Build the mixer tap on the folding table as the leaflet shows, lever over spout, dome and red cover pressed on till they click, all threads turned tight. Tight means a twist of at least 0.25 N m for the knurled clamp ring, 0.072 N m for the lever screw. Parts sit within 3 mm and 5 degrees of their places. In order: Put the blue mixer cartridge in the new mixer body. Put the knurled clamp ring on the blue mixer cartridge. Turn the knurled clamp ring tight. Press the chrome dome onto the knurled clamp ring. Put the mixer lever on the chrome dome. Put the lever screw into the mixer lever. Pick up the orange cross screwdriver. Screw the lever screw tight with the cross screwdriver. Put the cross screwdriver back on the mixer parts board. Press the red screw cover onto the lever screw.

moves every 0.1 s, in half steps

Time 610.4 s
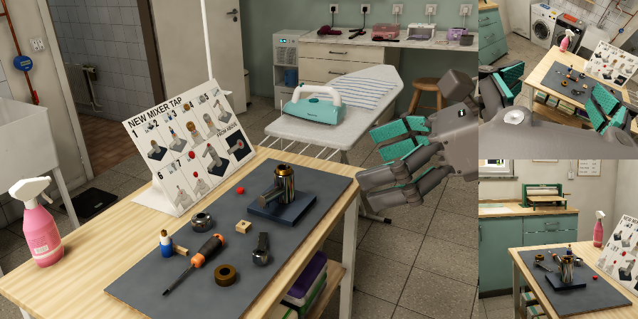C527 R539566365420548536540499592112e625510454

R500500500500500500460
R492502502498500499460
R481506504493500496460
R458516513486500493474
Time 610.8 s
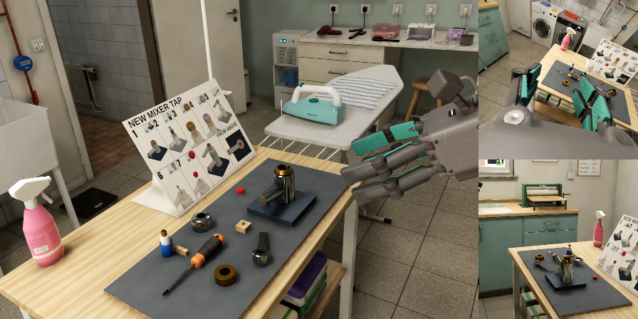C527 R536567366421551534540501592066e623511455

R436524524478502490500
R418532532476502489500
R408534537475500491500e446562555
R406536543477500492500e449566558
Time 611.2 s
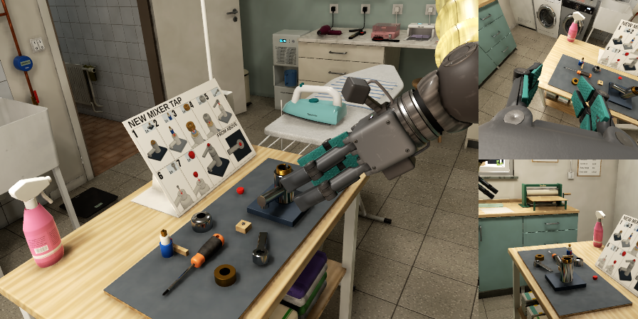C527 R520574372425561526541513590066e613522465

R407538549480500494500e458562549
R412540549485500497500e464560543
R415542552489500498500e468558541
R416544557491500499500
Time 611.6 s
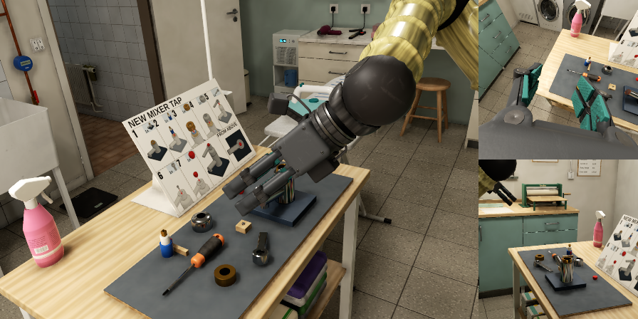C527 R500583384428567518543522588066e604535475

R420546562
R425548563
R426550564
R430554566
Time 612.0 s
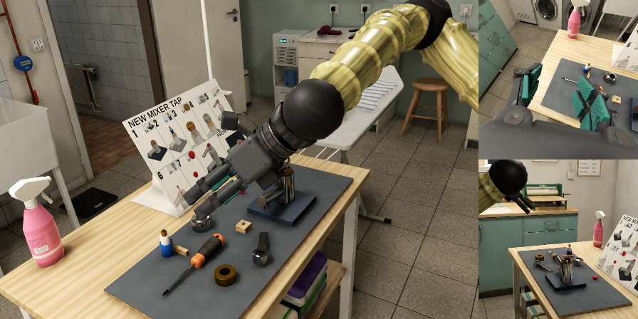C527 R483594398428568517543524587066e599545481

R434556569503498502500e481552528
R439556570508498503500e483548525
R441560571509500504500e485542519
R445562572512500503500e486540517
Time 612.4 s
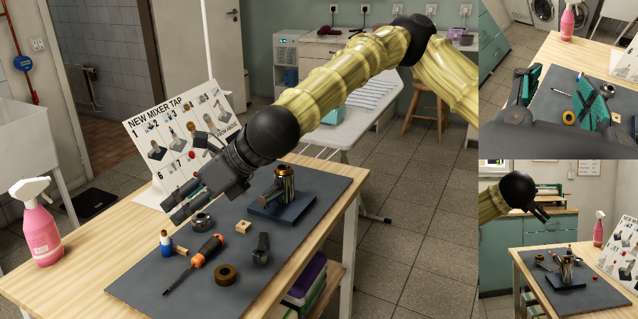C527 R467609415428566520542520589066e595556486

R449564577515500503500
R453564577516500501500
R458566578517498499500
R464562572519498501500
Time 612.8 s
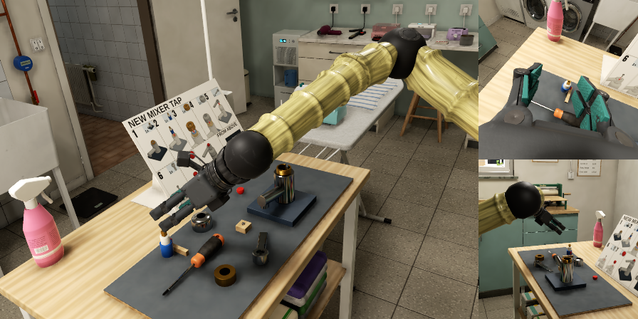C527 R457624433428563527541508591066e592564489

R471556562518498502500
R481542547513500502500
R490526529510500499500
R496510514
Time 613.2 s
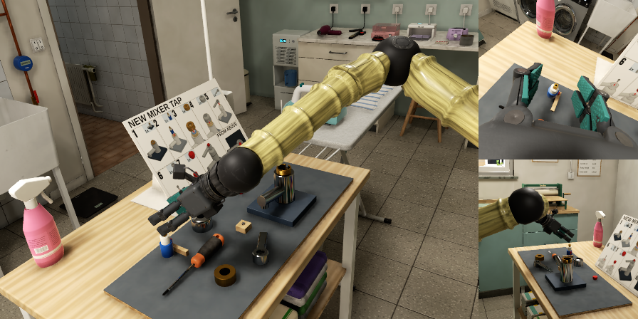C527 R453632442427561532541500591066e590568491

R498502503
hold
hold
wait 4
R492508504500496500476
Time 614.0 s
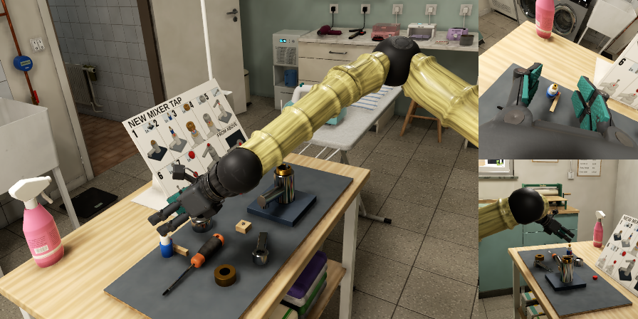C527 R453632442427561532541500591066e590568491

R483516508500492500500
R475528512500490500500
R473536511502488501500
R481536507
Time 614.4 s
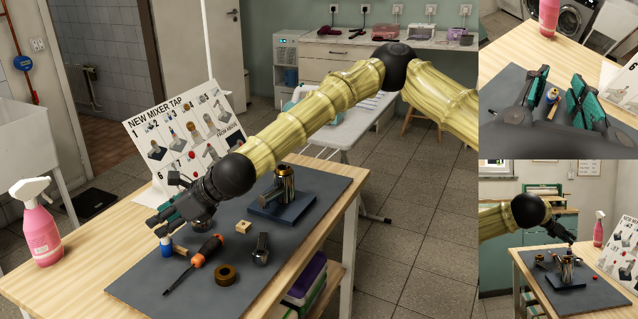C527 R448638444425560527534499594042e589573492

R494530501499498502500
R501522498
R501514498
R500506500
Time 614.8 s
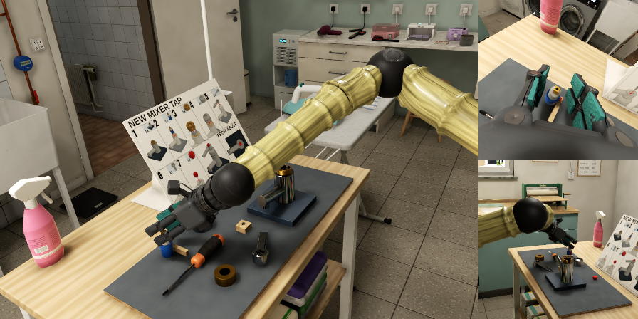C527 R447643445424560526533500594042e588576492

hold
R501500498500500500469
hold
hold
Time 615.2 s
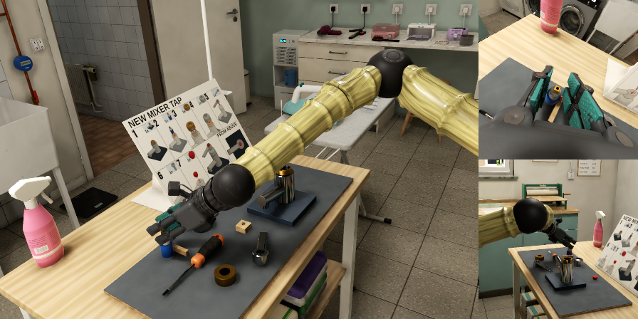C527 R448644445424560526533500594020e588576493

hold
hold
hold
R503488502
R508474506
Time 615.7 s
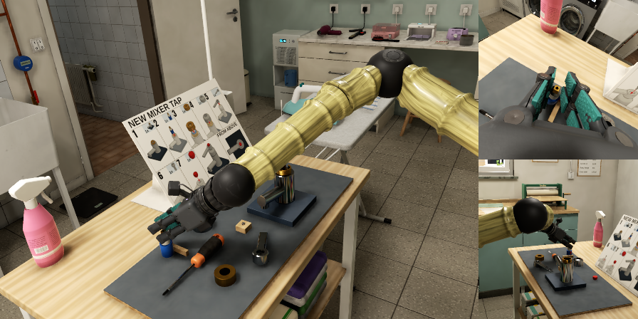C527 R448643445424560526533500594020e588576493

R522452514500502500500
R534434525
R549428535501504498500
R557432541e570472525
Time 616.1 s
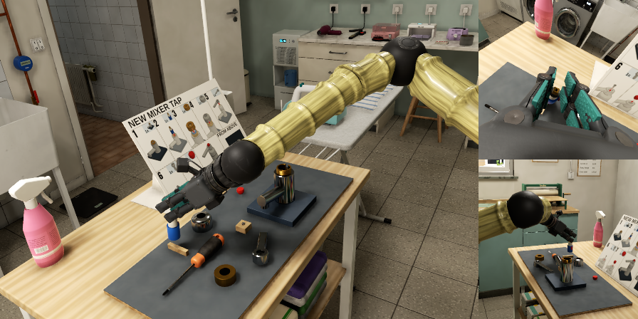C527 R455630450425560528535500594010e598569495

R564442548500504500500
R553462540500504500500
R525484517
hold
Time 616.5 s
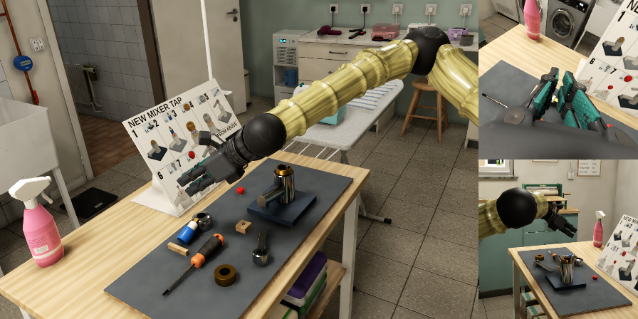C527 R466621457425560529536500593011e610566500

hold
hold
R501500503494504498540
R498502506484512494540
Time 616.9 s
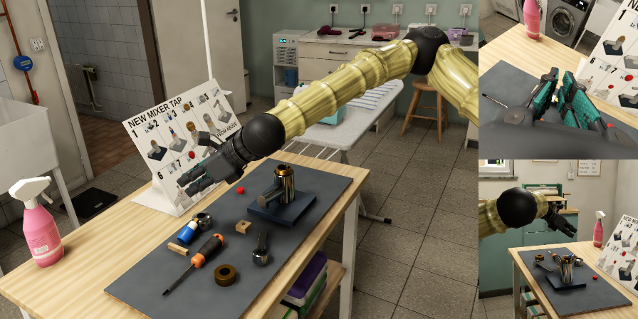C527 R465622457426561529538502593011e610566500

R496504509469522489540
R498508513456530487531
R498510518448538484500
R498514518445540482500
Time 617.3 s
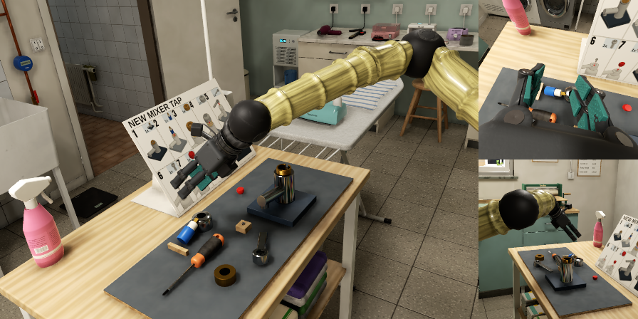C527 R465623460438575523558524578058e607568500

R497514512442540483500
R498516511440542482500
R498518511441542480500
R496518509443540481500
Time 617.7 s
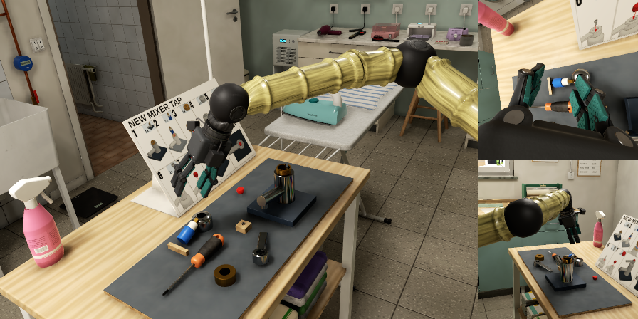C527 R464627463454589502582542539058e604575501

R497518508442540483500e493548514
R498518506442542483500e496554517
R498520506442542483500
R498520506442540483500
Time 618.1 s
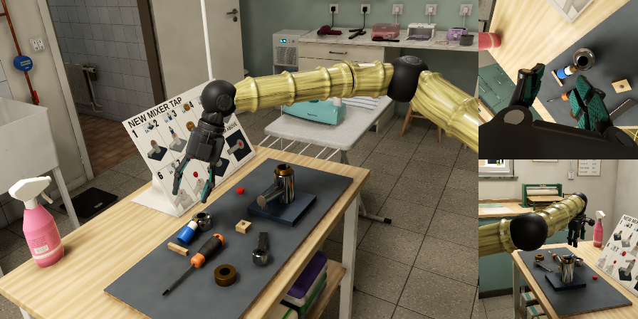C527 R464631465462589475593537491058e603585504

R498518503442540483500
R499518502442540483500
R499518502448536484500
R499518502457530486500
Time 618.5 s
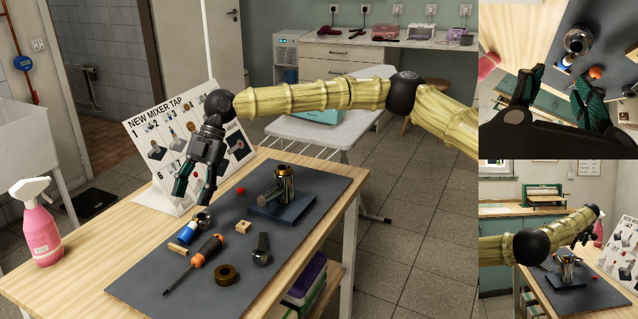C527 R463636465462578450587512453058e605596508

R498512499469520492500
R498506499483512496500
R501502498492506497500
R501500498497502501500
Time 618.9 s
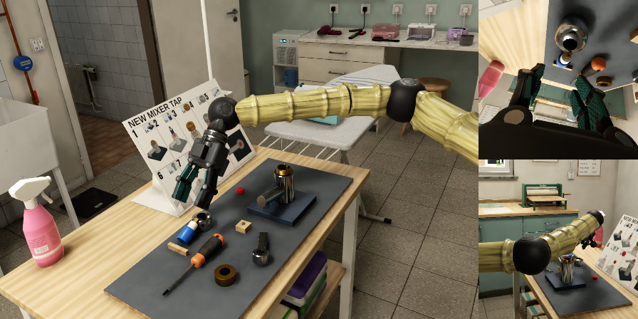C527 R463637465459571442582500442058e606601509

hold
hold
hold
hold
R499498497
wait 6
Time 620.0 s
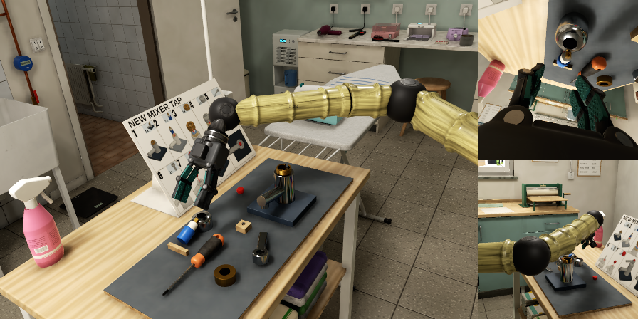C527 R463637465459570442582500442058e606601509

R499508494501500498480
R497518491
R496532485501502498500
R496542481503502499500
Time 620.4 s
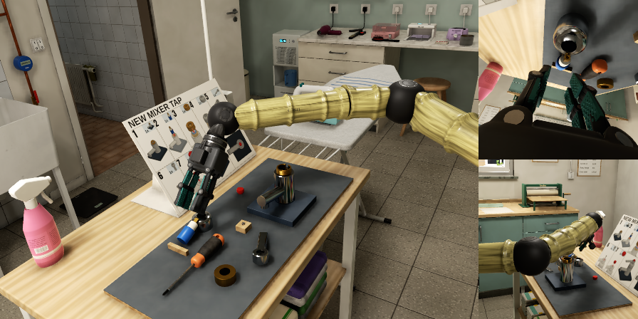C527 R463641463459571443581500442038e605602509

R495538482
R493530488501500498500
R494522491
R497514493
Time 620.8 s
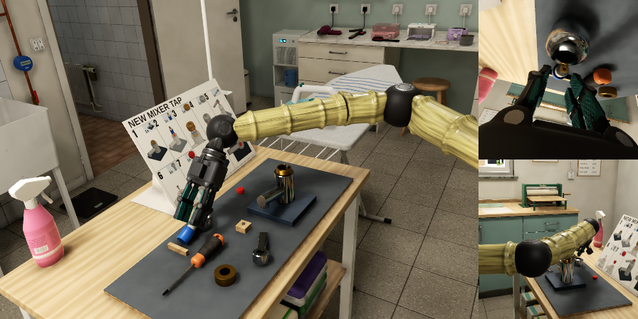C527 R461649461460572444581500442038e604604509

hold
hold
R498498499500500500473
hold
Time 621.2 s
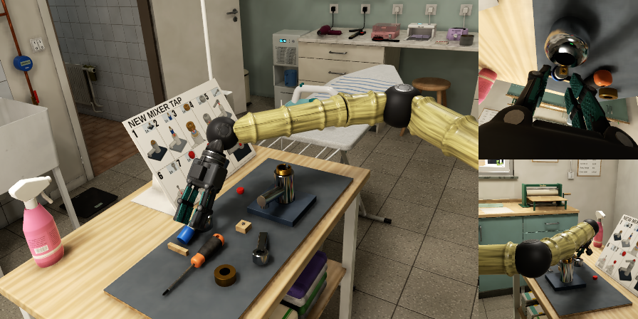C527 R461649460460572444581500441037e603604509

hold
hold
hold
hold
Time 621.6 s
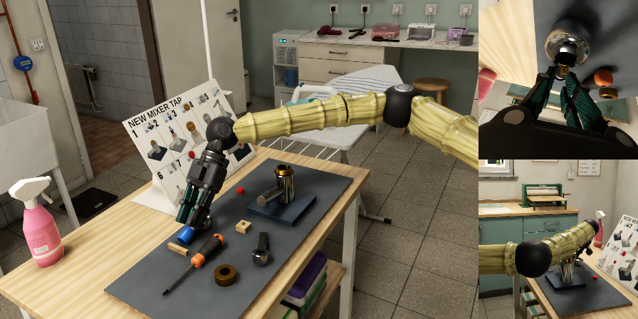C527 R461649460460572444581500442020e603604509

R501488498
R503472499504500498500
R511450502514504490500e497450491
R521432504527506482500e493416481
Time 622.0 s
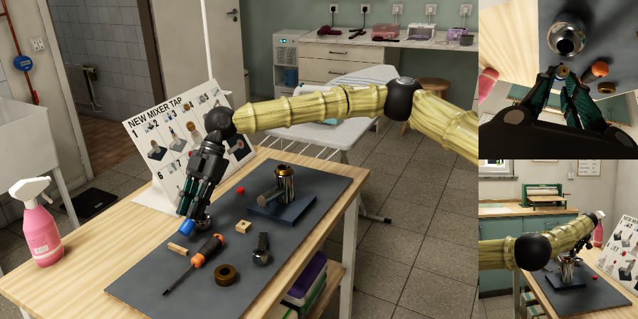C527 R463642461462578449580500440020e603599508

R538424508538508472500
R553428514544510467500
R565436517543510464500
R572444522544510462500
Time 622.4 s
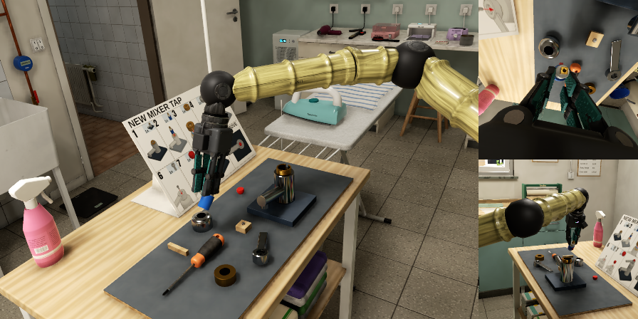C527 R475627464481596478575500434020e604574501

R578454523544508460500
R584460522544508460500
R587468524542510458500e501432460
R590474524539510459500e498444463
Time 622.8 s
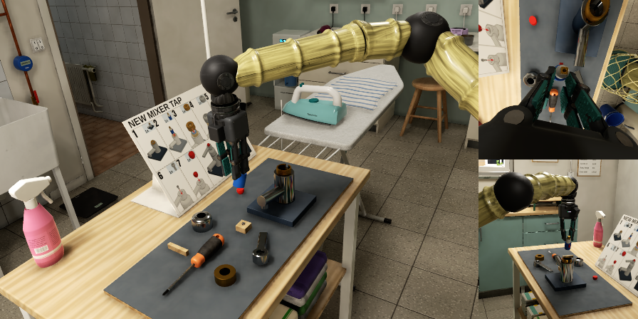C527 R494619469510599510570500429020e605556492

R579482522533508465500e501444462
R568488517530508470500e502434453
R550494512522506478500e500442457
R530496506512502486500e499460468
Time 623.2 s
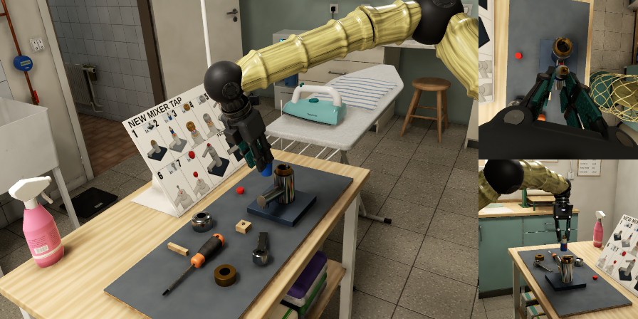C527 R507616473529592527567501426020e606544484

R514498504e498482484
hold
R502500501501500498500
hold
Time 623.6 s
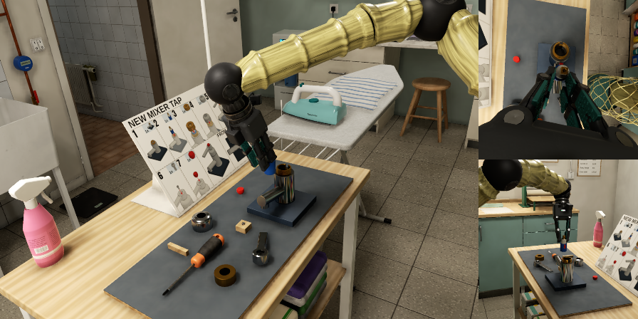C527 R508616473531591527567500426020e606541482

hold
hold
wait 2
R506500506e507492497
R514502514e515484496
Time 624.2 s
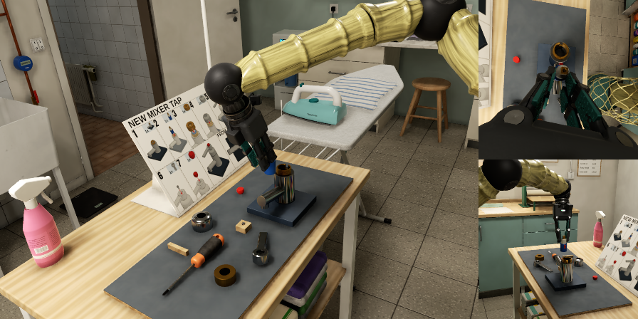C527 R508617473531591528567500426020e606541482

R524502526500498500500e525478495
R533504537501496498500e534486503
R535504541
R535506538501498498500
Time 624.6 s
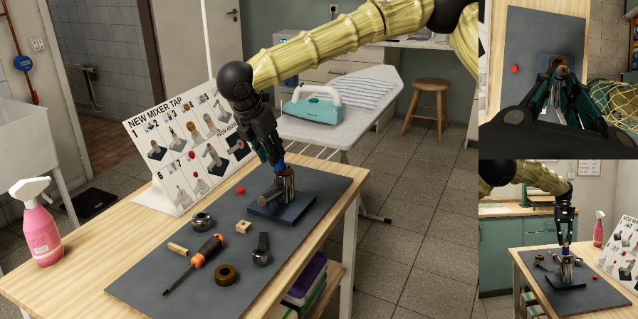C527 R515618481531591528568500427020e613538483

R524508526
R509510511502498501500
R502508501
hold
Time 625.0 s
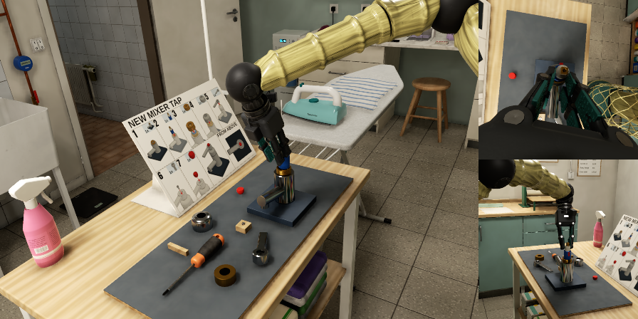C527 R519620485530591529569500428020e617539485

hold
hold
R498500499
R500504500
R500508500
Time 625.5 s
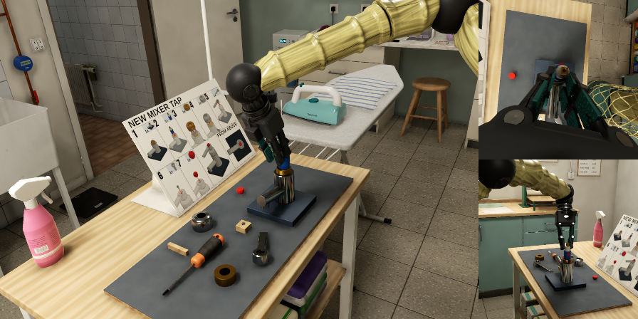C527 R519620485530591530569500428020e617539485

R500510500
R500512500
R500510500
R501510498
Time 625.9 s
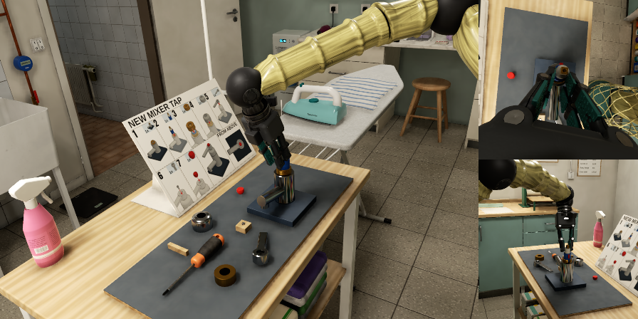C527 R518622485530591529569500428020e616540485

R501510498
R500508500
R500508500
R500510500
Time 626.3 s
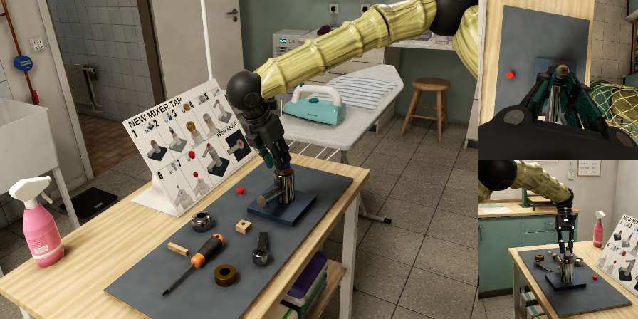C527 R518625485530591529569500428020e616540486

R500510500
R503510499
R503510499
R500510500
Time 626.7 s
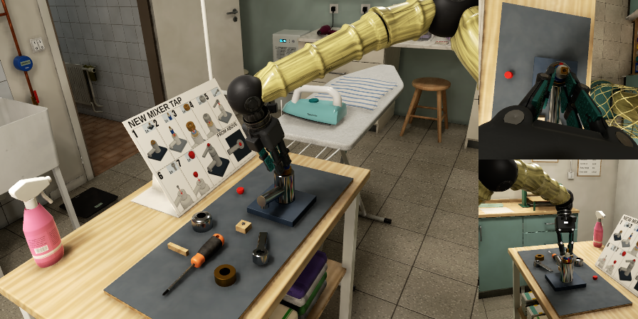C527 R518627485530591530569501428020e615541486

R500512500
R500500500
hold
hold
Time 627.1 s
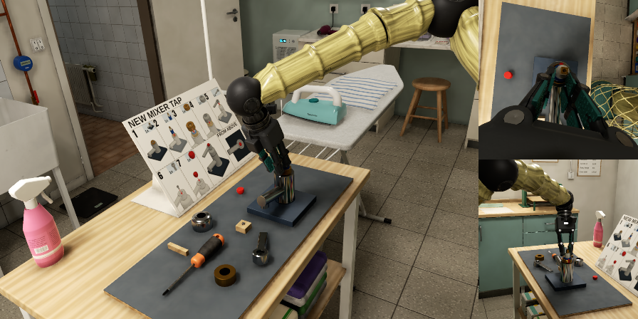C527 R518627485530591530569500428020e615541486

hold
hold
hold
R501500498500500500526
hold
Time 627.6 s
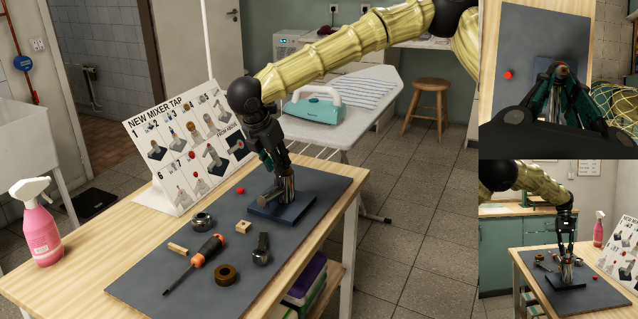C527 R518627485530591530569500428022e615541486

hold
hold
hold
hold
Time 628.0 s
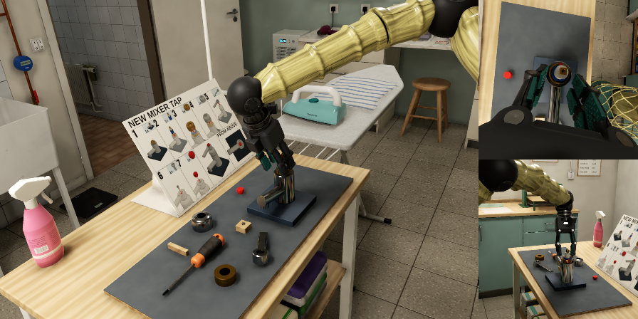C527 R519627485530591530569500428046e615541486

R498488499500500500523
R494474494500496500500
R486458478496480502500
R477452463492462504500
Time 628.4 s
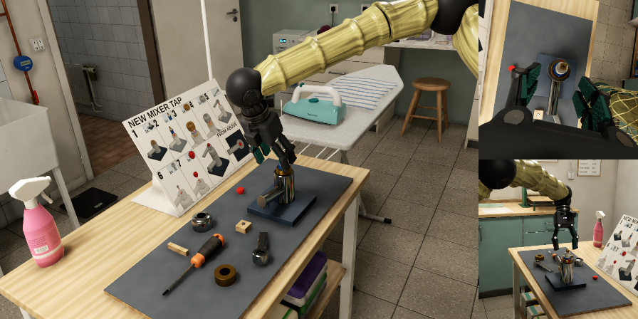C527 R517622483527591530574500433069e616539485

R469464446491448506500
R463484430489442505500
R461500426489440505500
R461508426488440504500e489520512
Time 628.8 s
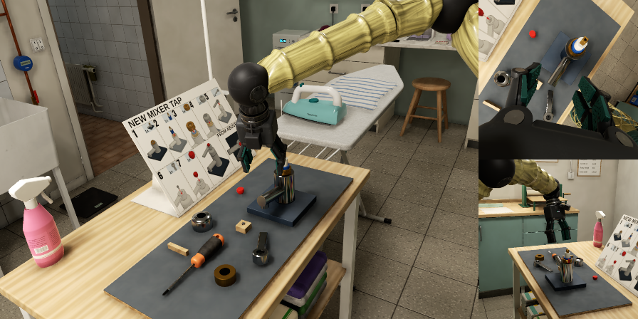C527 R508618467508595531597500475069e616538484

R462514427486440503500
R464518428484438502500
R464520428484438499500
R465522426485438497500
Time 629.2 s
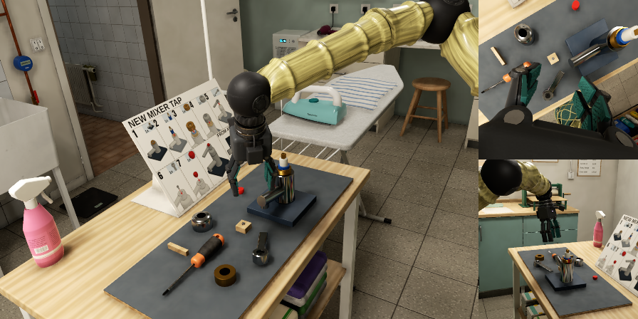C527 R500621451496598521598499522069e611544486

R466526429485438497500
R466528429486438496500
R467532430487438494500
R467536430488438492500e446550502
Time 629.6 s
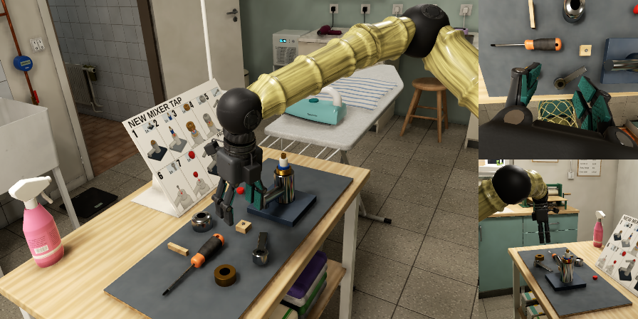C527 R493627437493599511580499560069e602551487

R468540433489438491500
R469546438489442491500
R475548447492450490500
R482546459496458492500
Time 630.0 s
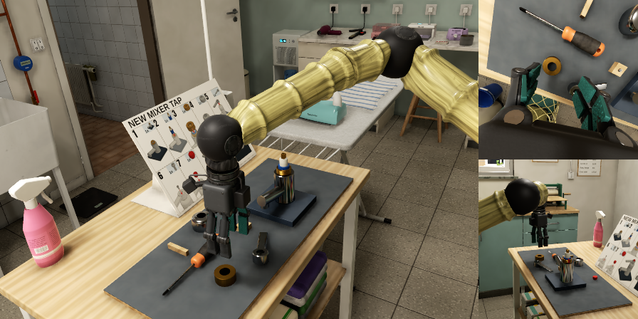C527 R486638422499600501543499590069e588562485

R488536475496470495500
R494524487497482498500
hold
R501502498
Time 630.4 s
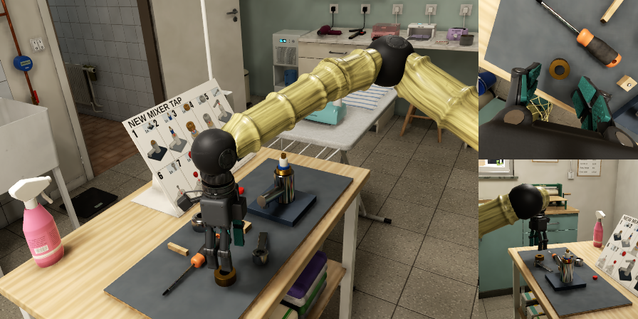C527 R485642420501600500532500595069e584566485

hold
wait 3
R500500500
R499500502
hold
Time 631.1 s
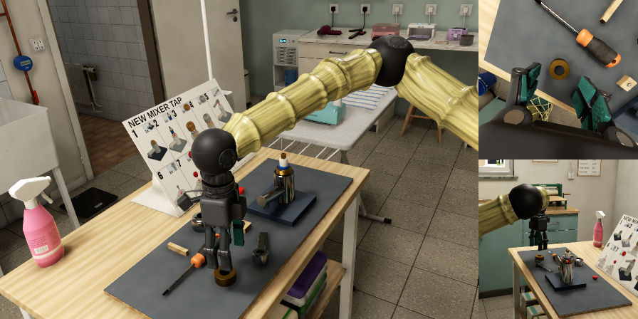C527 R485642420500600500532500595069e584566485

hold
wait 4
R497510501500500500495
R494524501
R492540502502498501500
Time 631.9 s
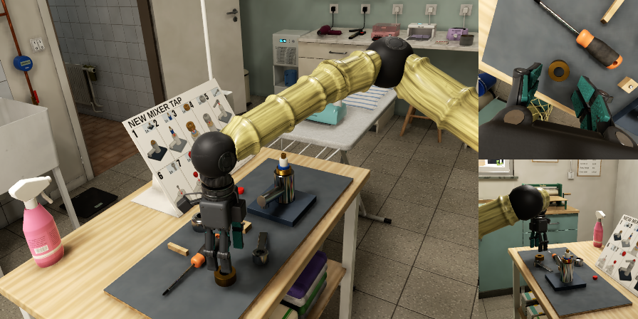C527 R484645420500600500532500595064e583568485

R492550502
R494546501
R497536501
R501524498
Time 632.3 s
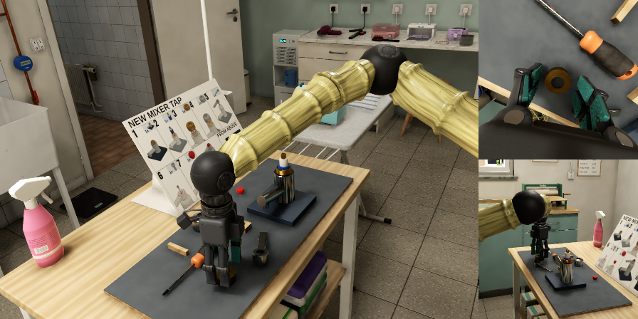C527 R483655421500600500531500595064e581572485

R501516498
hold
hold
R498500499500500500472
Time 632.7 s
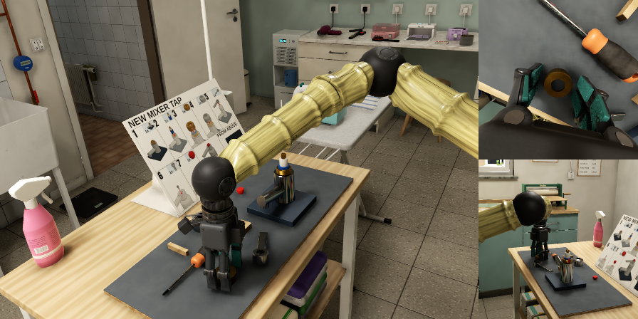C527 R483657421500600500531500595064e581572485

hold
hold
hold
hold
hold
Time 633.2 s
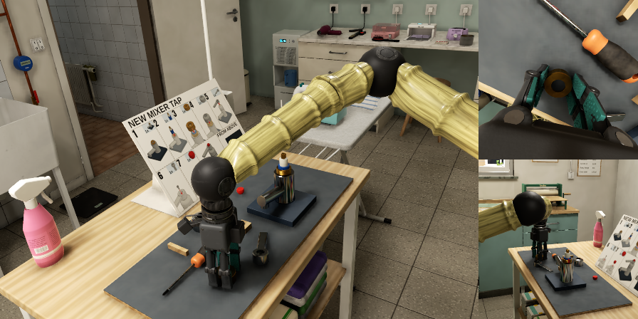C527 R483657421500600500531500595044e580572485

R503486502500496500500
R506470506500488500500
R507444514500478500500e519490511
R511422524500468500500
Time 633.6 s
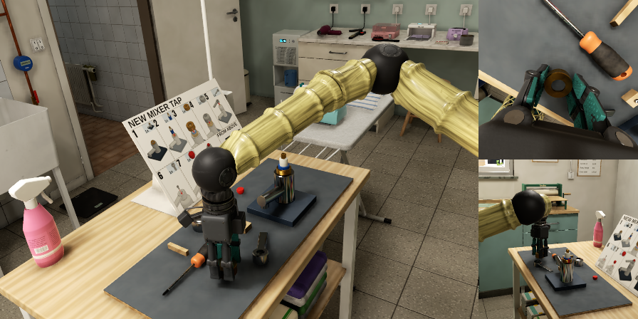C527 R484650422500600500522500598044e583571486

R517410536500460500500
R524408543501456498500
R528414555501454498500
R533422563501452498500
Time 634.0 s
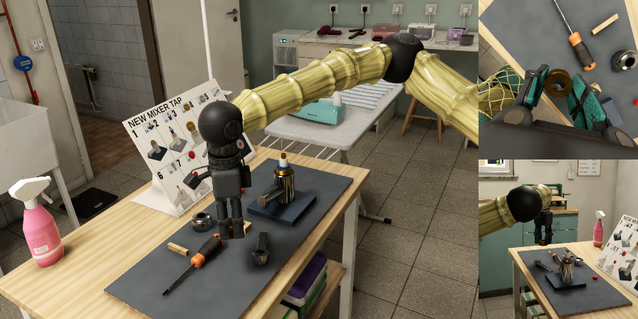C527 R489630432499600500489499599044e593566491

R537432570501450498500
R538438576501450498500
R539448582501450498500e558512536
R543458587501450498500e561520538
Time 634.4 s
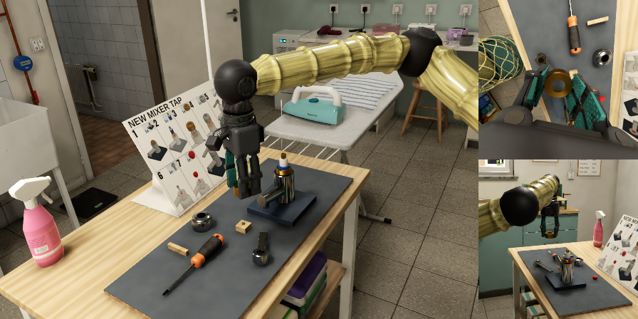C527 R496618446500600500457499590044e606567499

R545468590501450498500
R545474590500452500500
R546482593501452498500
R548492594501452498500
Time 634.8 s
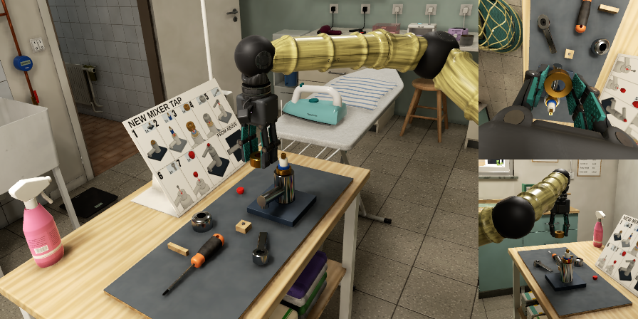C527 R508611469499600500423499564044e621571506

R547500596501452498500
R546506593501454498500e559532527
R541512583500460500500e551534524
R534516568500468500500e543528519
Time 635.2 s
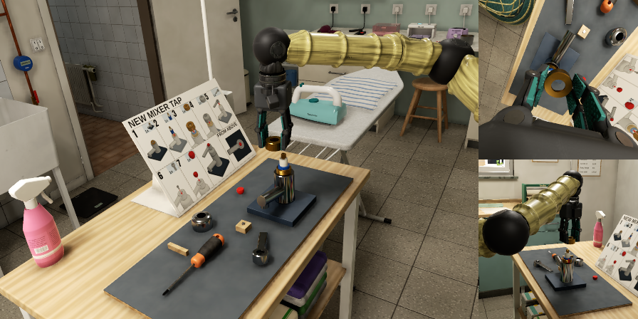C527 R518612490499600499406500534044e634578512

R522514546501480498500e527518511
R514508526503488499500
hold
R502500501500498500500
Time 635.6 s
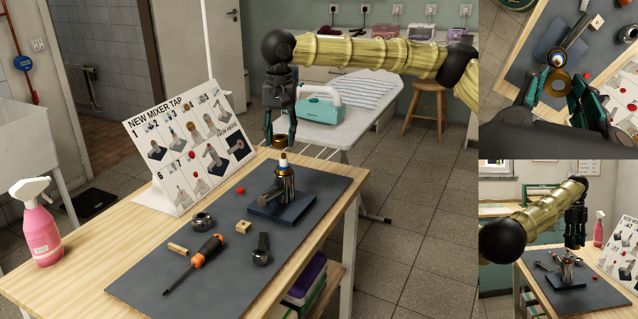C527 R522614497499600500403499523044e638581514

hold
hold
R499498497
hold
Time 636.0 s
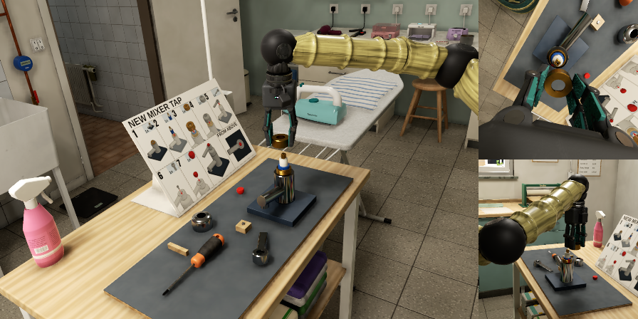C527 R522614497500600500403500523044e638581514

hold
hold
R501500488
R503502478
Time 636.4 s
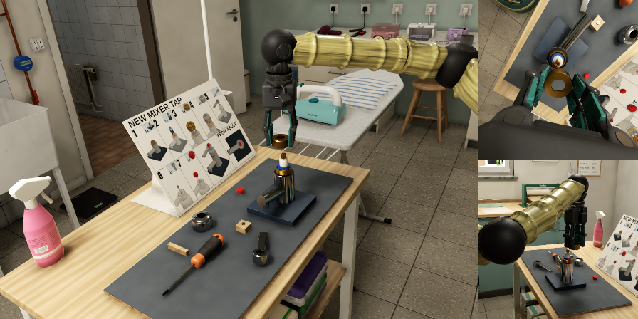C527 R522614496500600500403500523044e638581514

R504504465
R503508459
R502516472
R501524491
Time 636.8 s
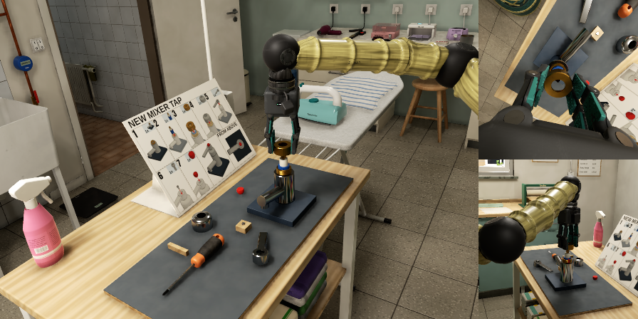C527 R523617489499600500403499523044e638581514

R500528500
R500526500
R499520497
R499512497
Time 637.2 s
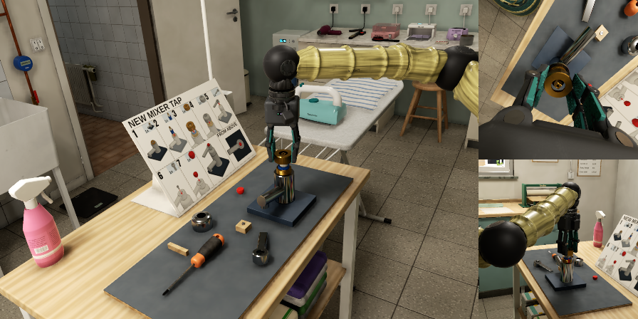C527 R523623489500600500403500523044e639583515

R500506500
hold
hold
hold
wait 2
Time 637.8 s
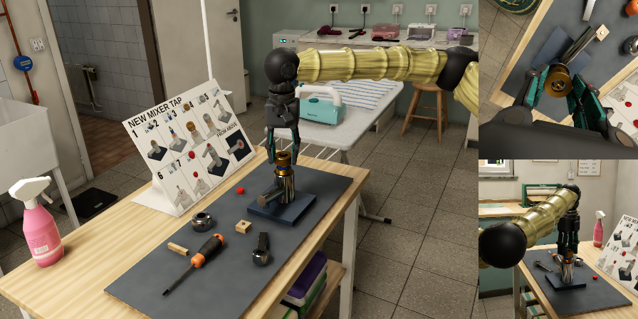C527 R523624489500600500403500523044e639583515

R501502498
R499508497
R498510499
R498510499
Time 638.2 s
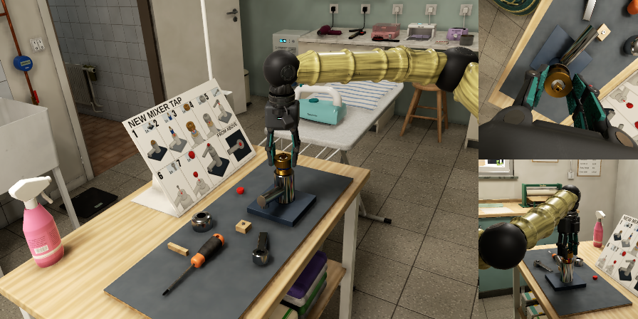C527 R522625489500600500403500523044e639584515

R501508498
R501508498
R501510498
R498510499
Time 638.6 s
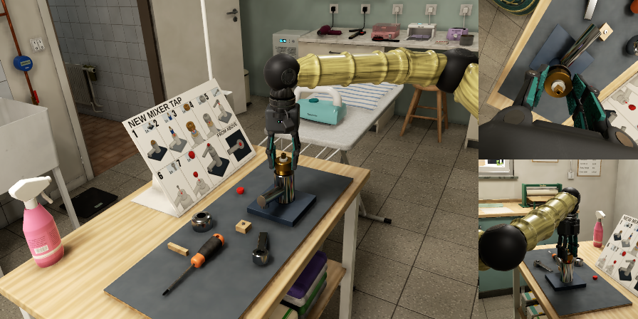C527 R523628489500600500403500523044e639585515

R498510499
R499508497
R501508498
R498508499
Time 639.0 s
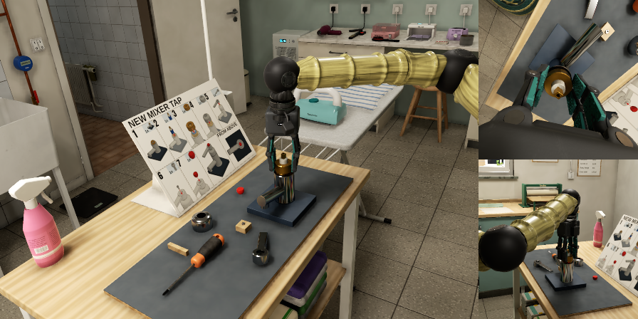C527 R523629489500600500403500523044e639585515

R498510499
R498500499
hold
hold
hold
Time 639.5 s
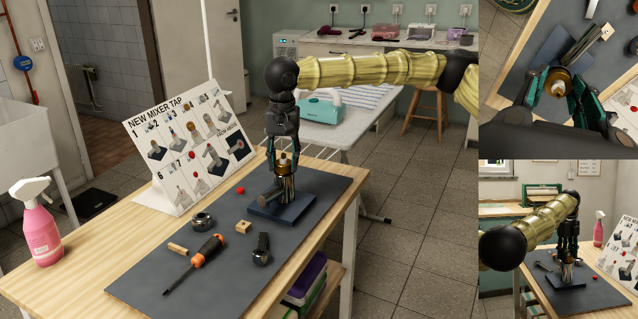C527 R523629489500600500403500523044e639585515

hold
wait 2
R498502499500506500500
R498502499500540500500
R498502499500574500500
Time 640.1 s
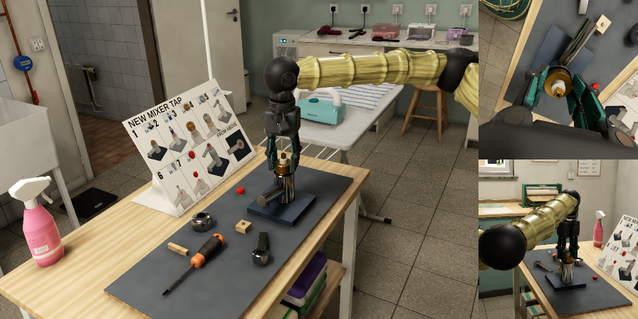C527 R523629489500600500410500543044e639584515

R498502499500588500500
R498502499500592500500e504490498
R498502499500592500500
R498502499500592500500
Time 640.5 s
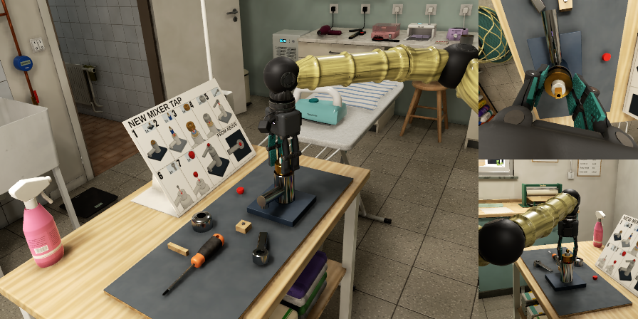C527 R523629489500600500450500587044e639581514

R498502499500592500500
R498502499500592500500e502490497
R498502499500590500500
R498502499499590502500
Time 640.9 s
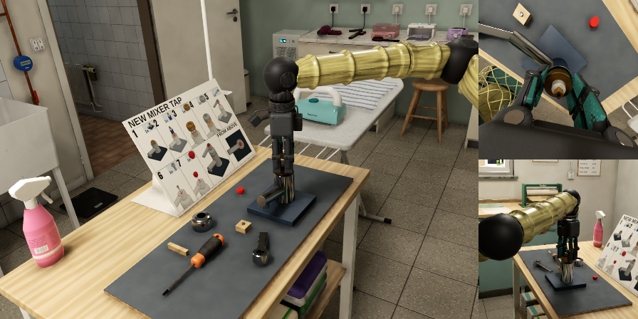C527 R523629489500600500527500596044e640578513

R498502499499592502500
R498502499500592500500e502488497
R498502499500592500500
R498502499499592502500
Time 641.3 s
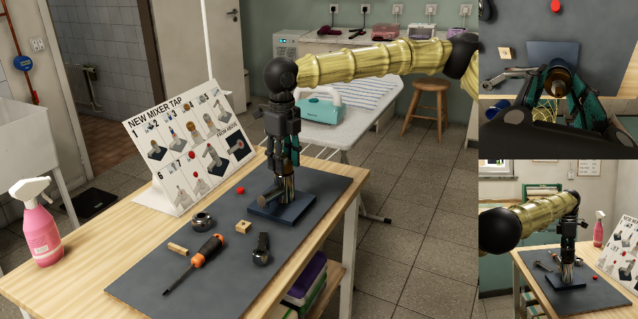C527 R523629489500600500578500563044e640574512

R498502499500590500500
R498502499500590500500e503486495
R498502499501592503500
R498502499502592501500
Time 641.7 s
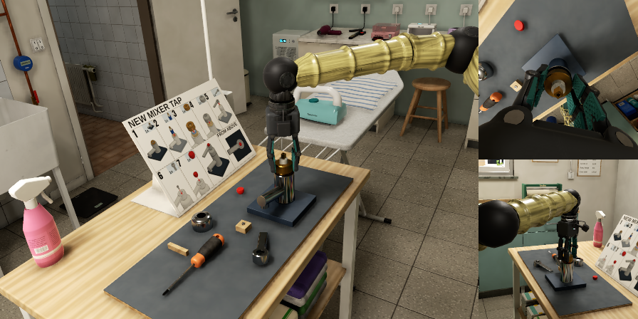C527 R523629489500600500599500489044e640570510

R498502499500590500500
R498502499501590503500e503486495
R498502499502590501500
R498502499502584501500
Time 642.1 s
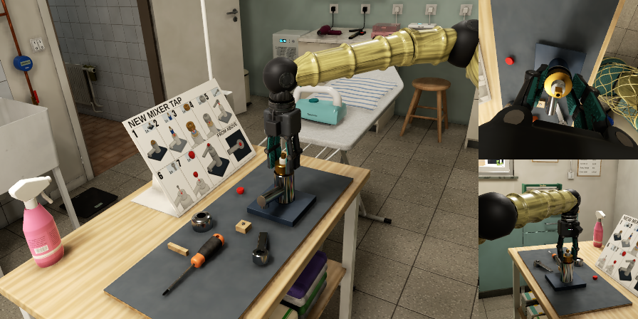C527 R523629489500600500569500428044e641566509

R498502499502552501500
R498502499502518501500
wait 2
R498500499500500500500
hold
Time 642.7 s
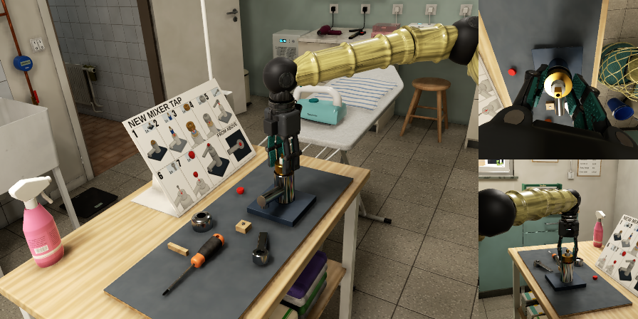C527 R523629489500600500557500418044e641564508

hold
hold
R498500499500500500500
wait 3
R498500499500500500511
hold
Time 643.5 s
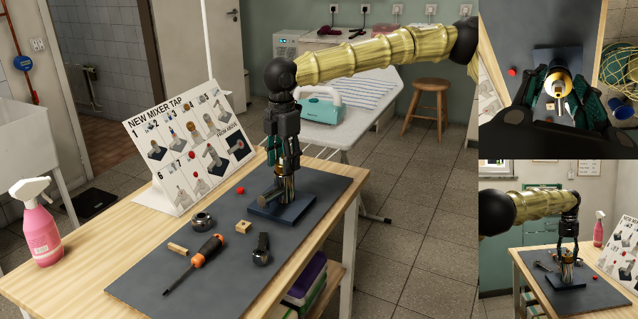C527 R523629489500600500557499418056e641564508

hold
R501498498
hold
R501500498502472501500
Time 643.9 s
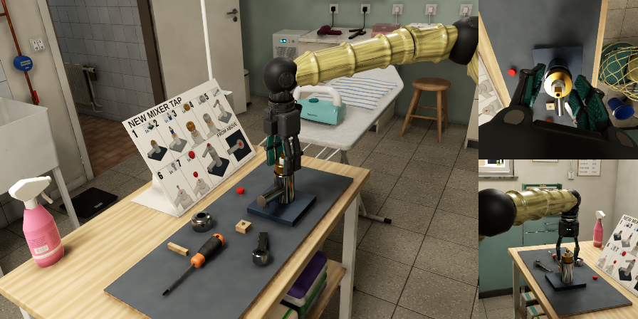C527 R523629489500600500559500419055e641564508

R498502499502430501500
R498502499500406500500
R500502500500400500500e499528512
R501500498500400500500
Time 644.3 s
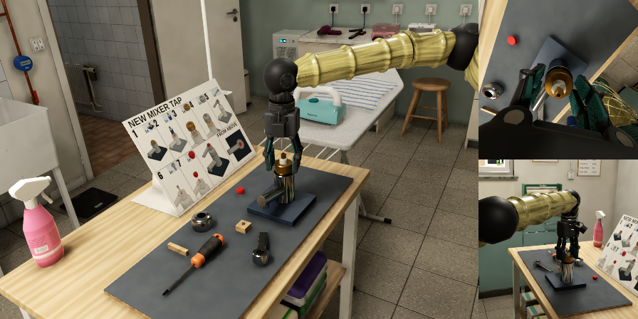C527 R522629489500600500595500468056e641568510

R501500498500400500500
R498498499500400500500
R498500499500400500500e496524509
R500500500501400498500
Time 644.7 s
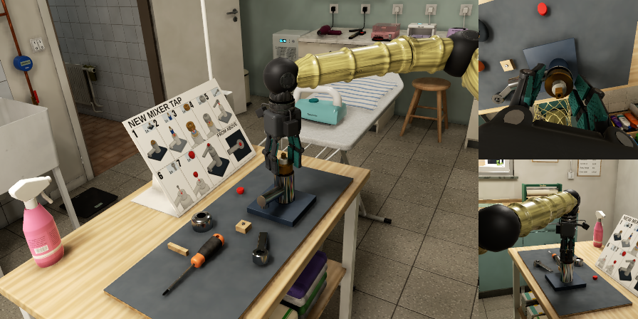C527 R523629489500600500585500552055e641573511

R500500500500400500500
R499498497500400500500
R501500498500400500500e497522508
R498500499500400500500
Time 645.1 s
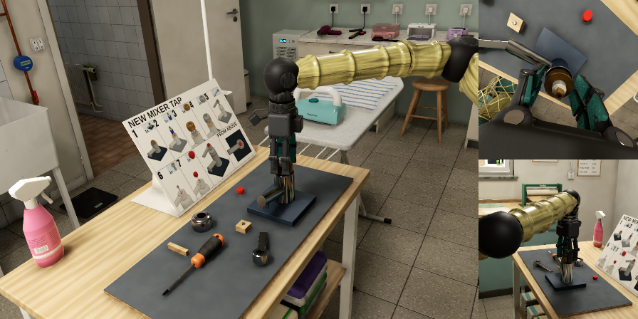C527 R523629489500600500525500597055e640577513

R500500500500400500500
R501500498501402498500
R501498498501402498500e497520505
R498498499500400500500
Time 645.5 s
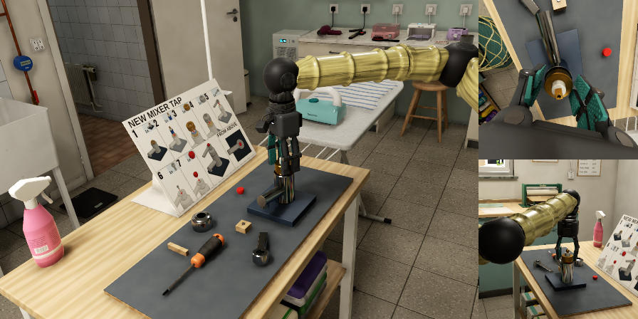C527 R523629489500600500451500587055e639580514

R500502500500400500500
R500500500500400500500
R499500497500400500500e497518505
R498498499500400500500
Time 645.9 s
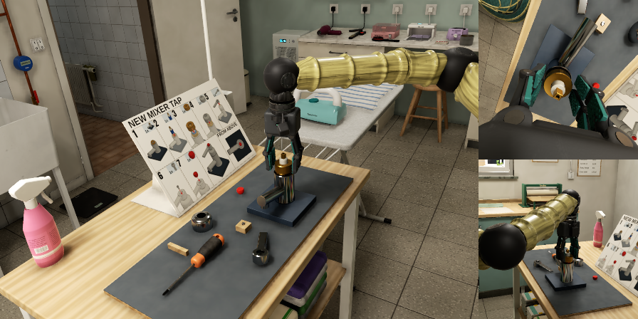C527 R523629489500600500404500528055e639584515

R500500500500400500500
R501500498501400498500
R499500497501400498500e495516504
R499498497500400500500
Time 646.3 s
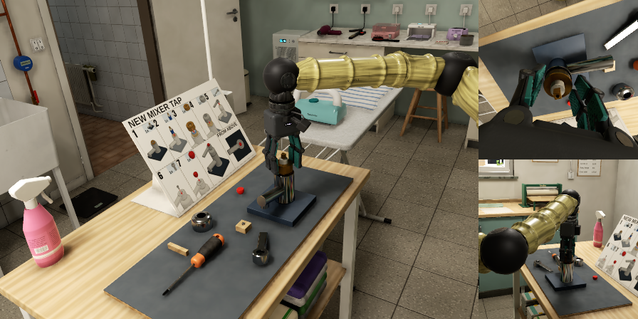C527 R523629489500600500408500461056e638587516

R500500500500400500500
R500500500500400500500
R498498499500416500500e496514502
R499500497500456500500
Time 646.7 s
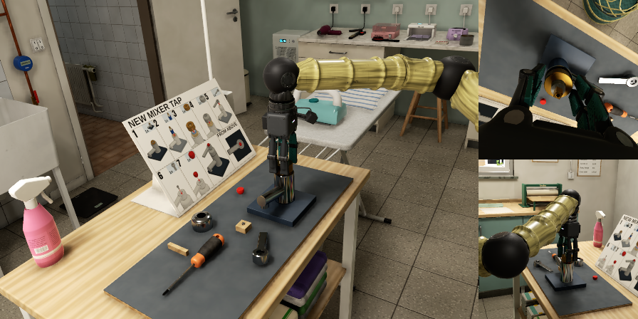C527 R523629489500600500460500408055e638590516

hold
hold
hold
hold
R498498499502500501481
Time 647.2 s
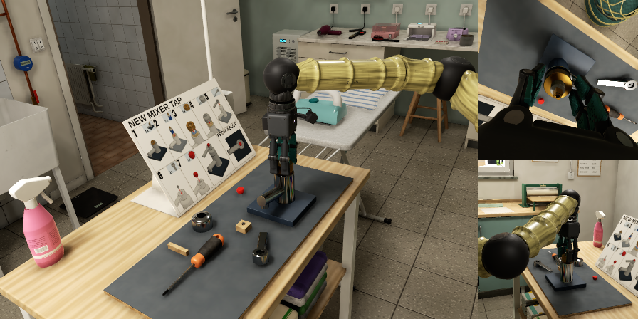C527 R523630489500600500461500408056e638590516

hold
hold
hold
R501500498500516500500
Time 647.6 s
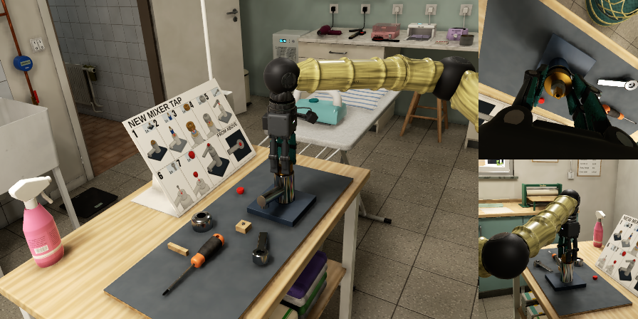C527 R523629489499600500460500409045e638590516

R501500498500554500500
R501500498498586499500
R499500497498596499500e501492498
R499500497500598500500
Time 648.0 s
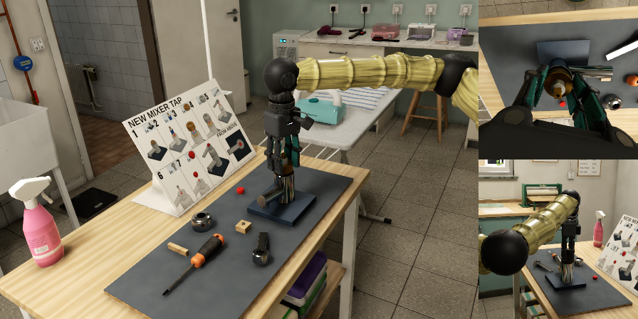C527 R523629489500600500418500443045e638588516

R499500497499598502500
R499500497499598502500
R499500497499596502500e501492498
R498500499499596502500
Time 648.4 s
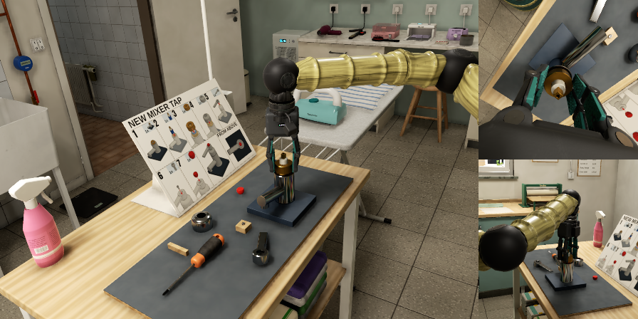C527 R523629489500600500403500523045e639585515

R498500499499598502500
R498500499502598501500
R498500499502598501500e502488497
R497500498501598503500
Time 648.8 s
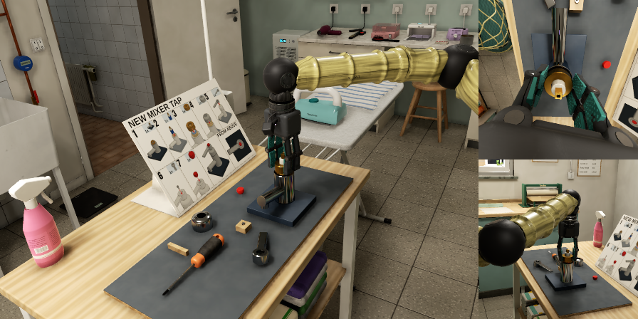C527 R523630489501600500445500584045e639582514

R497500498501598503500
R497500498502596501500
R497500501502598501500e502488497
R497500501502598501500
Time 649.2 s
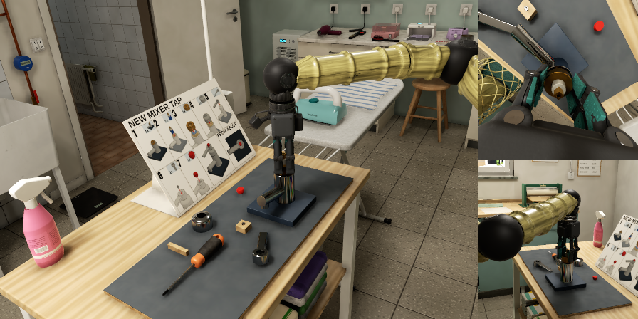C527 R523630489501600500508500600045e640578513

R497500501502598501500
R497500501502598501500
R497502501502598501500e503486495
R497502501502598501500
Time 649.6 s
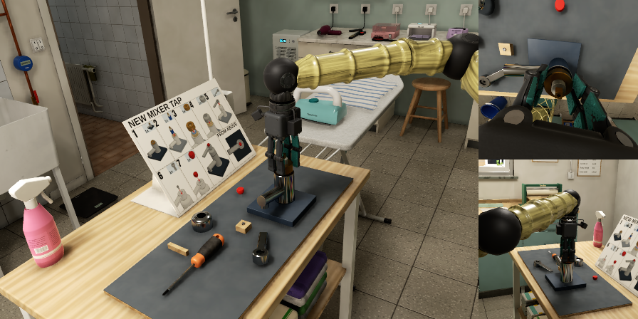C527 R523630489500600500574500567045e640575512

R496502502502598501500
R496502502502598501500
R496502502502598501500e500482493
R496502502500596500500
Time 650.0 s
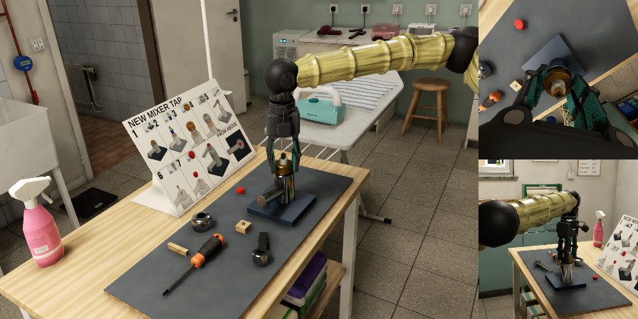C527 R523630489500600500599500489045e641570510

R498502503500598500500
R498502503502598501500e500482493
R499502502502598501500
R499502502500582500500
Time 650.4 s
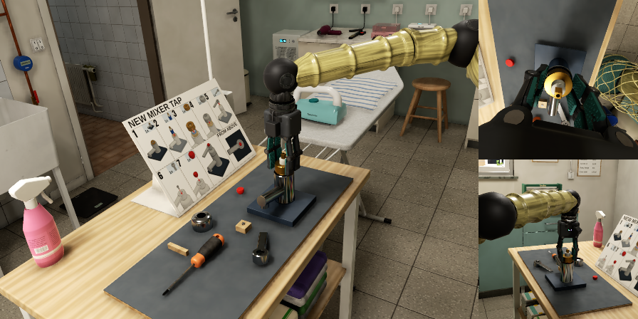C527 R523630489500600500566500425045e641566509

R499502502500544500500
hold
hold
R500500500500500500500
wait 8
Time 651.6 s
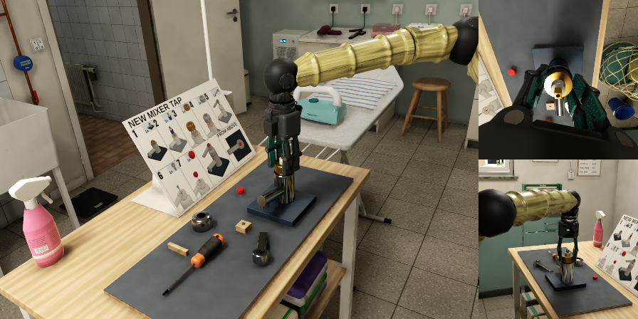C527 R523630489500600500557500418045e641564508

R500500500500500500510
hold
hold
hold
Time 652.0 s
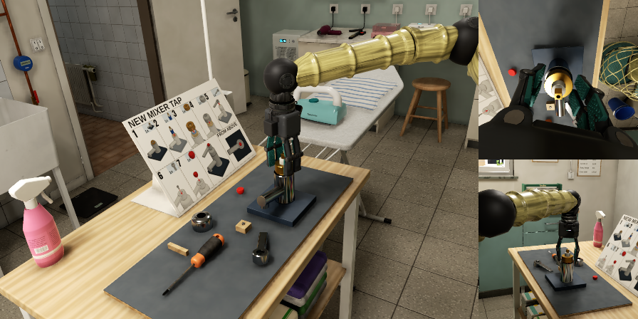C527 R523630489500600500557500418055e641564508

R499498497500480500500
R498500499501442498500
R499502502501414498500
R497500501500404500500
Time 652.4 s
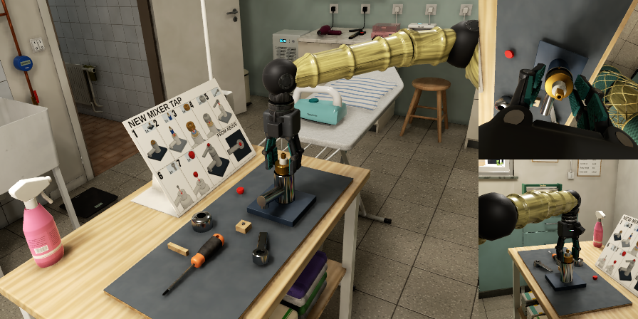C527 R522630489500600500589500454055e640566509

R499498497500400500500e501528513
R501500498500400500500
R500502500500400500500
R500500500500400500500
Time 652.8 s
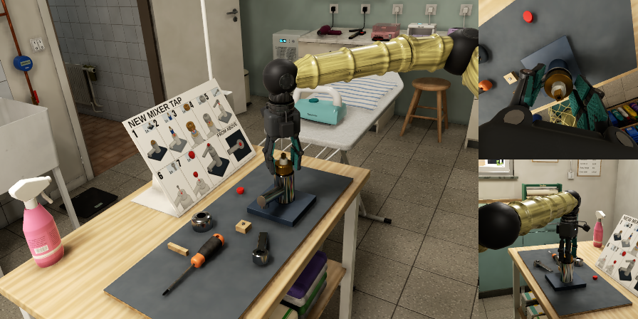C527 R522630489500600500596500529055e640571511

R499498497500400500500
R499498497500400500500e499524509
R498500499500400500500
R500500500500400500500
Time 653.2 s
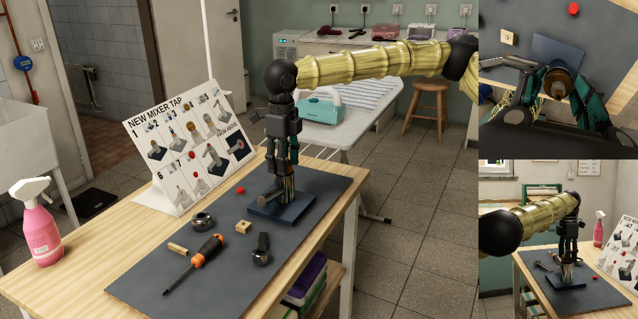C527 R522630489500600500557500582055e640576513

R499498497500400500500
R499500497500400500500e498520506
R500500500500400500500
R500500500501400498500
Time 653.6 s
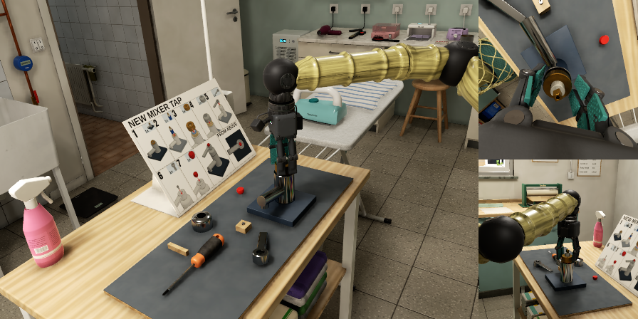C527 R522630489500600500474500596055e640579514

R501500498500400500500
R499500497500400500500e498520506
R500498500500400500500
R500500500501400498500
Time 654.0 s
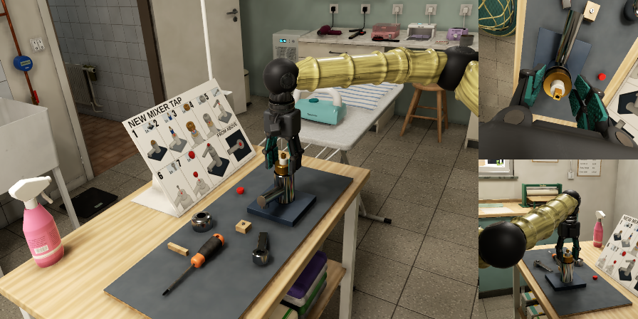C527 R522630489500600500414500551055e639583515

R498500499500400500500
R498498496500400500500e497518505
R501500498500400500500
R500502500501400498500
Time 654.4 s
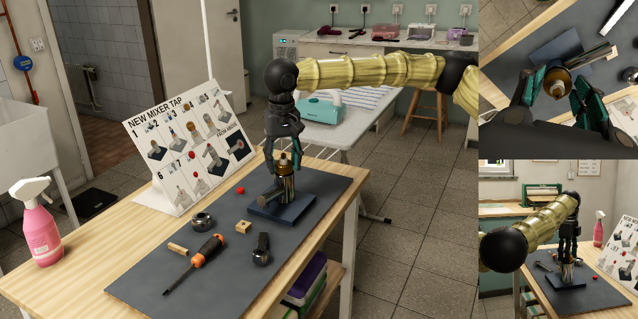C527 R522630489500600500403500476055e639586516

R498500499501400498500
R499498497500400500500e498516503
R499498497500402500500
R500500500500408500500
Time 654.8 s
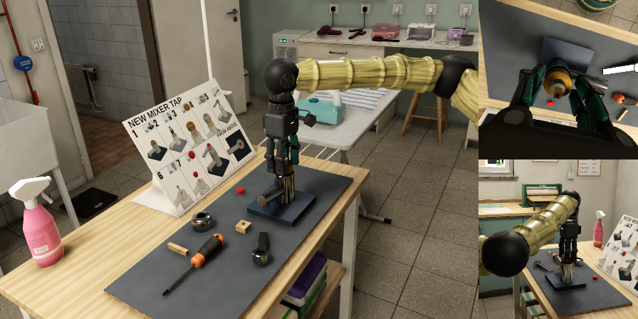C527 R522630489500600500446500416055e638589516

R500500500500442500500
R499500497
hold
hold
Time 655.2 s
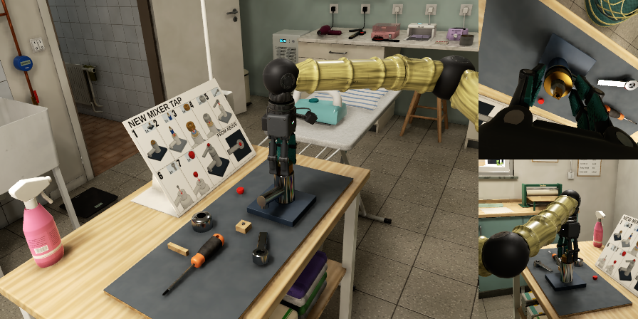C527 R522630489500600500461500408055e638589516

R500498500500500500481
hold
hold
hold
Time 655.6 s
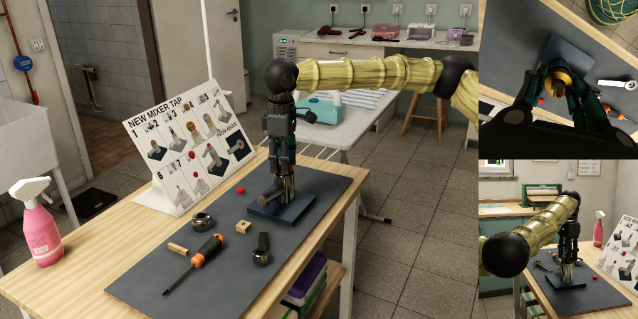C527 R522630489500600500461500408045e638589516

R499500497500508500500
R499500497500542500500e500500500
R499500497500578500500
R499500497500594500500
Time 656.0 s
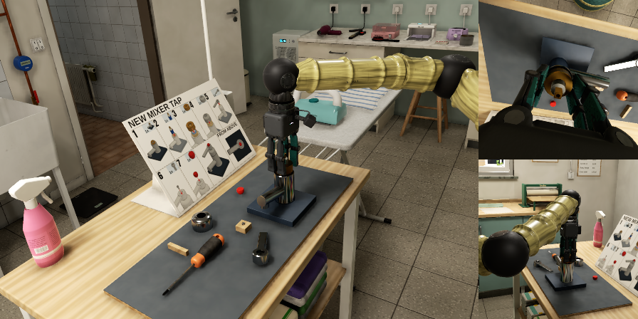C527 R522630489500600500428500431045e638589516

R499500497500598500500
R499500497500598500500e501492498
R499500497500598500500
R498500496500598500500
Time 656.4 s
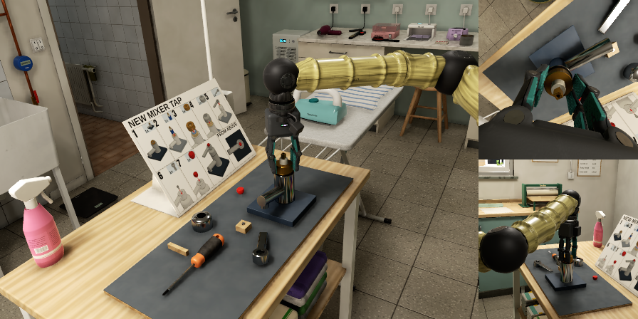C527 R523630489500600500400500490045e639586516

R498500496500596500500
R497500498499598502500e502490497
R497500498499598502500
R497500498501596503500
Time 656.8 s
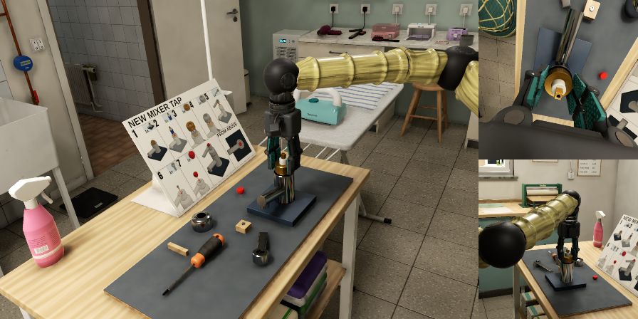C527 R523630489500600500420500561045e639583515

R495500497502598501500e504488498
R495500497502598501500
R494500498501598503500
R494500498501598503500
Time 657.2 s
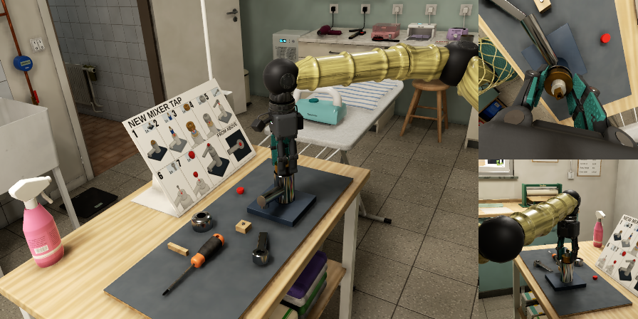C527 R523630489501600500483500599045e639579514

R496500499501598503500
R496502499501596503500e502488497
R494502501502598501500
R494502501502598501500
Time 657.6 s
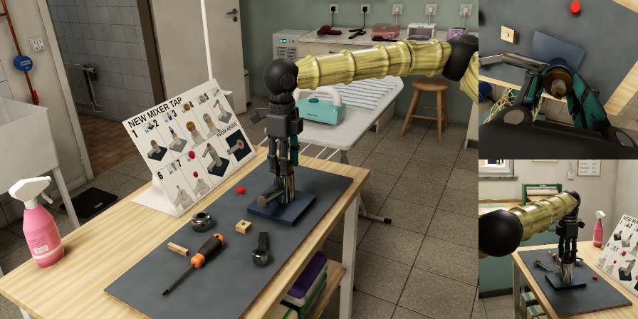C527 R523630489500600500555500584044e640576513

R494502501502598501500e502486494
R494502501502598501500
R494502501502598501500
R496502502502598501500
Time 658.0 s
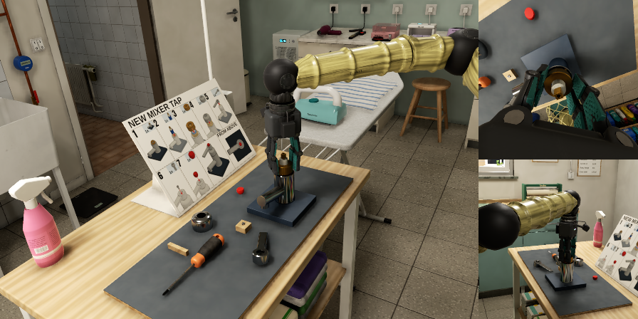C527 R523630489500600500599500514044e640572511

R496502502502598501500e500482493
R496502502502596501500
R496502502502596501500
R496502502502598501500e500482493
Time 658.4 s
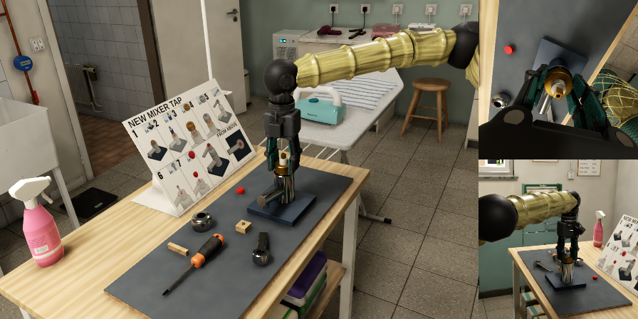C527 R523630489500600500587500451044e641567509

R499502502500592500500
R499502502500556500500
R499502502500520500500
hold
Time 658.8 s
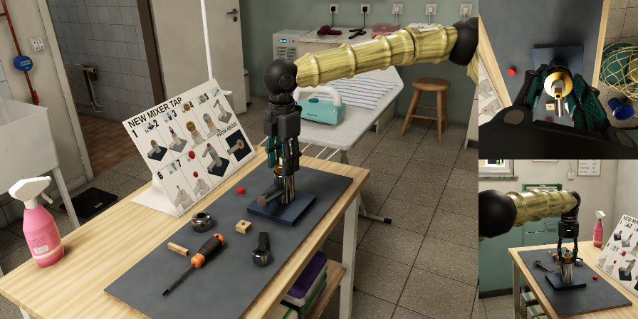C527 R522630489500600500557500418044e641564508

hold
R500500500500500500500
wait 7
R500500500500500500511
hold
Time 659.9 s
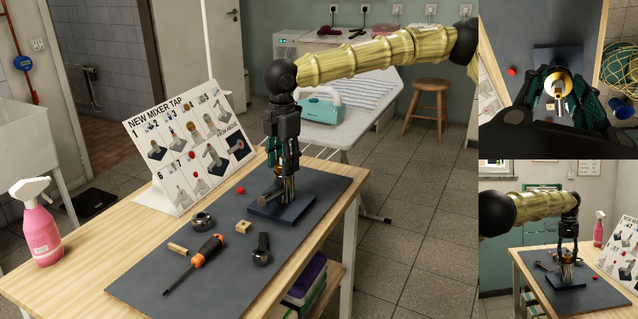C527 R522630489500600500557500418047e641564508

hold
hold
R499498497
R499498497502474501500
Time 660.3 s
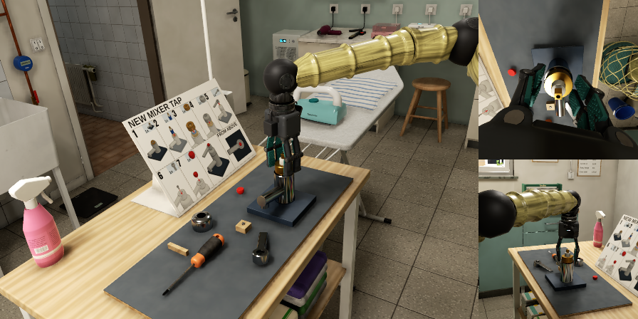C527 R523630489500600499557500418056e641564508

R498500499503436499500
R499502502501414498500
R499502502500404500500e498526511
R500500500500400500500
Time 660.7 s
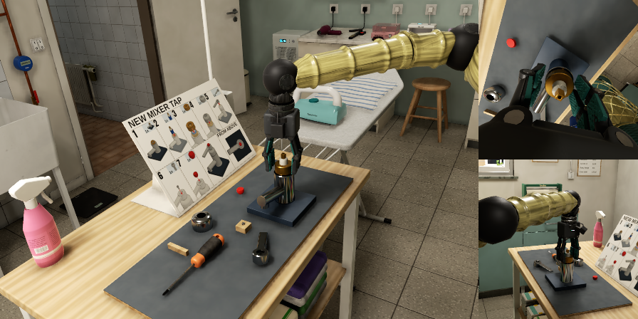C527 R522630489500600500596500473056e641568510

R501500498500400500500
R499498497500400500500e496524509
R499500497500400500500
R500500500500400500500
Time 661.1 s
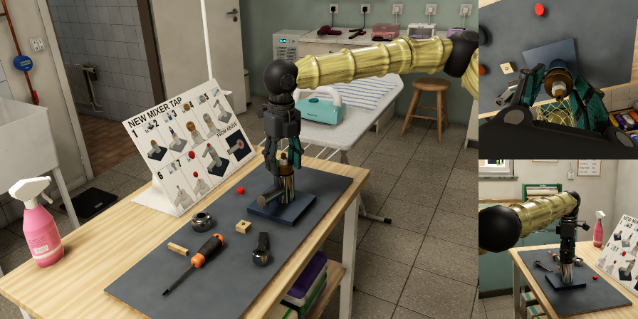C527 R522630489500600500588500548056e640573512

R500500500501400498500
R498498499501400498500
R499500497500400500500e497522508
R499500497500400500500
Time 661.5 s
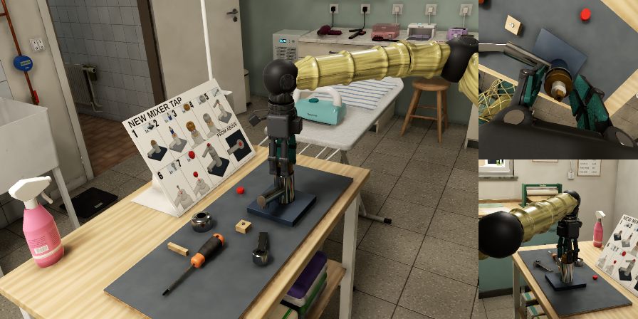C527 R522630489500600500538500593056e640577513

R500500500500400500500
R498500499500400500500e498520506
R501500498500400500500
R501500498500400500500
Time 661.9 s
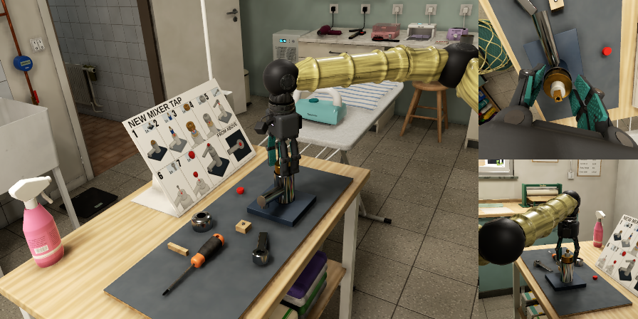C527 R522630489500600500454500589056e640581514

R500498500500402500500
R498498499501402498500e495518504
R498500499501400498500
R498500499500400500500
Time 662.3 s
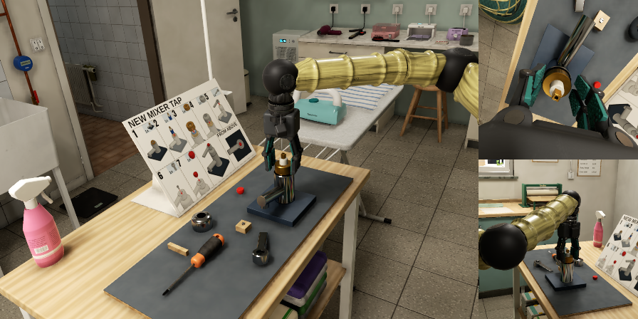C527 R522630489500600500405500532056e639584515

R501500498500400500500
R502500497500400500500e495516504
R499500497500400500500
R498500499500400500500
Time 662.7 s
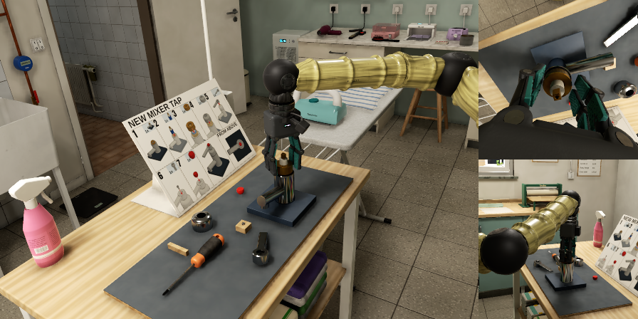C527 R522630489500600500410500456056e639587516

R500500500503400499500
R498498499503400499500e493516503
R499498497500408500500
R500500500500446500500
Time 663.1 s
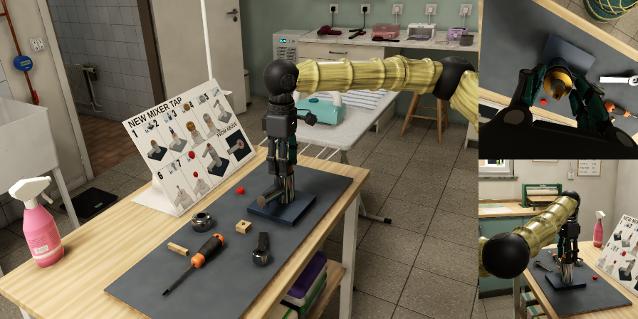C527 R522630489500600500459500409056e638590516

R500500500500484500500
R499498497
hold
hold
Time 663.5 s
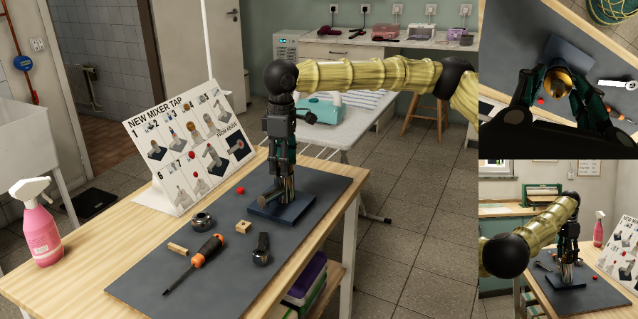C527 R522630489500600500461500408056e638590516

R501500498500500500481
hold
hold
hold
hold
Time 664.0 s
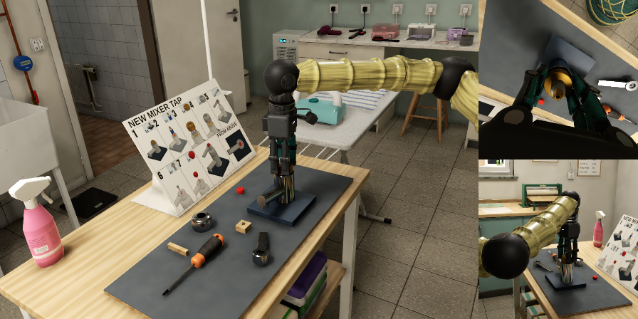C527 R523630489500600500461500408045e638590516

R498500499500526500500
R498500499500568500500
R498500499500592500500
R498500499500598500500e501492498
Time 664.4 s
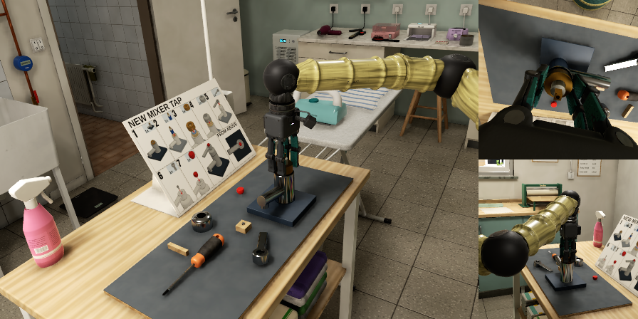C527 R523630489500600500433500426045e638588516

R497500498500598500500
R497500498500598500500
R497500498500598500500
R497500498499600502500e504490498
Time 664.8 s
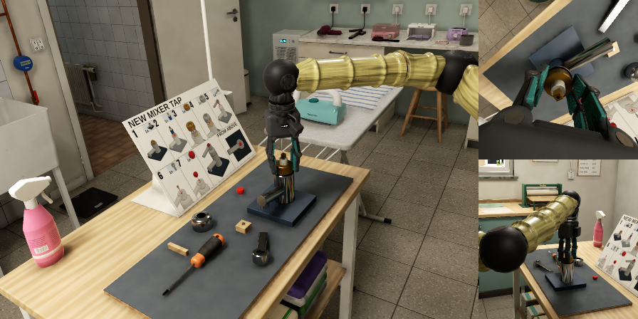C527 R523630489500600500400500501045e639585515

R497500498499600502500
R497500498500598500500
R497500498502598501500e502488497
R496500499502598501500
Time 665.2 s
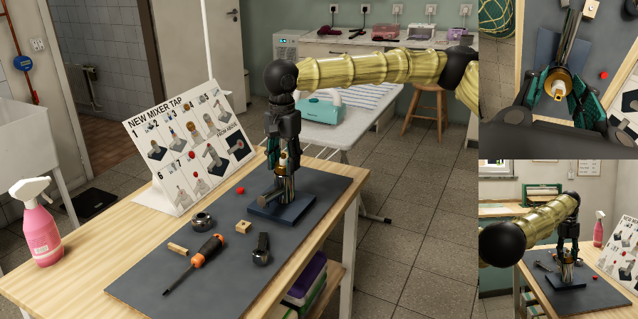C527 R523630489501600500428500569045e639582515

R496500499499598502500
R496500499501600503500
R496500499501600503500e502488497
R496500499501600503500
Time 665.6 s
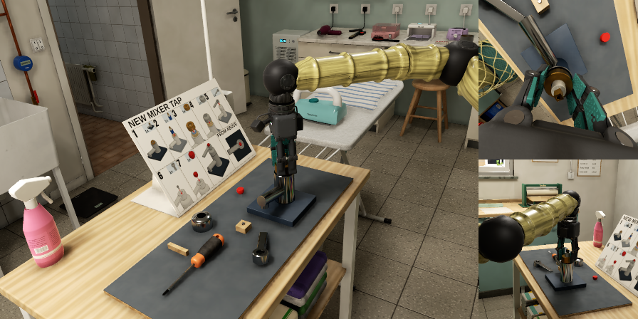C527 R523630489501600500486500599045e640579514

R496500499502598501500
R496500499502598501500
R496500499502600501500e505486496
R497500501502600501500
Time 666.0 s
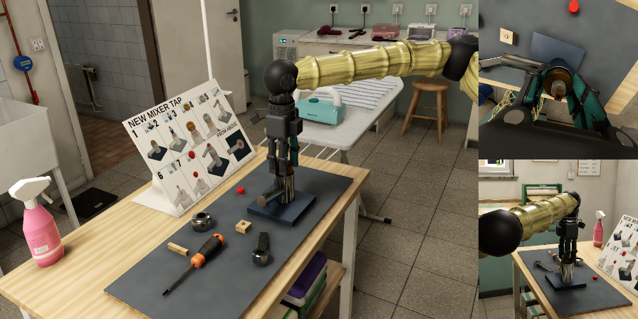C527 R523630489500600500565500576045e640576513

R497500501502598501500
R497500501502598501500
R497500501502580501500e501488496
R497500501502550501500
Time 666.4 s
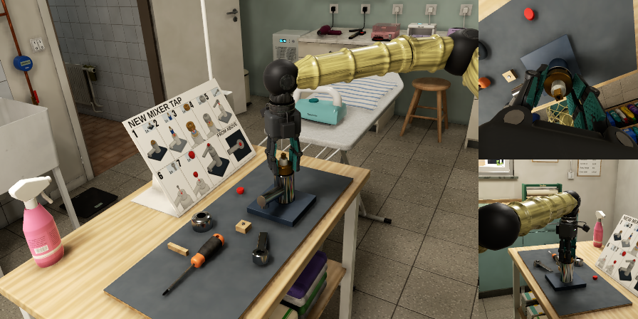C527 R523630489500600500599500517045e640572511

R497500501500532500500
R497500501500528500500
R497500501502528501500
R497500501502526501500
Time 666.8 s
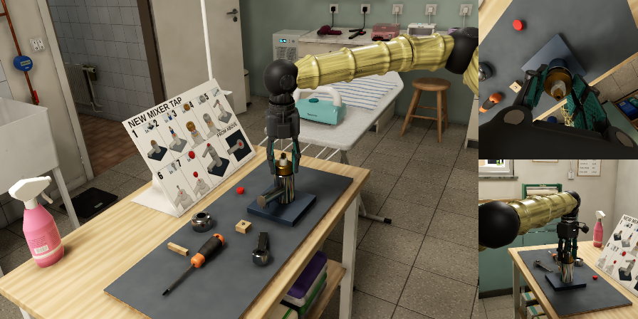C527 R523630489500600500600500494045e641570511

R497500501500526500500
R497500501500528500500
R497500501500528500500
R497500501500528500500
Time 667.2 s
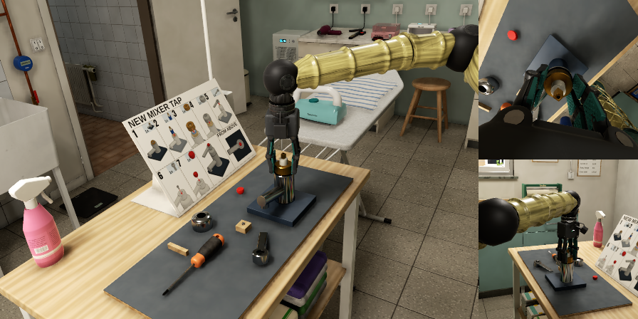C527 R523630489500600500597500475045e641569510

R497500501500524500500
R497500501500516500500
R497500501502512501500
R498500499500500500500
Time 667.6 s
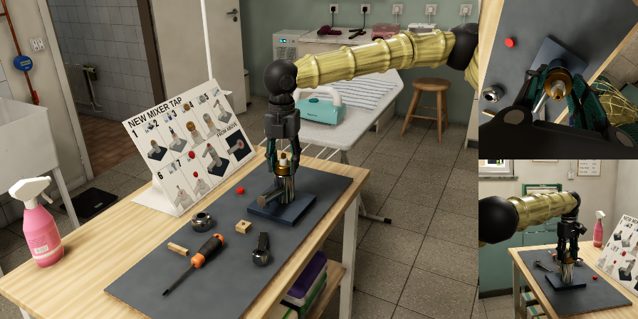C527 R523630489500600500593500464045e640568510

hold
hold
hold
R498500499500498500490
R498500499500498500521
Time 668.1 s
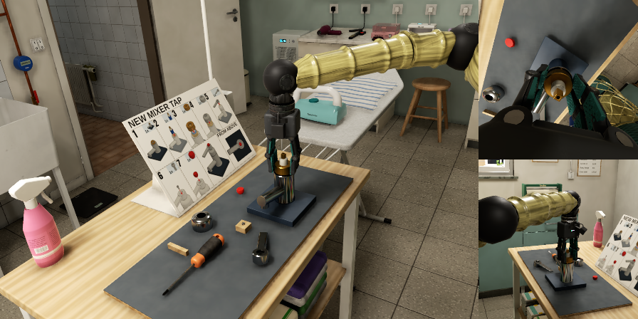C527 R523630489500600500593500464044e641568510

hold
hold
hold
hold
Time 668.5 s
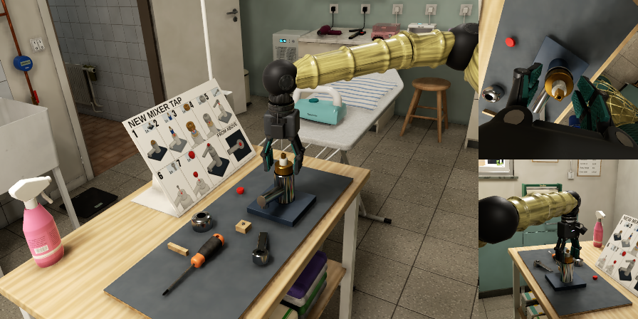C527 R522630489500600500594500465066e640568510

hold
R501486498500498500510
R501470498500496500500
R497450498500480500500
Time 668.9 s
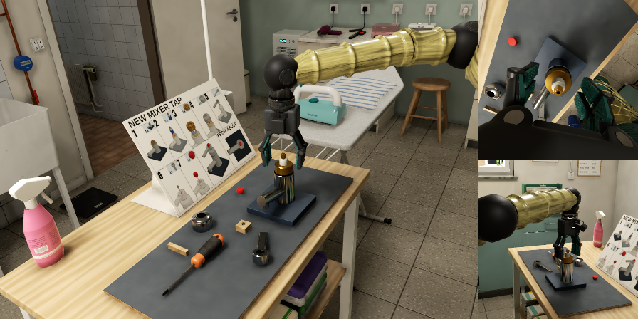C527 R523626489500600500595500468076e641567509

R492436494501460498500
R479432488506446499500
R463440480507440500500
R445464471509438501500e446488483
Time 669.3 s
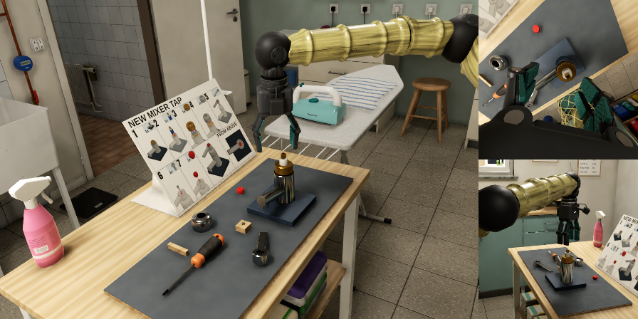C527 R516612486500600503600500510076e636562506

R432492464513438502500e435496483
R425512462518440505500e435498483
R423522461522444510500
R424530459525448517500
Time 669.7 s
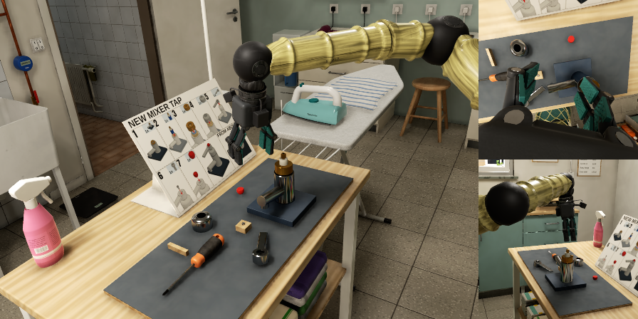C527 R500615478491598516585499552076e622561502

R425538462527454521500
R425544462530460527500
R426548463531466533500
R431556466532474538500e474520499
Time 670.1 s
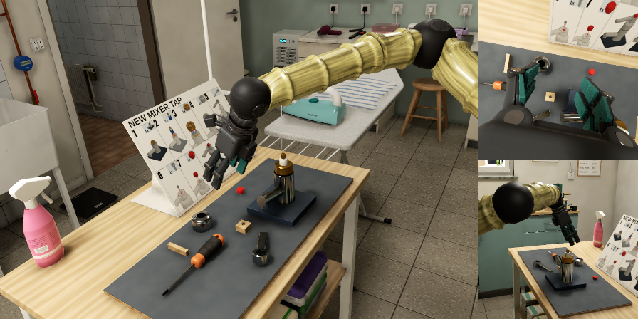C527 R485624471469590530568499573076e613562500

R437562468533482541500e473526501
R452564475529488539500
R467558481523492534500
R482542488517496526500
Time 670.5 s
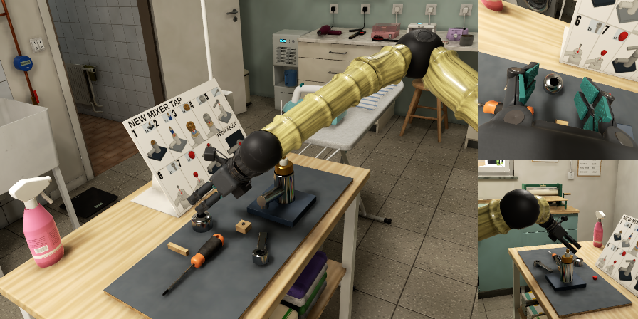C527 R473638465442568545560499580076e607567499

R493528493511498517500
R498514496
R499504497499500504500
R500500500499500502500
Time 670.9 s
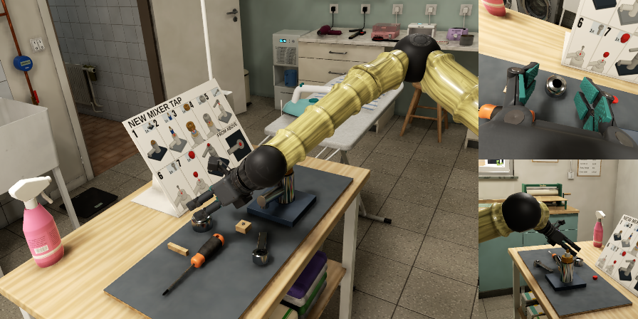C527 R473640465438563547560500580076e605570500

hold
hold
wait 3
R493508503500500500492
R486516510
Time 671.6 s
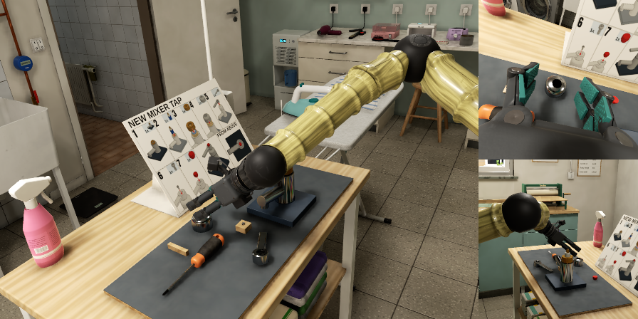C527 R472641465438563546560500580076e605570500

R476530522500502500500
R469540528
R478542519
R492540509
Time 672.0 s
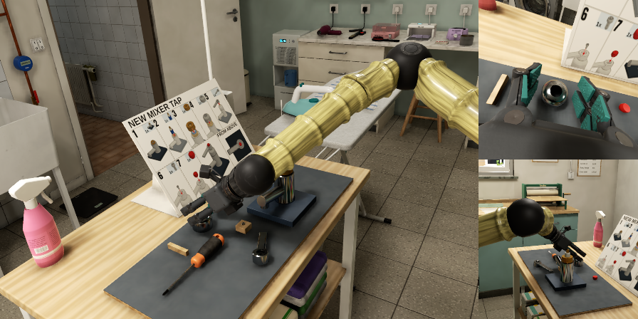C527 R467649470439564547561500579068e601575500

R498528503
R498516499
R499508497
hold
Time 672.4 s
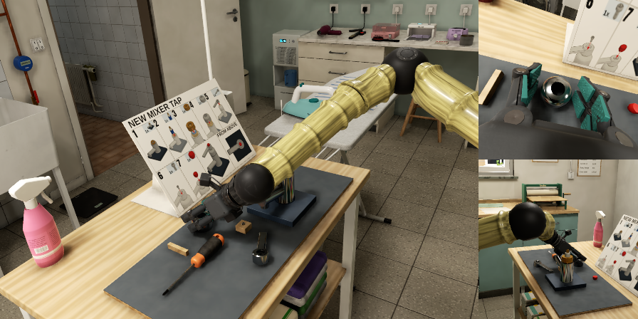C527 R466654471438563547561500579068e600578500

hold
R500500500500500500476
hold
hold
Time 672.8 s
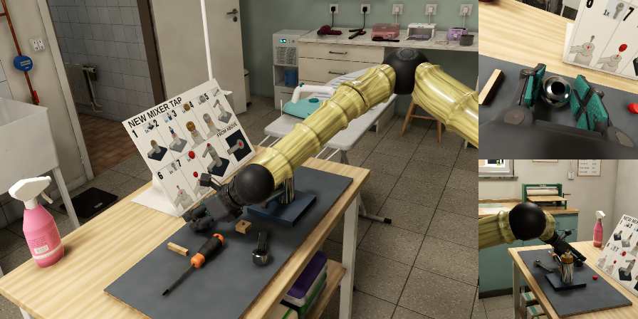C527 R466654471438563547561500579054e600578500

hold
hold
hold
R501486498
R503468499
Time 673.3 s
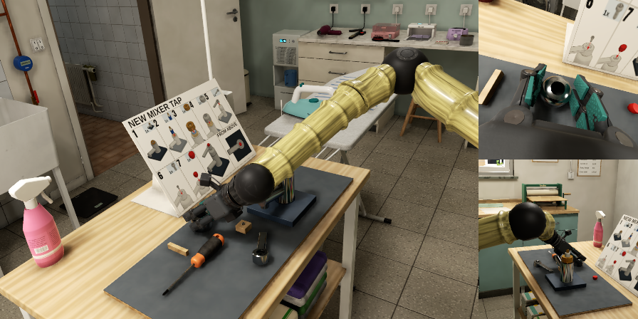C527 R466654471438563547561500579053e600577500

R509442504
R518422509
R533410515
R548410522
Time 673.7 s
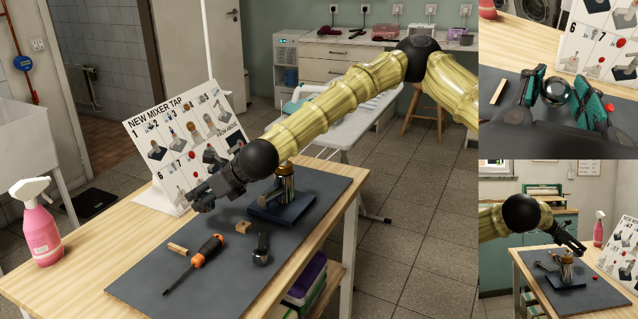C527 R471637473438563547561500580053e608569501

R559416530500498500500
R569424534
R578436538e596490526
R583446541
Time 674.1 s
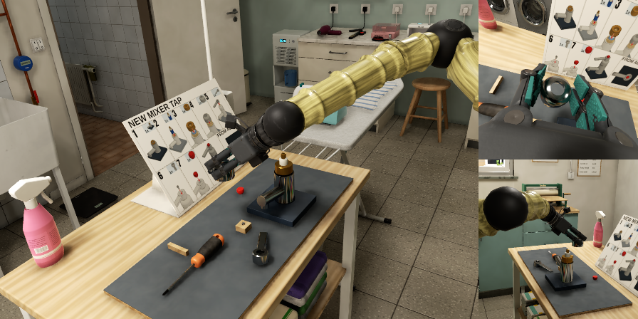C527 R483622479437563546560501580053e628564505

R587458546501500498500
R590468546
R583478541
R570486535
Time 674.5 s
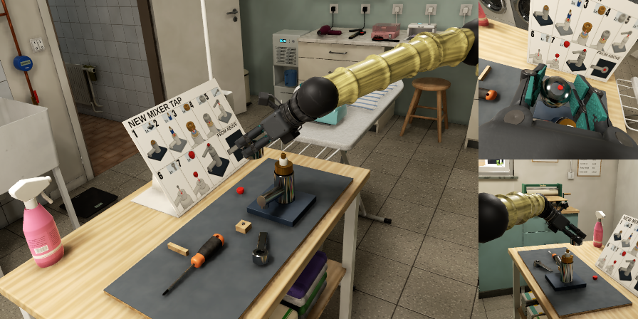C527 R503613488437563546559500580053e651566510

R548494522500498500500
R527500513
R513500506
hold
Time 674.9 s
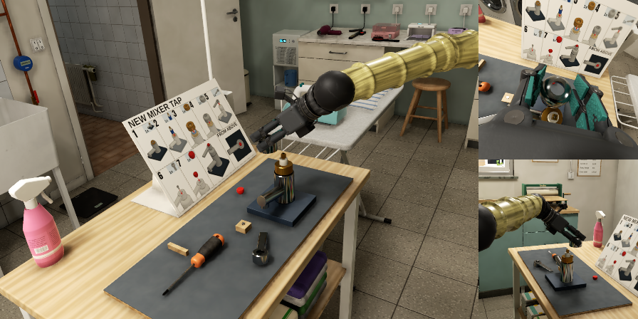C527 R513612493437563545558500581053e660569511

hold
R498500499
hold
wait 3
R511500495
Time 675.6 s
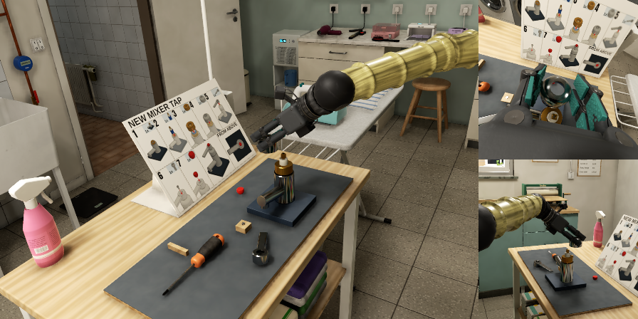C527 R513612493437563545559500581053e660569511

R524500489
R539500485
R547504481499500497500
R533512486
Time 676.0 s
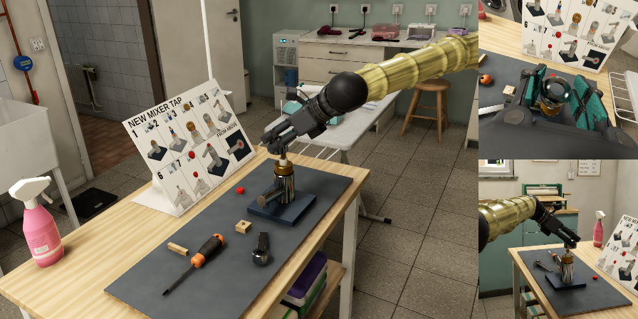C527 R520612490437563545559500581053e667570512

R512522493
R501530498
R500528500e500518507
R501522498
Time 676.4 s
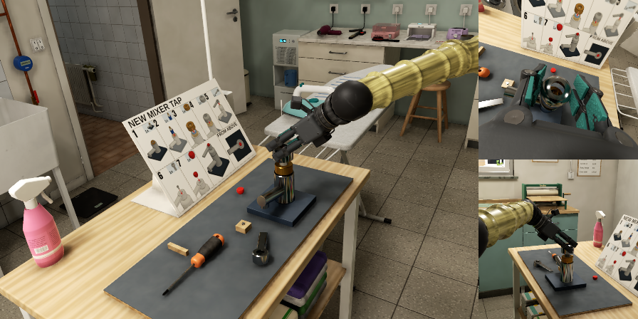C527 R522618489438564545559500581053e667573512

R499516497
R499508497
hold
hold
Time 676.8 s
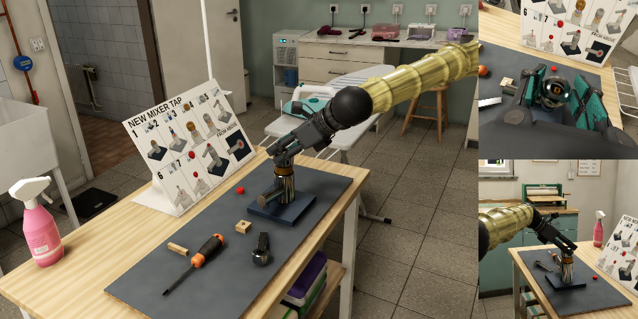C527 R522620489438564545559500581053e667574513

hold
R498500499
R498502499
R498508499
R500510500
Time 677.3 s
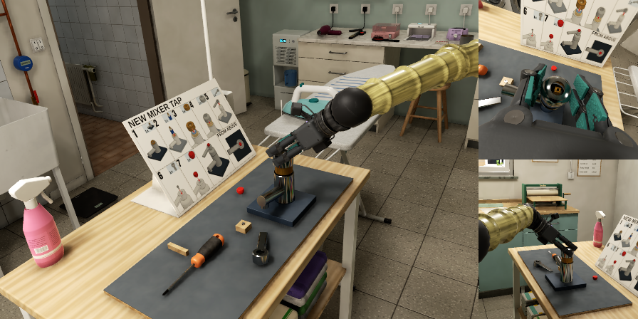C527 R522622489438564545559500581053e667574513

R501510498
R501510498
R498512499
R498510499
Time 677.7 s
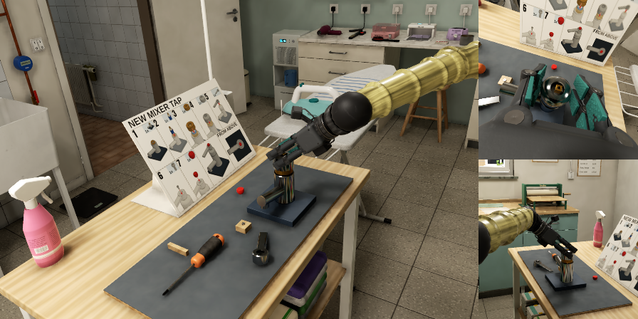C527 R522624489438564545559500581053e666575513

R499510497
R499510497
R498510499
R498510499
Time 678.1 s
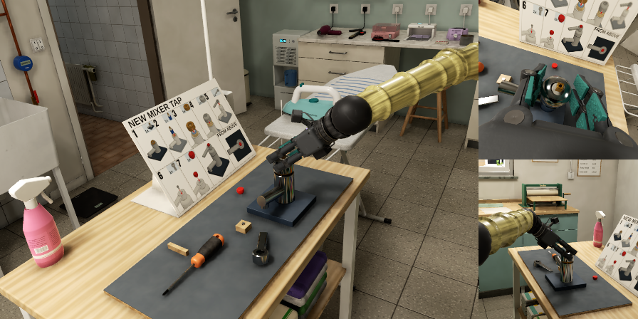C527 R522626489438564546559500581053e666576514

R498512499
R498516499
R498520499
R497518501
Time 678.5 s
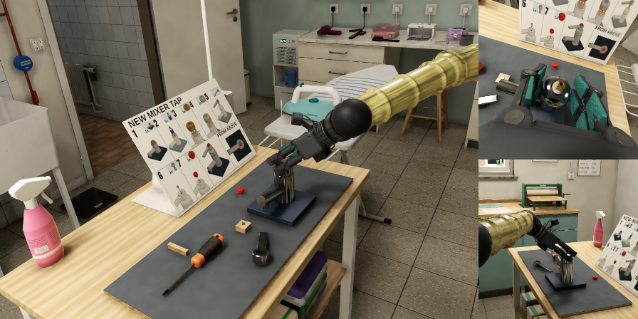C527 R522627489437563546559500581053e666577514

R497516501
R497520501
R496524499498500499500
R496524499
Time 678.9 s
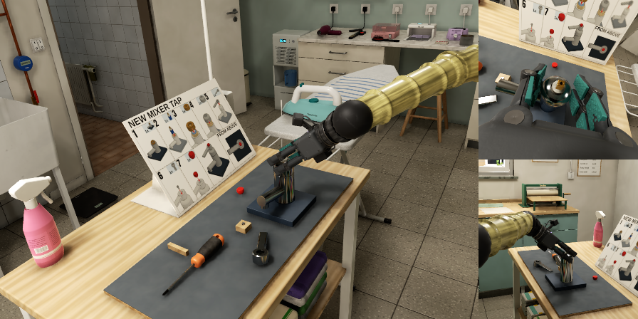C527 R522628489437563546559500581053e666577514

hold
hold
R496516499
R496508499
R497504498
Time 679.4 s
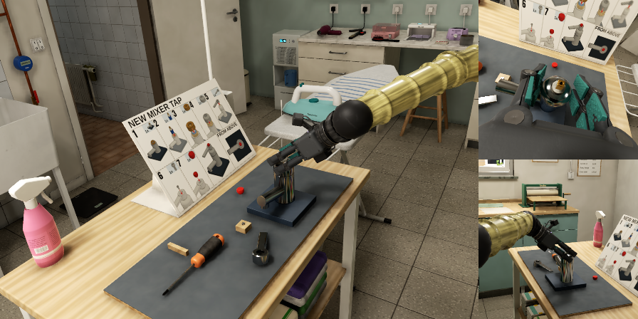C527 R522628489437563546559500581053e666577514

R498500499
R497498498
R497496498
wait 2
R499500497500500500500
hold
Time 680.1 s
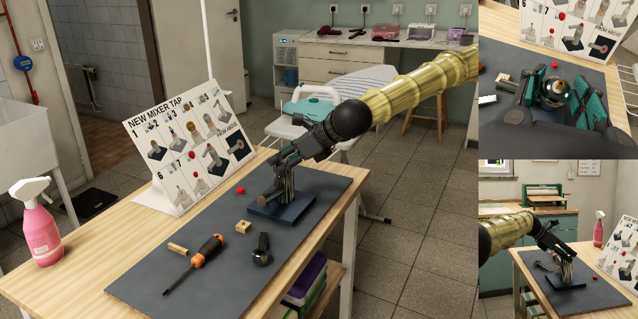C527 R522628489437563546559500581052e666577514

hold
hold
R498500499500500500517
hold
hold
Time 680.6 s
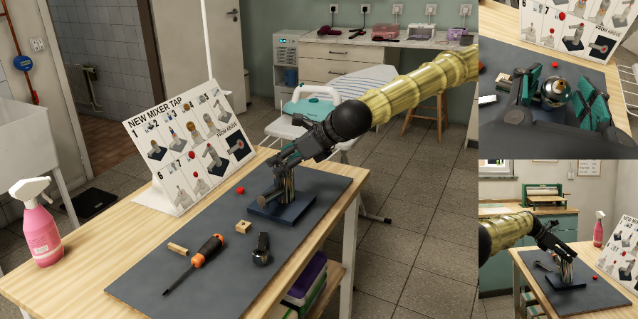C527 R522628489437563545559500581070e666577514

hold
hold
hold
R504486493500502500500
R509470489500506500500
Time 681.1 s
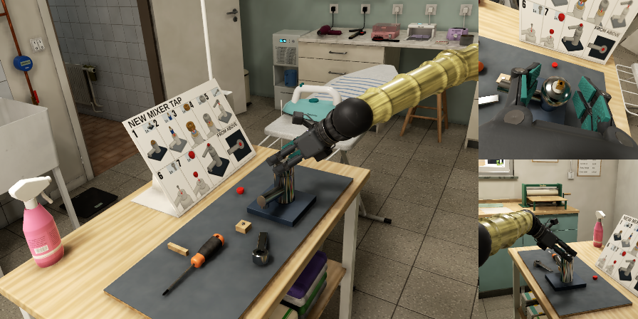C527 R523626489438563546560500580070e666576514

R513454477500524500500
R511450462498544499492
R496464445499552497500e387434471
R483482431499554497500e357438462
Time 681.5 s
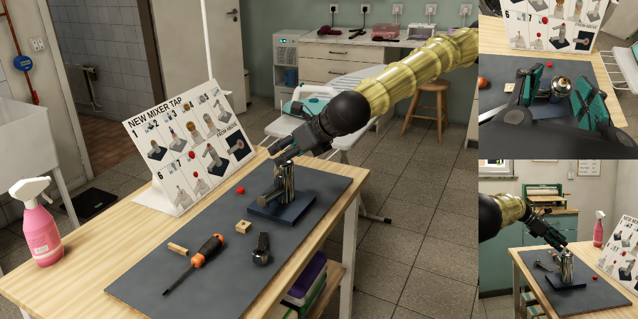C527 R524617479455564562581501558062e653565509

R474498427498554496500
R471506425498554496500
R467512420495552497500
R461520414492552497500
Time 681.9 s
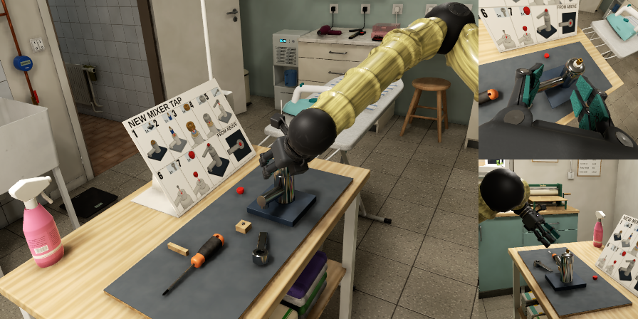C527 R518618465480566572596500526062e621553497

R459526410491550496500e361478424
R457532406489542498500e383458405
R458536407487534498500e406436389
R462540410486528500500e423438388
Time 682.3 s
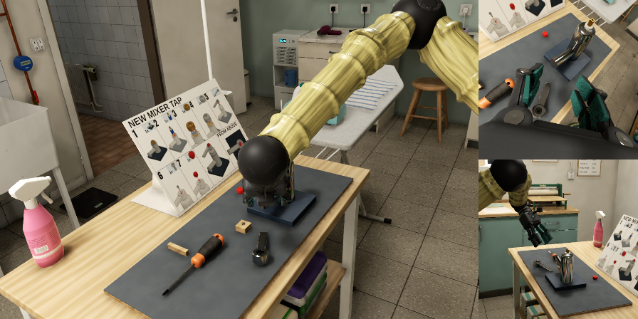C527 R508626443507573568600499491062e594544477

R465546416484520502500e435472421
R469552431484510502500
R478548454486504503500
R488536475489502502500
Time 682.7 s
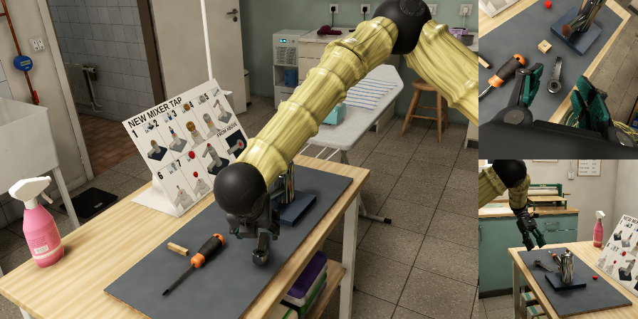C527 R501636429511579560598499483062e581543464

R496522488
R499510494
hold
hold
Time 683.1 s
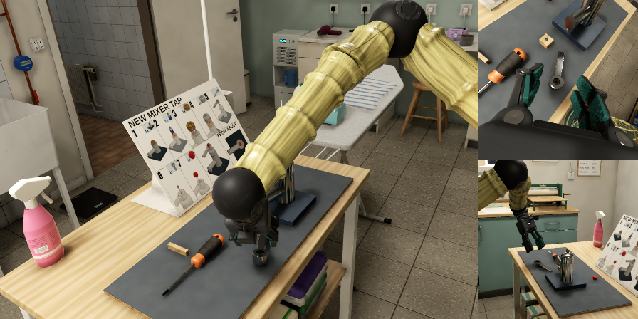C527 R501638428511580558599499483062e580545465

hold
hold
hold
R502506504499500502492
R503514509499498502500
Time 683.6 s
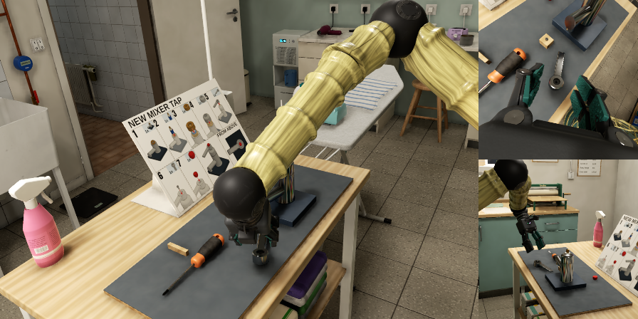C527 R501638428511581558599499483061e580545465

R507528519
R507538526500496500500
R507542526
R506542521499498502500
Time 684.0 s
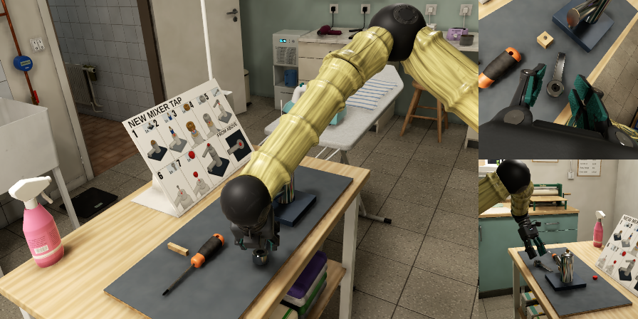C527 R503646433509581558599500485054e581548469

R504538512499498502500
R501528503
R499520497
R499514497
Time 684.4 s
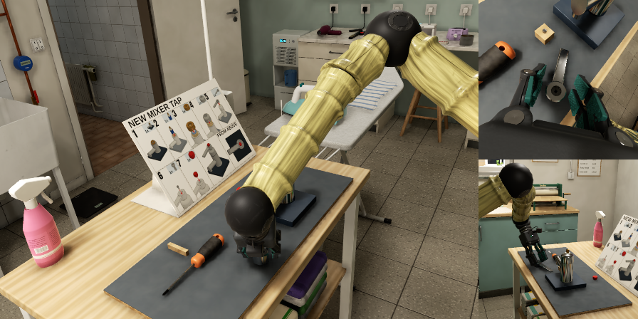C527 R503653435508581558599500486054e580551470

hold
hold
R502498501500500500474
hold
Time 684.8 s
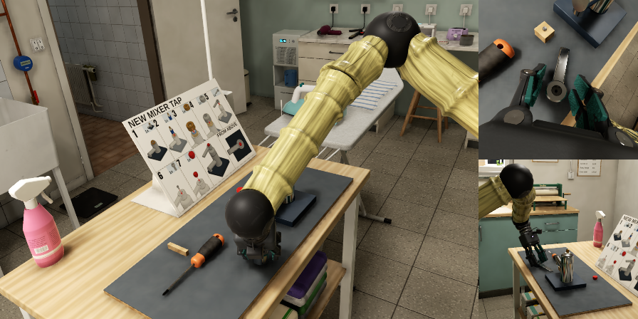C527 R503654435508581558599500486050e579551470

R500500500
hold
hold
hold
R500492500500492500500e506502506
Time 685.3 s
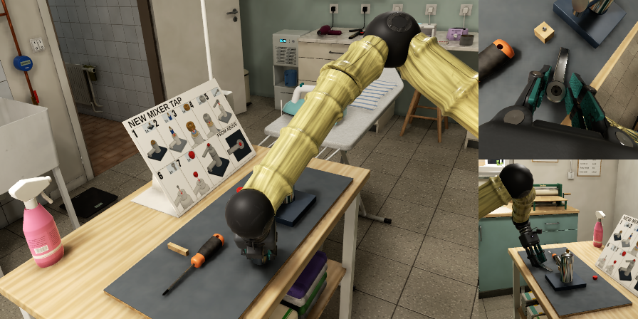C527 R503654435508581558599500486037e579551470

R501482503503482499500
R503464507503466499500
R502448508502450501500
R503438514503440502500
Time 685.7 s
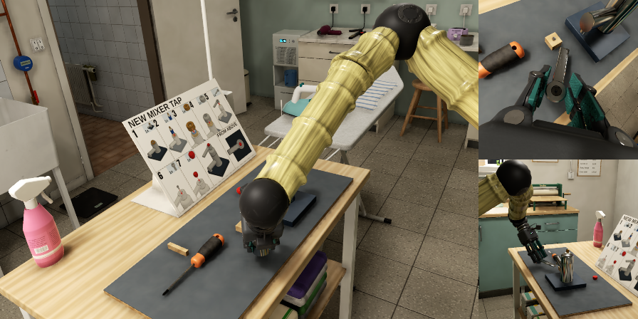C527 R503647436493580559599500511037e587547474

R506440521505434503500
R505442525503432502500
R507444526503432502500
R509448530503432502500
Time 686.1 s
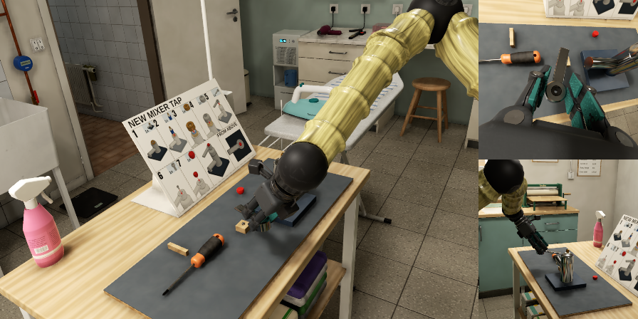C527 R504634442463578550581500559037e609543486

R509452533502432504500
R510454536502430504500e629550577
R512458537501432506500
R511464538501436506500e617550552
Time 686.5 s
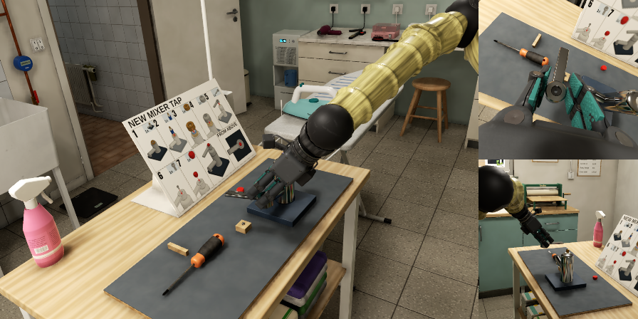C527 R506625448442576529545500589037e637553501

R512470537499440504500e603544537
R511474534501444503500
R510478536499448504500
R509480537498450503500
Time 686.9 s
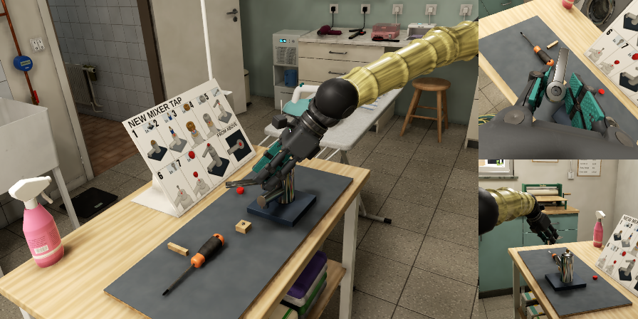C527 R509618457433574498497500600037e656563509

R511482538498452503500e544578532
R512484537498452503500e530582530
R512488539498450503500
R513488542496448502500
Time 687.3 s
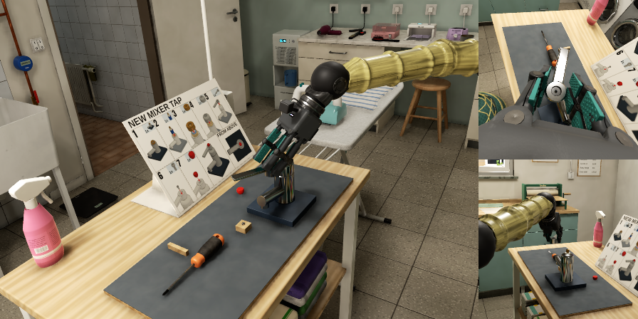C527 R512615465436572473460500592037e664579515

R514490543497446501500
R514490543496446502500
R514492543496450502500
R512496537496458502500
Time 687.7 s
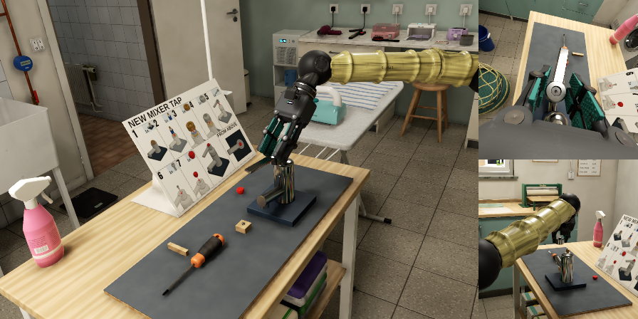C527 R516613475451570449428500569037e663588517

R508498524497472501500
R504498512498486499500
hold
R499500497500498500500
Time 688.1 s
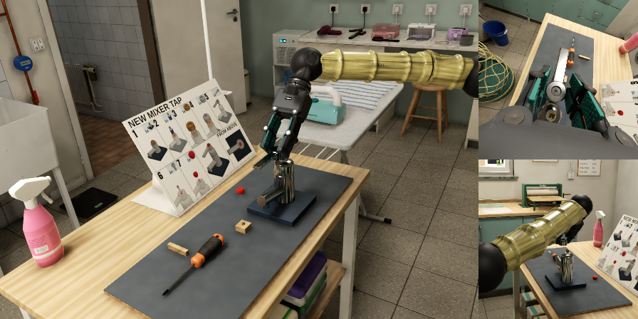C527 R517612479458569442419500559037e660590518

hold
hold
hold
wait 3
R503498507
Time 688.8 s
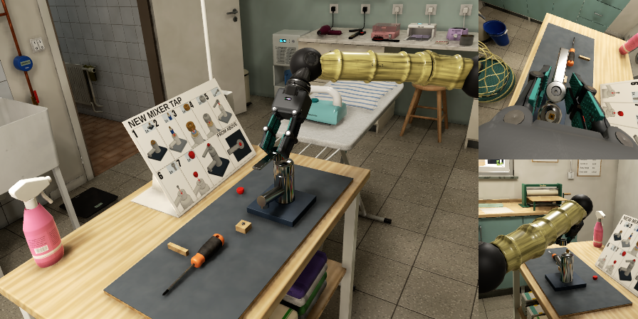C527 R517613479458569441419500558037e660591518

R509498516
R516498530501502498500
R520500538
R517502533
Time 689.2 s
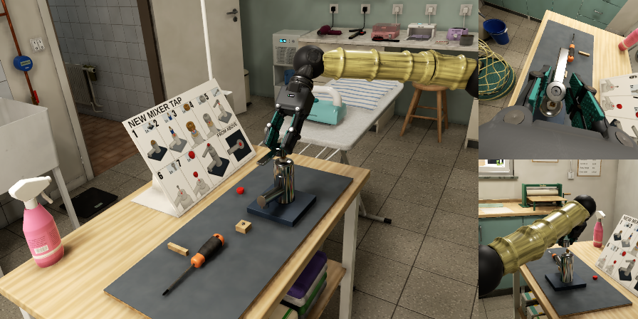C527 R520613485458570442419500559037e663591518

R510506521500502500500
R506504509
hold
hold
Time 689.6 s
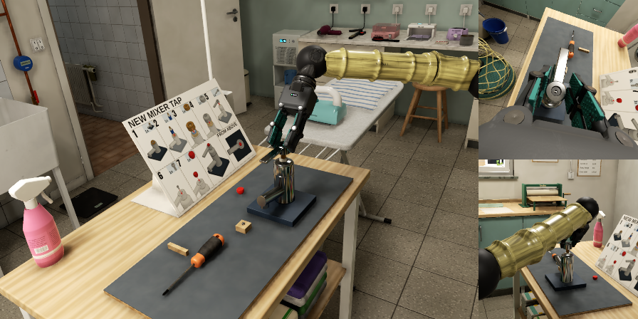C527 R522614488458570442420500560037e665592518

hold
R498500499
R498504499
R499508497
R501510498
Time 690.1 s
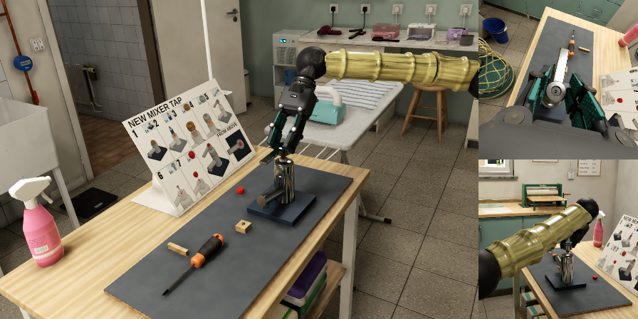C527 R522615488458570442420501560037e665593518

R500510500
R499510497
R499510497
R501508498
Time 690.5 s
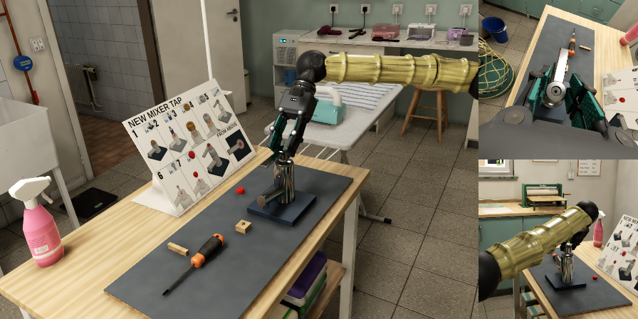C527 R522617488458570443420500560037e665593518

R501510498
R499510497
R499510497
R499498497
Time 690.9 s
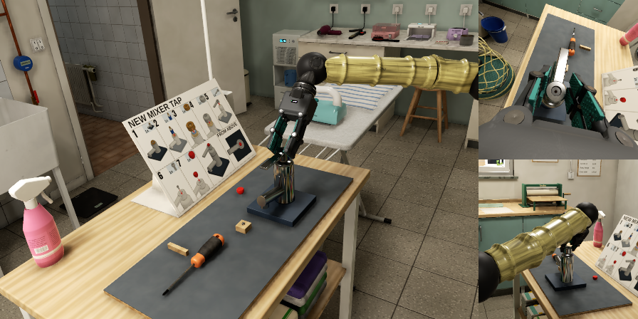C527 R522618488457570443420500560037e665594519

hold
hold
hold
hold
hold
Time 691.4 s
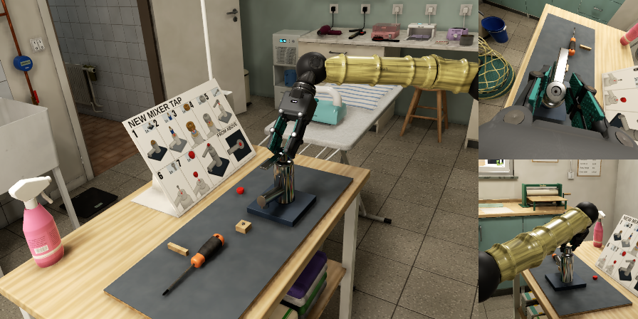C527 R522618488458570443420500560037e665594518

R499500497500500500519
hold
hold
hold
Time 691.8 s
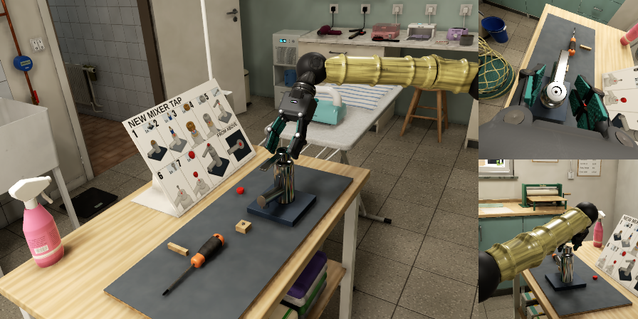C527 R522618488458570443420500560056e665594518

hold
hold
R500486500
R497472498501500498500
R481456489507506493500
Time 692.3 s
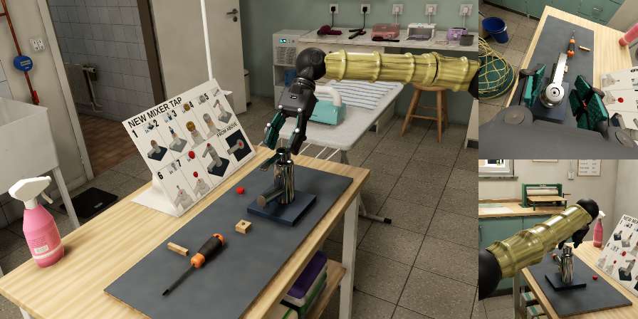C527 R521614488458571443420501560056e665593518

R461450476515510488500
R442458457520514484500
R430476443522518481500
R425496440524518478500
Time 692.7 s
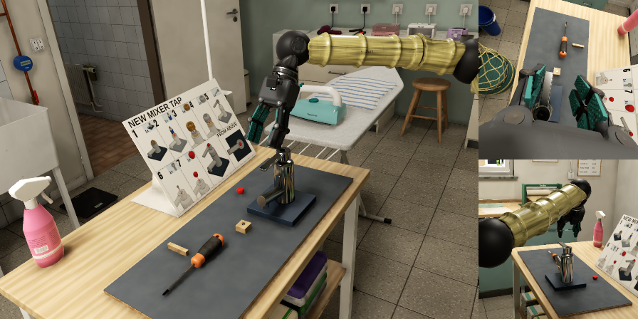C527 R510607480462582457426501568056e650579515

R426512438524518478492
R430530439524520478500
R440544443523520477500
R450564452521518476500
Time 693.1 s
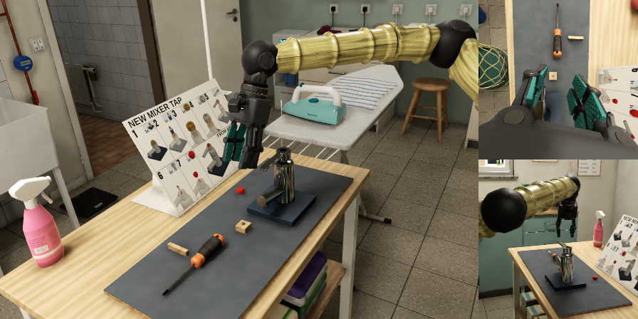C527 R494615466475594479438501579048e628565506

R461580462521518476500
R476590474519518474500
R488590485518518476500
R496584492514516478500
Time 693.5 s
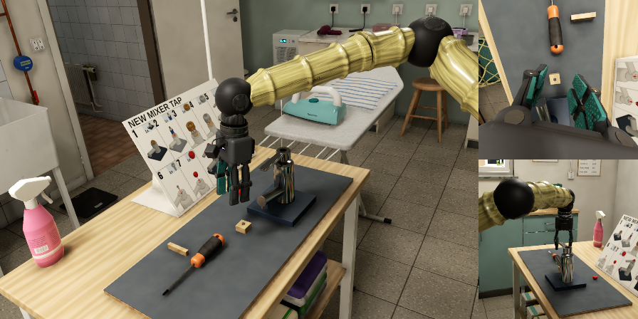C527 R489634461492600495450501586048e610560497

R501572496511512483500
R501550498508508488500
R503530499506504492500
R503512499502502497500
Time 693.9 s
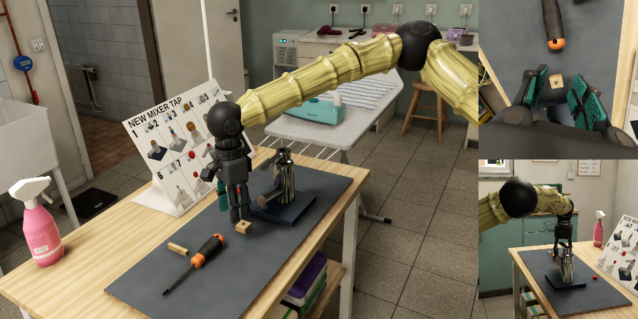C527 R489644461500600500455500589048e602561494

hold
R500498500
hold
hold
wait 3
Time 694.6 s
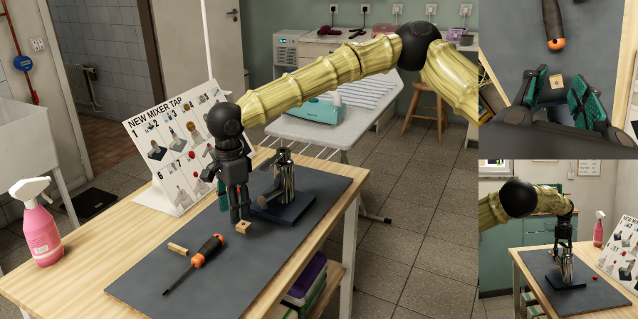C527 R489644461500600500455500589048e602561494

R500514500500500500471
R501526503
R502534504500502500500
R503534502
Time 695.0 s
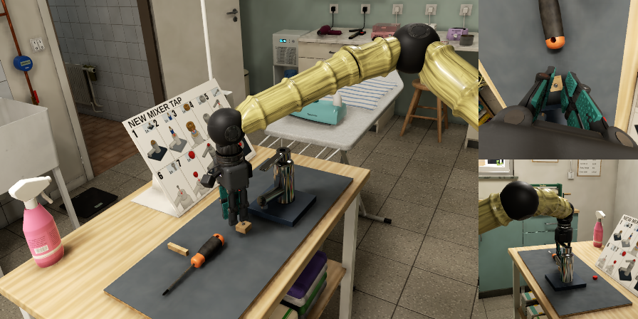C527 R489649462500600500455500589018e601563494

R503526499
R500514500
R498506499
hold
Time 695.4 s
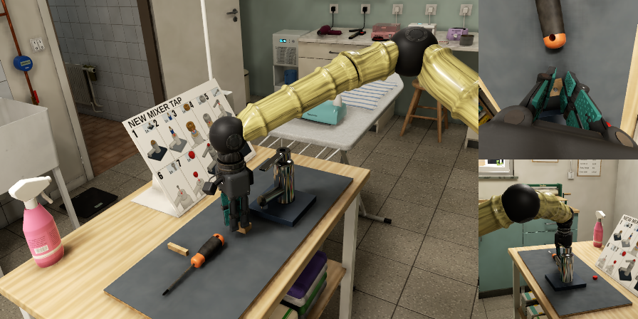C527 R489653462500600500456500590019e601565495

hold
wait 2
R500502500
R500506500
R501508498
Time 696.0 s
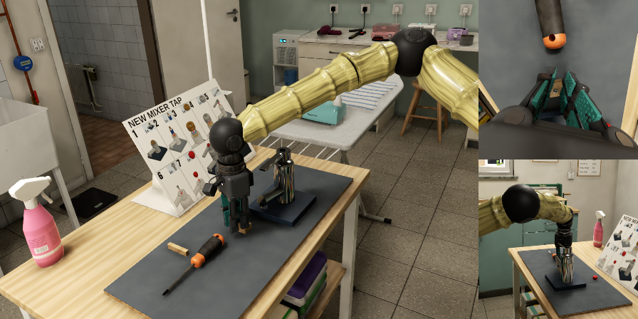C527 R489654462500600500456500590019e600565495

R501506498
R500500500
hold
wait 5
R501500498500500500488
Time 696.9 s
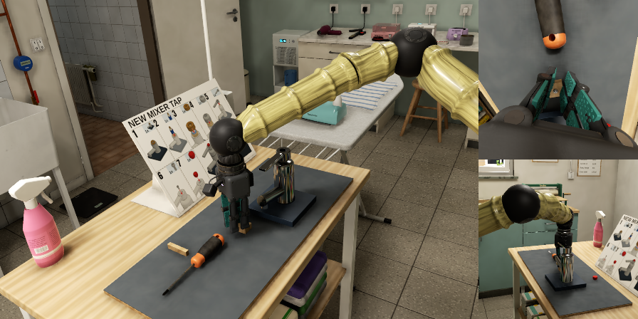C527 R489654462500600500456500590019e600565495

hold
hold
R498500499
hold
hold
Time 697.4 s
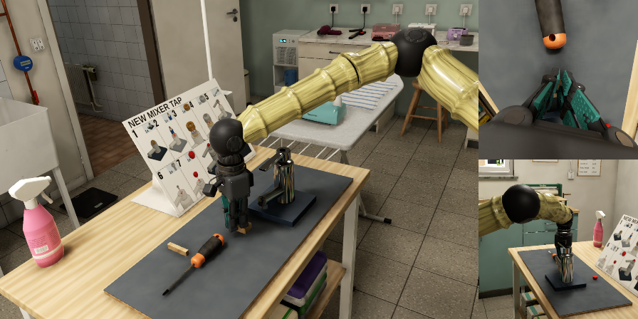C527 R490654462500600500456500590008e600565495

R500488500
R500470500500502500500
R501446498500518500500
R501426498500534500500
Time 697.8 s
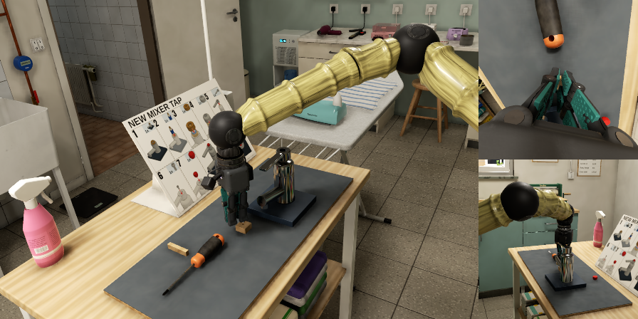C527 R490648462500600500461500592008e602562494

R503414499500548500500
R506408502501558498500
R511410505501562498500
R516412508500562500500
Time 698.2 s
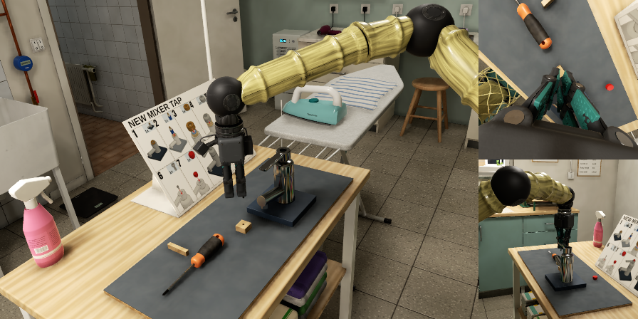C527 R491628463500600500502500600008e606550489

R524416514500562500500
R533420519500562500500
R542428523501564498500
R552438527501564498500
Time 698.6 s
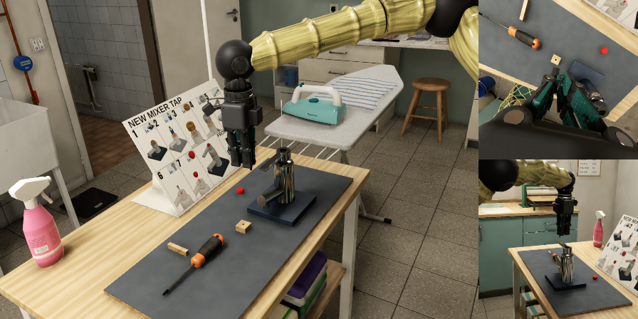C527 R498611467500600500548500587008e616540486

R563452532500564500500
R569468537500562500500
R576488541501562498500
R574508540501560498500
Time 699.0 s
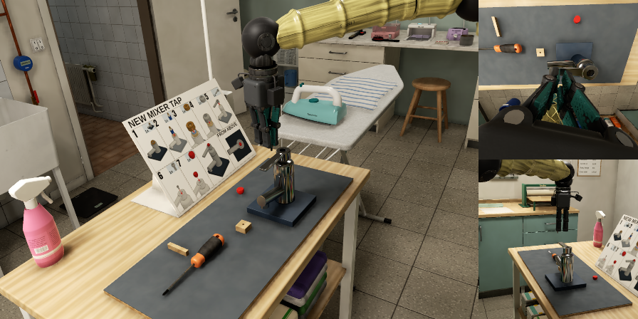C527 R513603475499600500584500554008e633533485

R564522533501552498500
R553530528500544500500
R534528518500530500500
R518518509501516498500
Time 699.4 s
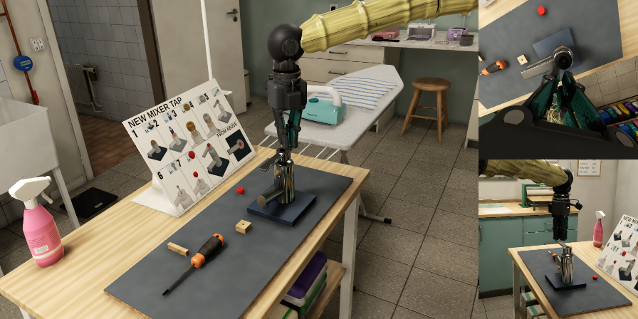C527 R525609481499600500597501525008e644532487

R508508503501508498500
hold
hold
hold
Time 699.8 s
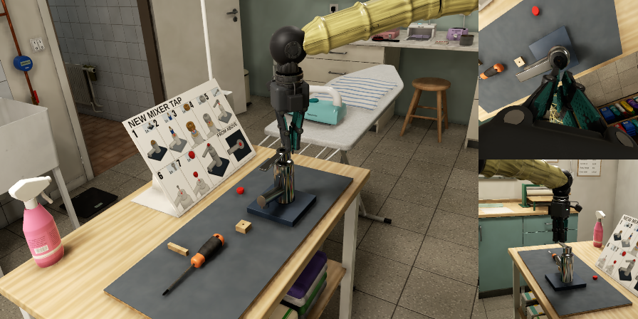C527 R526610481500600500598500520008e645532487

hold
R498500499
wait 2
R496500509
R492500519
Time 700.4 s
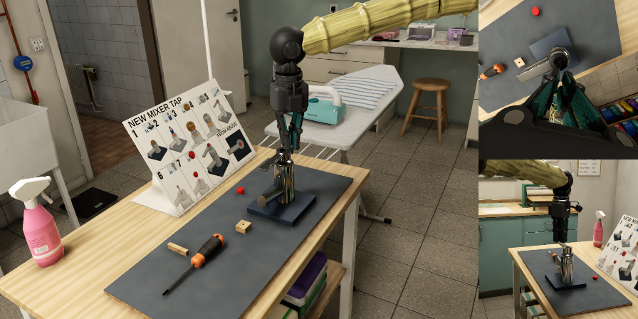C527 R526610482500600500598500520008e644532487

R487502534498500499500
R482504545
R481506543
R485510533
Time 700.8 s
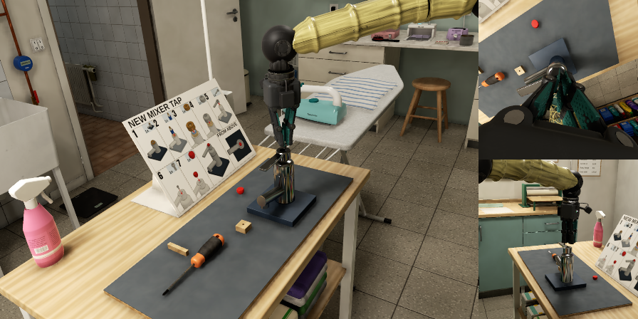C527 R522611491500600499598500520008e641535489

R493512517
R499512504
R500508500
hold
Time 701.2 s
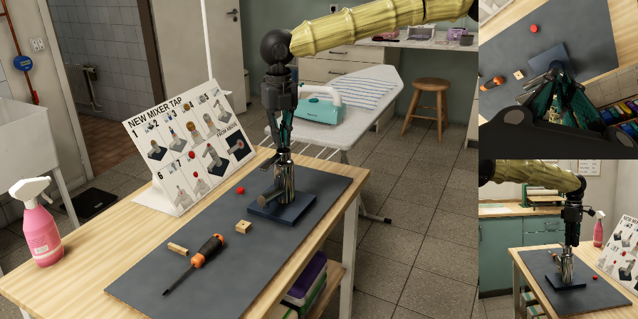C527 R522614494500600500598500520008e640536490

hold
hold
R501500498
R499504497
R498508499
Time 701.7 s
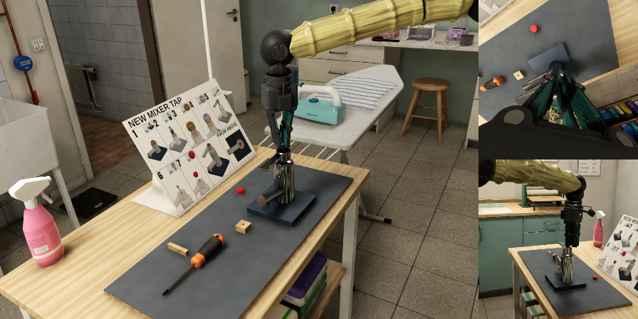C527 R522614494500600500598500520008e640536490

R500508500
R500508500
R501508498
R499508497
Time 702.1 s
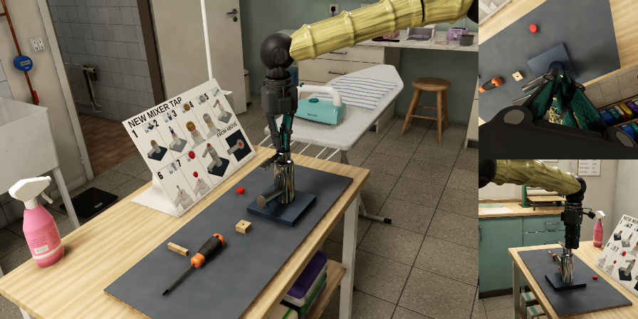C527 R522616494500600500598500520008e640537490

R499510497
R498500499
hold
hold
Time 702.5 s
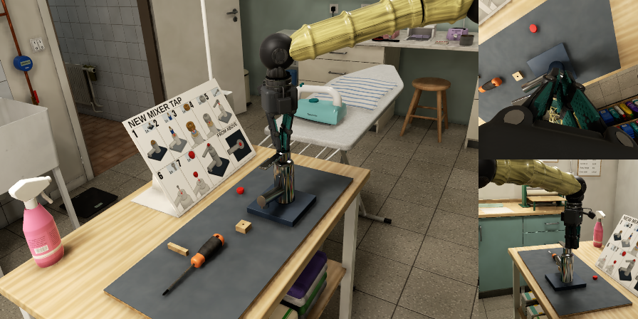C527 R522616494500600500598500520008e639537490

hold
hold
hold
R501500498500500500516
hold
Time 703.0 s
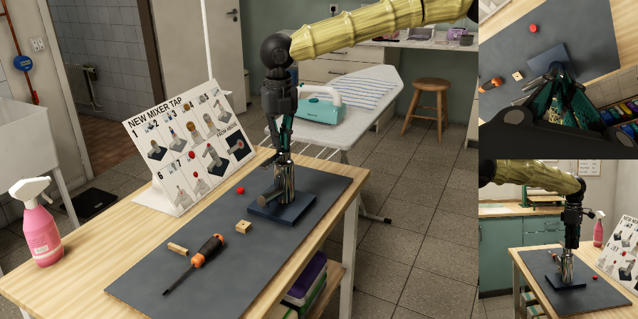C527 R522616494500600500598500520015e639537490

hold
hold
hold
hold
R498488499500500500540
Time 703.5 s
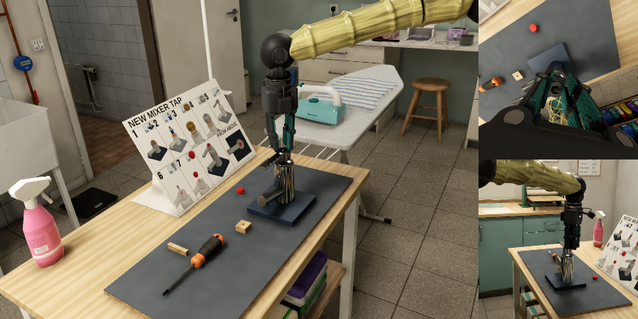C527 R522616494500600500598500520024e640537490

R497472498500502500500
R489448488500508500500
R477436473500514500500
R454452450500520500500
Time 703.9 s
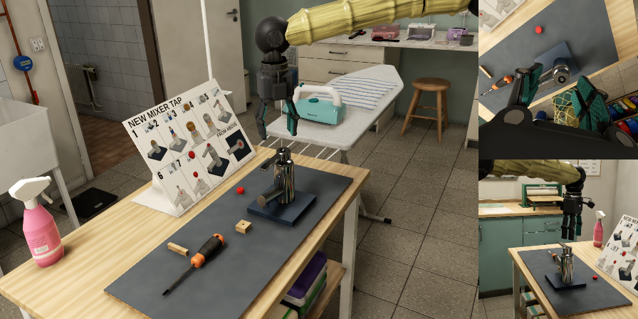C527 R518604490500600499599500512064e638533486

R433482431502524501500
R424506423500528500500
R427520422500530500500
R430530425500530500500
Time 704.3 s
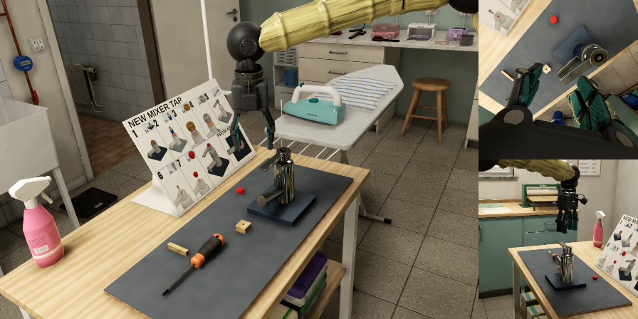C527 R502606473500600500600500491064e622527476

R432534426500530500500
R431540427500530500500
R432546428499528502500
R436552431501528503500
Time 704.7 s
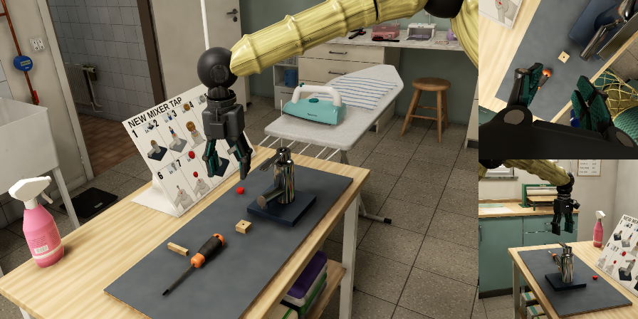C527 R486615457501600500595499469064e604527466

R438556434502530501500
R440564438499530502500
R447572443499526502500
R460572456499522502500e446536491
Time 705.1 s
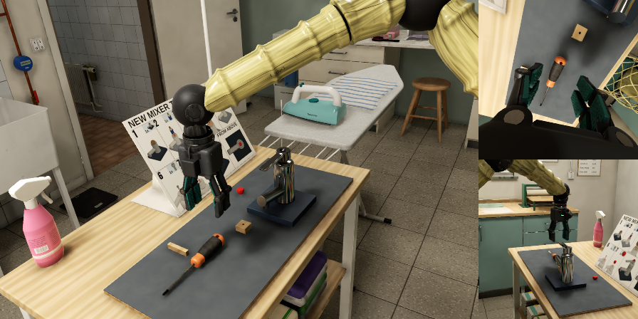C527 R475628445501600500587499451064e587530456

R472564469501520503500e460538507
R484548484501514503500
R493530493500508500500
R499514494
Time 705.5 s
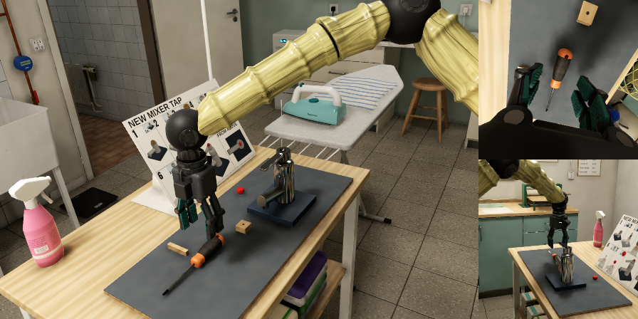C527 R471639441500600500581500442064e581536456

hold
hold
hold
hold
hold
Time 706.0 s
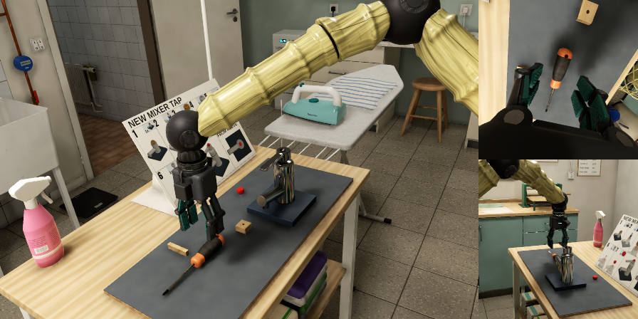C527 R471639441500600500581500442064e581536456

R500500500
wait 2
R502508501500500500484
R502518504
R507532507
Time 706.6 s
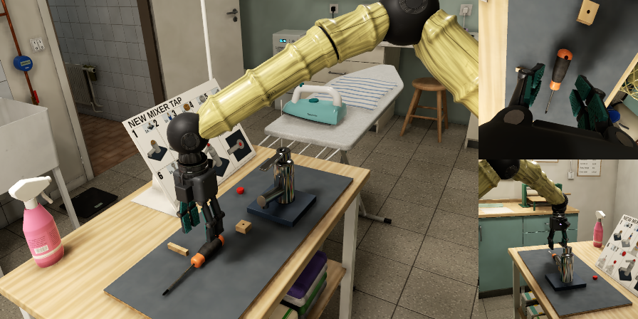C527 R471641441500600500581500442048e580537456

R509542508
R509548508501502503500
R509548508
R506540506500500500500
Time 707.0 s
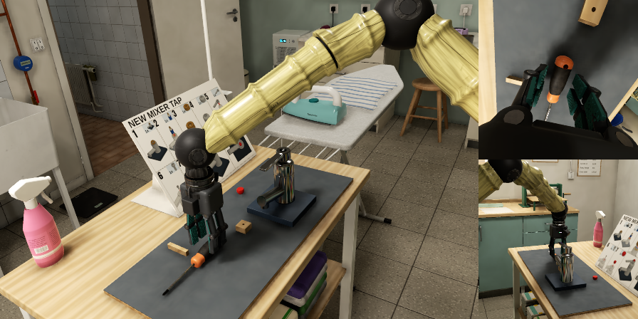C527 R473652443499600500581501441048e579539459

R502532501
R499522497
R499512497
R501504498
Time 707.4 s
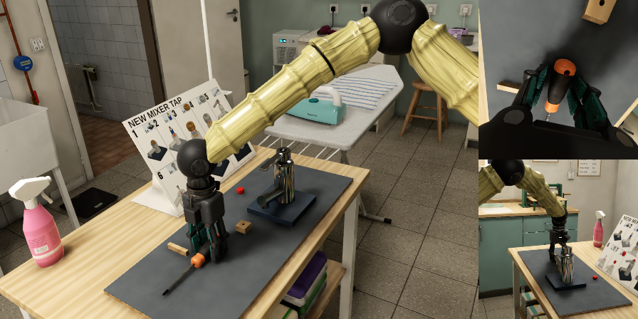C527 R473657443500600500581500441048e577542459

hold
R500500500
R500500500500500500481
hold
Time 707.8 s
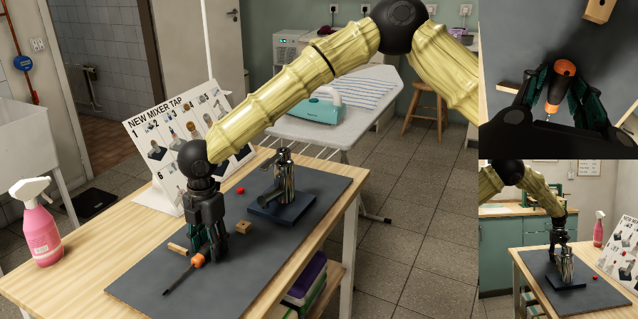C527 R473657443500600500581500441048e577542459

hold
hold
hold
R500500500500500500495
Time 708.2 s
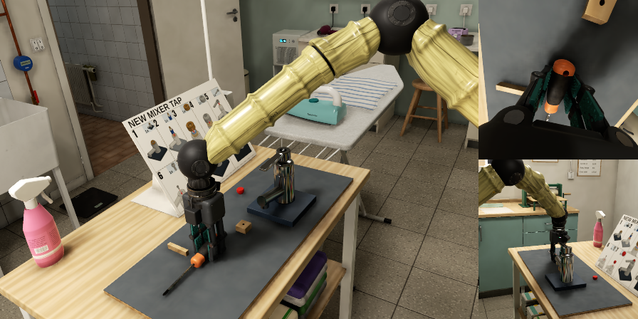C527 R473657443500600500581500441032e578542459

hold
hold
R498490503501498498500
R493480510503492499500
R483472522504478498500
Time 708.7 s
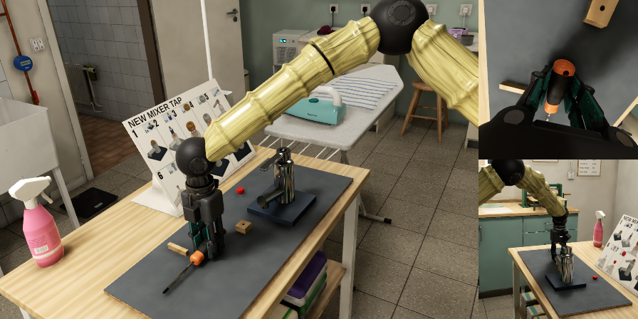C527 R472655444500600501582500443032e578542459

R472466534507468497500
R464468543508460496500
R461468544509456497500
R460470538510456499500
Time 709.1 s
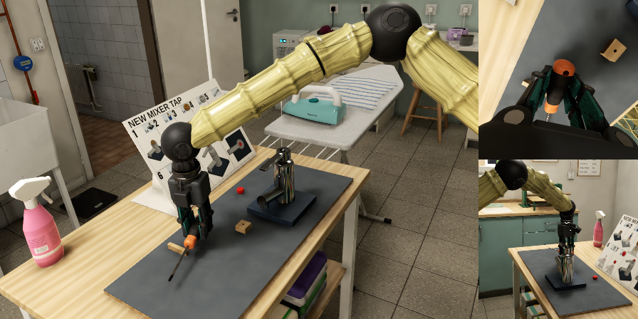C527 R465648453502600506595500470032e575546461

R461474534510456499500
R459476528510454499500
R458478523512454501500
R460480517511456502500
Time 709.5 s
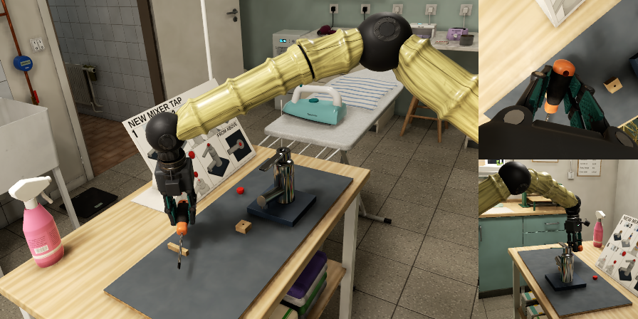C527 R456643460499599515600500504032e571550460

R462480511511456502500
R465482506511454502500
R464482500511454505500
R467482495510456507500
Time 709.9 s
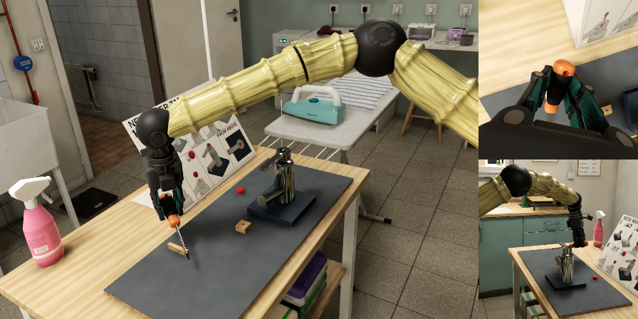C527 R448639462491597521592500539032e569552460

R472482491508456506500
R476484486507454507500
R478486483507454507500
R483486479507456507500
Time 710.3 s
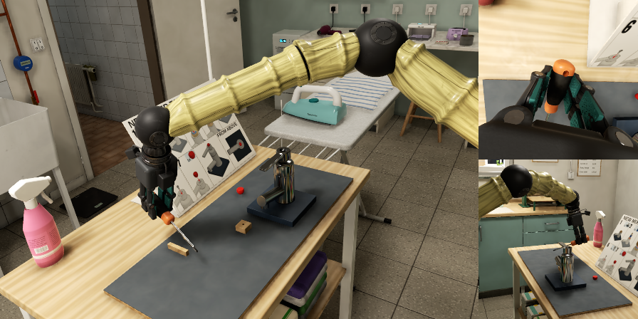C527 R442635459480595522573500568032e570553461

R488484475506456509500e517492514
R493486474503456509500e523492520
R499486473503454509500
R503490471503454509500
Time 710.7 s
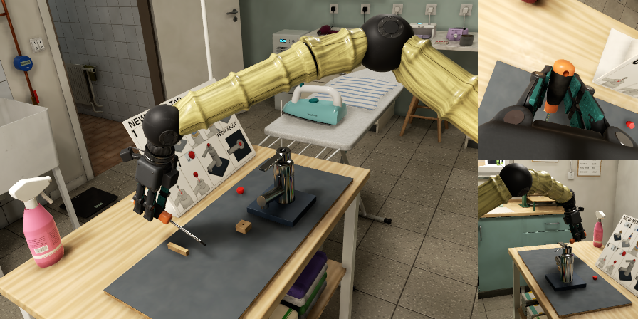C527 R440633454468593518550500587032e574551465

R507490471503454509500
R513490470502456508500
R518490469501456510500
R522492471501454510500
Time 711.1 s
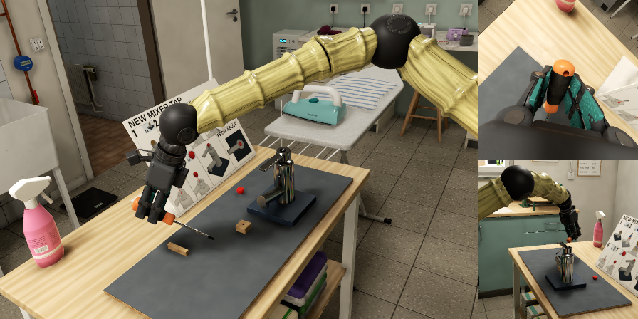C527 R443631447456589506513500599032e582553474

R528492473499454509500
R532492473498454511500
R538494475496454509500
R542496480496454509500
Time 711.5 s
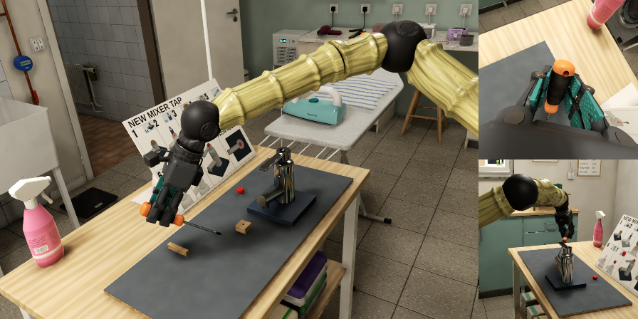C527 R448629441450586491482499598032e591559486

R545498482494454508500
R549502485494456508500
R552504487494454508500
R554504491493454507500
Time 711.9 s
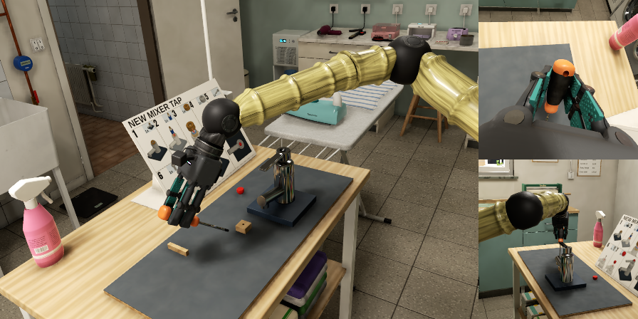C527 R460629437450581469445499584032e600572498

R555508496492456504500
R549512499492460504500
R541512496493466503500
R528510497494476501500
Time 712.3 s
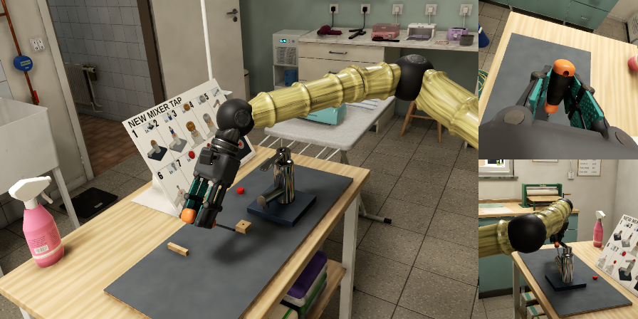C527 R471631436459577452423499564032e607585506

R519506501497484501500
R517498511503492495500
R519486522510498492500
R519478522515500488500
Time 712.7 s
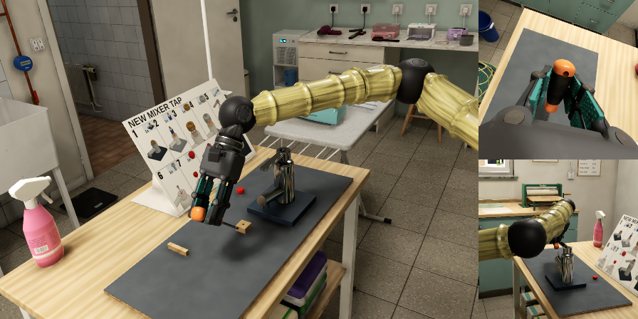C527 R475630439464579450419500558032e609586507

R517478521519500486500
R514476522522500486500
R516476523523500484500
R518476527523500484500
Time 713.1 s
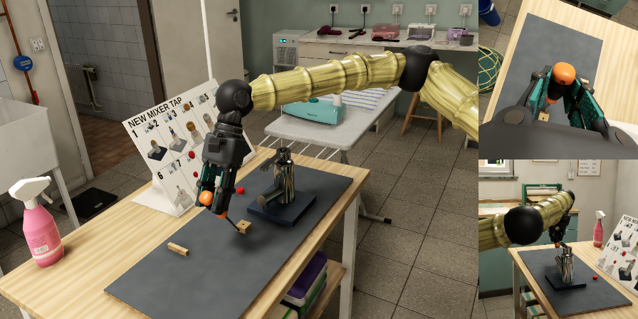C527 R479625444473589462418500558031e608577504

R518480527523502484500
R512488515515502488500
R503494502
hold
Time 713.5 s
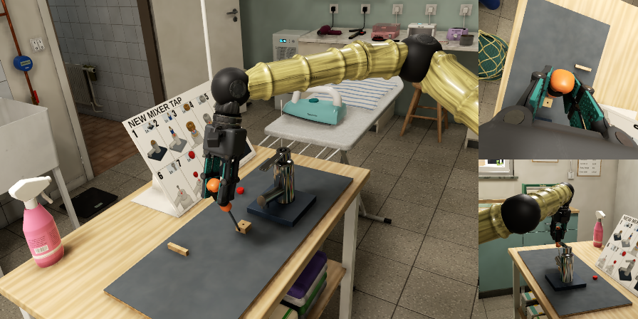C527 R482623447480594472419500559031e607570501

hold
R510492514512500493500
R518486527521500487500
R522486529523500484500
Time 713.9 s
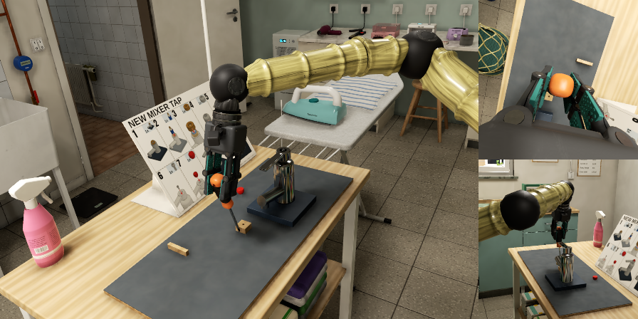C527 R483622450483596477419500559031e607567499

R522490529523500484500
R520492528522500486500
R519494525519500486500
R517496521518500488500
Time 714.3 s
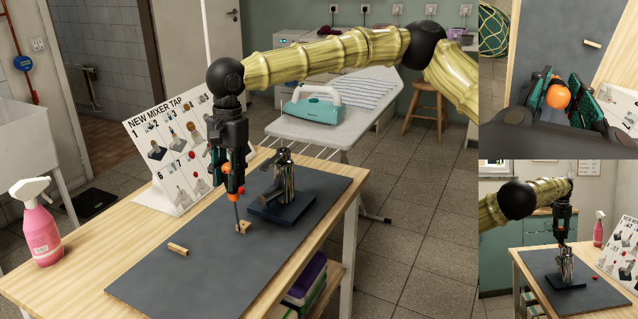C527 R488620457495600493419500559031e606561496

R512496518514500490490
R506498509509500494500
hold
R502498501504500498500
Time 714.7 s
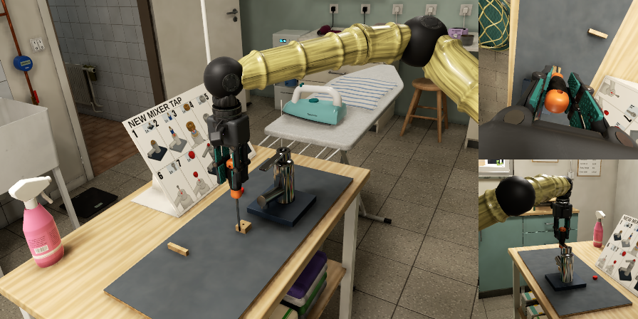C527 R490619459499600499419500559031e605559494

hold
hold
R500488500
R500472500501498498500
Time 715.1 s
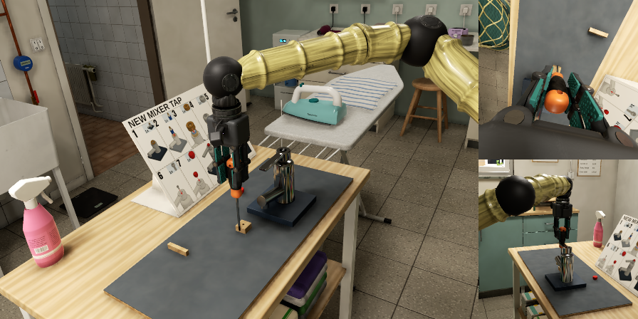C527 R490618459500600500419500559030e605558494

R501446498501486498500
R503424499500474500500
R505408503500466500500
R512406508500458500500
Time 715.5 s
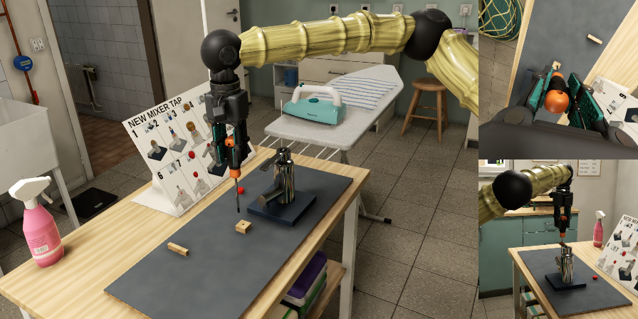C527 R491603460500600500410500543030e606554492

R517408514500452500500
R526410522500450500500
R539418531501452498500
R548426539501452498500
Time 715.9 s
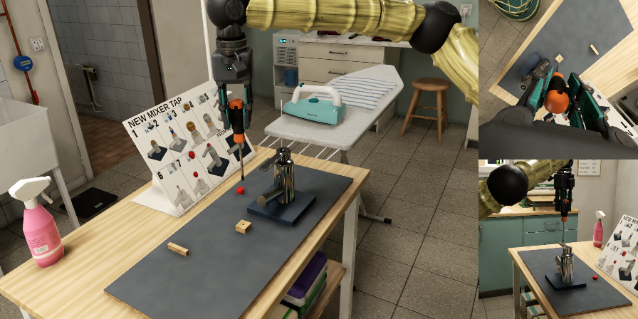C527 R497583465500600500400500507030e611551492

R557440548500450500500
R565456553500450500500e567486516
R569474558501450498500e578474509
R570486557501454498500e578484513
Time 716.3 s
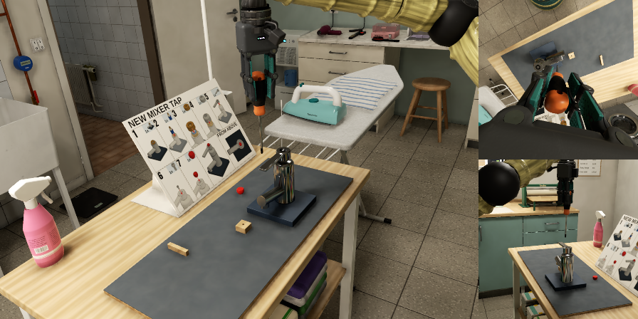C527 R511573477499600500405499469030e625548495

R562502551501460498500e567508523
R554514546501468498500
R534516532501478498500
R519512515500486500500
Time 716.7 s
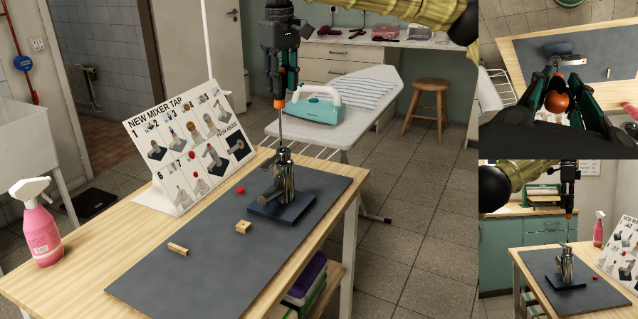C527 R523575487500600500416500446030e637551500

R508504503
R503500499
hold
hold
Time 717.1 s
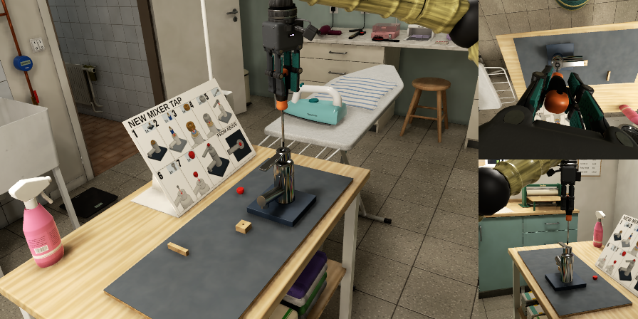C527 R524576487499600500417500444030e638552501

hold
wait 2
R500500500
R500504500
R501508498
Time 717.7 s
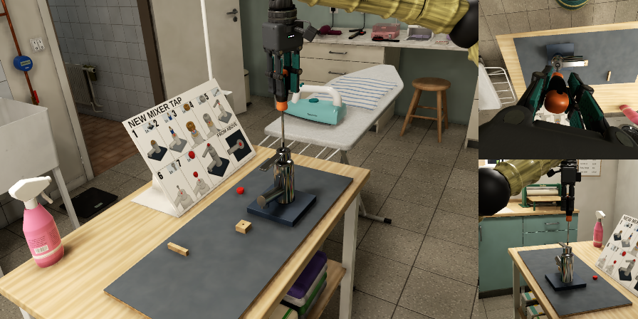C527 R524577487499600500417500444030e639552501

R501510498
R498510499
R498508499
R501510498
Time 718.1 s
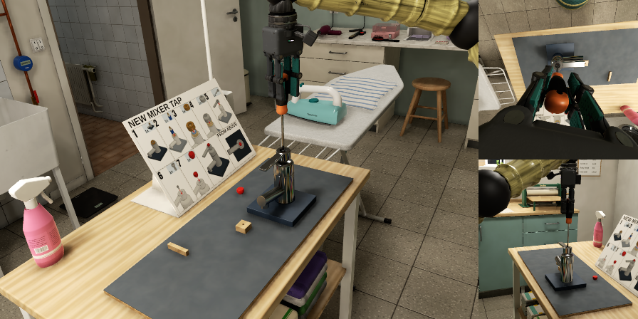C527 R524579487499600500417499444030e639553502

R501510498498500499500
R498498499498500499500
R497498501
hold
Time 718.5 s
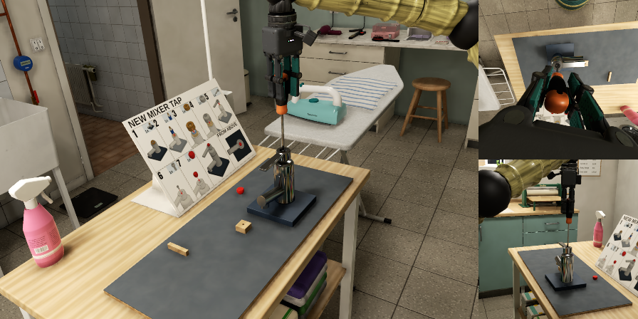C527 R524579487500600500417499444030e639553502

hold
hold
hold
R501502498
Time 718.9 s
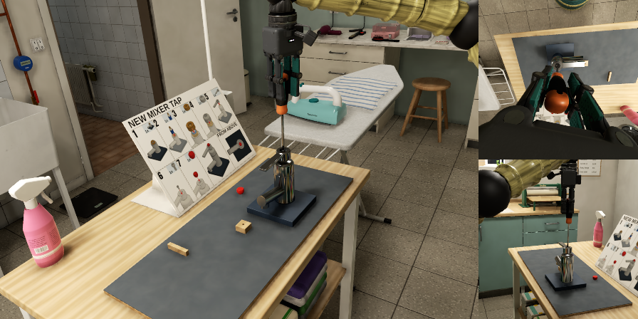C527 R524579487499600500417499444030e639553502

R501506498500502500500
R499506497499514497500
R497506498499530497500
R497506498498560499500
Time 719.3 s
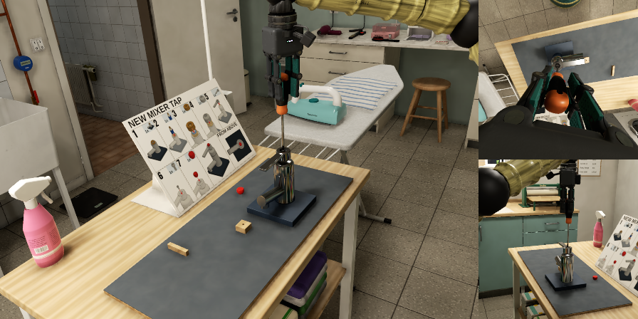C527 R523579487499600500409500460030e639552501

R494506498498588499500
R494506498498600499500
R493506500498604499500
R494506501498604499500
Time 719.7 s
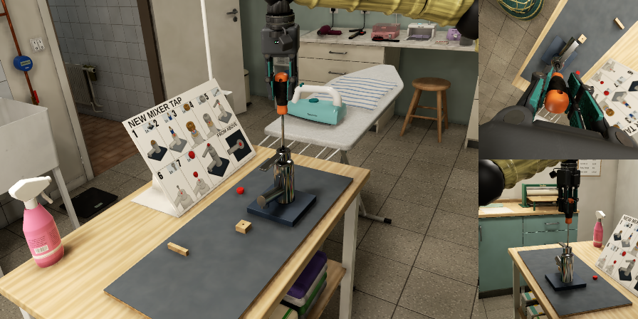C527 R522579487499600500406499534030e640546498

R493508503498604499500
R495508504498602499500
R495508504498602499500
R497508505498604499500
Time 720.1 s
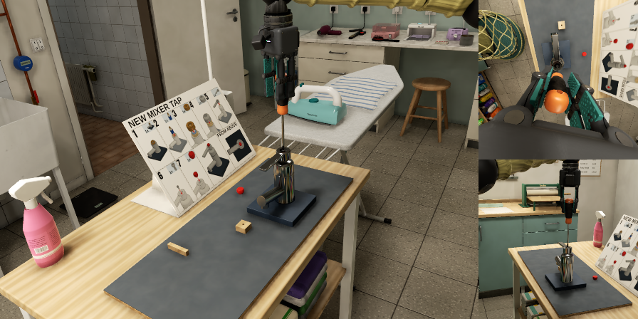C527 R521579488499600500457499590030e640540493

R498508506499604497500
R501508506499604497500
R501508506498604499500
R501508506498602499500
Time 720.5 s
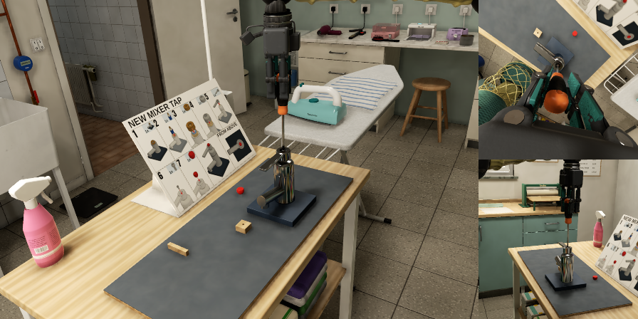C527 R521579489499600500525500597030e641533487

R504508505498602499500
R503508502499602497500
R505508503499602497500
R505508503499604497500
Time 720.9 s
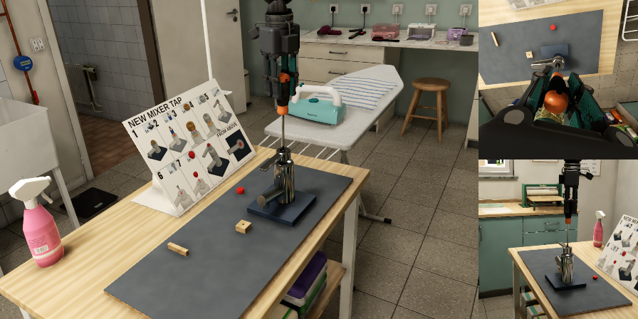C527 R522579490499600499590501543030e642525480

R506508502499604497500
R507508500501604498500
R506508499501602496500
R506508499501602496500
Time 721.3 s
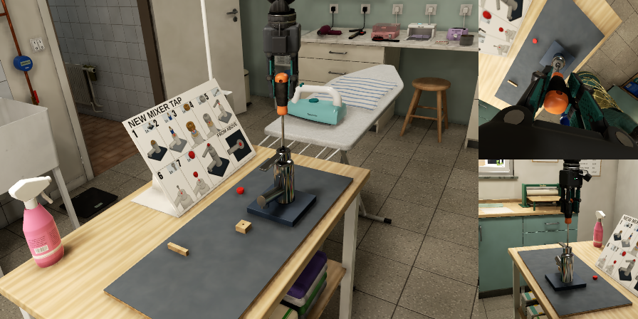C527 R523579490498600499594502466030e643517470

R507508497501604496500
R506508494501604496500
R506508494501596496500
R502508497499560494500
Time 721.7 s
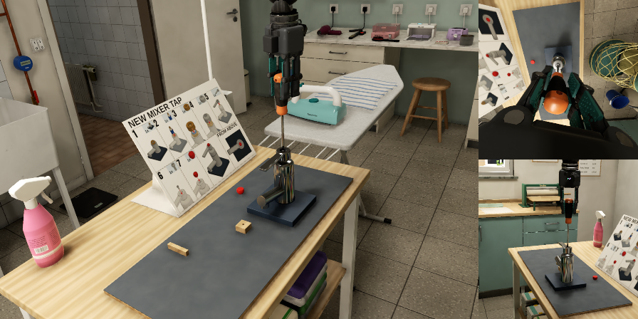C527 R524579489498600501549502413030e640508457

hold
hold
hold
hold
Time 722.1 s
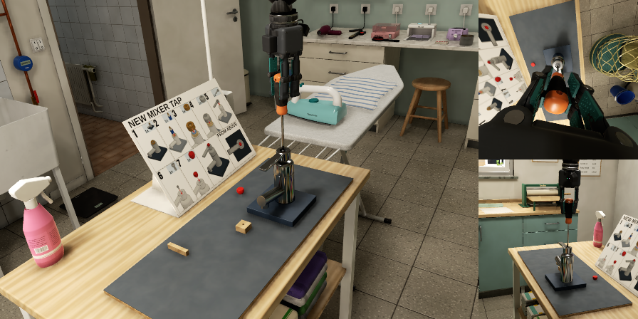C527 R524579490498600500545501411030e639507455

R501496498e501508513
R501486498499494497500e506516531
R501486503498456499500e511528548
R498494503498416499500e512538561
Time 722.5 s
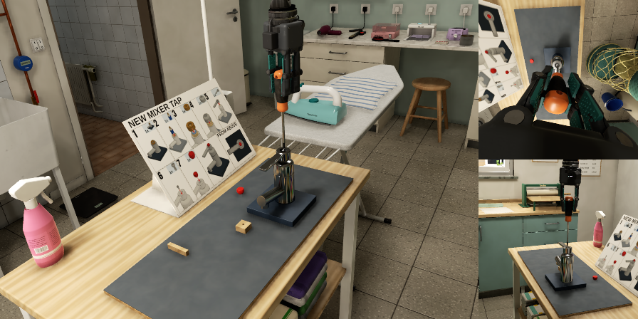C527 R524577490500600500558500418030e641510461

R495500504500398500500
R492500504500396500500
R494498501500396500500
R494498498500396500500
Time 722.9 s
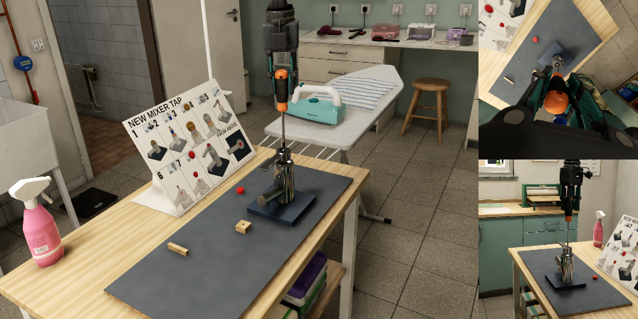C527 R523577491500600500600500494030e642520474

R494500498500396500500
R494500498498396499500
R493500496498396499500
R493500496500396500500
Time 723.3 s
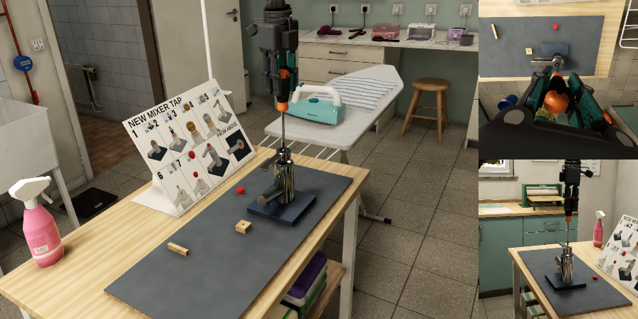C527 R522577490500600500573500568030e641528483

R496500495500402500500
R497500493500408500500e498520518
R498500492498404499500
R498498492500400500500
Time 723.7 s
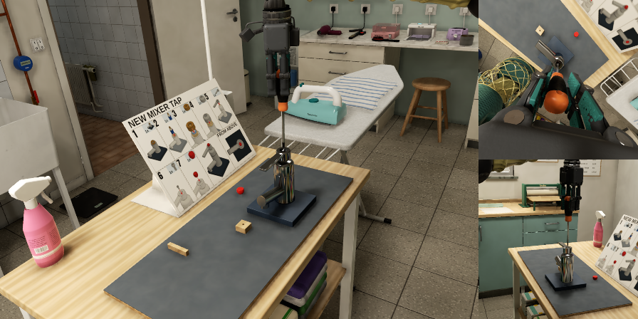C527 R521577489500600500507500600030e640534488

R499500494500396500500
R502500494498396499500
R501498491498396499500
R503498492500396500500
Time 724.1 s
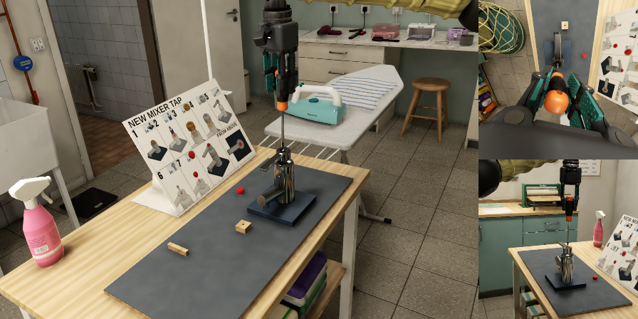C527 R521577488500600500434500575030e639542494

R504500493500396500500
R505500496500396500500
R507498497500396500500
R507500497501396498500
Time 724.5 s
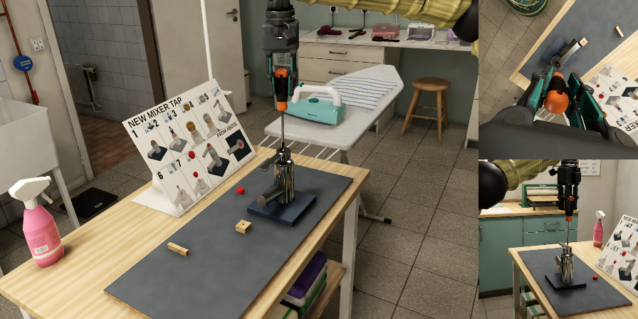C527 R523577487499600500400499504030e639548499

R506500499501396498500
R504500501500396500500
R504500501500428500500
R503498499500472500500
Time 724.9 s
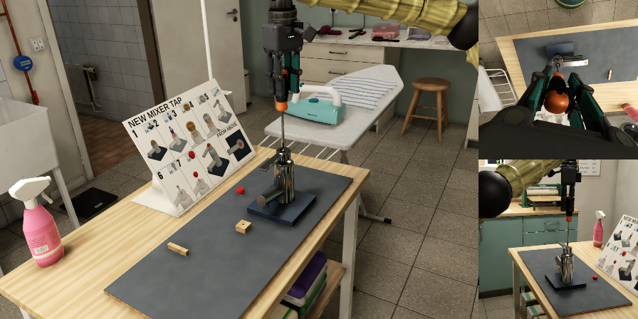C527 R524577488499600500415499447030e638554502

R499498497500494500500
hold
hold
hold
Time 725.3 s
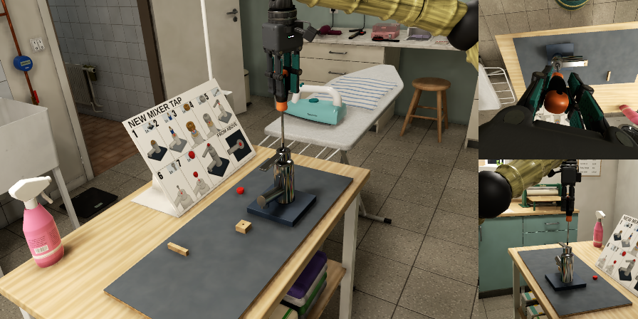C527 R524577487499600500417499444030e638554502

hold
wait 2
R500500500e503490495
R500502500e506484492
R501508498e507486493
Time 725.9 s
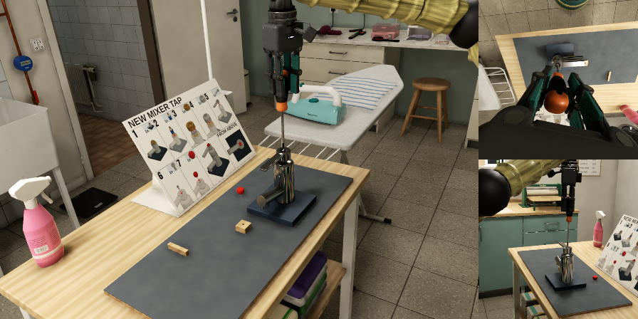C527 R524577488500600500417499444030e639552501

R501512498500502500500e506490494
R500510500500514500500e503492495
R498502499500530500500
R497500498500560500500
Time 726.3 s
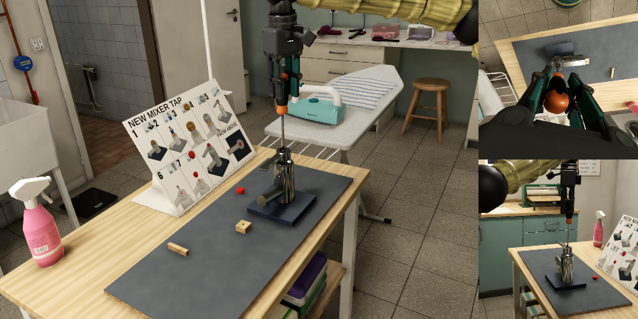C527 R524579488499600500411499454030e640550500

R494500498500588500500
R494500498500600500500
R496500499501600498500
R494500501501602498500
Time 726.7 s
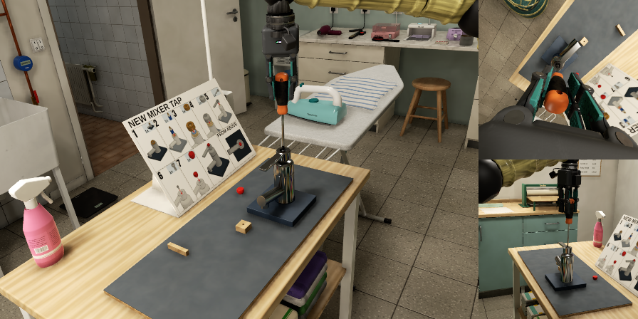C527 R522579488499600500403500525030e640544496

R496502502501602498500
R496502502501602498500
R498502503501600498500
R498502503501596498500
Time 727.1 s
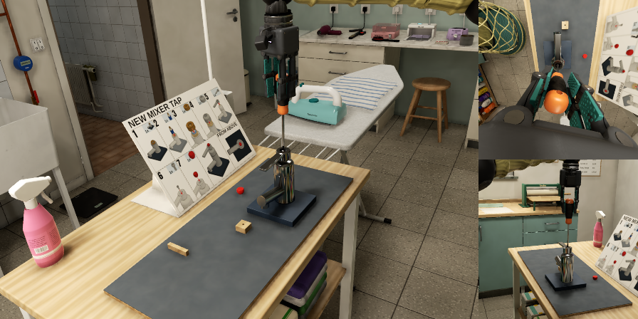C527 R522579488499600500441500581030e641537491

R499502504501590498500
R501502503501592498500e501480484
R502502504501598498500
R501502506500600500500
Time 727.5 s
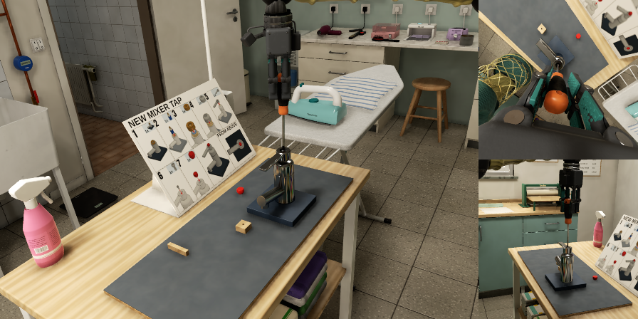C527 R522579489499600500519500598030e642532486

R502502504501602498500
R503502502501602498500
R503502502501602498500
R503504502501600498500
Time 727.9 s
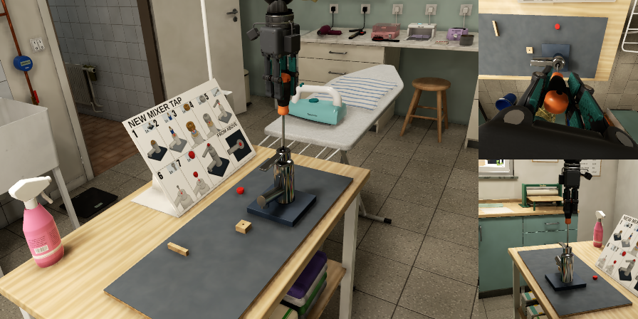C527 R522579490499600499577502563030e643524479

R504504501502600497500
R504504501502602497500
R506504499502602497500
R506504499502602497500
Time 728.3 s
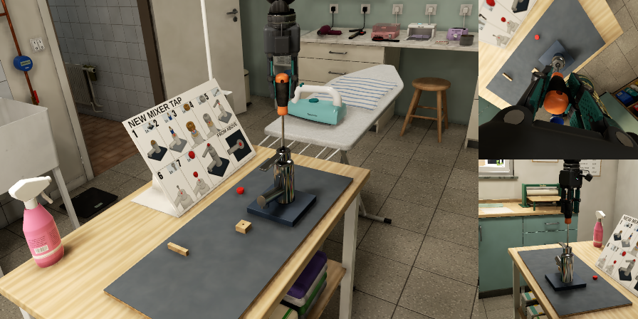C527 R523579490498600500598502481030e642516469

R504504498501602496500
R503504495501602496500e476458428
R503504495501598496500
R503504495499570497500
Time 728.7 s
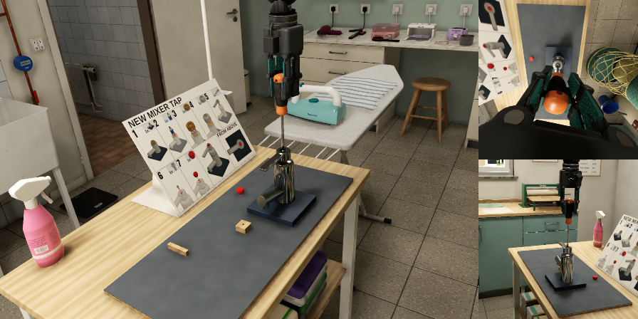C527 R524579490498600500556501417030e639507454

R501504498499528497500
hold
R500504500499500497500
hold
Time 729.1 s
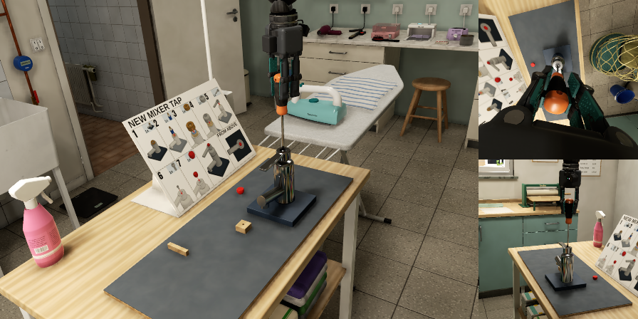C527 R524579490498600499545500411030e638506452

hold
R499498497
R500490500499496497500e499506512
R500486500499474497500e512522544
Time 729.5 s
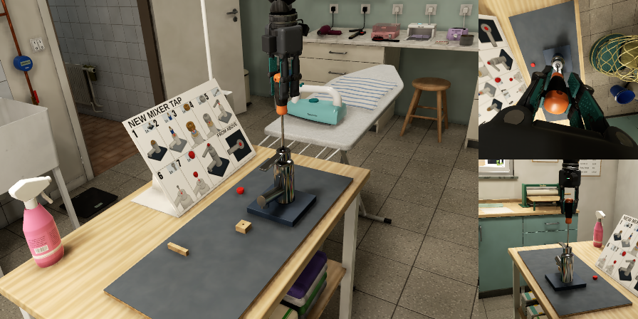C527 R524578490499600500545500411030e638506453

R498490499501442498500e517532562
R498498503500422500500e516534559
R495500504499408502500
R494498501500398500500
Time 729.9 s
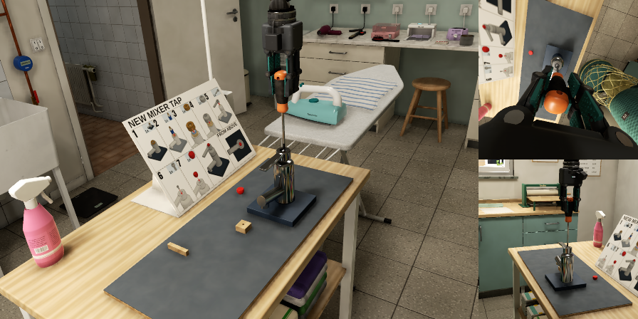C527 R524577490500600500580500440030e642513466

R496498499500396500500
R494500498498396499500
R494500498498396499500
R494500498500396500500
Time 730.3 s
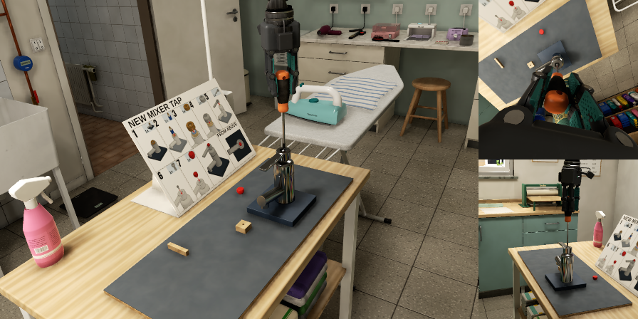C527 R523577490500600500599500517030e642523477

R495498497500396500500
R496498495500396500500
R496500492498396499500
R497500493498398499500
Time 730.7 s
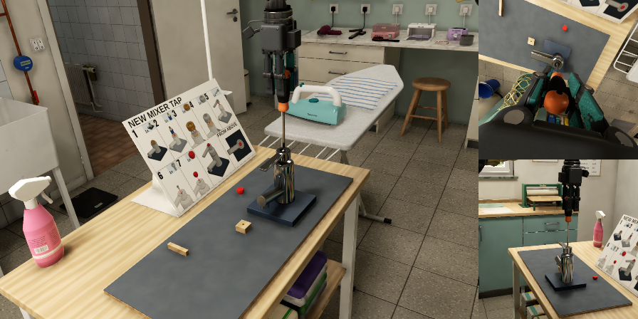C527 R522577490500600500548500588030e641531486

R499500494500402500500e499520516
R499500494500408500500
R500498493500406500500
R500500493498400499500
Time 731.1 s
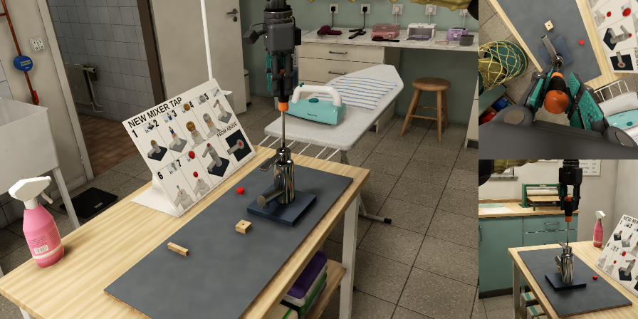C527 R522577488500600500476499597030e641537490

R503500495498396499500
R503498495500396500500
R503498495500396500500
R503500495500396500500
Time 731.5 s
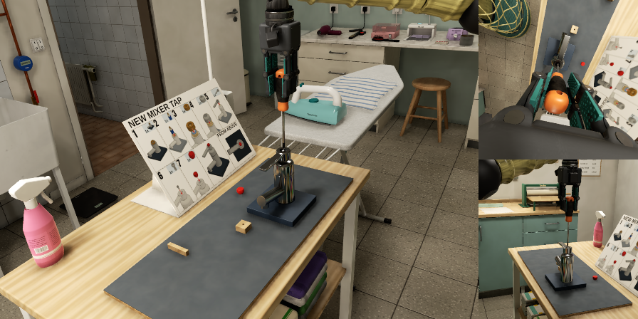C527 R522577488499600500413500550030e640544496

R504500498501396498500
R506500499501396498500
R506500499500396500500
R504498498500398500500
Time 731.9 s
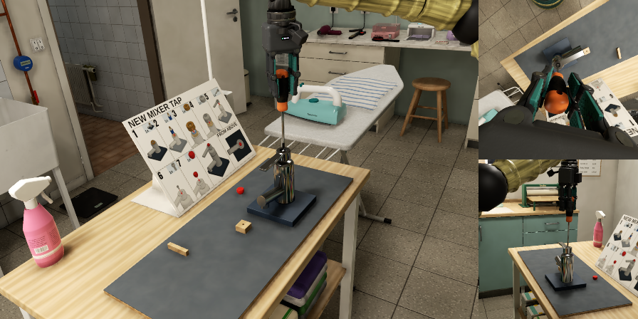C527 R523577488500600500402500482030e639550500

R503498499501432498500
R501500498500474500500
R499500497500496500500
hold
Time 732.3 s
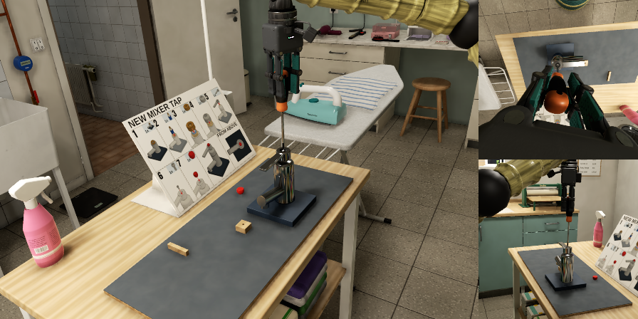C527 R524577488500600500417500444030e639553501

hold
hold
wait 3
R498500499
R498506499
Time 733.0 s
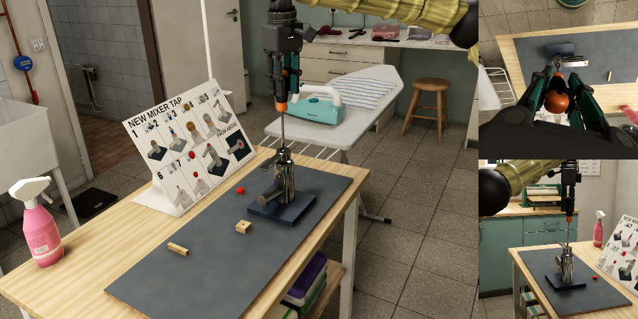C527 R524578488500600500417500445030e638553501

R498514499500502500500
R498510499500512500500
R498502499500530500500
R497500498500562500500
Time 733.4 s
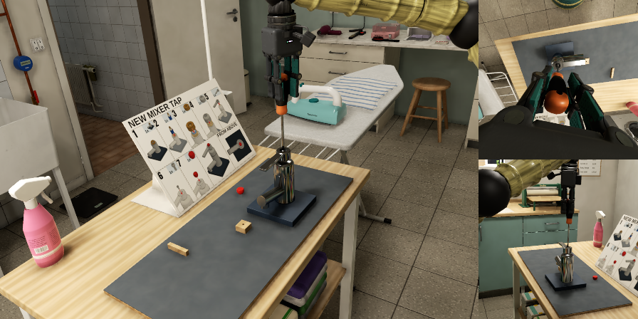C527 R523580488500600500411500454030e639552501

R495500497500588500500
R496500499500598500500
R496500499500602500500
R494500501500602500500
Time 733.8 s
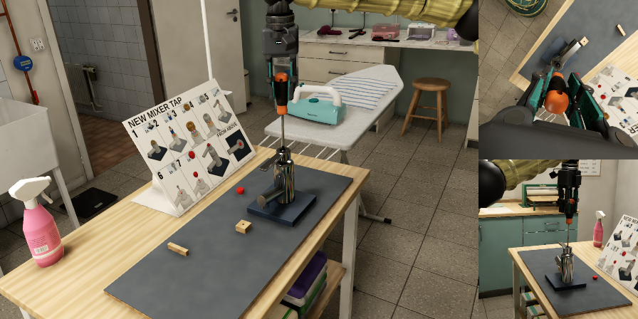C527 R522579488499600500403500525030e640547498

R494500501500600500500
R496500502500602500500
R498500503500602500500
R498500503501602498500
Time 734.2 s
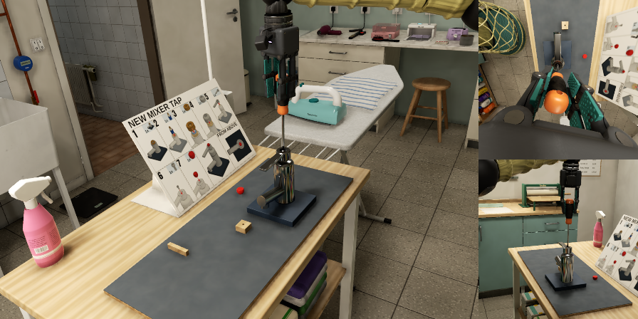C527 R522579488499600499449500586030e641540493

R498502503501602498500
R499502504501602498500
R501502506501602498500
R502502504501600498500
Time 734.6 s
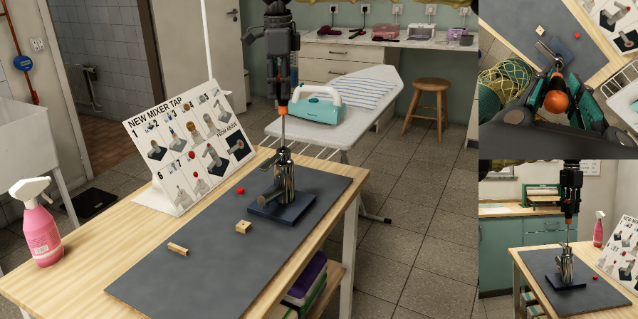C527 R521579490499600500525501597030e641533487

R502502504501600498500
R503502502501602498500
R503502502501602498500
R504502501501602498500
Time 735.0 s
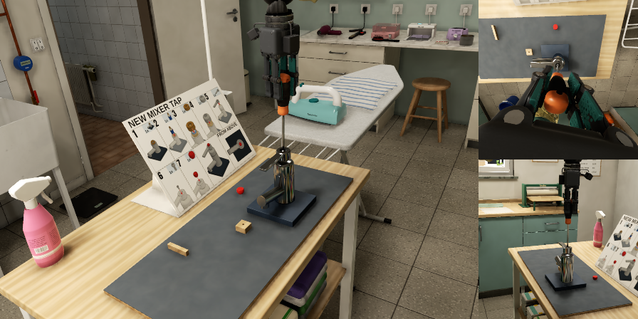C527 R522579490499600500586501551030e642525480

R504502501501602498500
R504504501499602497500
R506504499499602497500
R504504498502600497500
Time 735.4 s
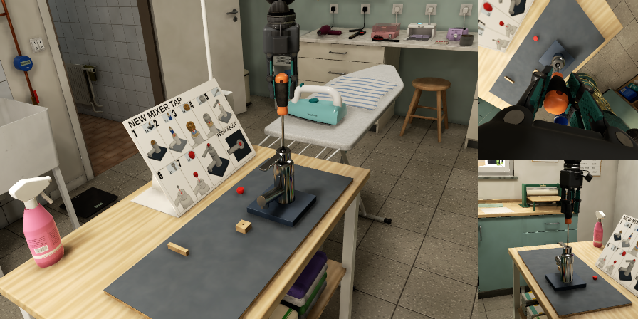C527 R523579491498600499597501475030e643517470

R505504496502600497500e482454433
R503504495501602496500
R503504495501594496500
R502504497501558496500
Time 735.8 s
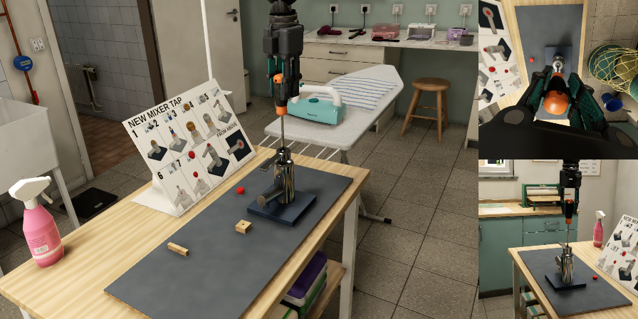C527 R524579490498600500553501415030e639508456

hold
R502504501499502497500
hold
R500502500
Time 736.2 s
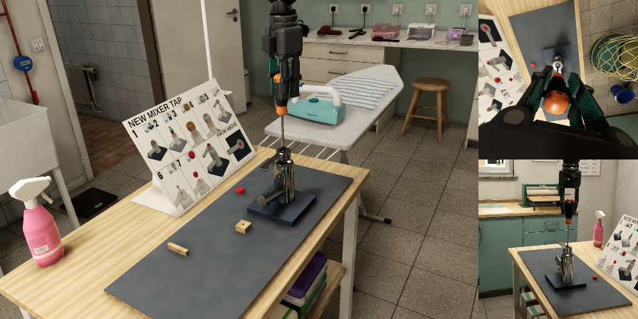C527 R524579490499600500545500411030e639507454

R499496497e499502504
R499488497501492498500e506510521
R500486500501464498500e512526547
R498492503500434500500
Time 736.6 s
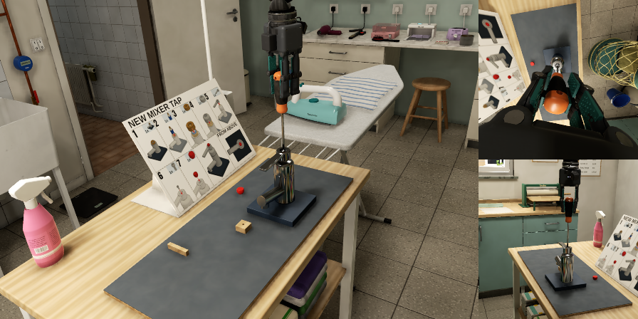C527 R524578490500600500550500413030e640510459

R497500505498418499500
R496500502498406499500
R496498499499398502500
R494498501499396502500
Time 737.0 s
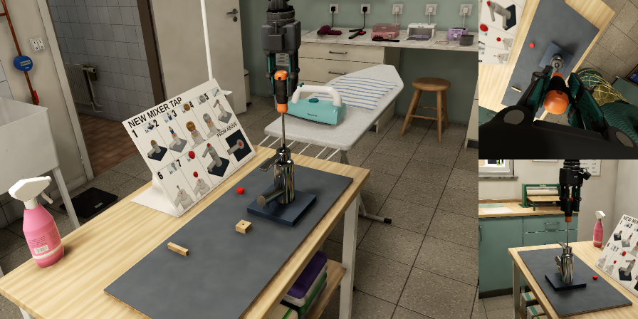C527 R524578490500600500593500463030e642518472

R494500501500396500500
R492500497500396500500
R493498496500396500500
R496498495500396500500
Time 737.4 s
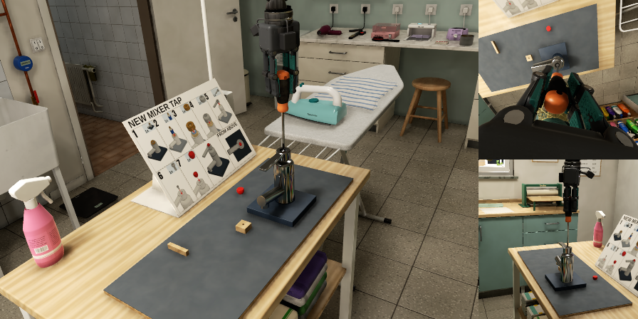C527 R522577491500600500587500550030e642527482

R496500495500398500500
R496500495500406500500
R496500495498410499500e496518517
R499500494498406499500
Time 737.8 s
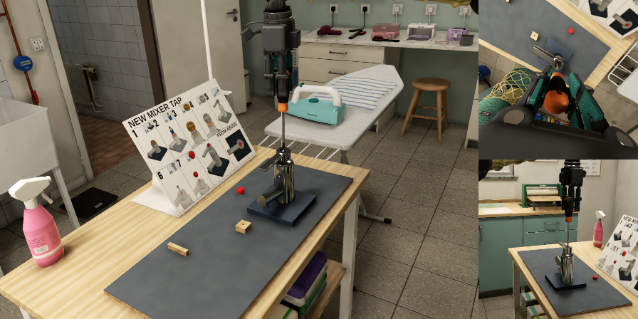C527 R521578490500600500530500595030e641533488

R500498493500400500500
R500500493500398500500
R502500494500396500500
R502500494500396500500
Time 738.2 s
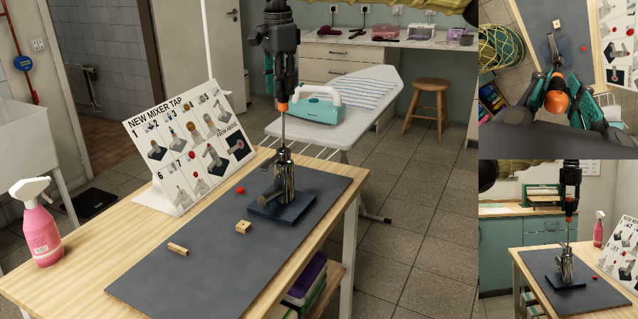C527 R522578489499600500453500588030e640540493

R502498494500396500500
R503498495500396500500
R505500496501396498500
R505500496501396498500
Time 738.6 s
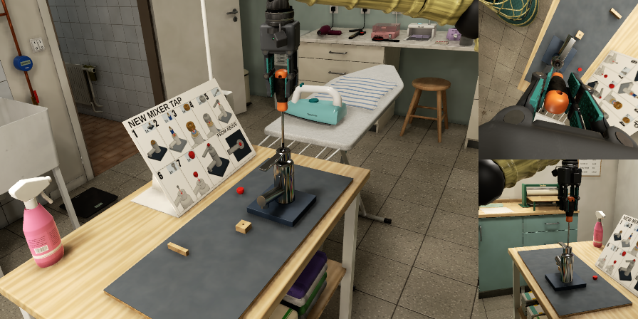C527 R522577488499600500404499528030e639547498

R505500496501396498500
R506498499500396500500
R504498501500402500500
R503500499500440500500
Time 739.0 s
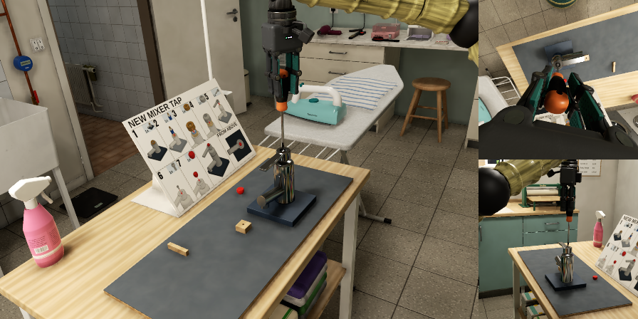C527 R524577488499600500412499452030e638553502

hold
R499498497501498498500
hold
hold
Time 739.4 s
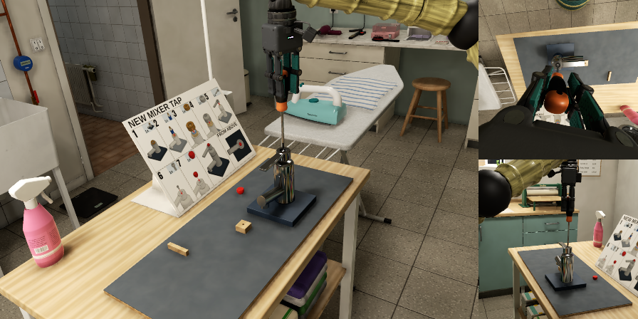C527 R524577488500600500417500444030e638553502

hold
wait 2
R501500498
R501502498
R499508497
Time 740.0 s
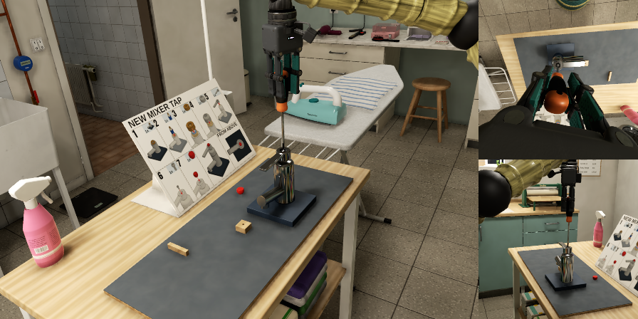C527 R524578488500600500417500444030e638553502

R499514497500502500500
R498510499500514500500
R498502499500530500500
R497500498500560500500
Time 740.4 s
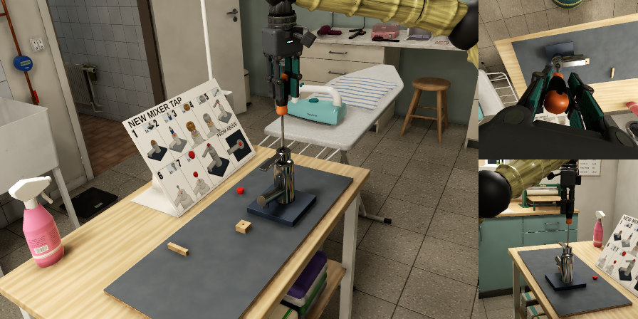C527 R524580488500600500413500451030e639553502

R494500498500588500500
R494500498500600500500
R493500500500602500500
R494502501500602500500
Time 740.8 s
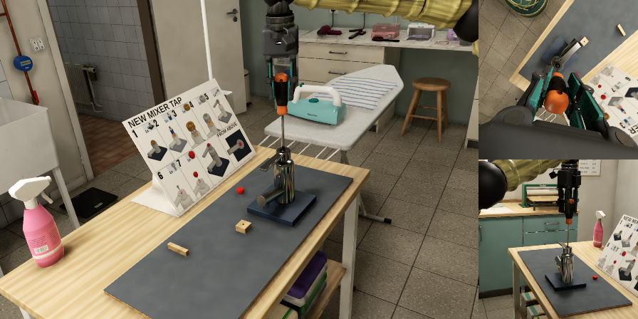C527 R522580487500600500401500516030e639547498

R496502502500602500500
R496502502500602500500
R495502504501600498500
R497502505501602498500
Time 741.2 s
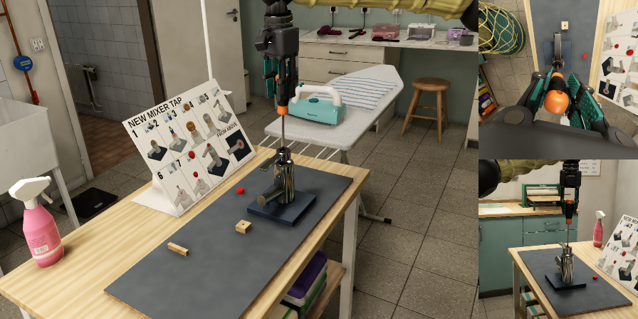C527 R521580488499600499449500586030e640541494

R499502504501602498500
R501502506501602498500
R501502506501602498500
R501502506501600498500
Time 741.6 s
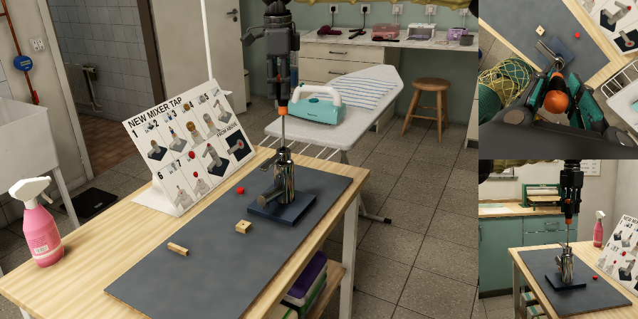C527 R521580490499600499525501597030e641534488

R502502504501602498500
R505502503501602498500
R505504503501600498500
R504504501501602498500
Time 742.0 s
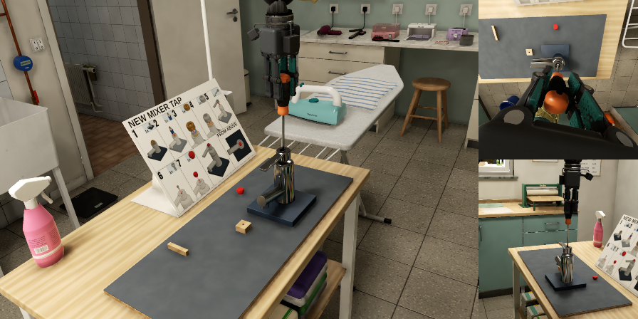C527 R522580491498600499586502551030e643526481

R504504501502602497500
R506504499501602496500
R506504499501602496500
R506504499501600496500
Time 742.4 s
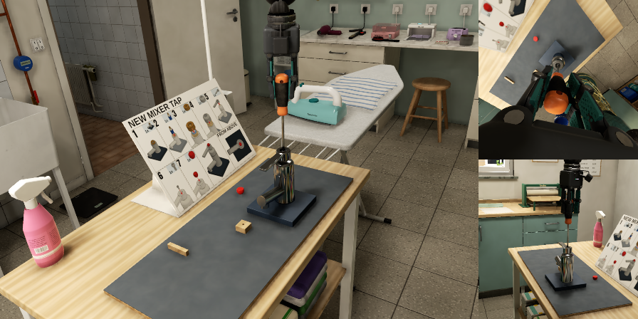C527 R523580491498600499597501474030e643518472

R505504496502600497500
R504504493501602496500
R503506495501594496500
R502504497501556496500
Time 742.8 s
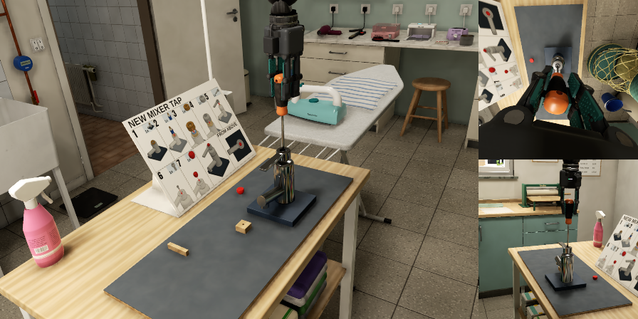C527 R524579490498600500553501415030e641509459

R501504498499520497500
hold
hold
R499496497e497504505
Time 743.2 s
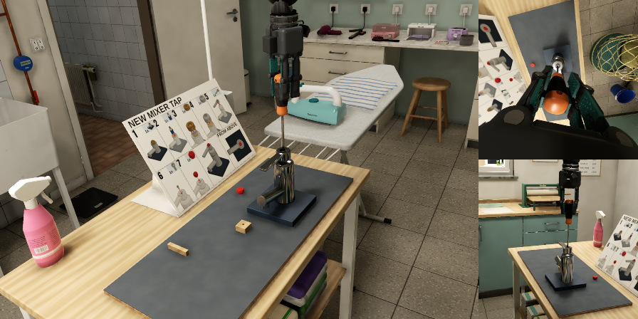C527 R525579490498600499544500410030e640508457

R499488497502492497500e501514520
R500488500501462498500e509530547
R498494503498432499500e512536558
R497500505498414499500
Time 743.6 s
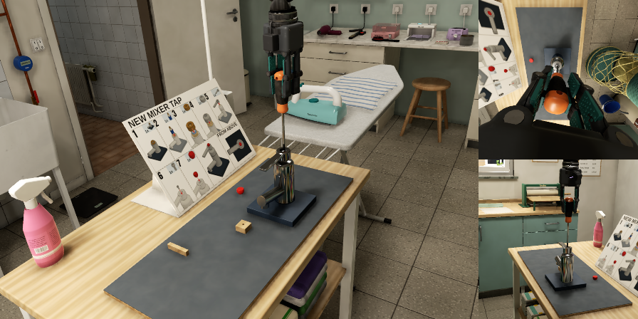C527 R524578490500600500561500421030e642513465

R493500503500404500500
R493498500500398500500
R496498499499396502500
R496500499499396502500
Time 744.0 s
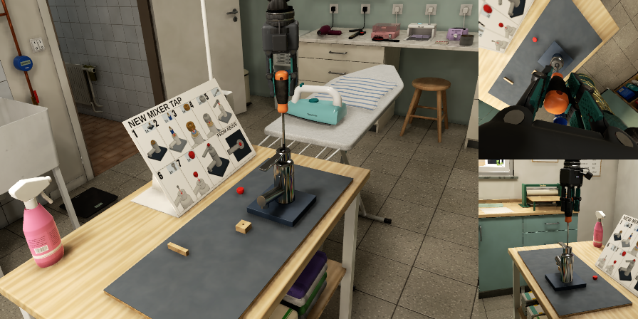C527 R523578491500600500599500484030e643522477

R494500498500396500500
R492498497500396500500
R493498496500396500500
R496500495500398500500
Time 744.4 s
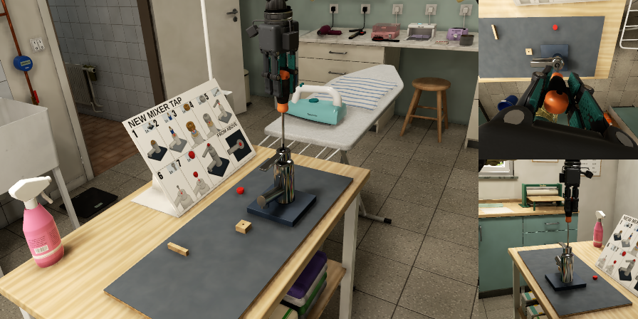C527 R522578491499600500580500560030e642531485

R497500493500404500500e493520517
R497500493500406500500
R498498492500404500500
R500500493500400500500
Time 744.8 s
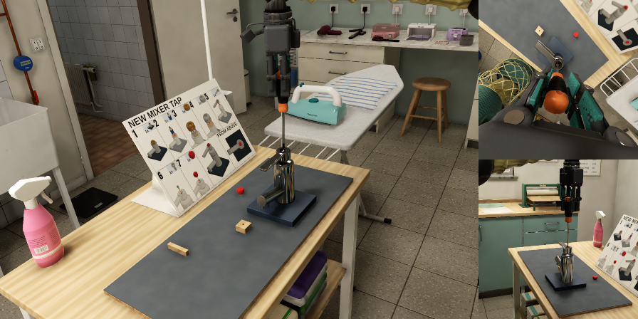C527 R521578489499600500508500600030e641536490

R499500494501396498500
R502498494499396497500
R503498492498396499500
R503500492500396500500
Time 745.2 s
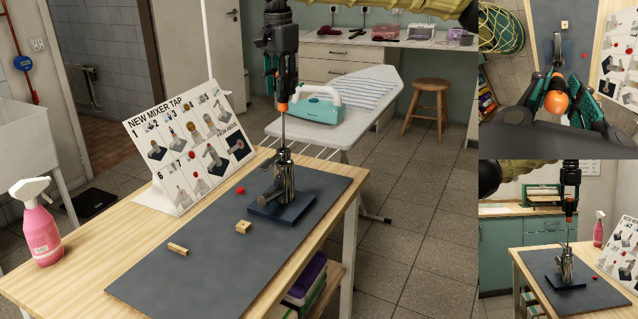C527 R522578488500600500434500575030e639543495

R505500496500396500500
R505498496500396500500
R505500496500396500500
R507500497501396498500
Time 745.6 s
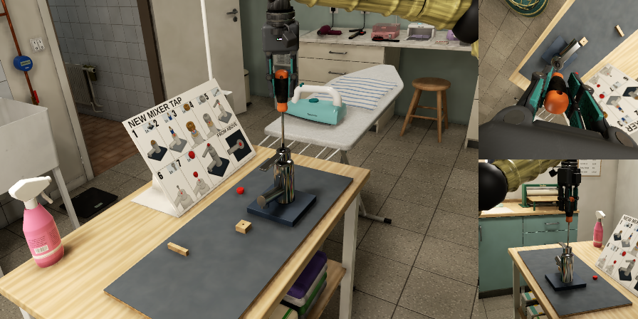C527 R523578487499600500400499505030e639550500

R506500499501394498500
R506498499500408500500
R503498499500450500500
hold
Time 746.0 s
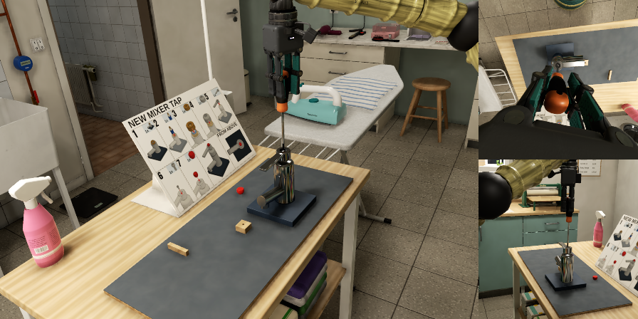C527 R524578488499600500416499445030e638554502

hold
R499500497500500500500
hold
hold
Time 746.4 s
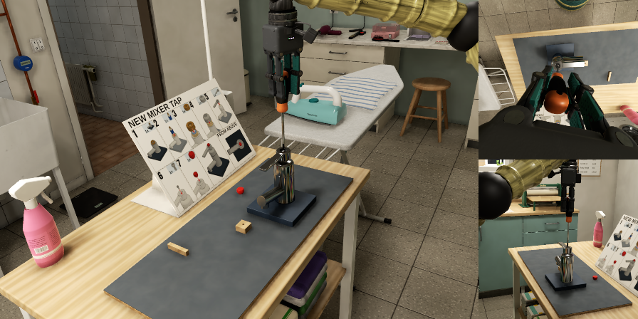C527 R524578487500600500417499445030e638554502

hold
hold
R498498499
R498500499e503486492
R498508499e507482490
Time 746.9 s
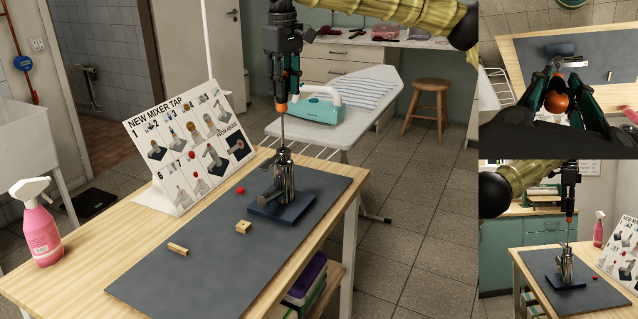C527 R524578488500600500417500445030e639553502

R499512497500502500500e507486493
R499508497500512500500
R498502499500530500500
R497502498500562500500
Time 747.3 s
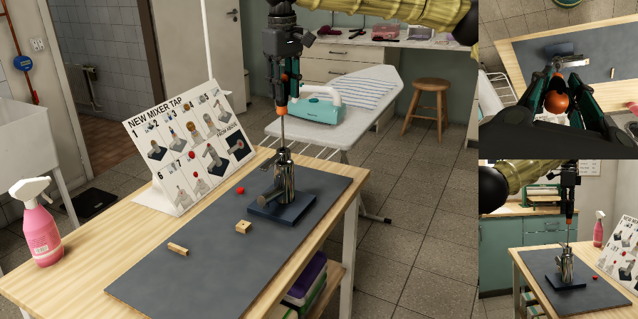C527 R524580487500600500411500455030e640551500

R494502498500588500500
R494502498500598500500
R494502501500602500500
R494502501500602500500
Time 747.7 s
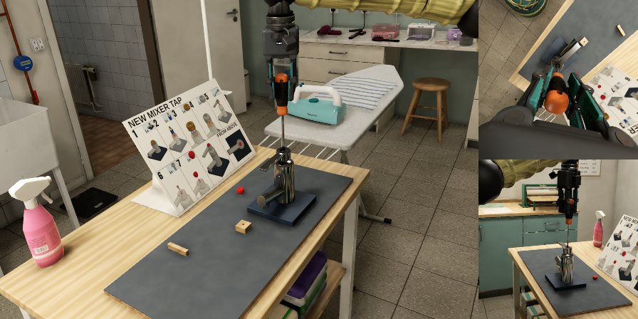C527 R522580487499600499403499525030e640545497

R493502503501602498500
R495502504501602498500
R497502505501600498500
R499502504500596500500
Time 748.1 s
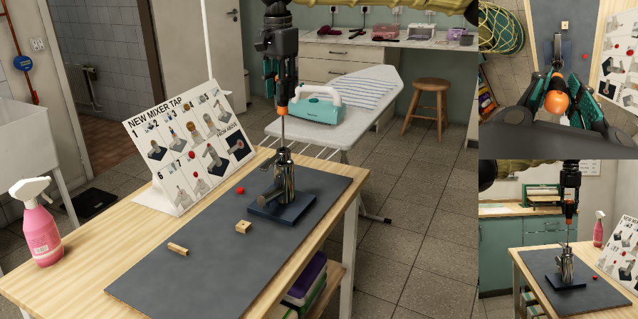C527 R521580488499600500449500586030e641538492

R499502504500592500500
R499502504501592498500e498482484
R498502503501596498500
R501502506501600498500
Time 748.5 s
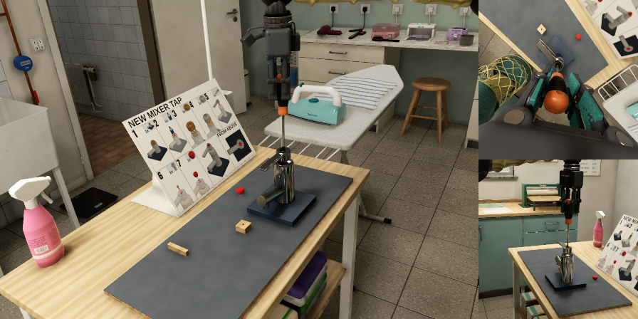C527 R521580489499600500519501598030e641533487

R502504504501602498500
R503504502501602498500
R503504502501602498500
R505504503501602498500
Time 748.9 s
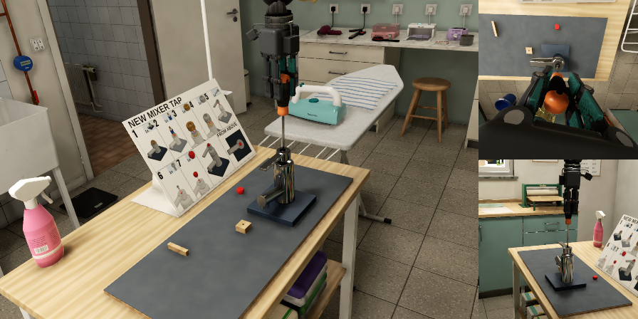C527 R522580490499600500583501556030e642525480

R506504502499602497500
R504504501499602497500
R506504499501600498500
R504504498502600497500
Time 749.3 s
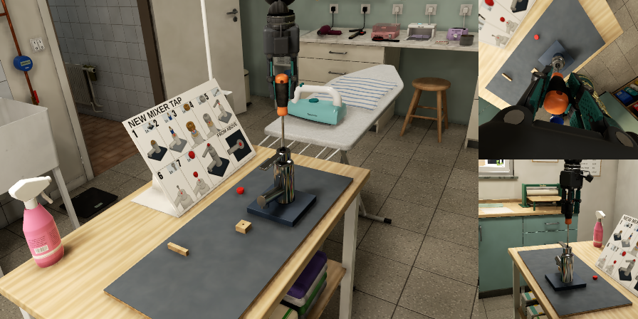C527 R523580491498600499598501481030e642517470

R505504496502602497500
R503506495501602496500
R503506495499600497500
R502506497499570497500
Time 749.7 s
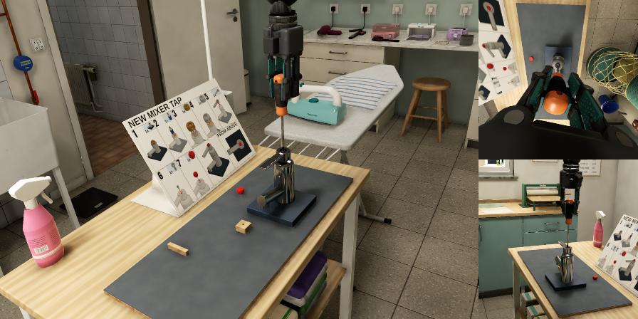C527 R524580490498600499564501423030e640508457

R501506498501528496500
R501506498501506496500
hold
hold
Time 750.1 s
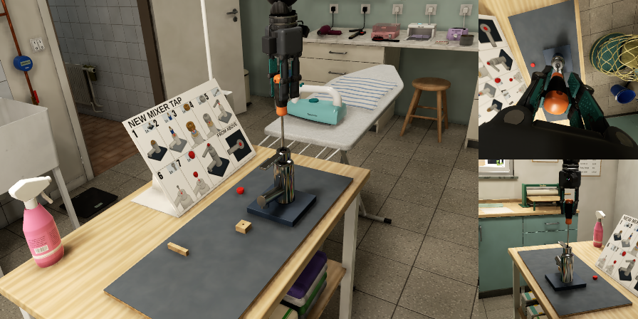C527 R524580490499600500544500410030e639507454

R500498500
R500490500499496497500e500504507
R498488499501474498500e511520538
R497490501501442498500e514532558
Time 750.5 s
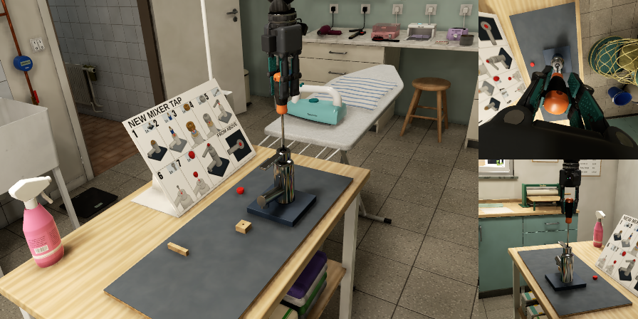C527 R524578490500600500552500414030e640509458

R497496505500422500500e513536557
R495500504499408502500
R496500499500400500500
R496498499500396500500
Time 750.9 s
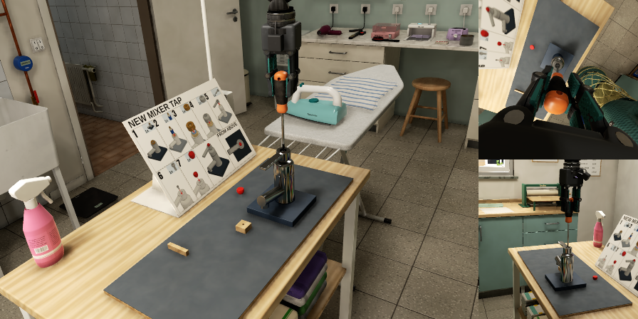C527 R524578491500600500590500457030e642517470

R493500500498396499500
R493500500498396499500
R494500498500396500500
R496498495500396500500
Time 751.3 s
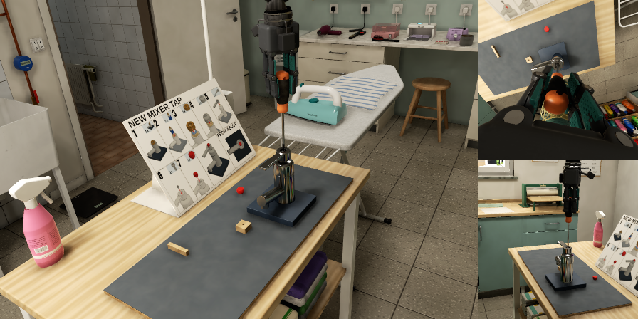C527 R522578491500600500589500545030e642526481

R497498493500396500500
R494500494500396500500
R494502494498398499500e494526523
R497500493498402499500e496518517
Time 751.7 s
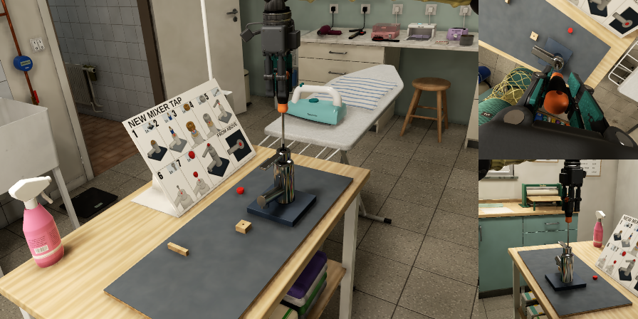C527 R521578490500600500539500592030e641533488

R498498492500406500500
R501498491500406500500
R502500494500400500500
R502500494500396500500
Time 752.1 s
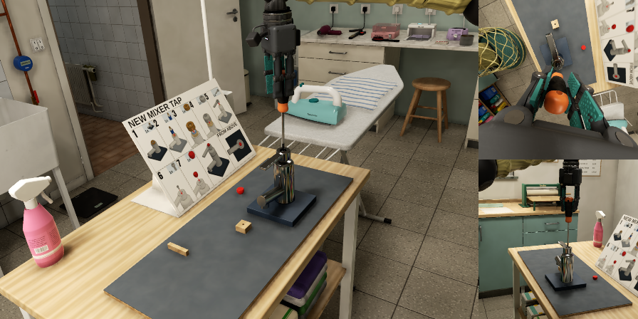C527 R521578488500600500457500590030e640539492

R503498495498396499500
R504498493498396499500
R503500495500396500500
R507500497500396500500
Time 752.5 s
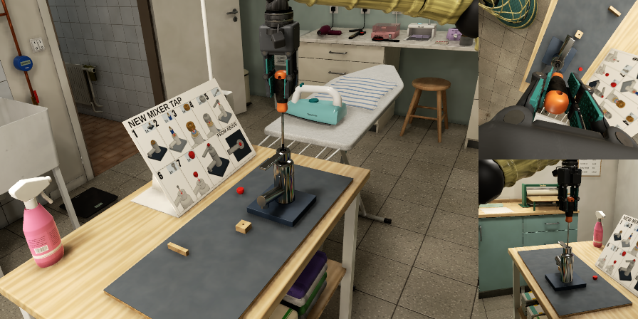C527 R522578487499600500405500532030e639546497

R507500497500396500500
R506498499501396498500
R506500499501398498500
R503500499500432500500
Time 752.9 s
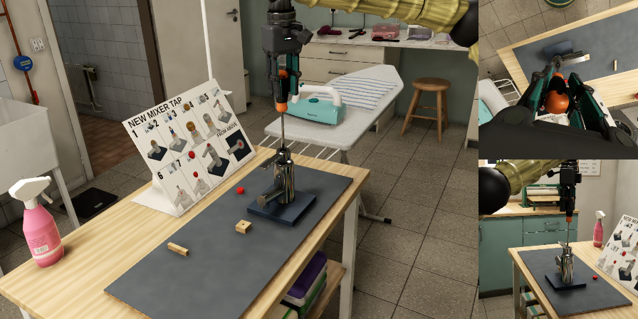C527 R523578487500600500407500463030e638552501

R501500498500474500500
hold
hold
hold
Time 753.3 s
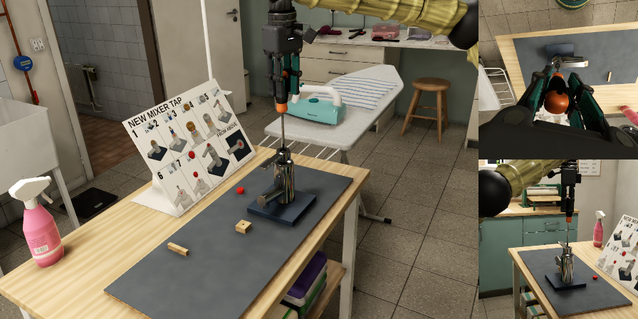C527 R524578487500600500417500444030e638553502

hold
hold
hold
hold
R500498500
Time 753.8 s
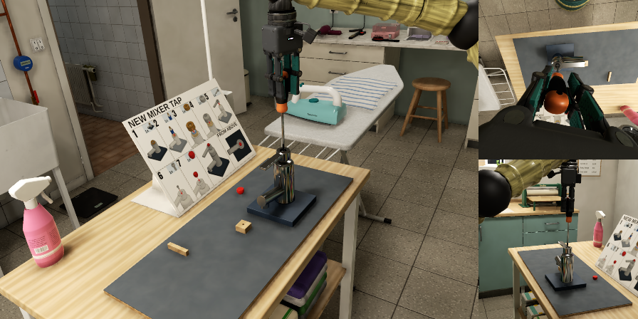C527 R524578487500600500417500445030e638553502

R499500502
R499508502
R498514499500502500500
R498510499500514500500
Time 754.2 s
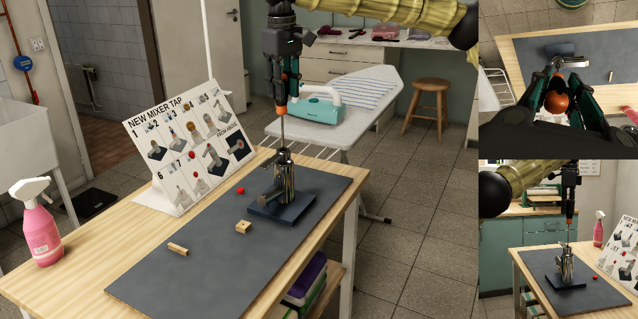C527 R523580488500600500416500446030e638554502

R498502499500530500500
R497500498502560501500
R495500497502588501500
R494500498500600500500
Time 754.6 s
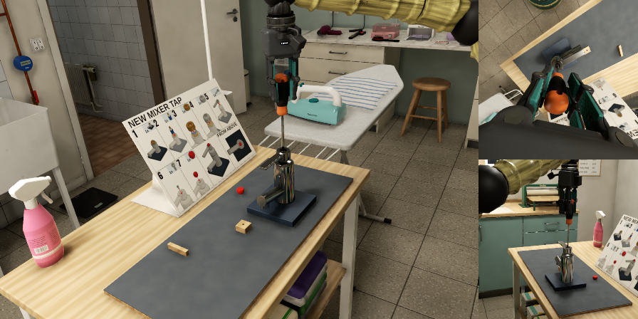C527 R523580487500600500400500496030e639550500

R494500501500602500500
R494500501502600501500
R494500501502600501500
R495500504502602501500
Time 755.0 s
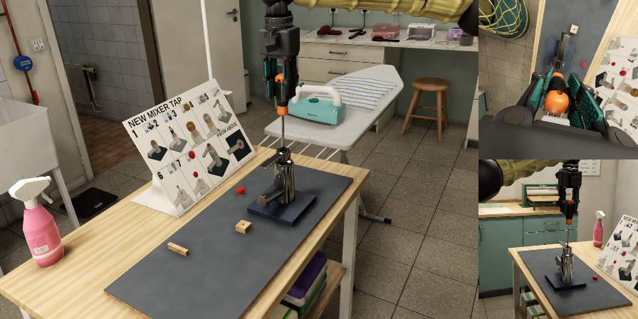C527 R522580488500600499426500568030e640544496

R497500505502602501500
R497500505503602499500
R497500505503602499500
R499500504503602499500
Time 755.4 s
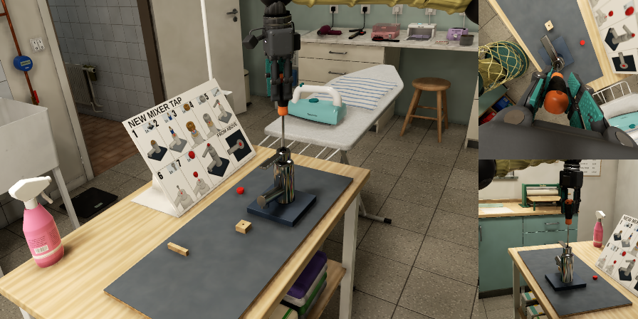C527 R521580489500600499485501599030e640537491

R498500499502486501500
hold
hold
hold
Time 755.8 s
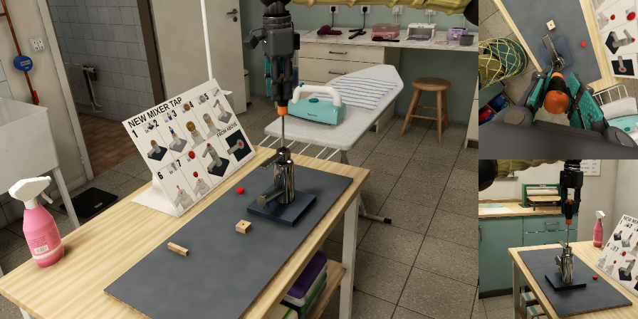C527 R521580489500600499480501598030e640538492

hold
R500490500
R500482500
R499470497502502501500
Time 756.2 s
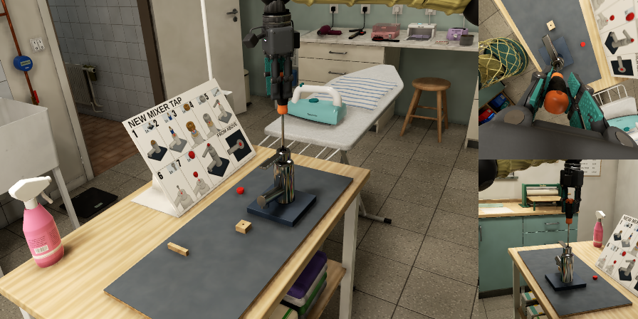C527 R521578489499600499480501598030e640538491

R495464489503506499500
R482472476501526498500
R466478468500548500500
R460486459500560500500
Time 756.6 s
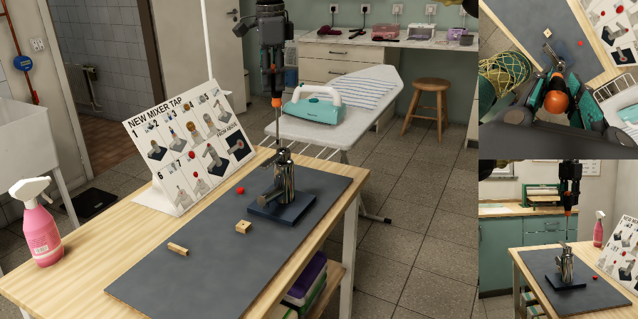C527 R516572484500600500506500600030e636533486

R458494451500566500500
R457502449500568500500
R454508450500570500500
R455512453498570499500
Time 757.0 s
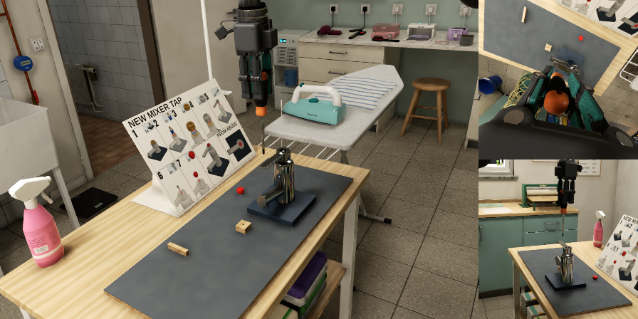C527 R506573473500600499556500583030e627525476

R454512450498568499500
R454514450498568499500
R453518447497568498500
R452522446496566499500e455494467
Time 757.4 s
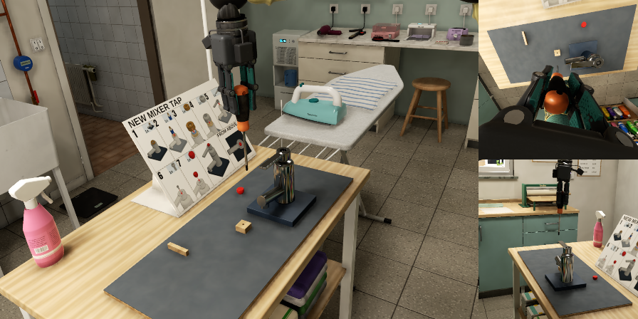C527 R497576464501600497587500549030e616520466

R451528448496566499500e454510486
R449532447493564500500e454522501
R448534444490562501500e455522499
R448540441490560501500e456526502
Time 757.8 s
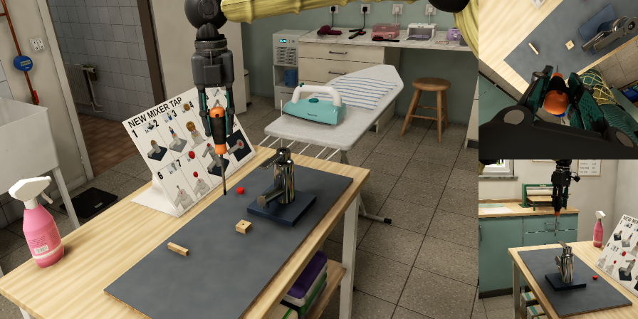C527 R485583452499600492600501502030e606524463

R448544441489556502500e458534513
R447552443487552506500e461536515
R446558444484548506500e462540518
R448566444484540506500e464544522
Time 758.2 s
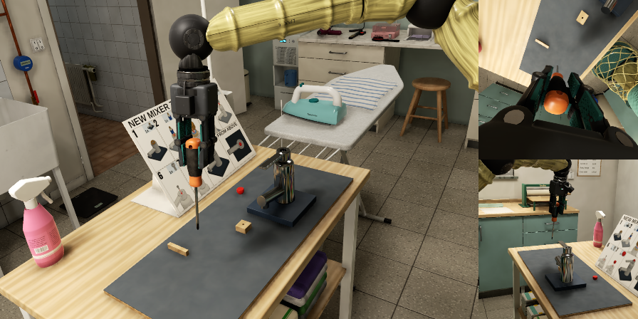C527 R473595439493598484592501462030e596531466

R452572446484532509500
R457580452483526511500
R463582458483520511506
R472578469486512510500
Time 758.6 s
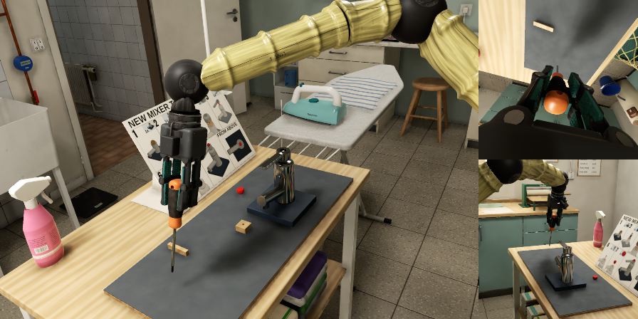C527 R463612428483595475582500443031e589539468

R480570479489506509500
R489548488490502508500
R498530496
R508520510502500501500
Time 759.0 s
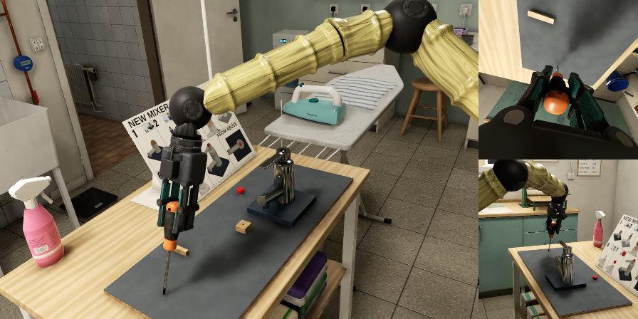C527 R461624426477593470581500441031e587544471

R516520523507500497500
R521526531510500492500
R524534536514500490500
R524542536515498488500
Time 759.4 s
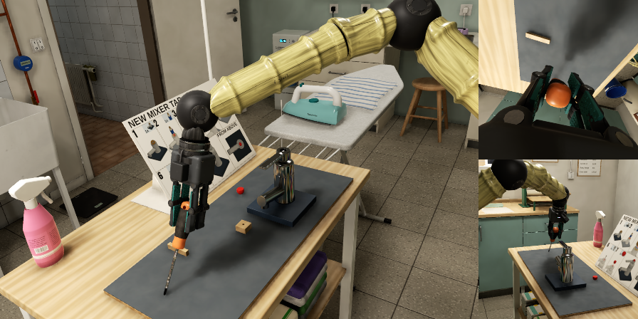C527 R466629433481595476580501440031e589543472

R524548533515498488500
R522556532516500487500
R523556530518500488500
R519556525517500489500
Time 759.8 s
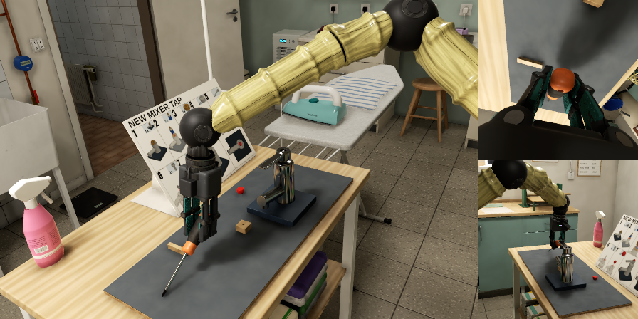C527 R471641440490599487581501441031e587543470

R516556520515500488500
R512556518513500487500
R508552513514500490500
R506544506512500493500
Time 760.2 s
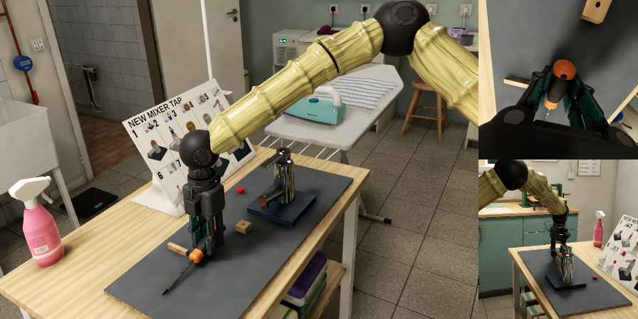C527 R473653443497600497580500441031e582544467

R503536502509500494500
R502522501
R500508500504498498500
hold
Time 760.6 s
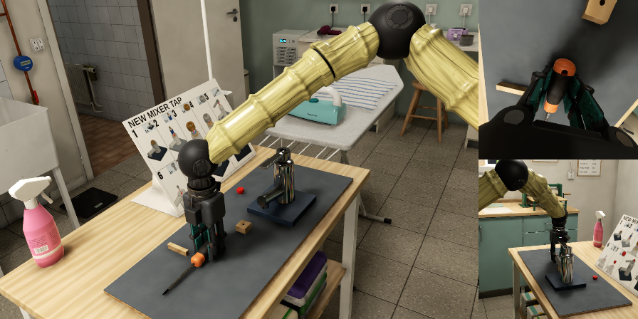C527 R473657443499600500581501441031e579545464

hold
R500502500501500498517
hold
hold
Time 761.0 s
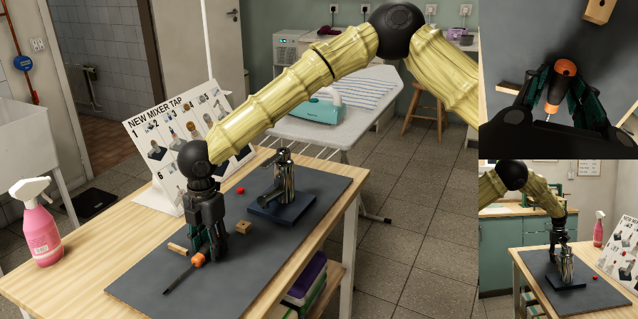C527 R473657443500600500581500441048e578545464

R501498498
hold
hold
hold
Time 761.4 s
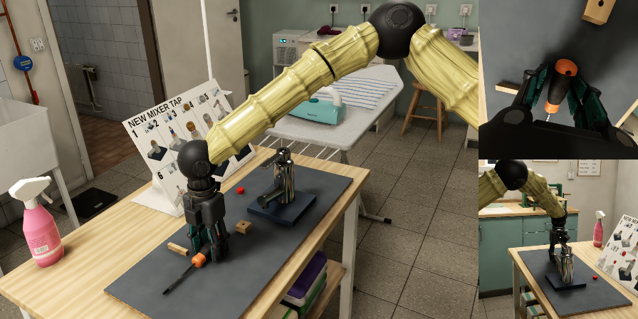C527 R473657443500600501581500441048e578545464

R500488500
R500472500500498500503
R500448500500484500500
R501430498500468500500
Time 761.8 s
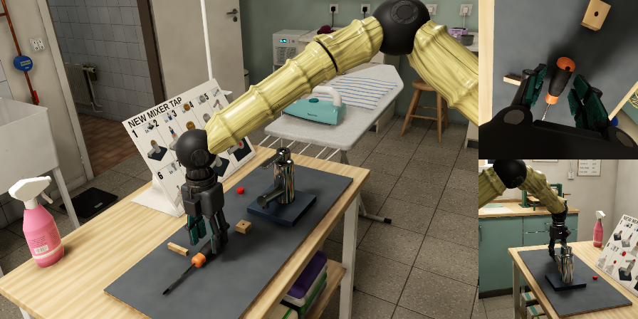C527 R473649443500600500586500448051e580543464

R500424500500452500500
R500426500501438498500
R499428502503432499500
R501430503503432499500
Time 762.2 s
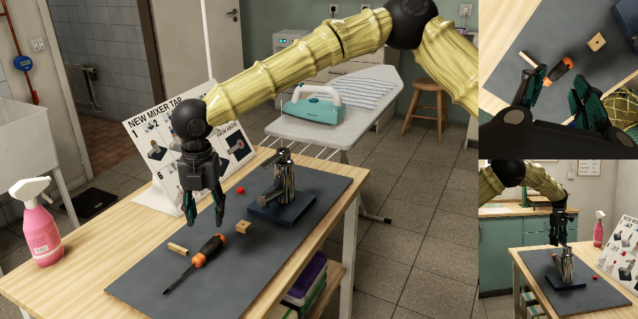C527 R473632444500600502600501493051e586542468

R502428504506432499500
R503428507506434499500
R504428515506434502500
R509432526508434503500
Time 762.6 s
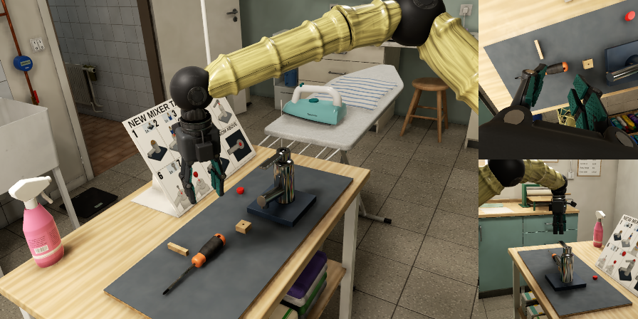C527 R474616446497600506590500544051e590541471

R517442543509434504500
R523456556510436507500
R527478568509438508500
R530494578508440513500
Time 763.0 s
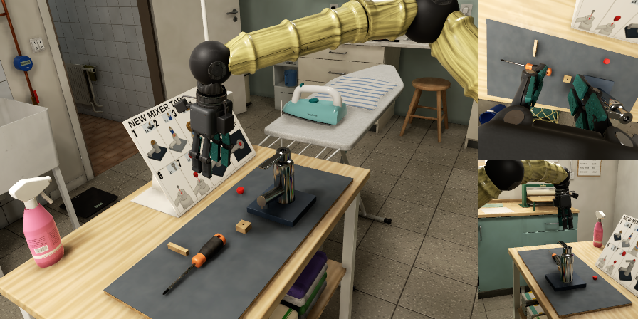C527 R480609460487599509559500581051e601542480

R532506582509442516500
R532510582509444518500
R531514583507448522500
R533518584506454523500
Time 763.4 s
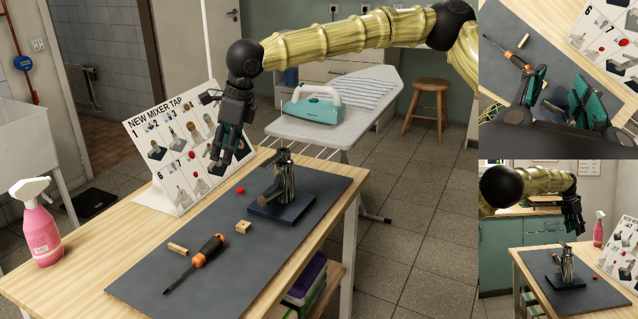C527 R487611478469595507521500598051e620551496

R533522587504458527500
R534524585502462530500
R534532585501468532500
R532542582499474533500
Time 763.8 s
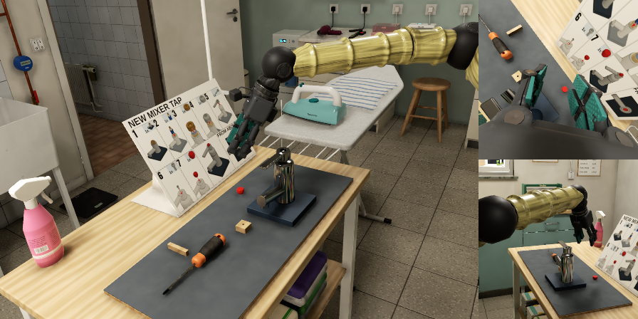C527 R494618497448585497493499600051e641568510

R527556571496480535500
R522568560494486534500
R515570539495490533500
R507566519496494528500
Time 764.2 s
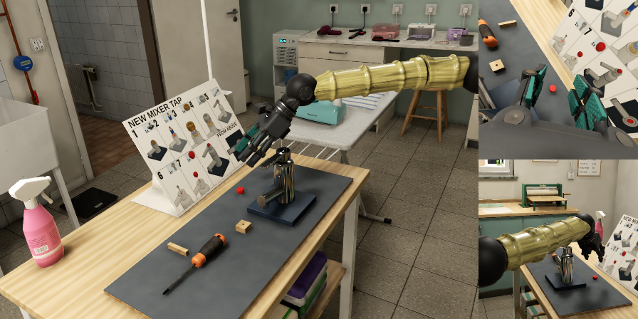C527 R499633509429569488483499599051e659587517

R501550506497498519500
R500530500498500511500
R501514498
R499504497499500502500
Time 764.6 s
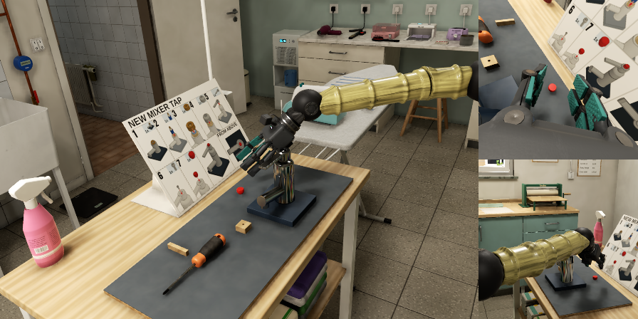C527 R499639510424564487483499599051e663593519

hold
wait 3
R499498497
R498498496
hold
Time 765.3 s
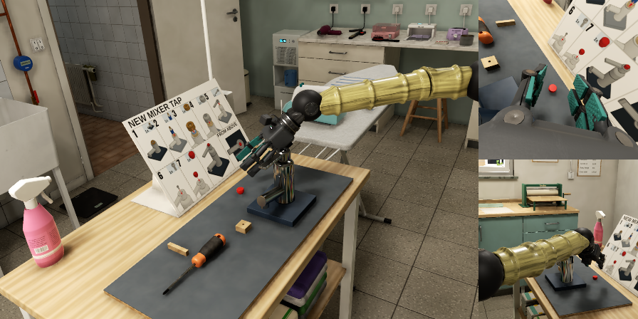C527 R499639509424564487483500599051e663594519

hold
hold
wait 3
R492508497500500500485
R483520496
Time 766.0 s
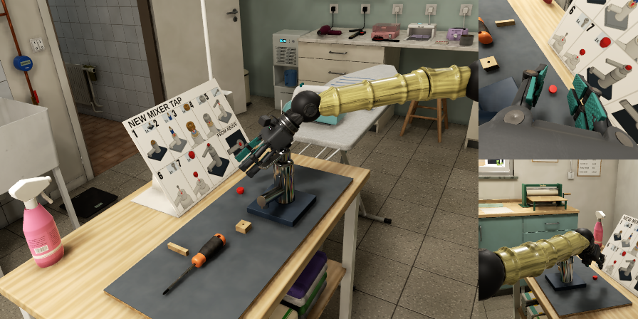C527 R498640509424564487483500599041e662594519

R471534493
R465544491
R474544495
R489538498
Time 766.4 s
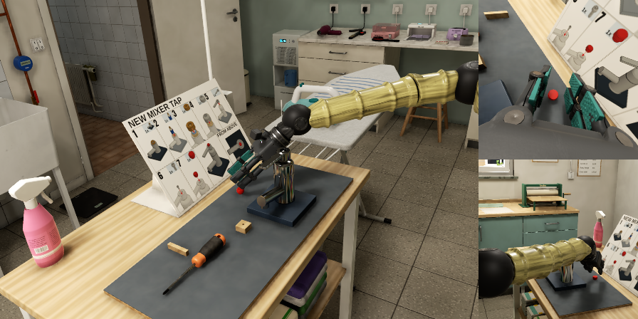C527 R492649508424564487483500599036e655595519

R498526499
R499514497
R499508497
hold
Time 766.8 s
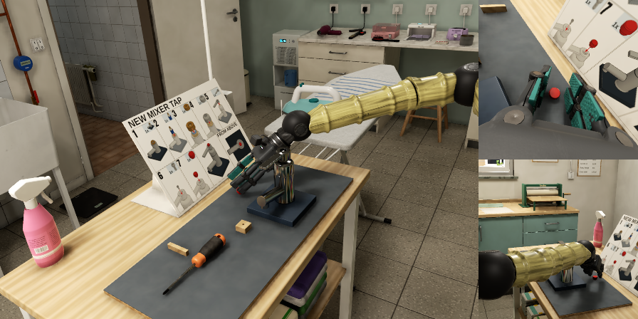C527 R492652508424564487483500599036e654596519

hold
R501498498500500500476
hold
hold
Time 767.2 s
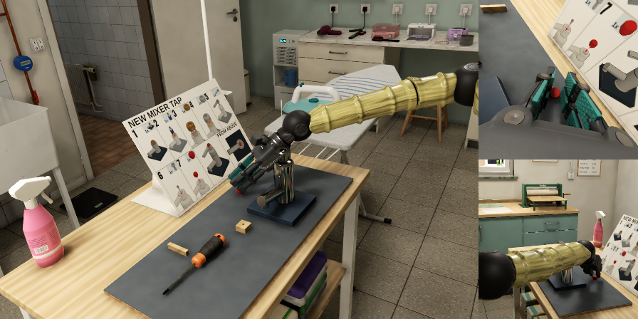C527 R492652508424564487483500599020e654596519

hold
hold
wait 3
R507492500
R518480502500502500500
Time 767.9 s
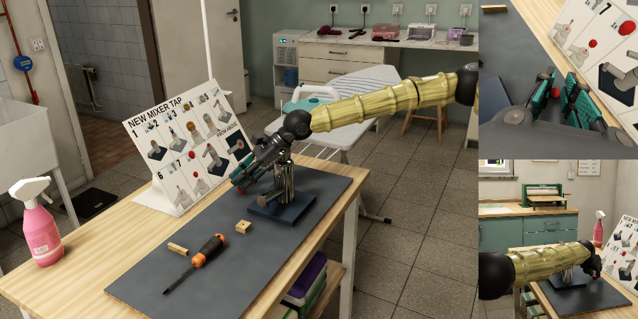C527 R493652508424564487483500599020e655596519

R531460504500504500500
R540440505500508500500
R538422501500516500500
R529412496500524500500
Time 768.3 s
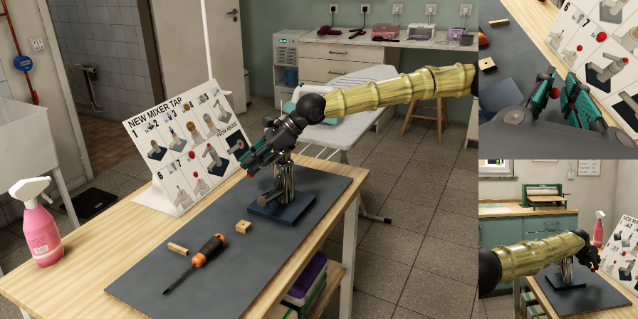C527 R501637509423563494493500600020e664592518

R521406487501526498500e522456488
R517406482501526498500
R514408478501528498500
R514410471500528500500
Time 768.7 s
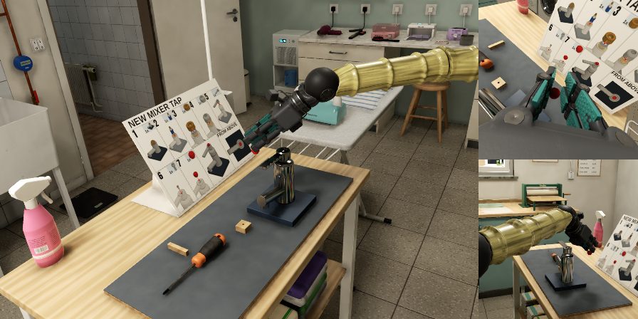C527 R505619506423563508511500599020e668582515

R520418456500528500500
R526430447501526498500
R531462446501522498500
R534494448500518500500
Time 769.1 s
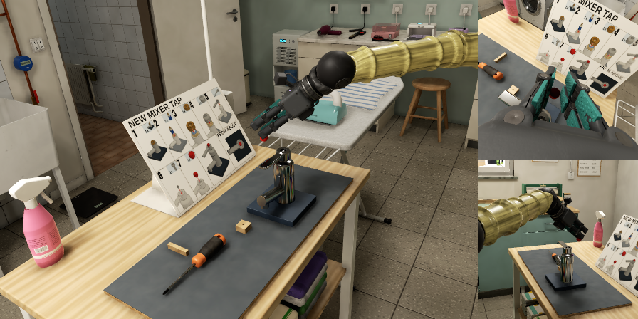C527 R511605494427563524531500595020e669572512

R526512465500514500500
R513514480498508499500
R504510491
hold
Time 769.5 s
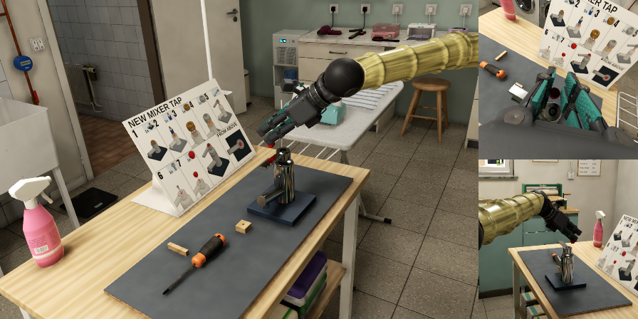C527 R514608490428564528536500593020e670571511

hold
hold
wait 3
R507500497
R515500496
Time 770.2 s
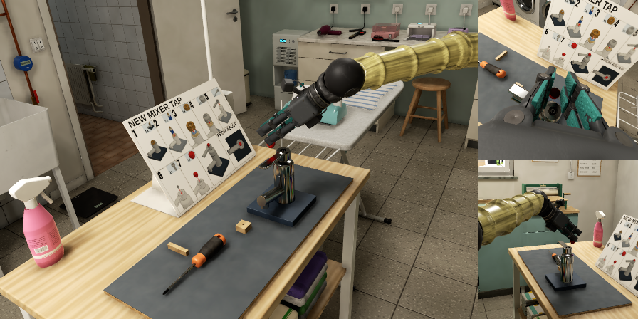C527 R515608490428564528536500593020e671572512

R529500496
R538502494
R531506494503500499500
R514510497
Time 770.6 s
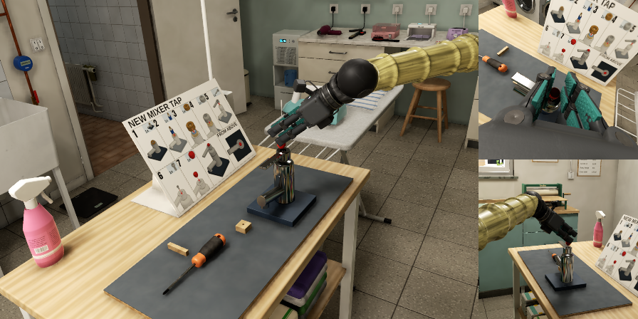C527 R521608489428563528536500593020e677574512

Re501510503
hold
R501500498
hold
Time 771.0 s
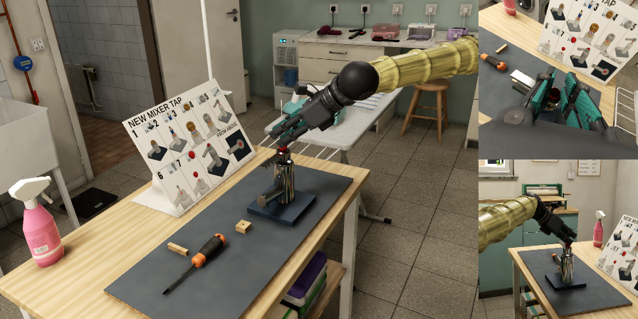C527 R522609489428563528536499593020e677576512

hold
hold
R498502499
R498506499
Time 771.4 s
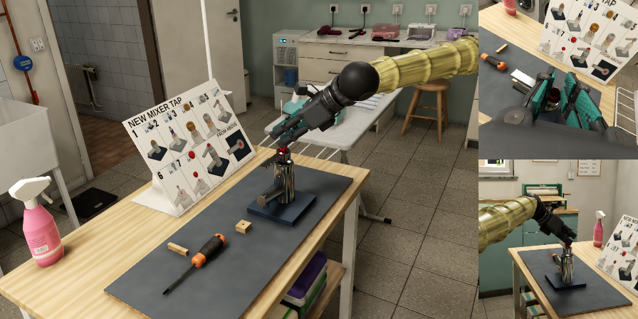C527 R522610489428563528536499593020e677576512

R500510500
R500510500
R498512499
R498510499
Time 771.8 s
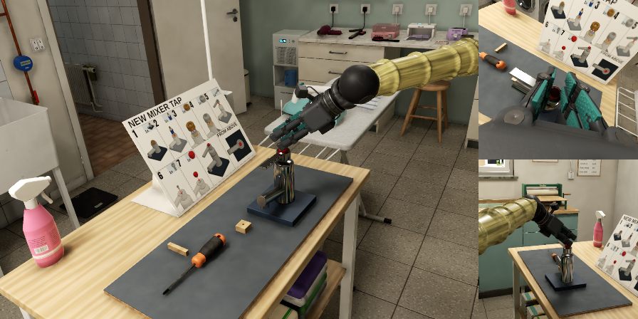C527 R522611489428563529536499593020e677576512

R497516501
R496520499
R496522499
hold
R496520499497500498500
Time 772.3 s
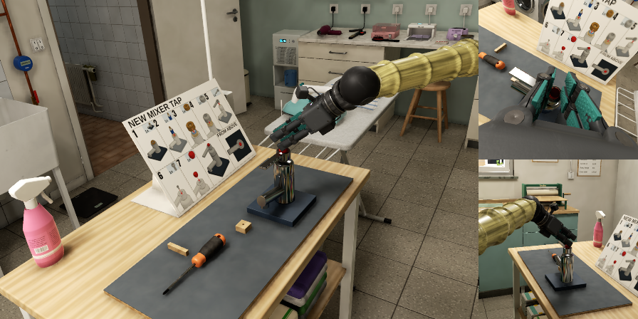C527 R522612489427562529536499593020e677577512

hold
hold
R496514499
R497508498
R498504499
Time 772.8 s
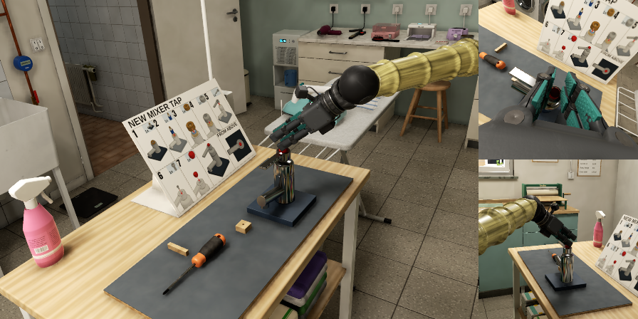C527 R522612489428563529536499593020e677576512

R498500499
R498498499
hold
R499496497
hold
hold
R499498497
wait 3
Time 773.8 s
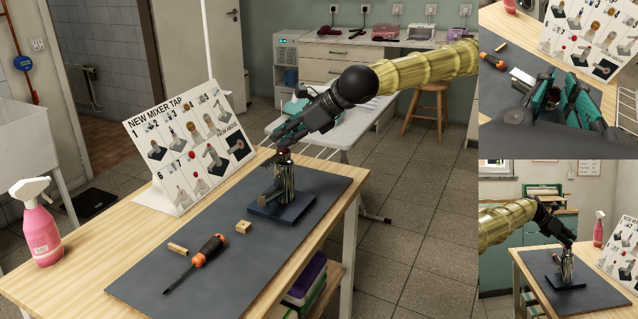C527 R522612489428564528536499593020e677576512

R499498497500500500529
hold
hold
R500502500
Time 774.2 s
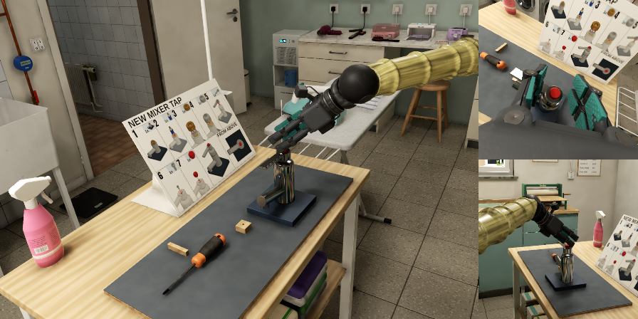C527 R522611489428563528536499593049e677576512

hold
hold
hold
R505490496
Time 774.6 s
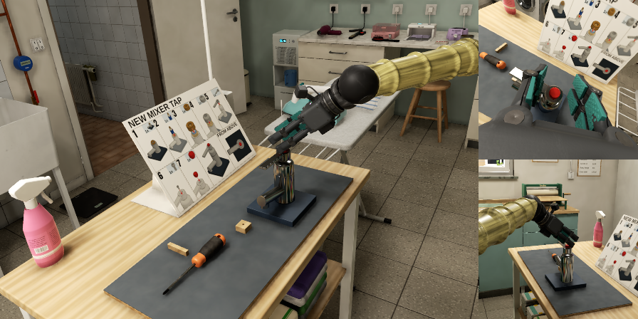C527 R522611489428564528536499593049e677576512

R512478493
R521462490
R531448487
R540436483
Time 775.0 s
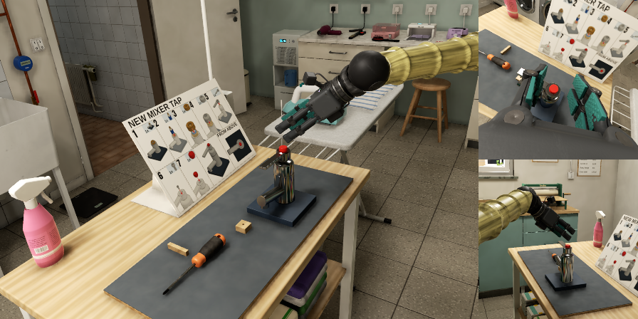C527 R527604487428563528536499593049e681575511

R544428481
R544426481
R541428482
R537436484
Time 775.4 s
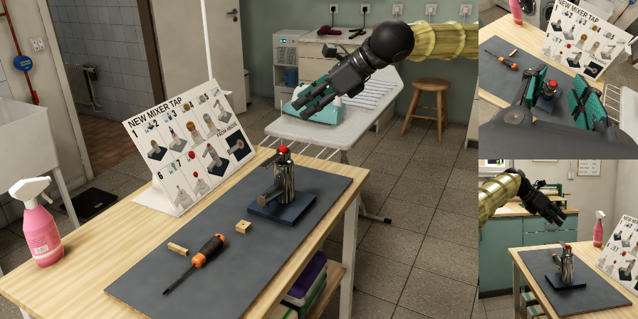C527 R538586483428563528536499593049e689573509

R531448487
R521464490
R512478493
hold
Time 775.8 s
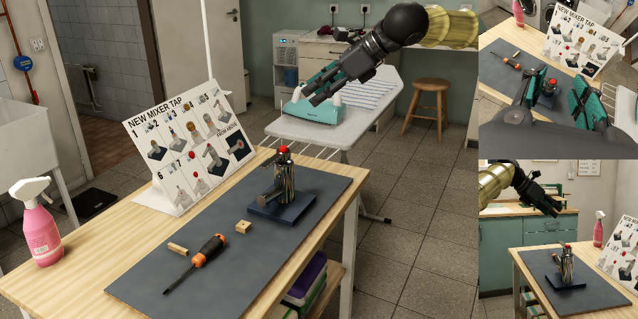C527 R542579481428563528536499593049e692572507

hold
hold
hold
hold
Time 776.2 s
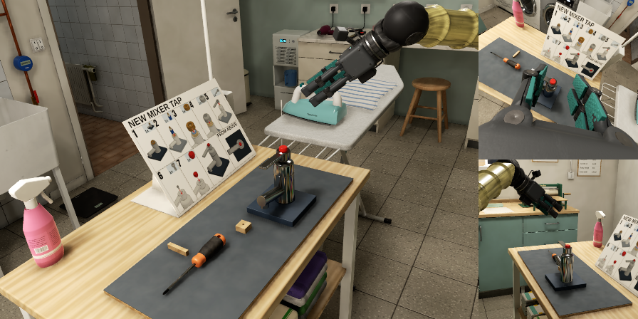C527 R542579481428564528536499593049e692571507

hold
hold
hold
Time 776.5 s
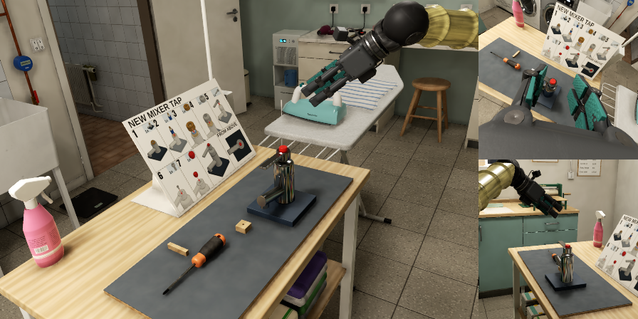C527 R542579481428564528536499593049e692571507

R501498498
hold
hold
R498500499
done
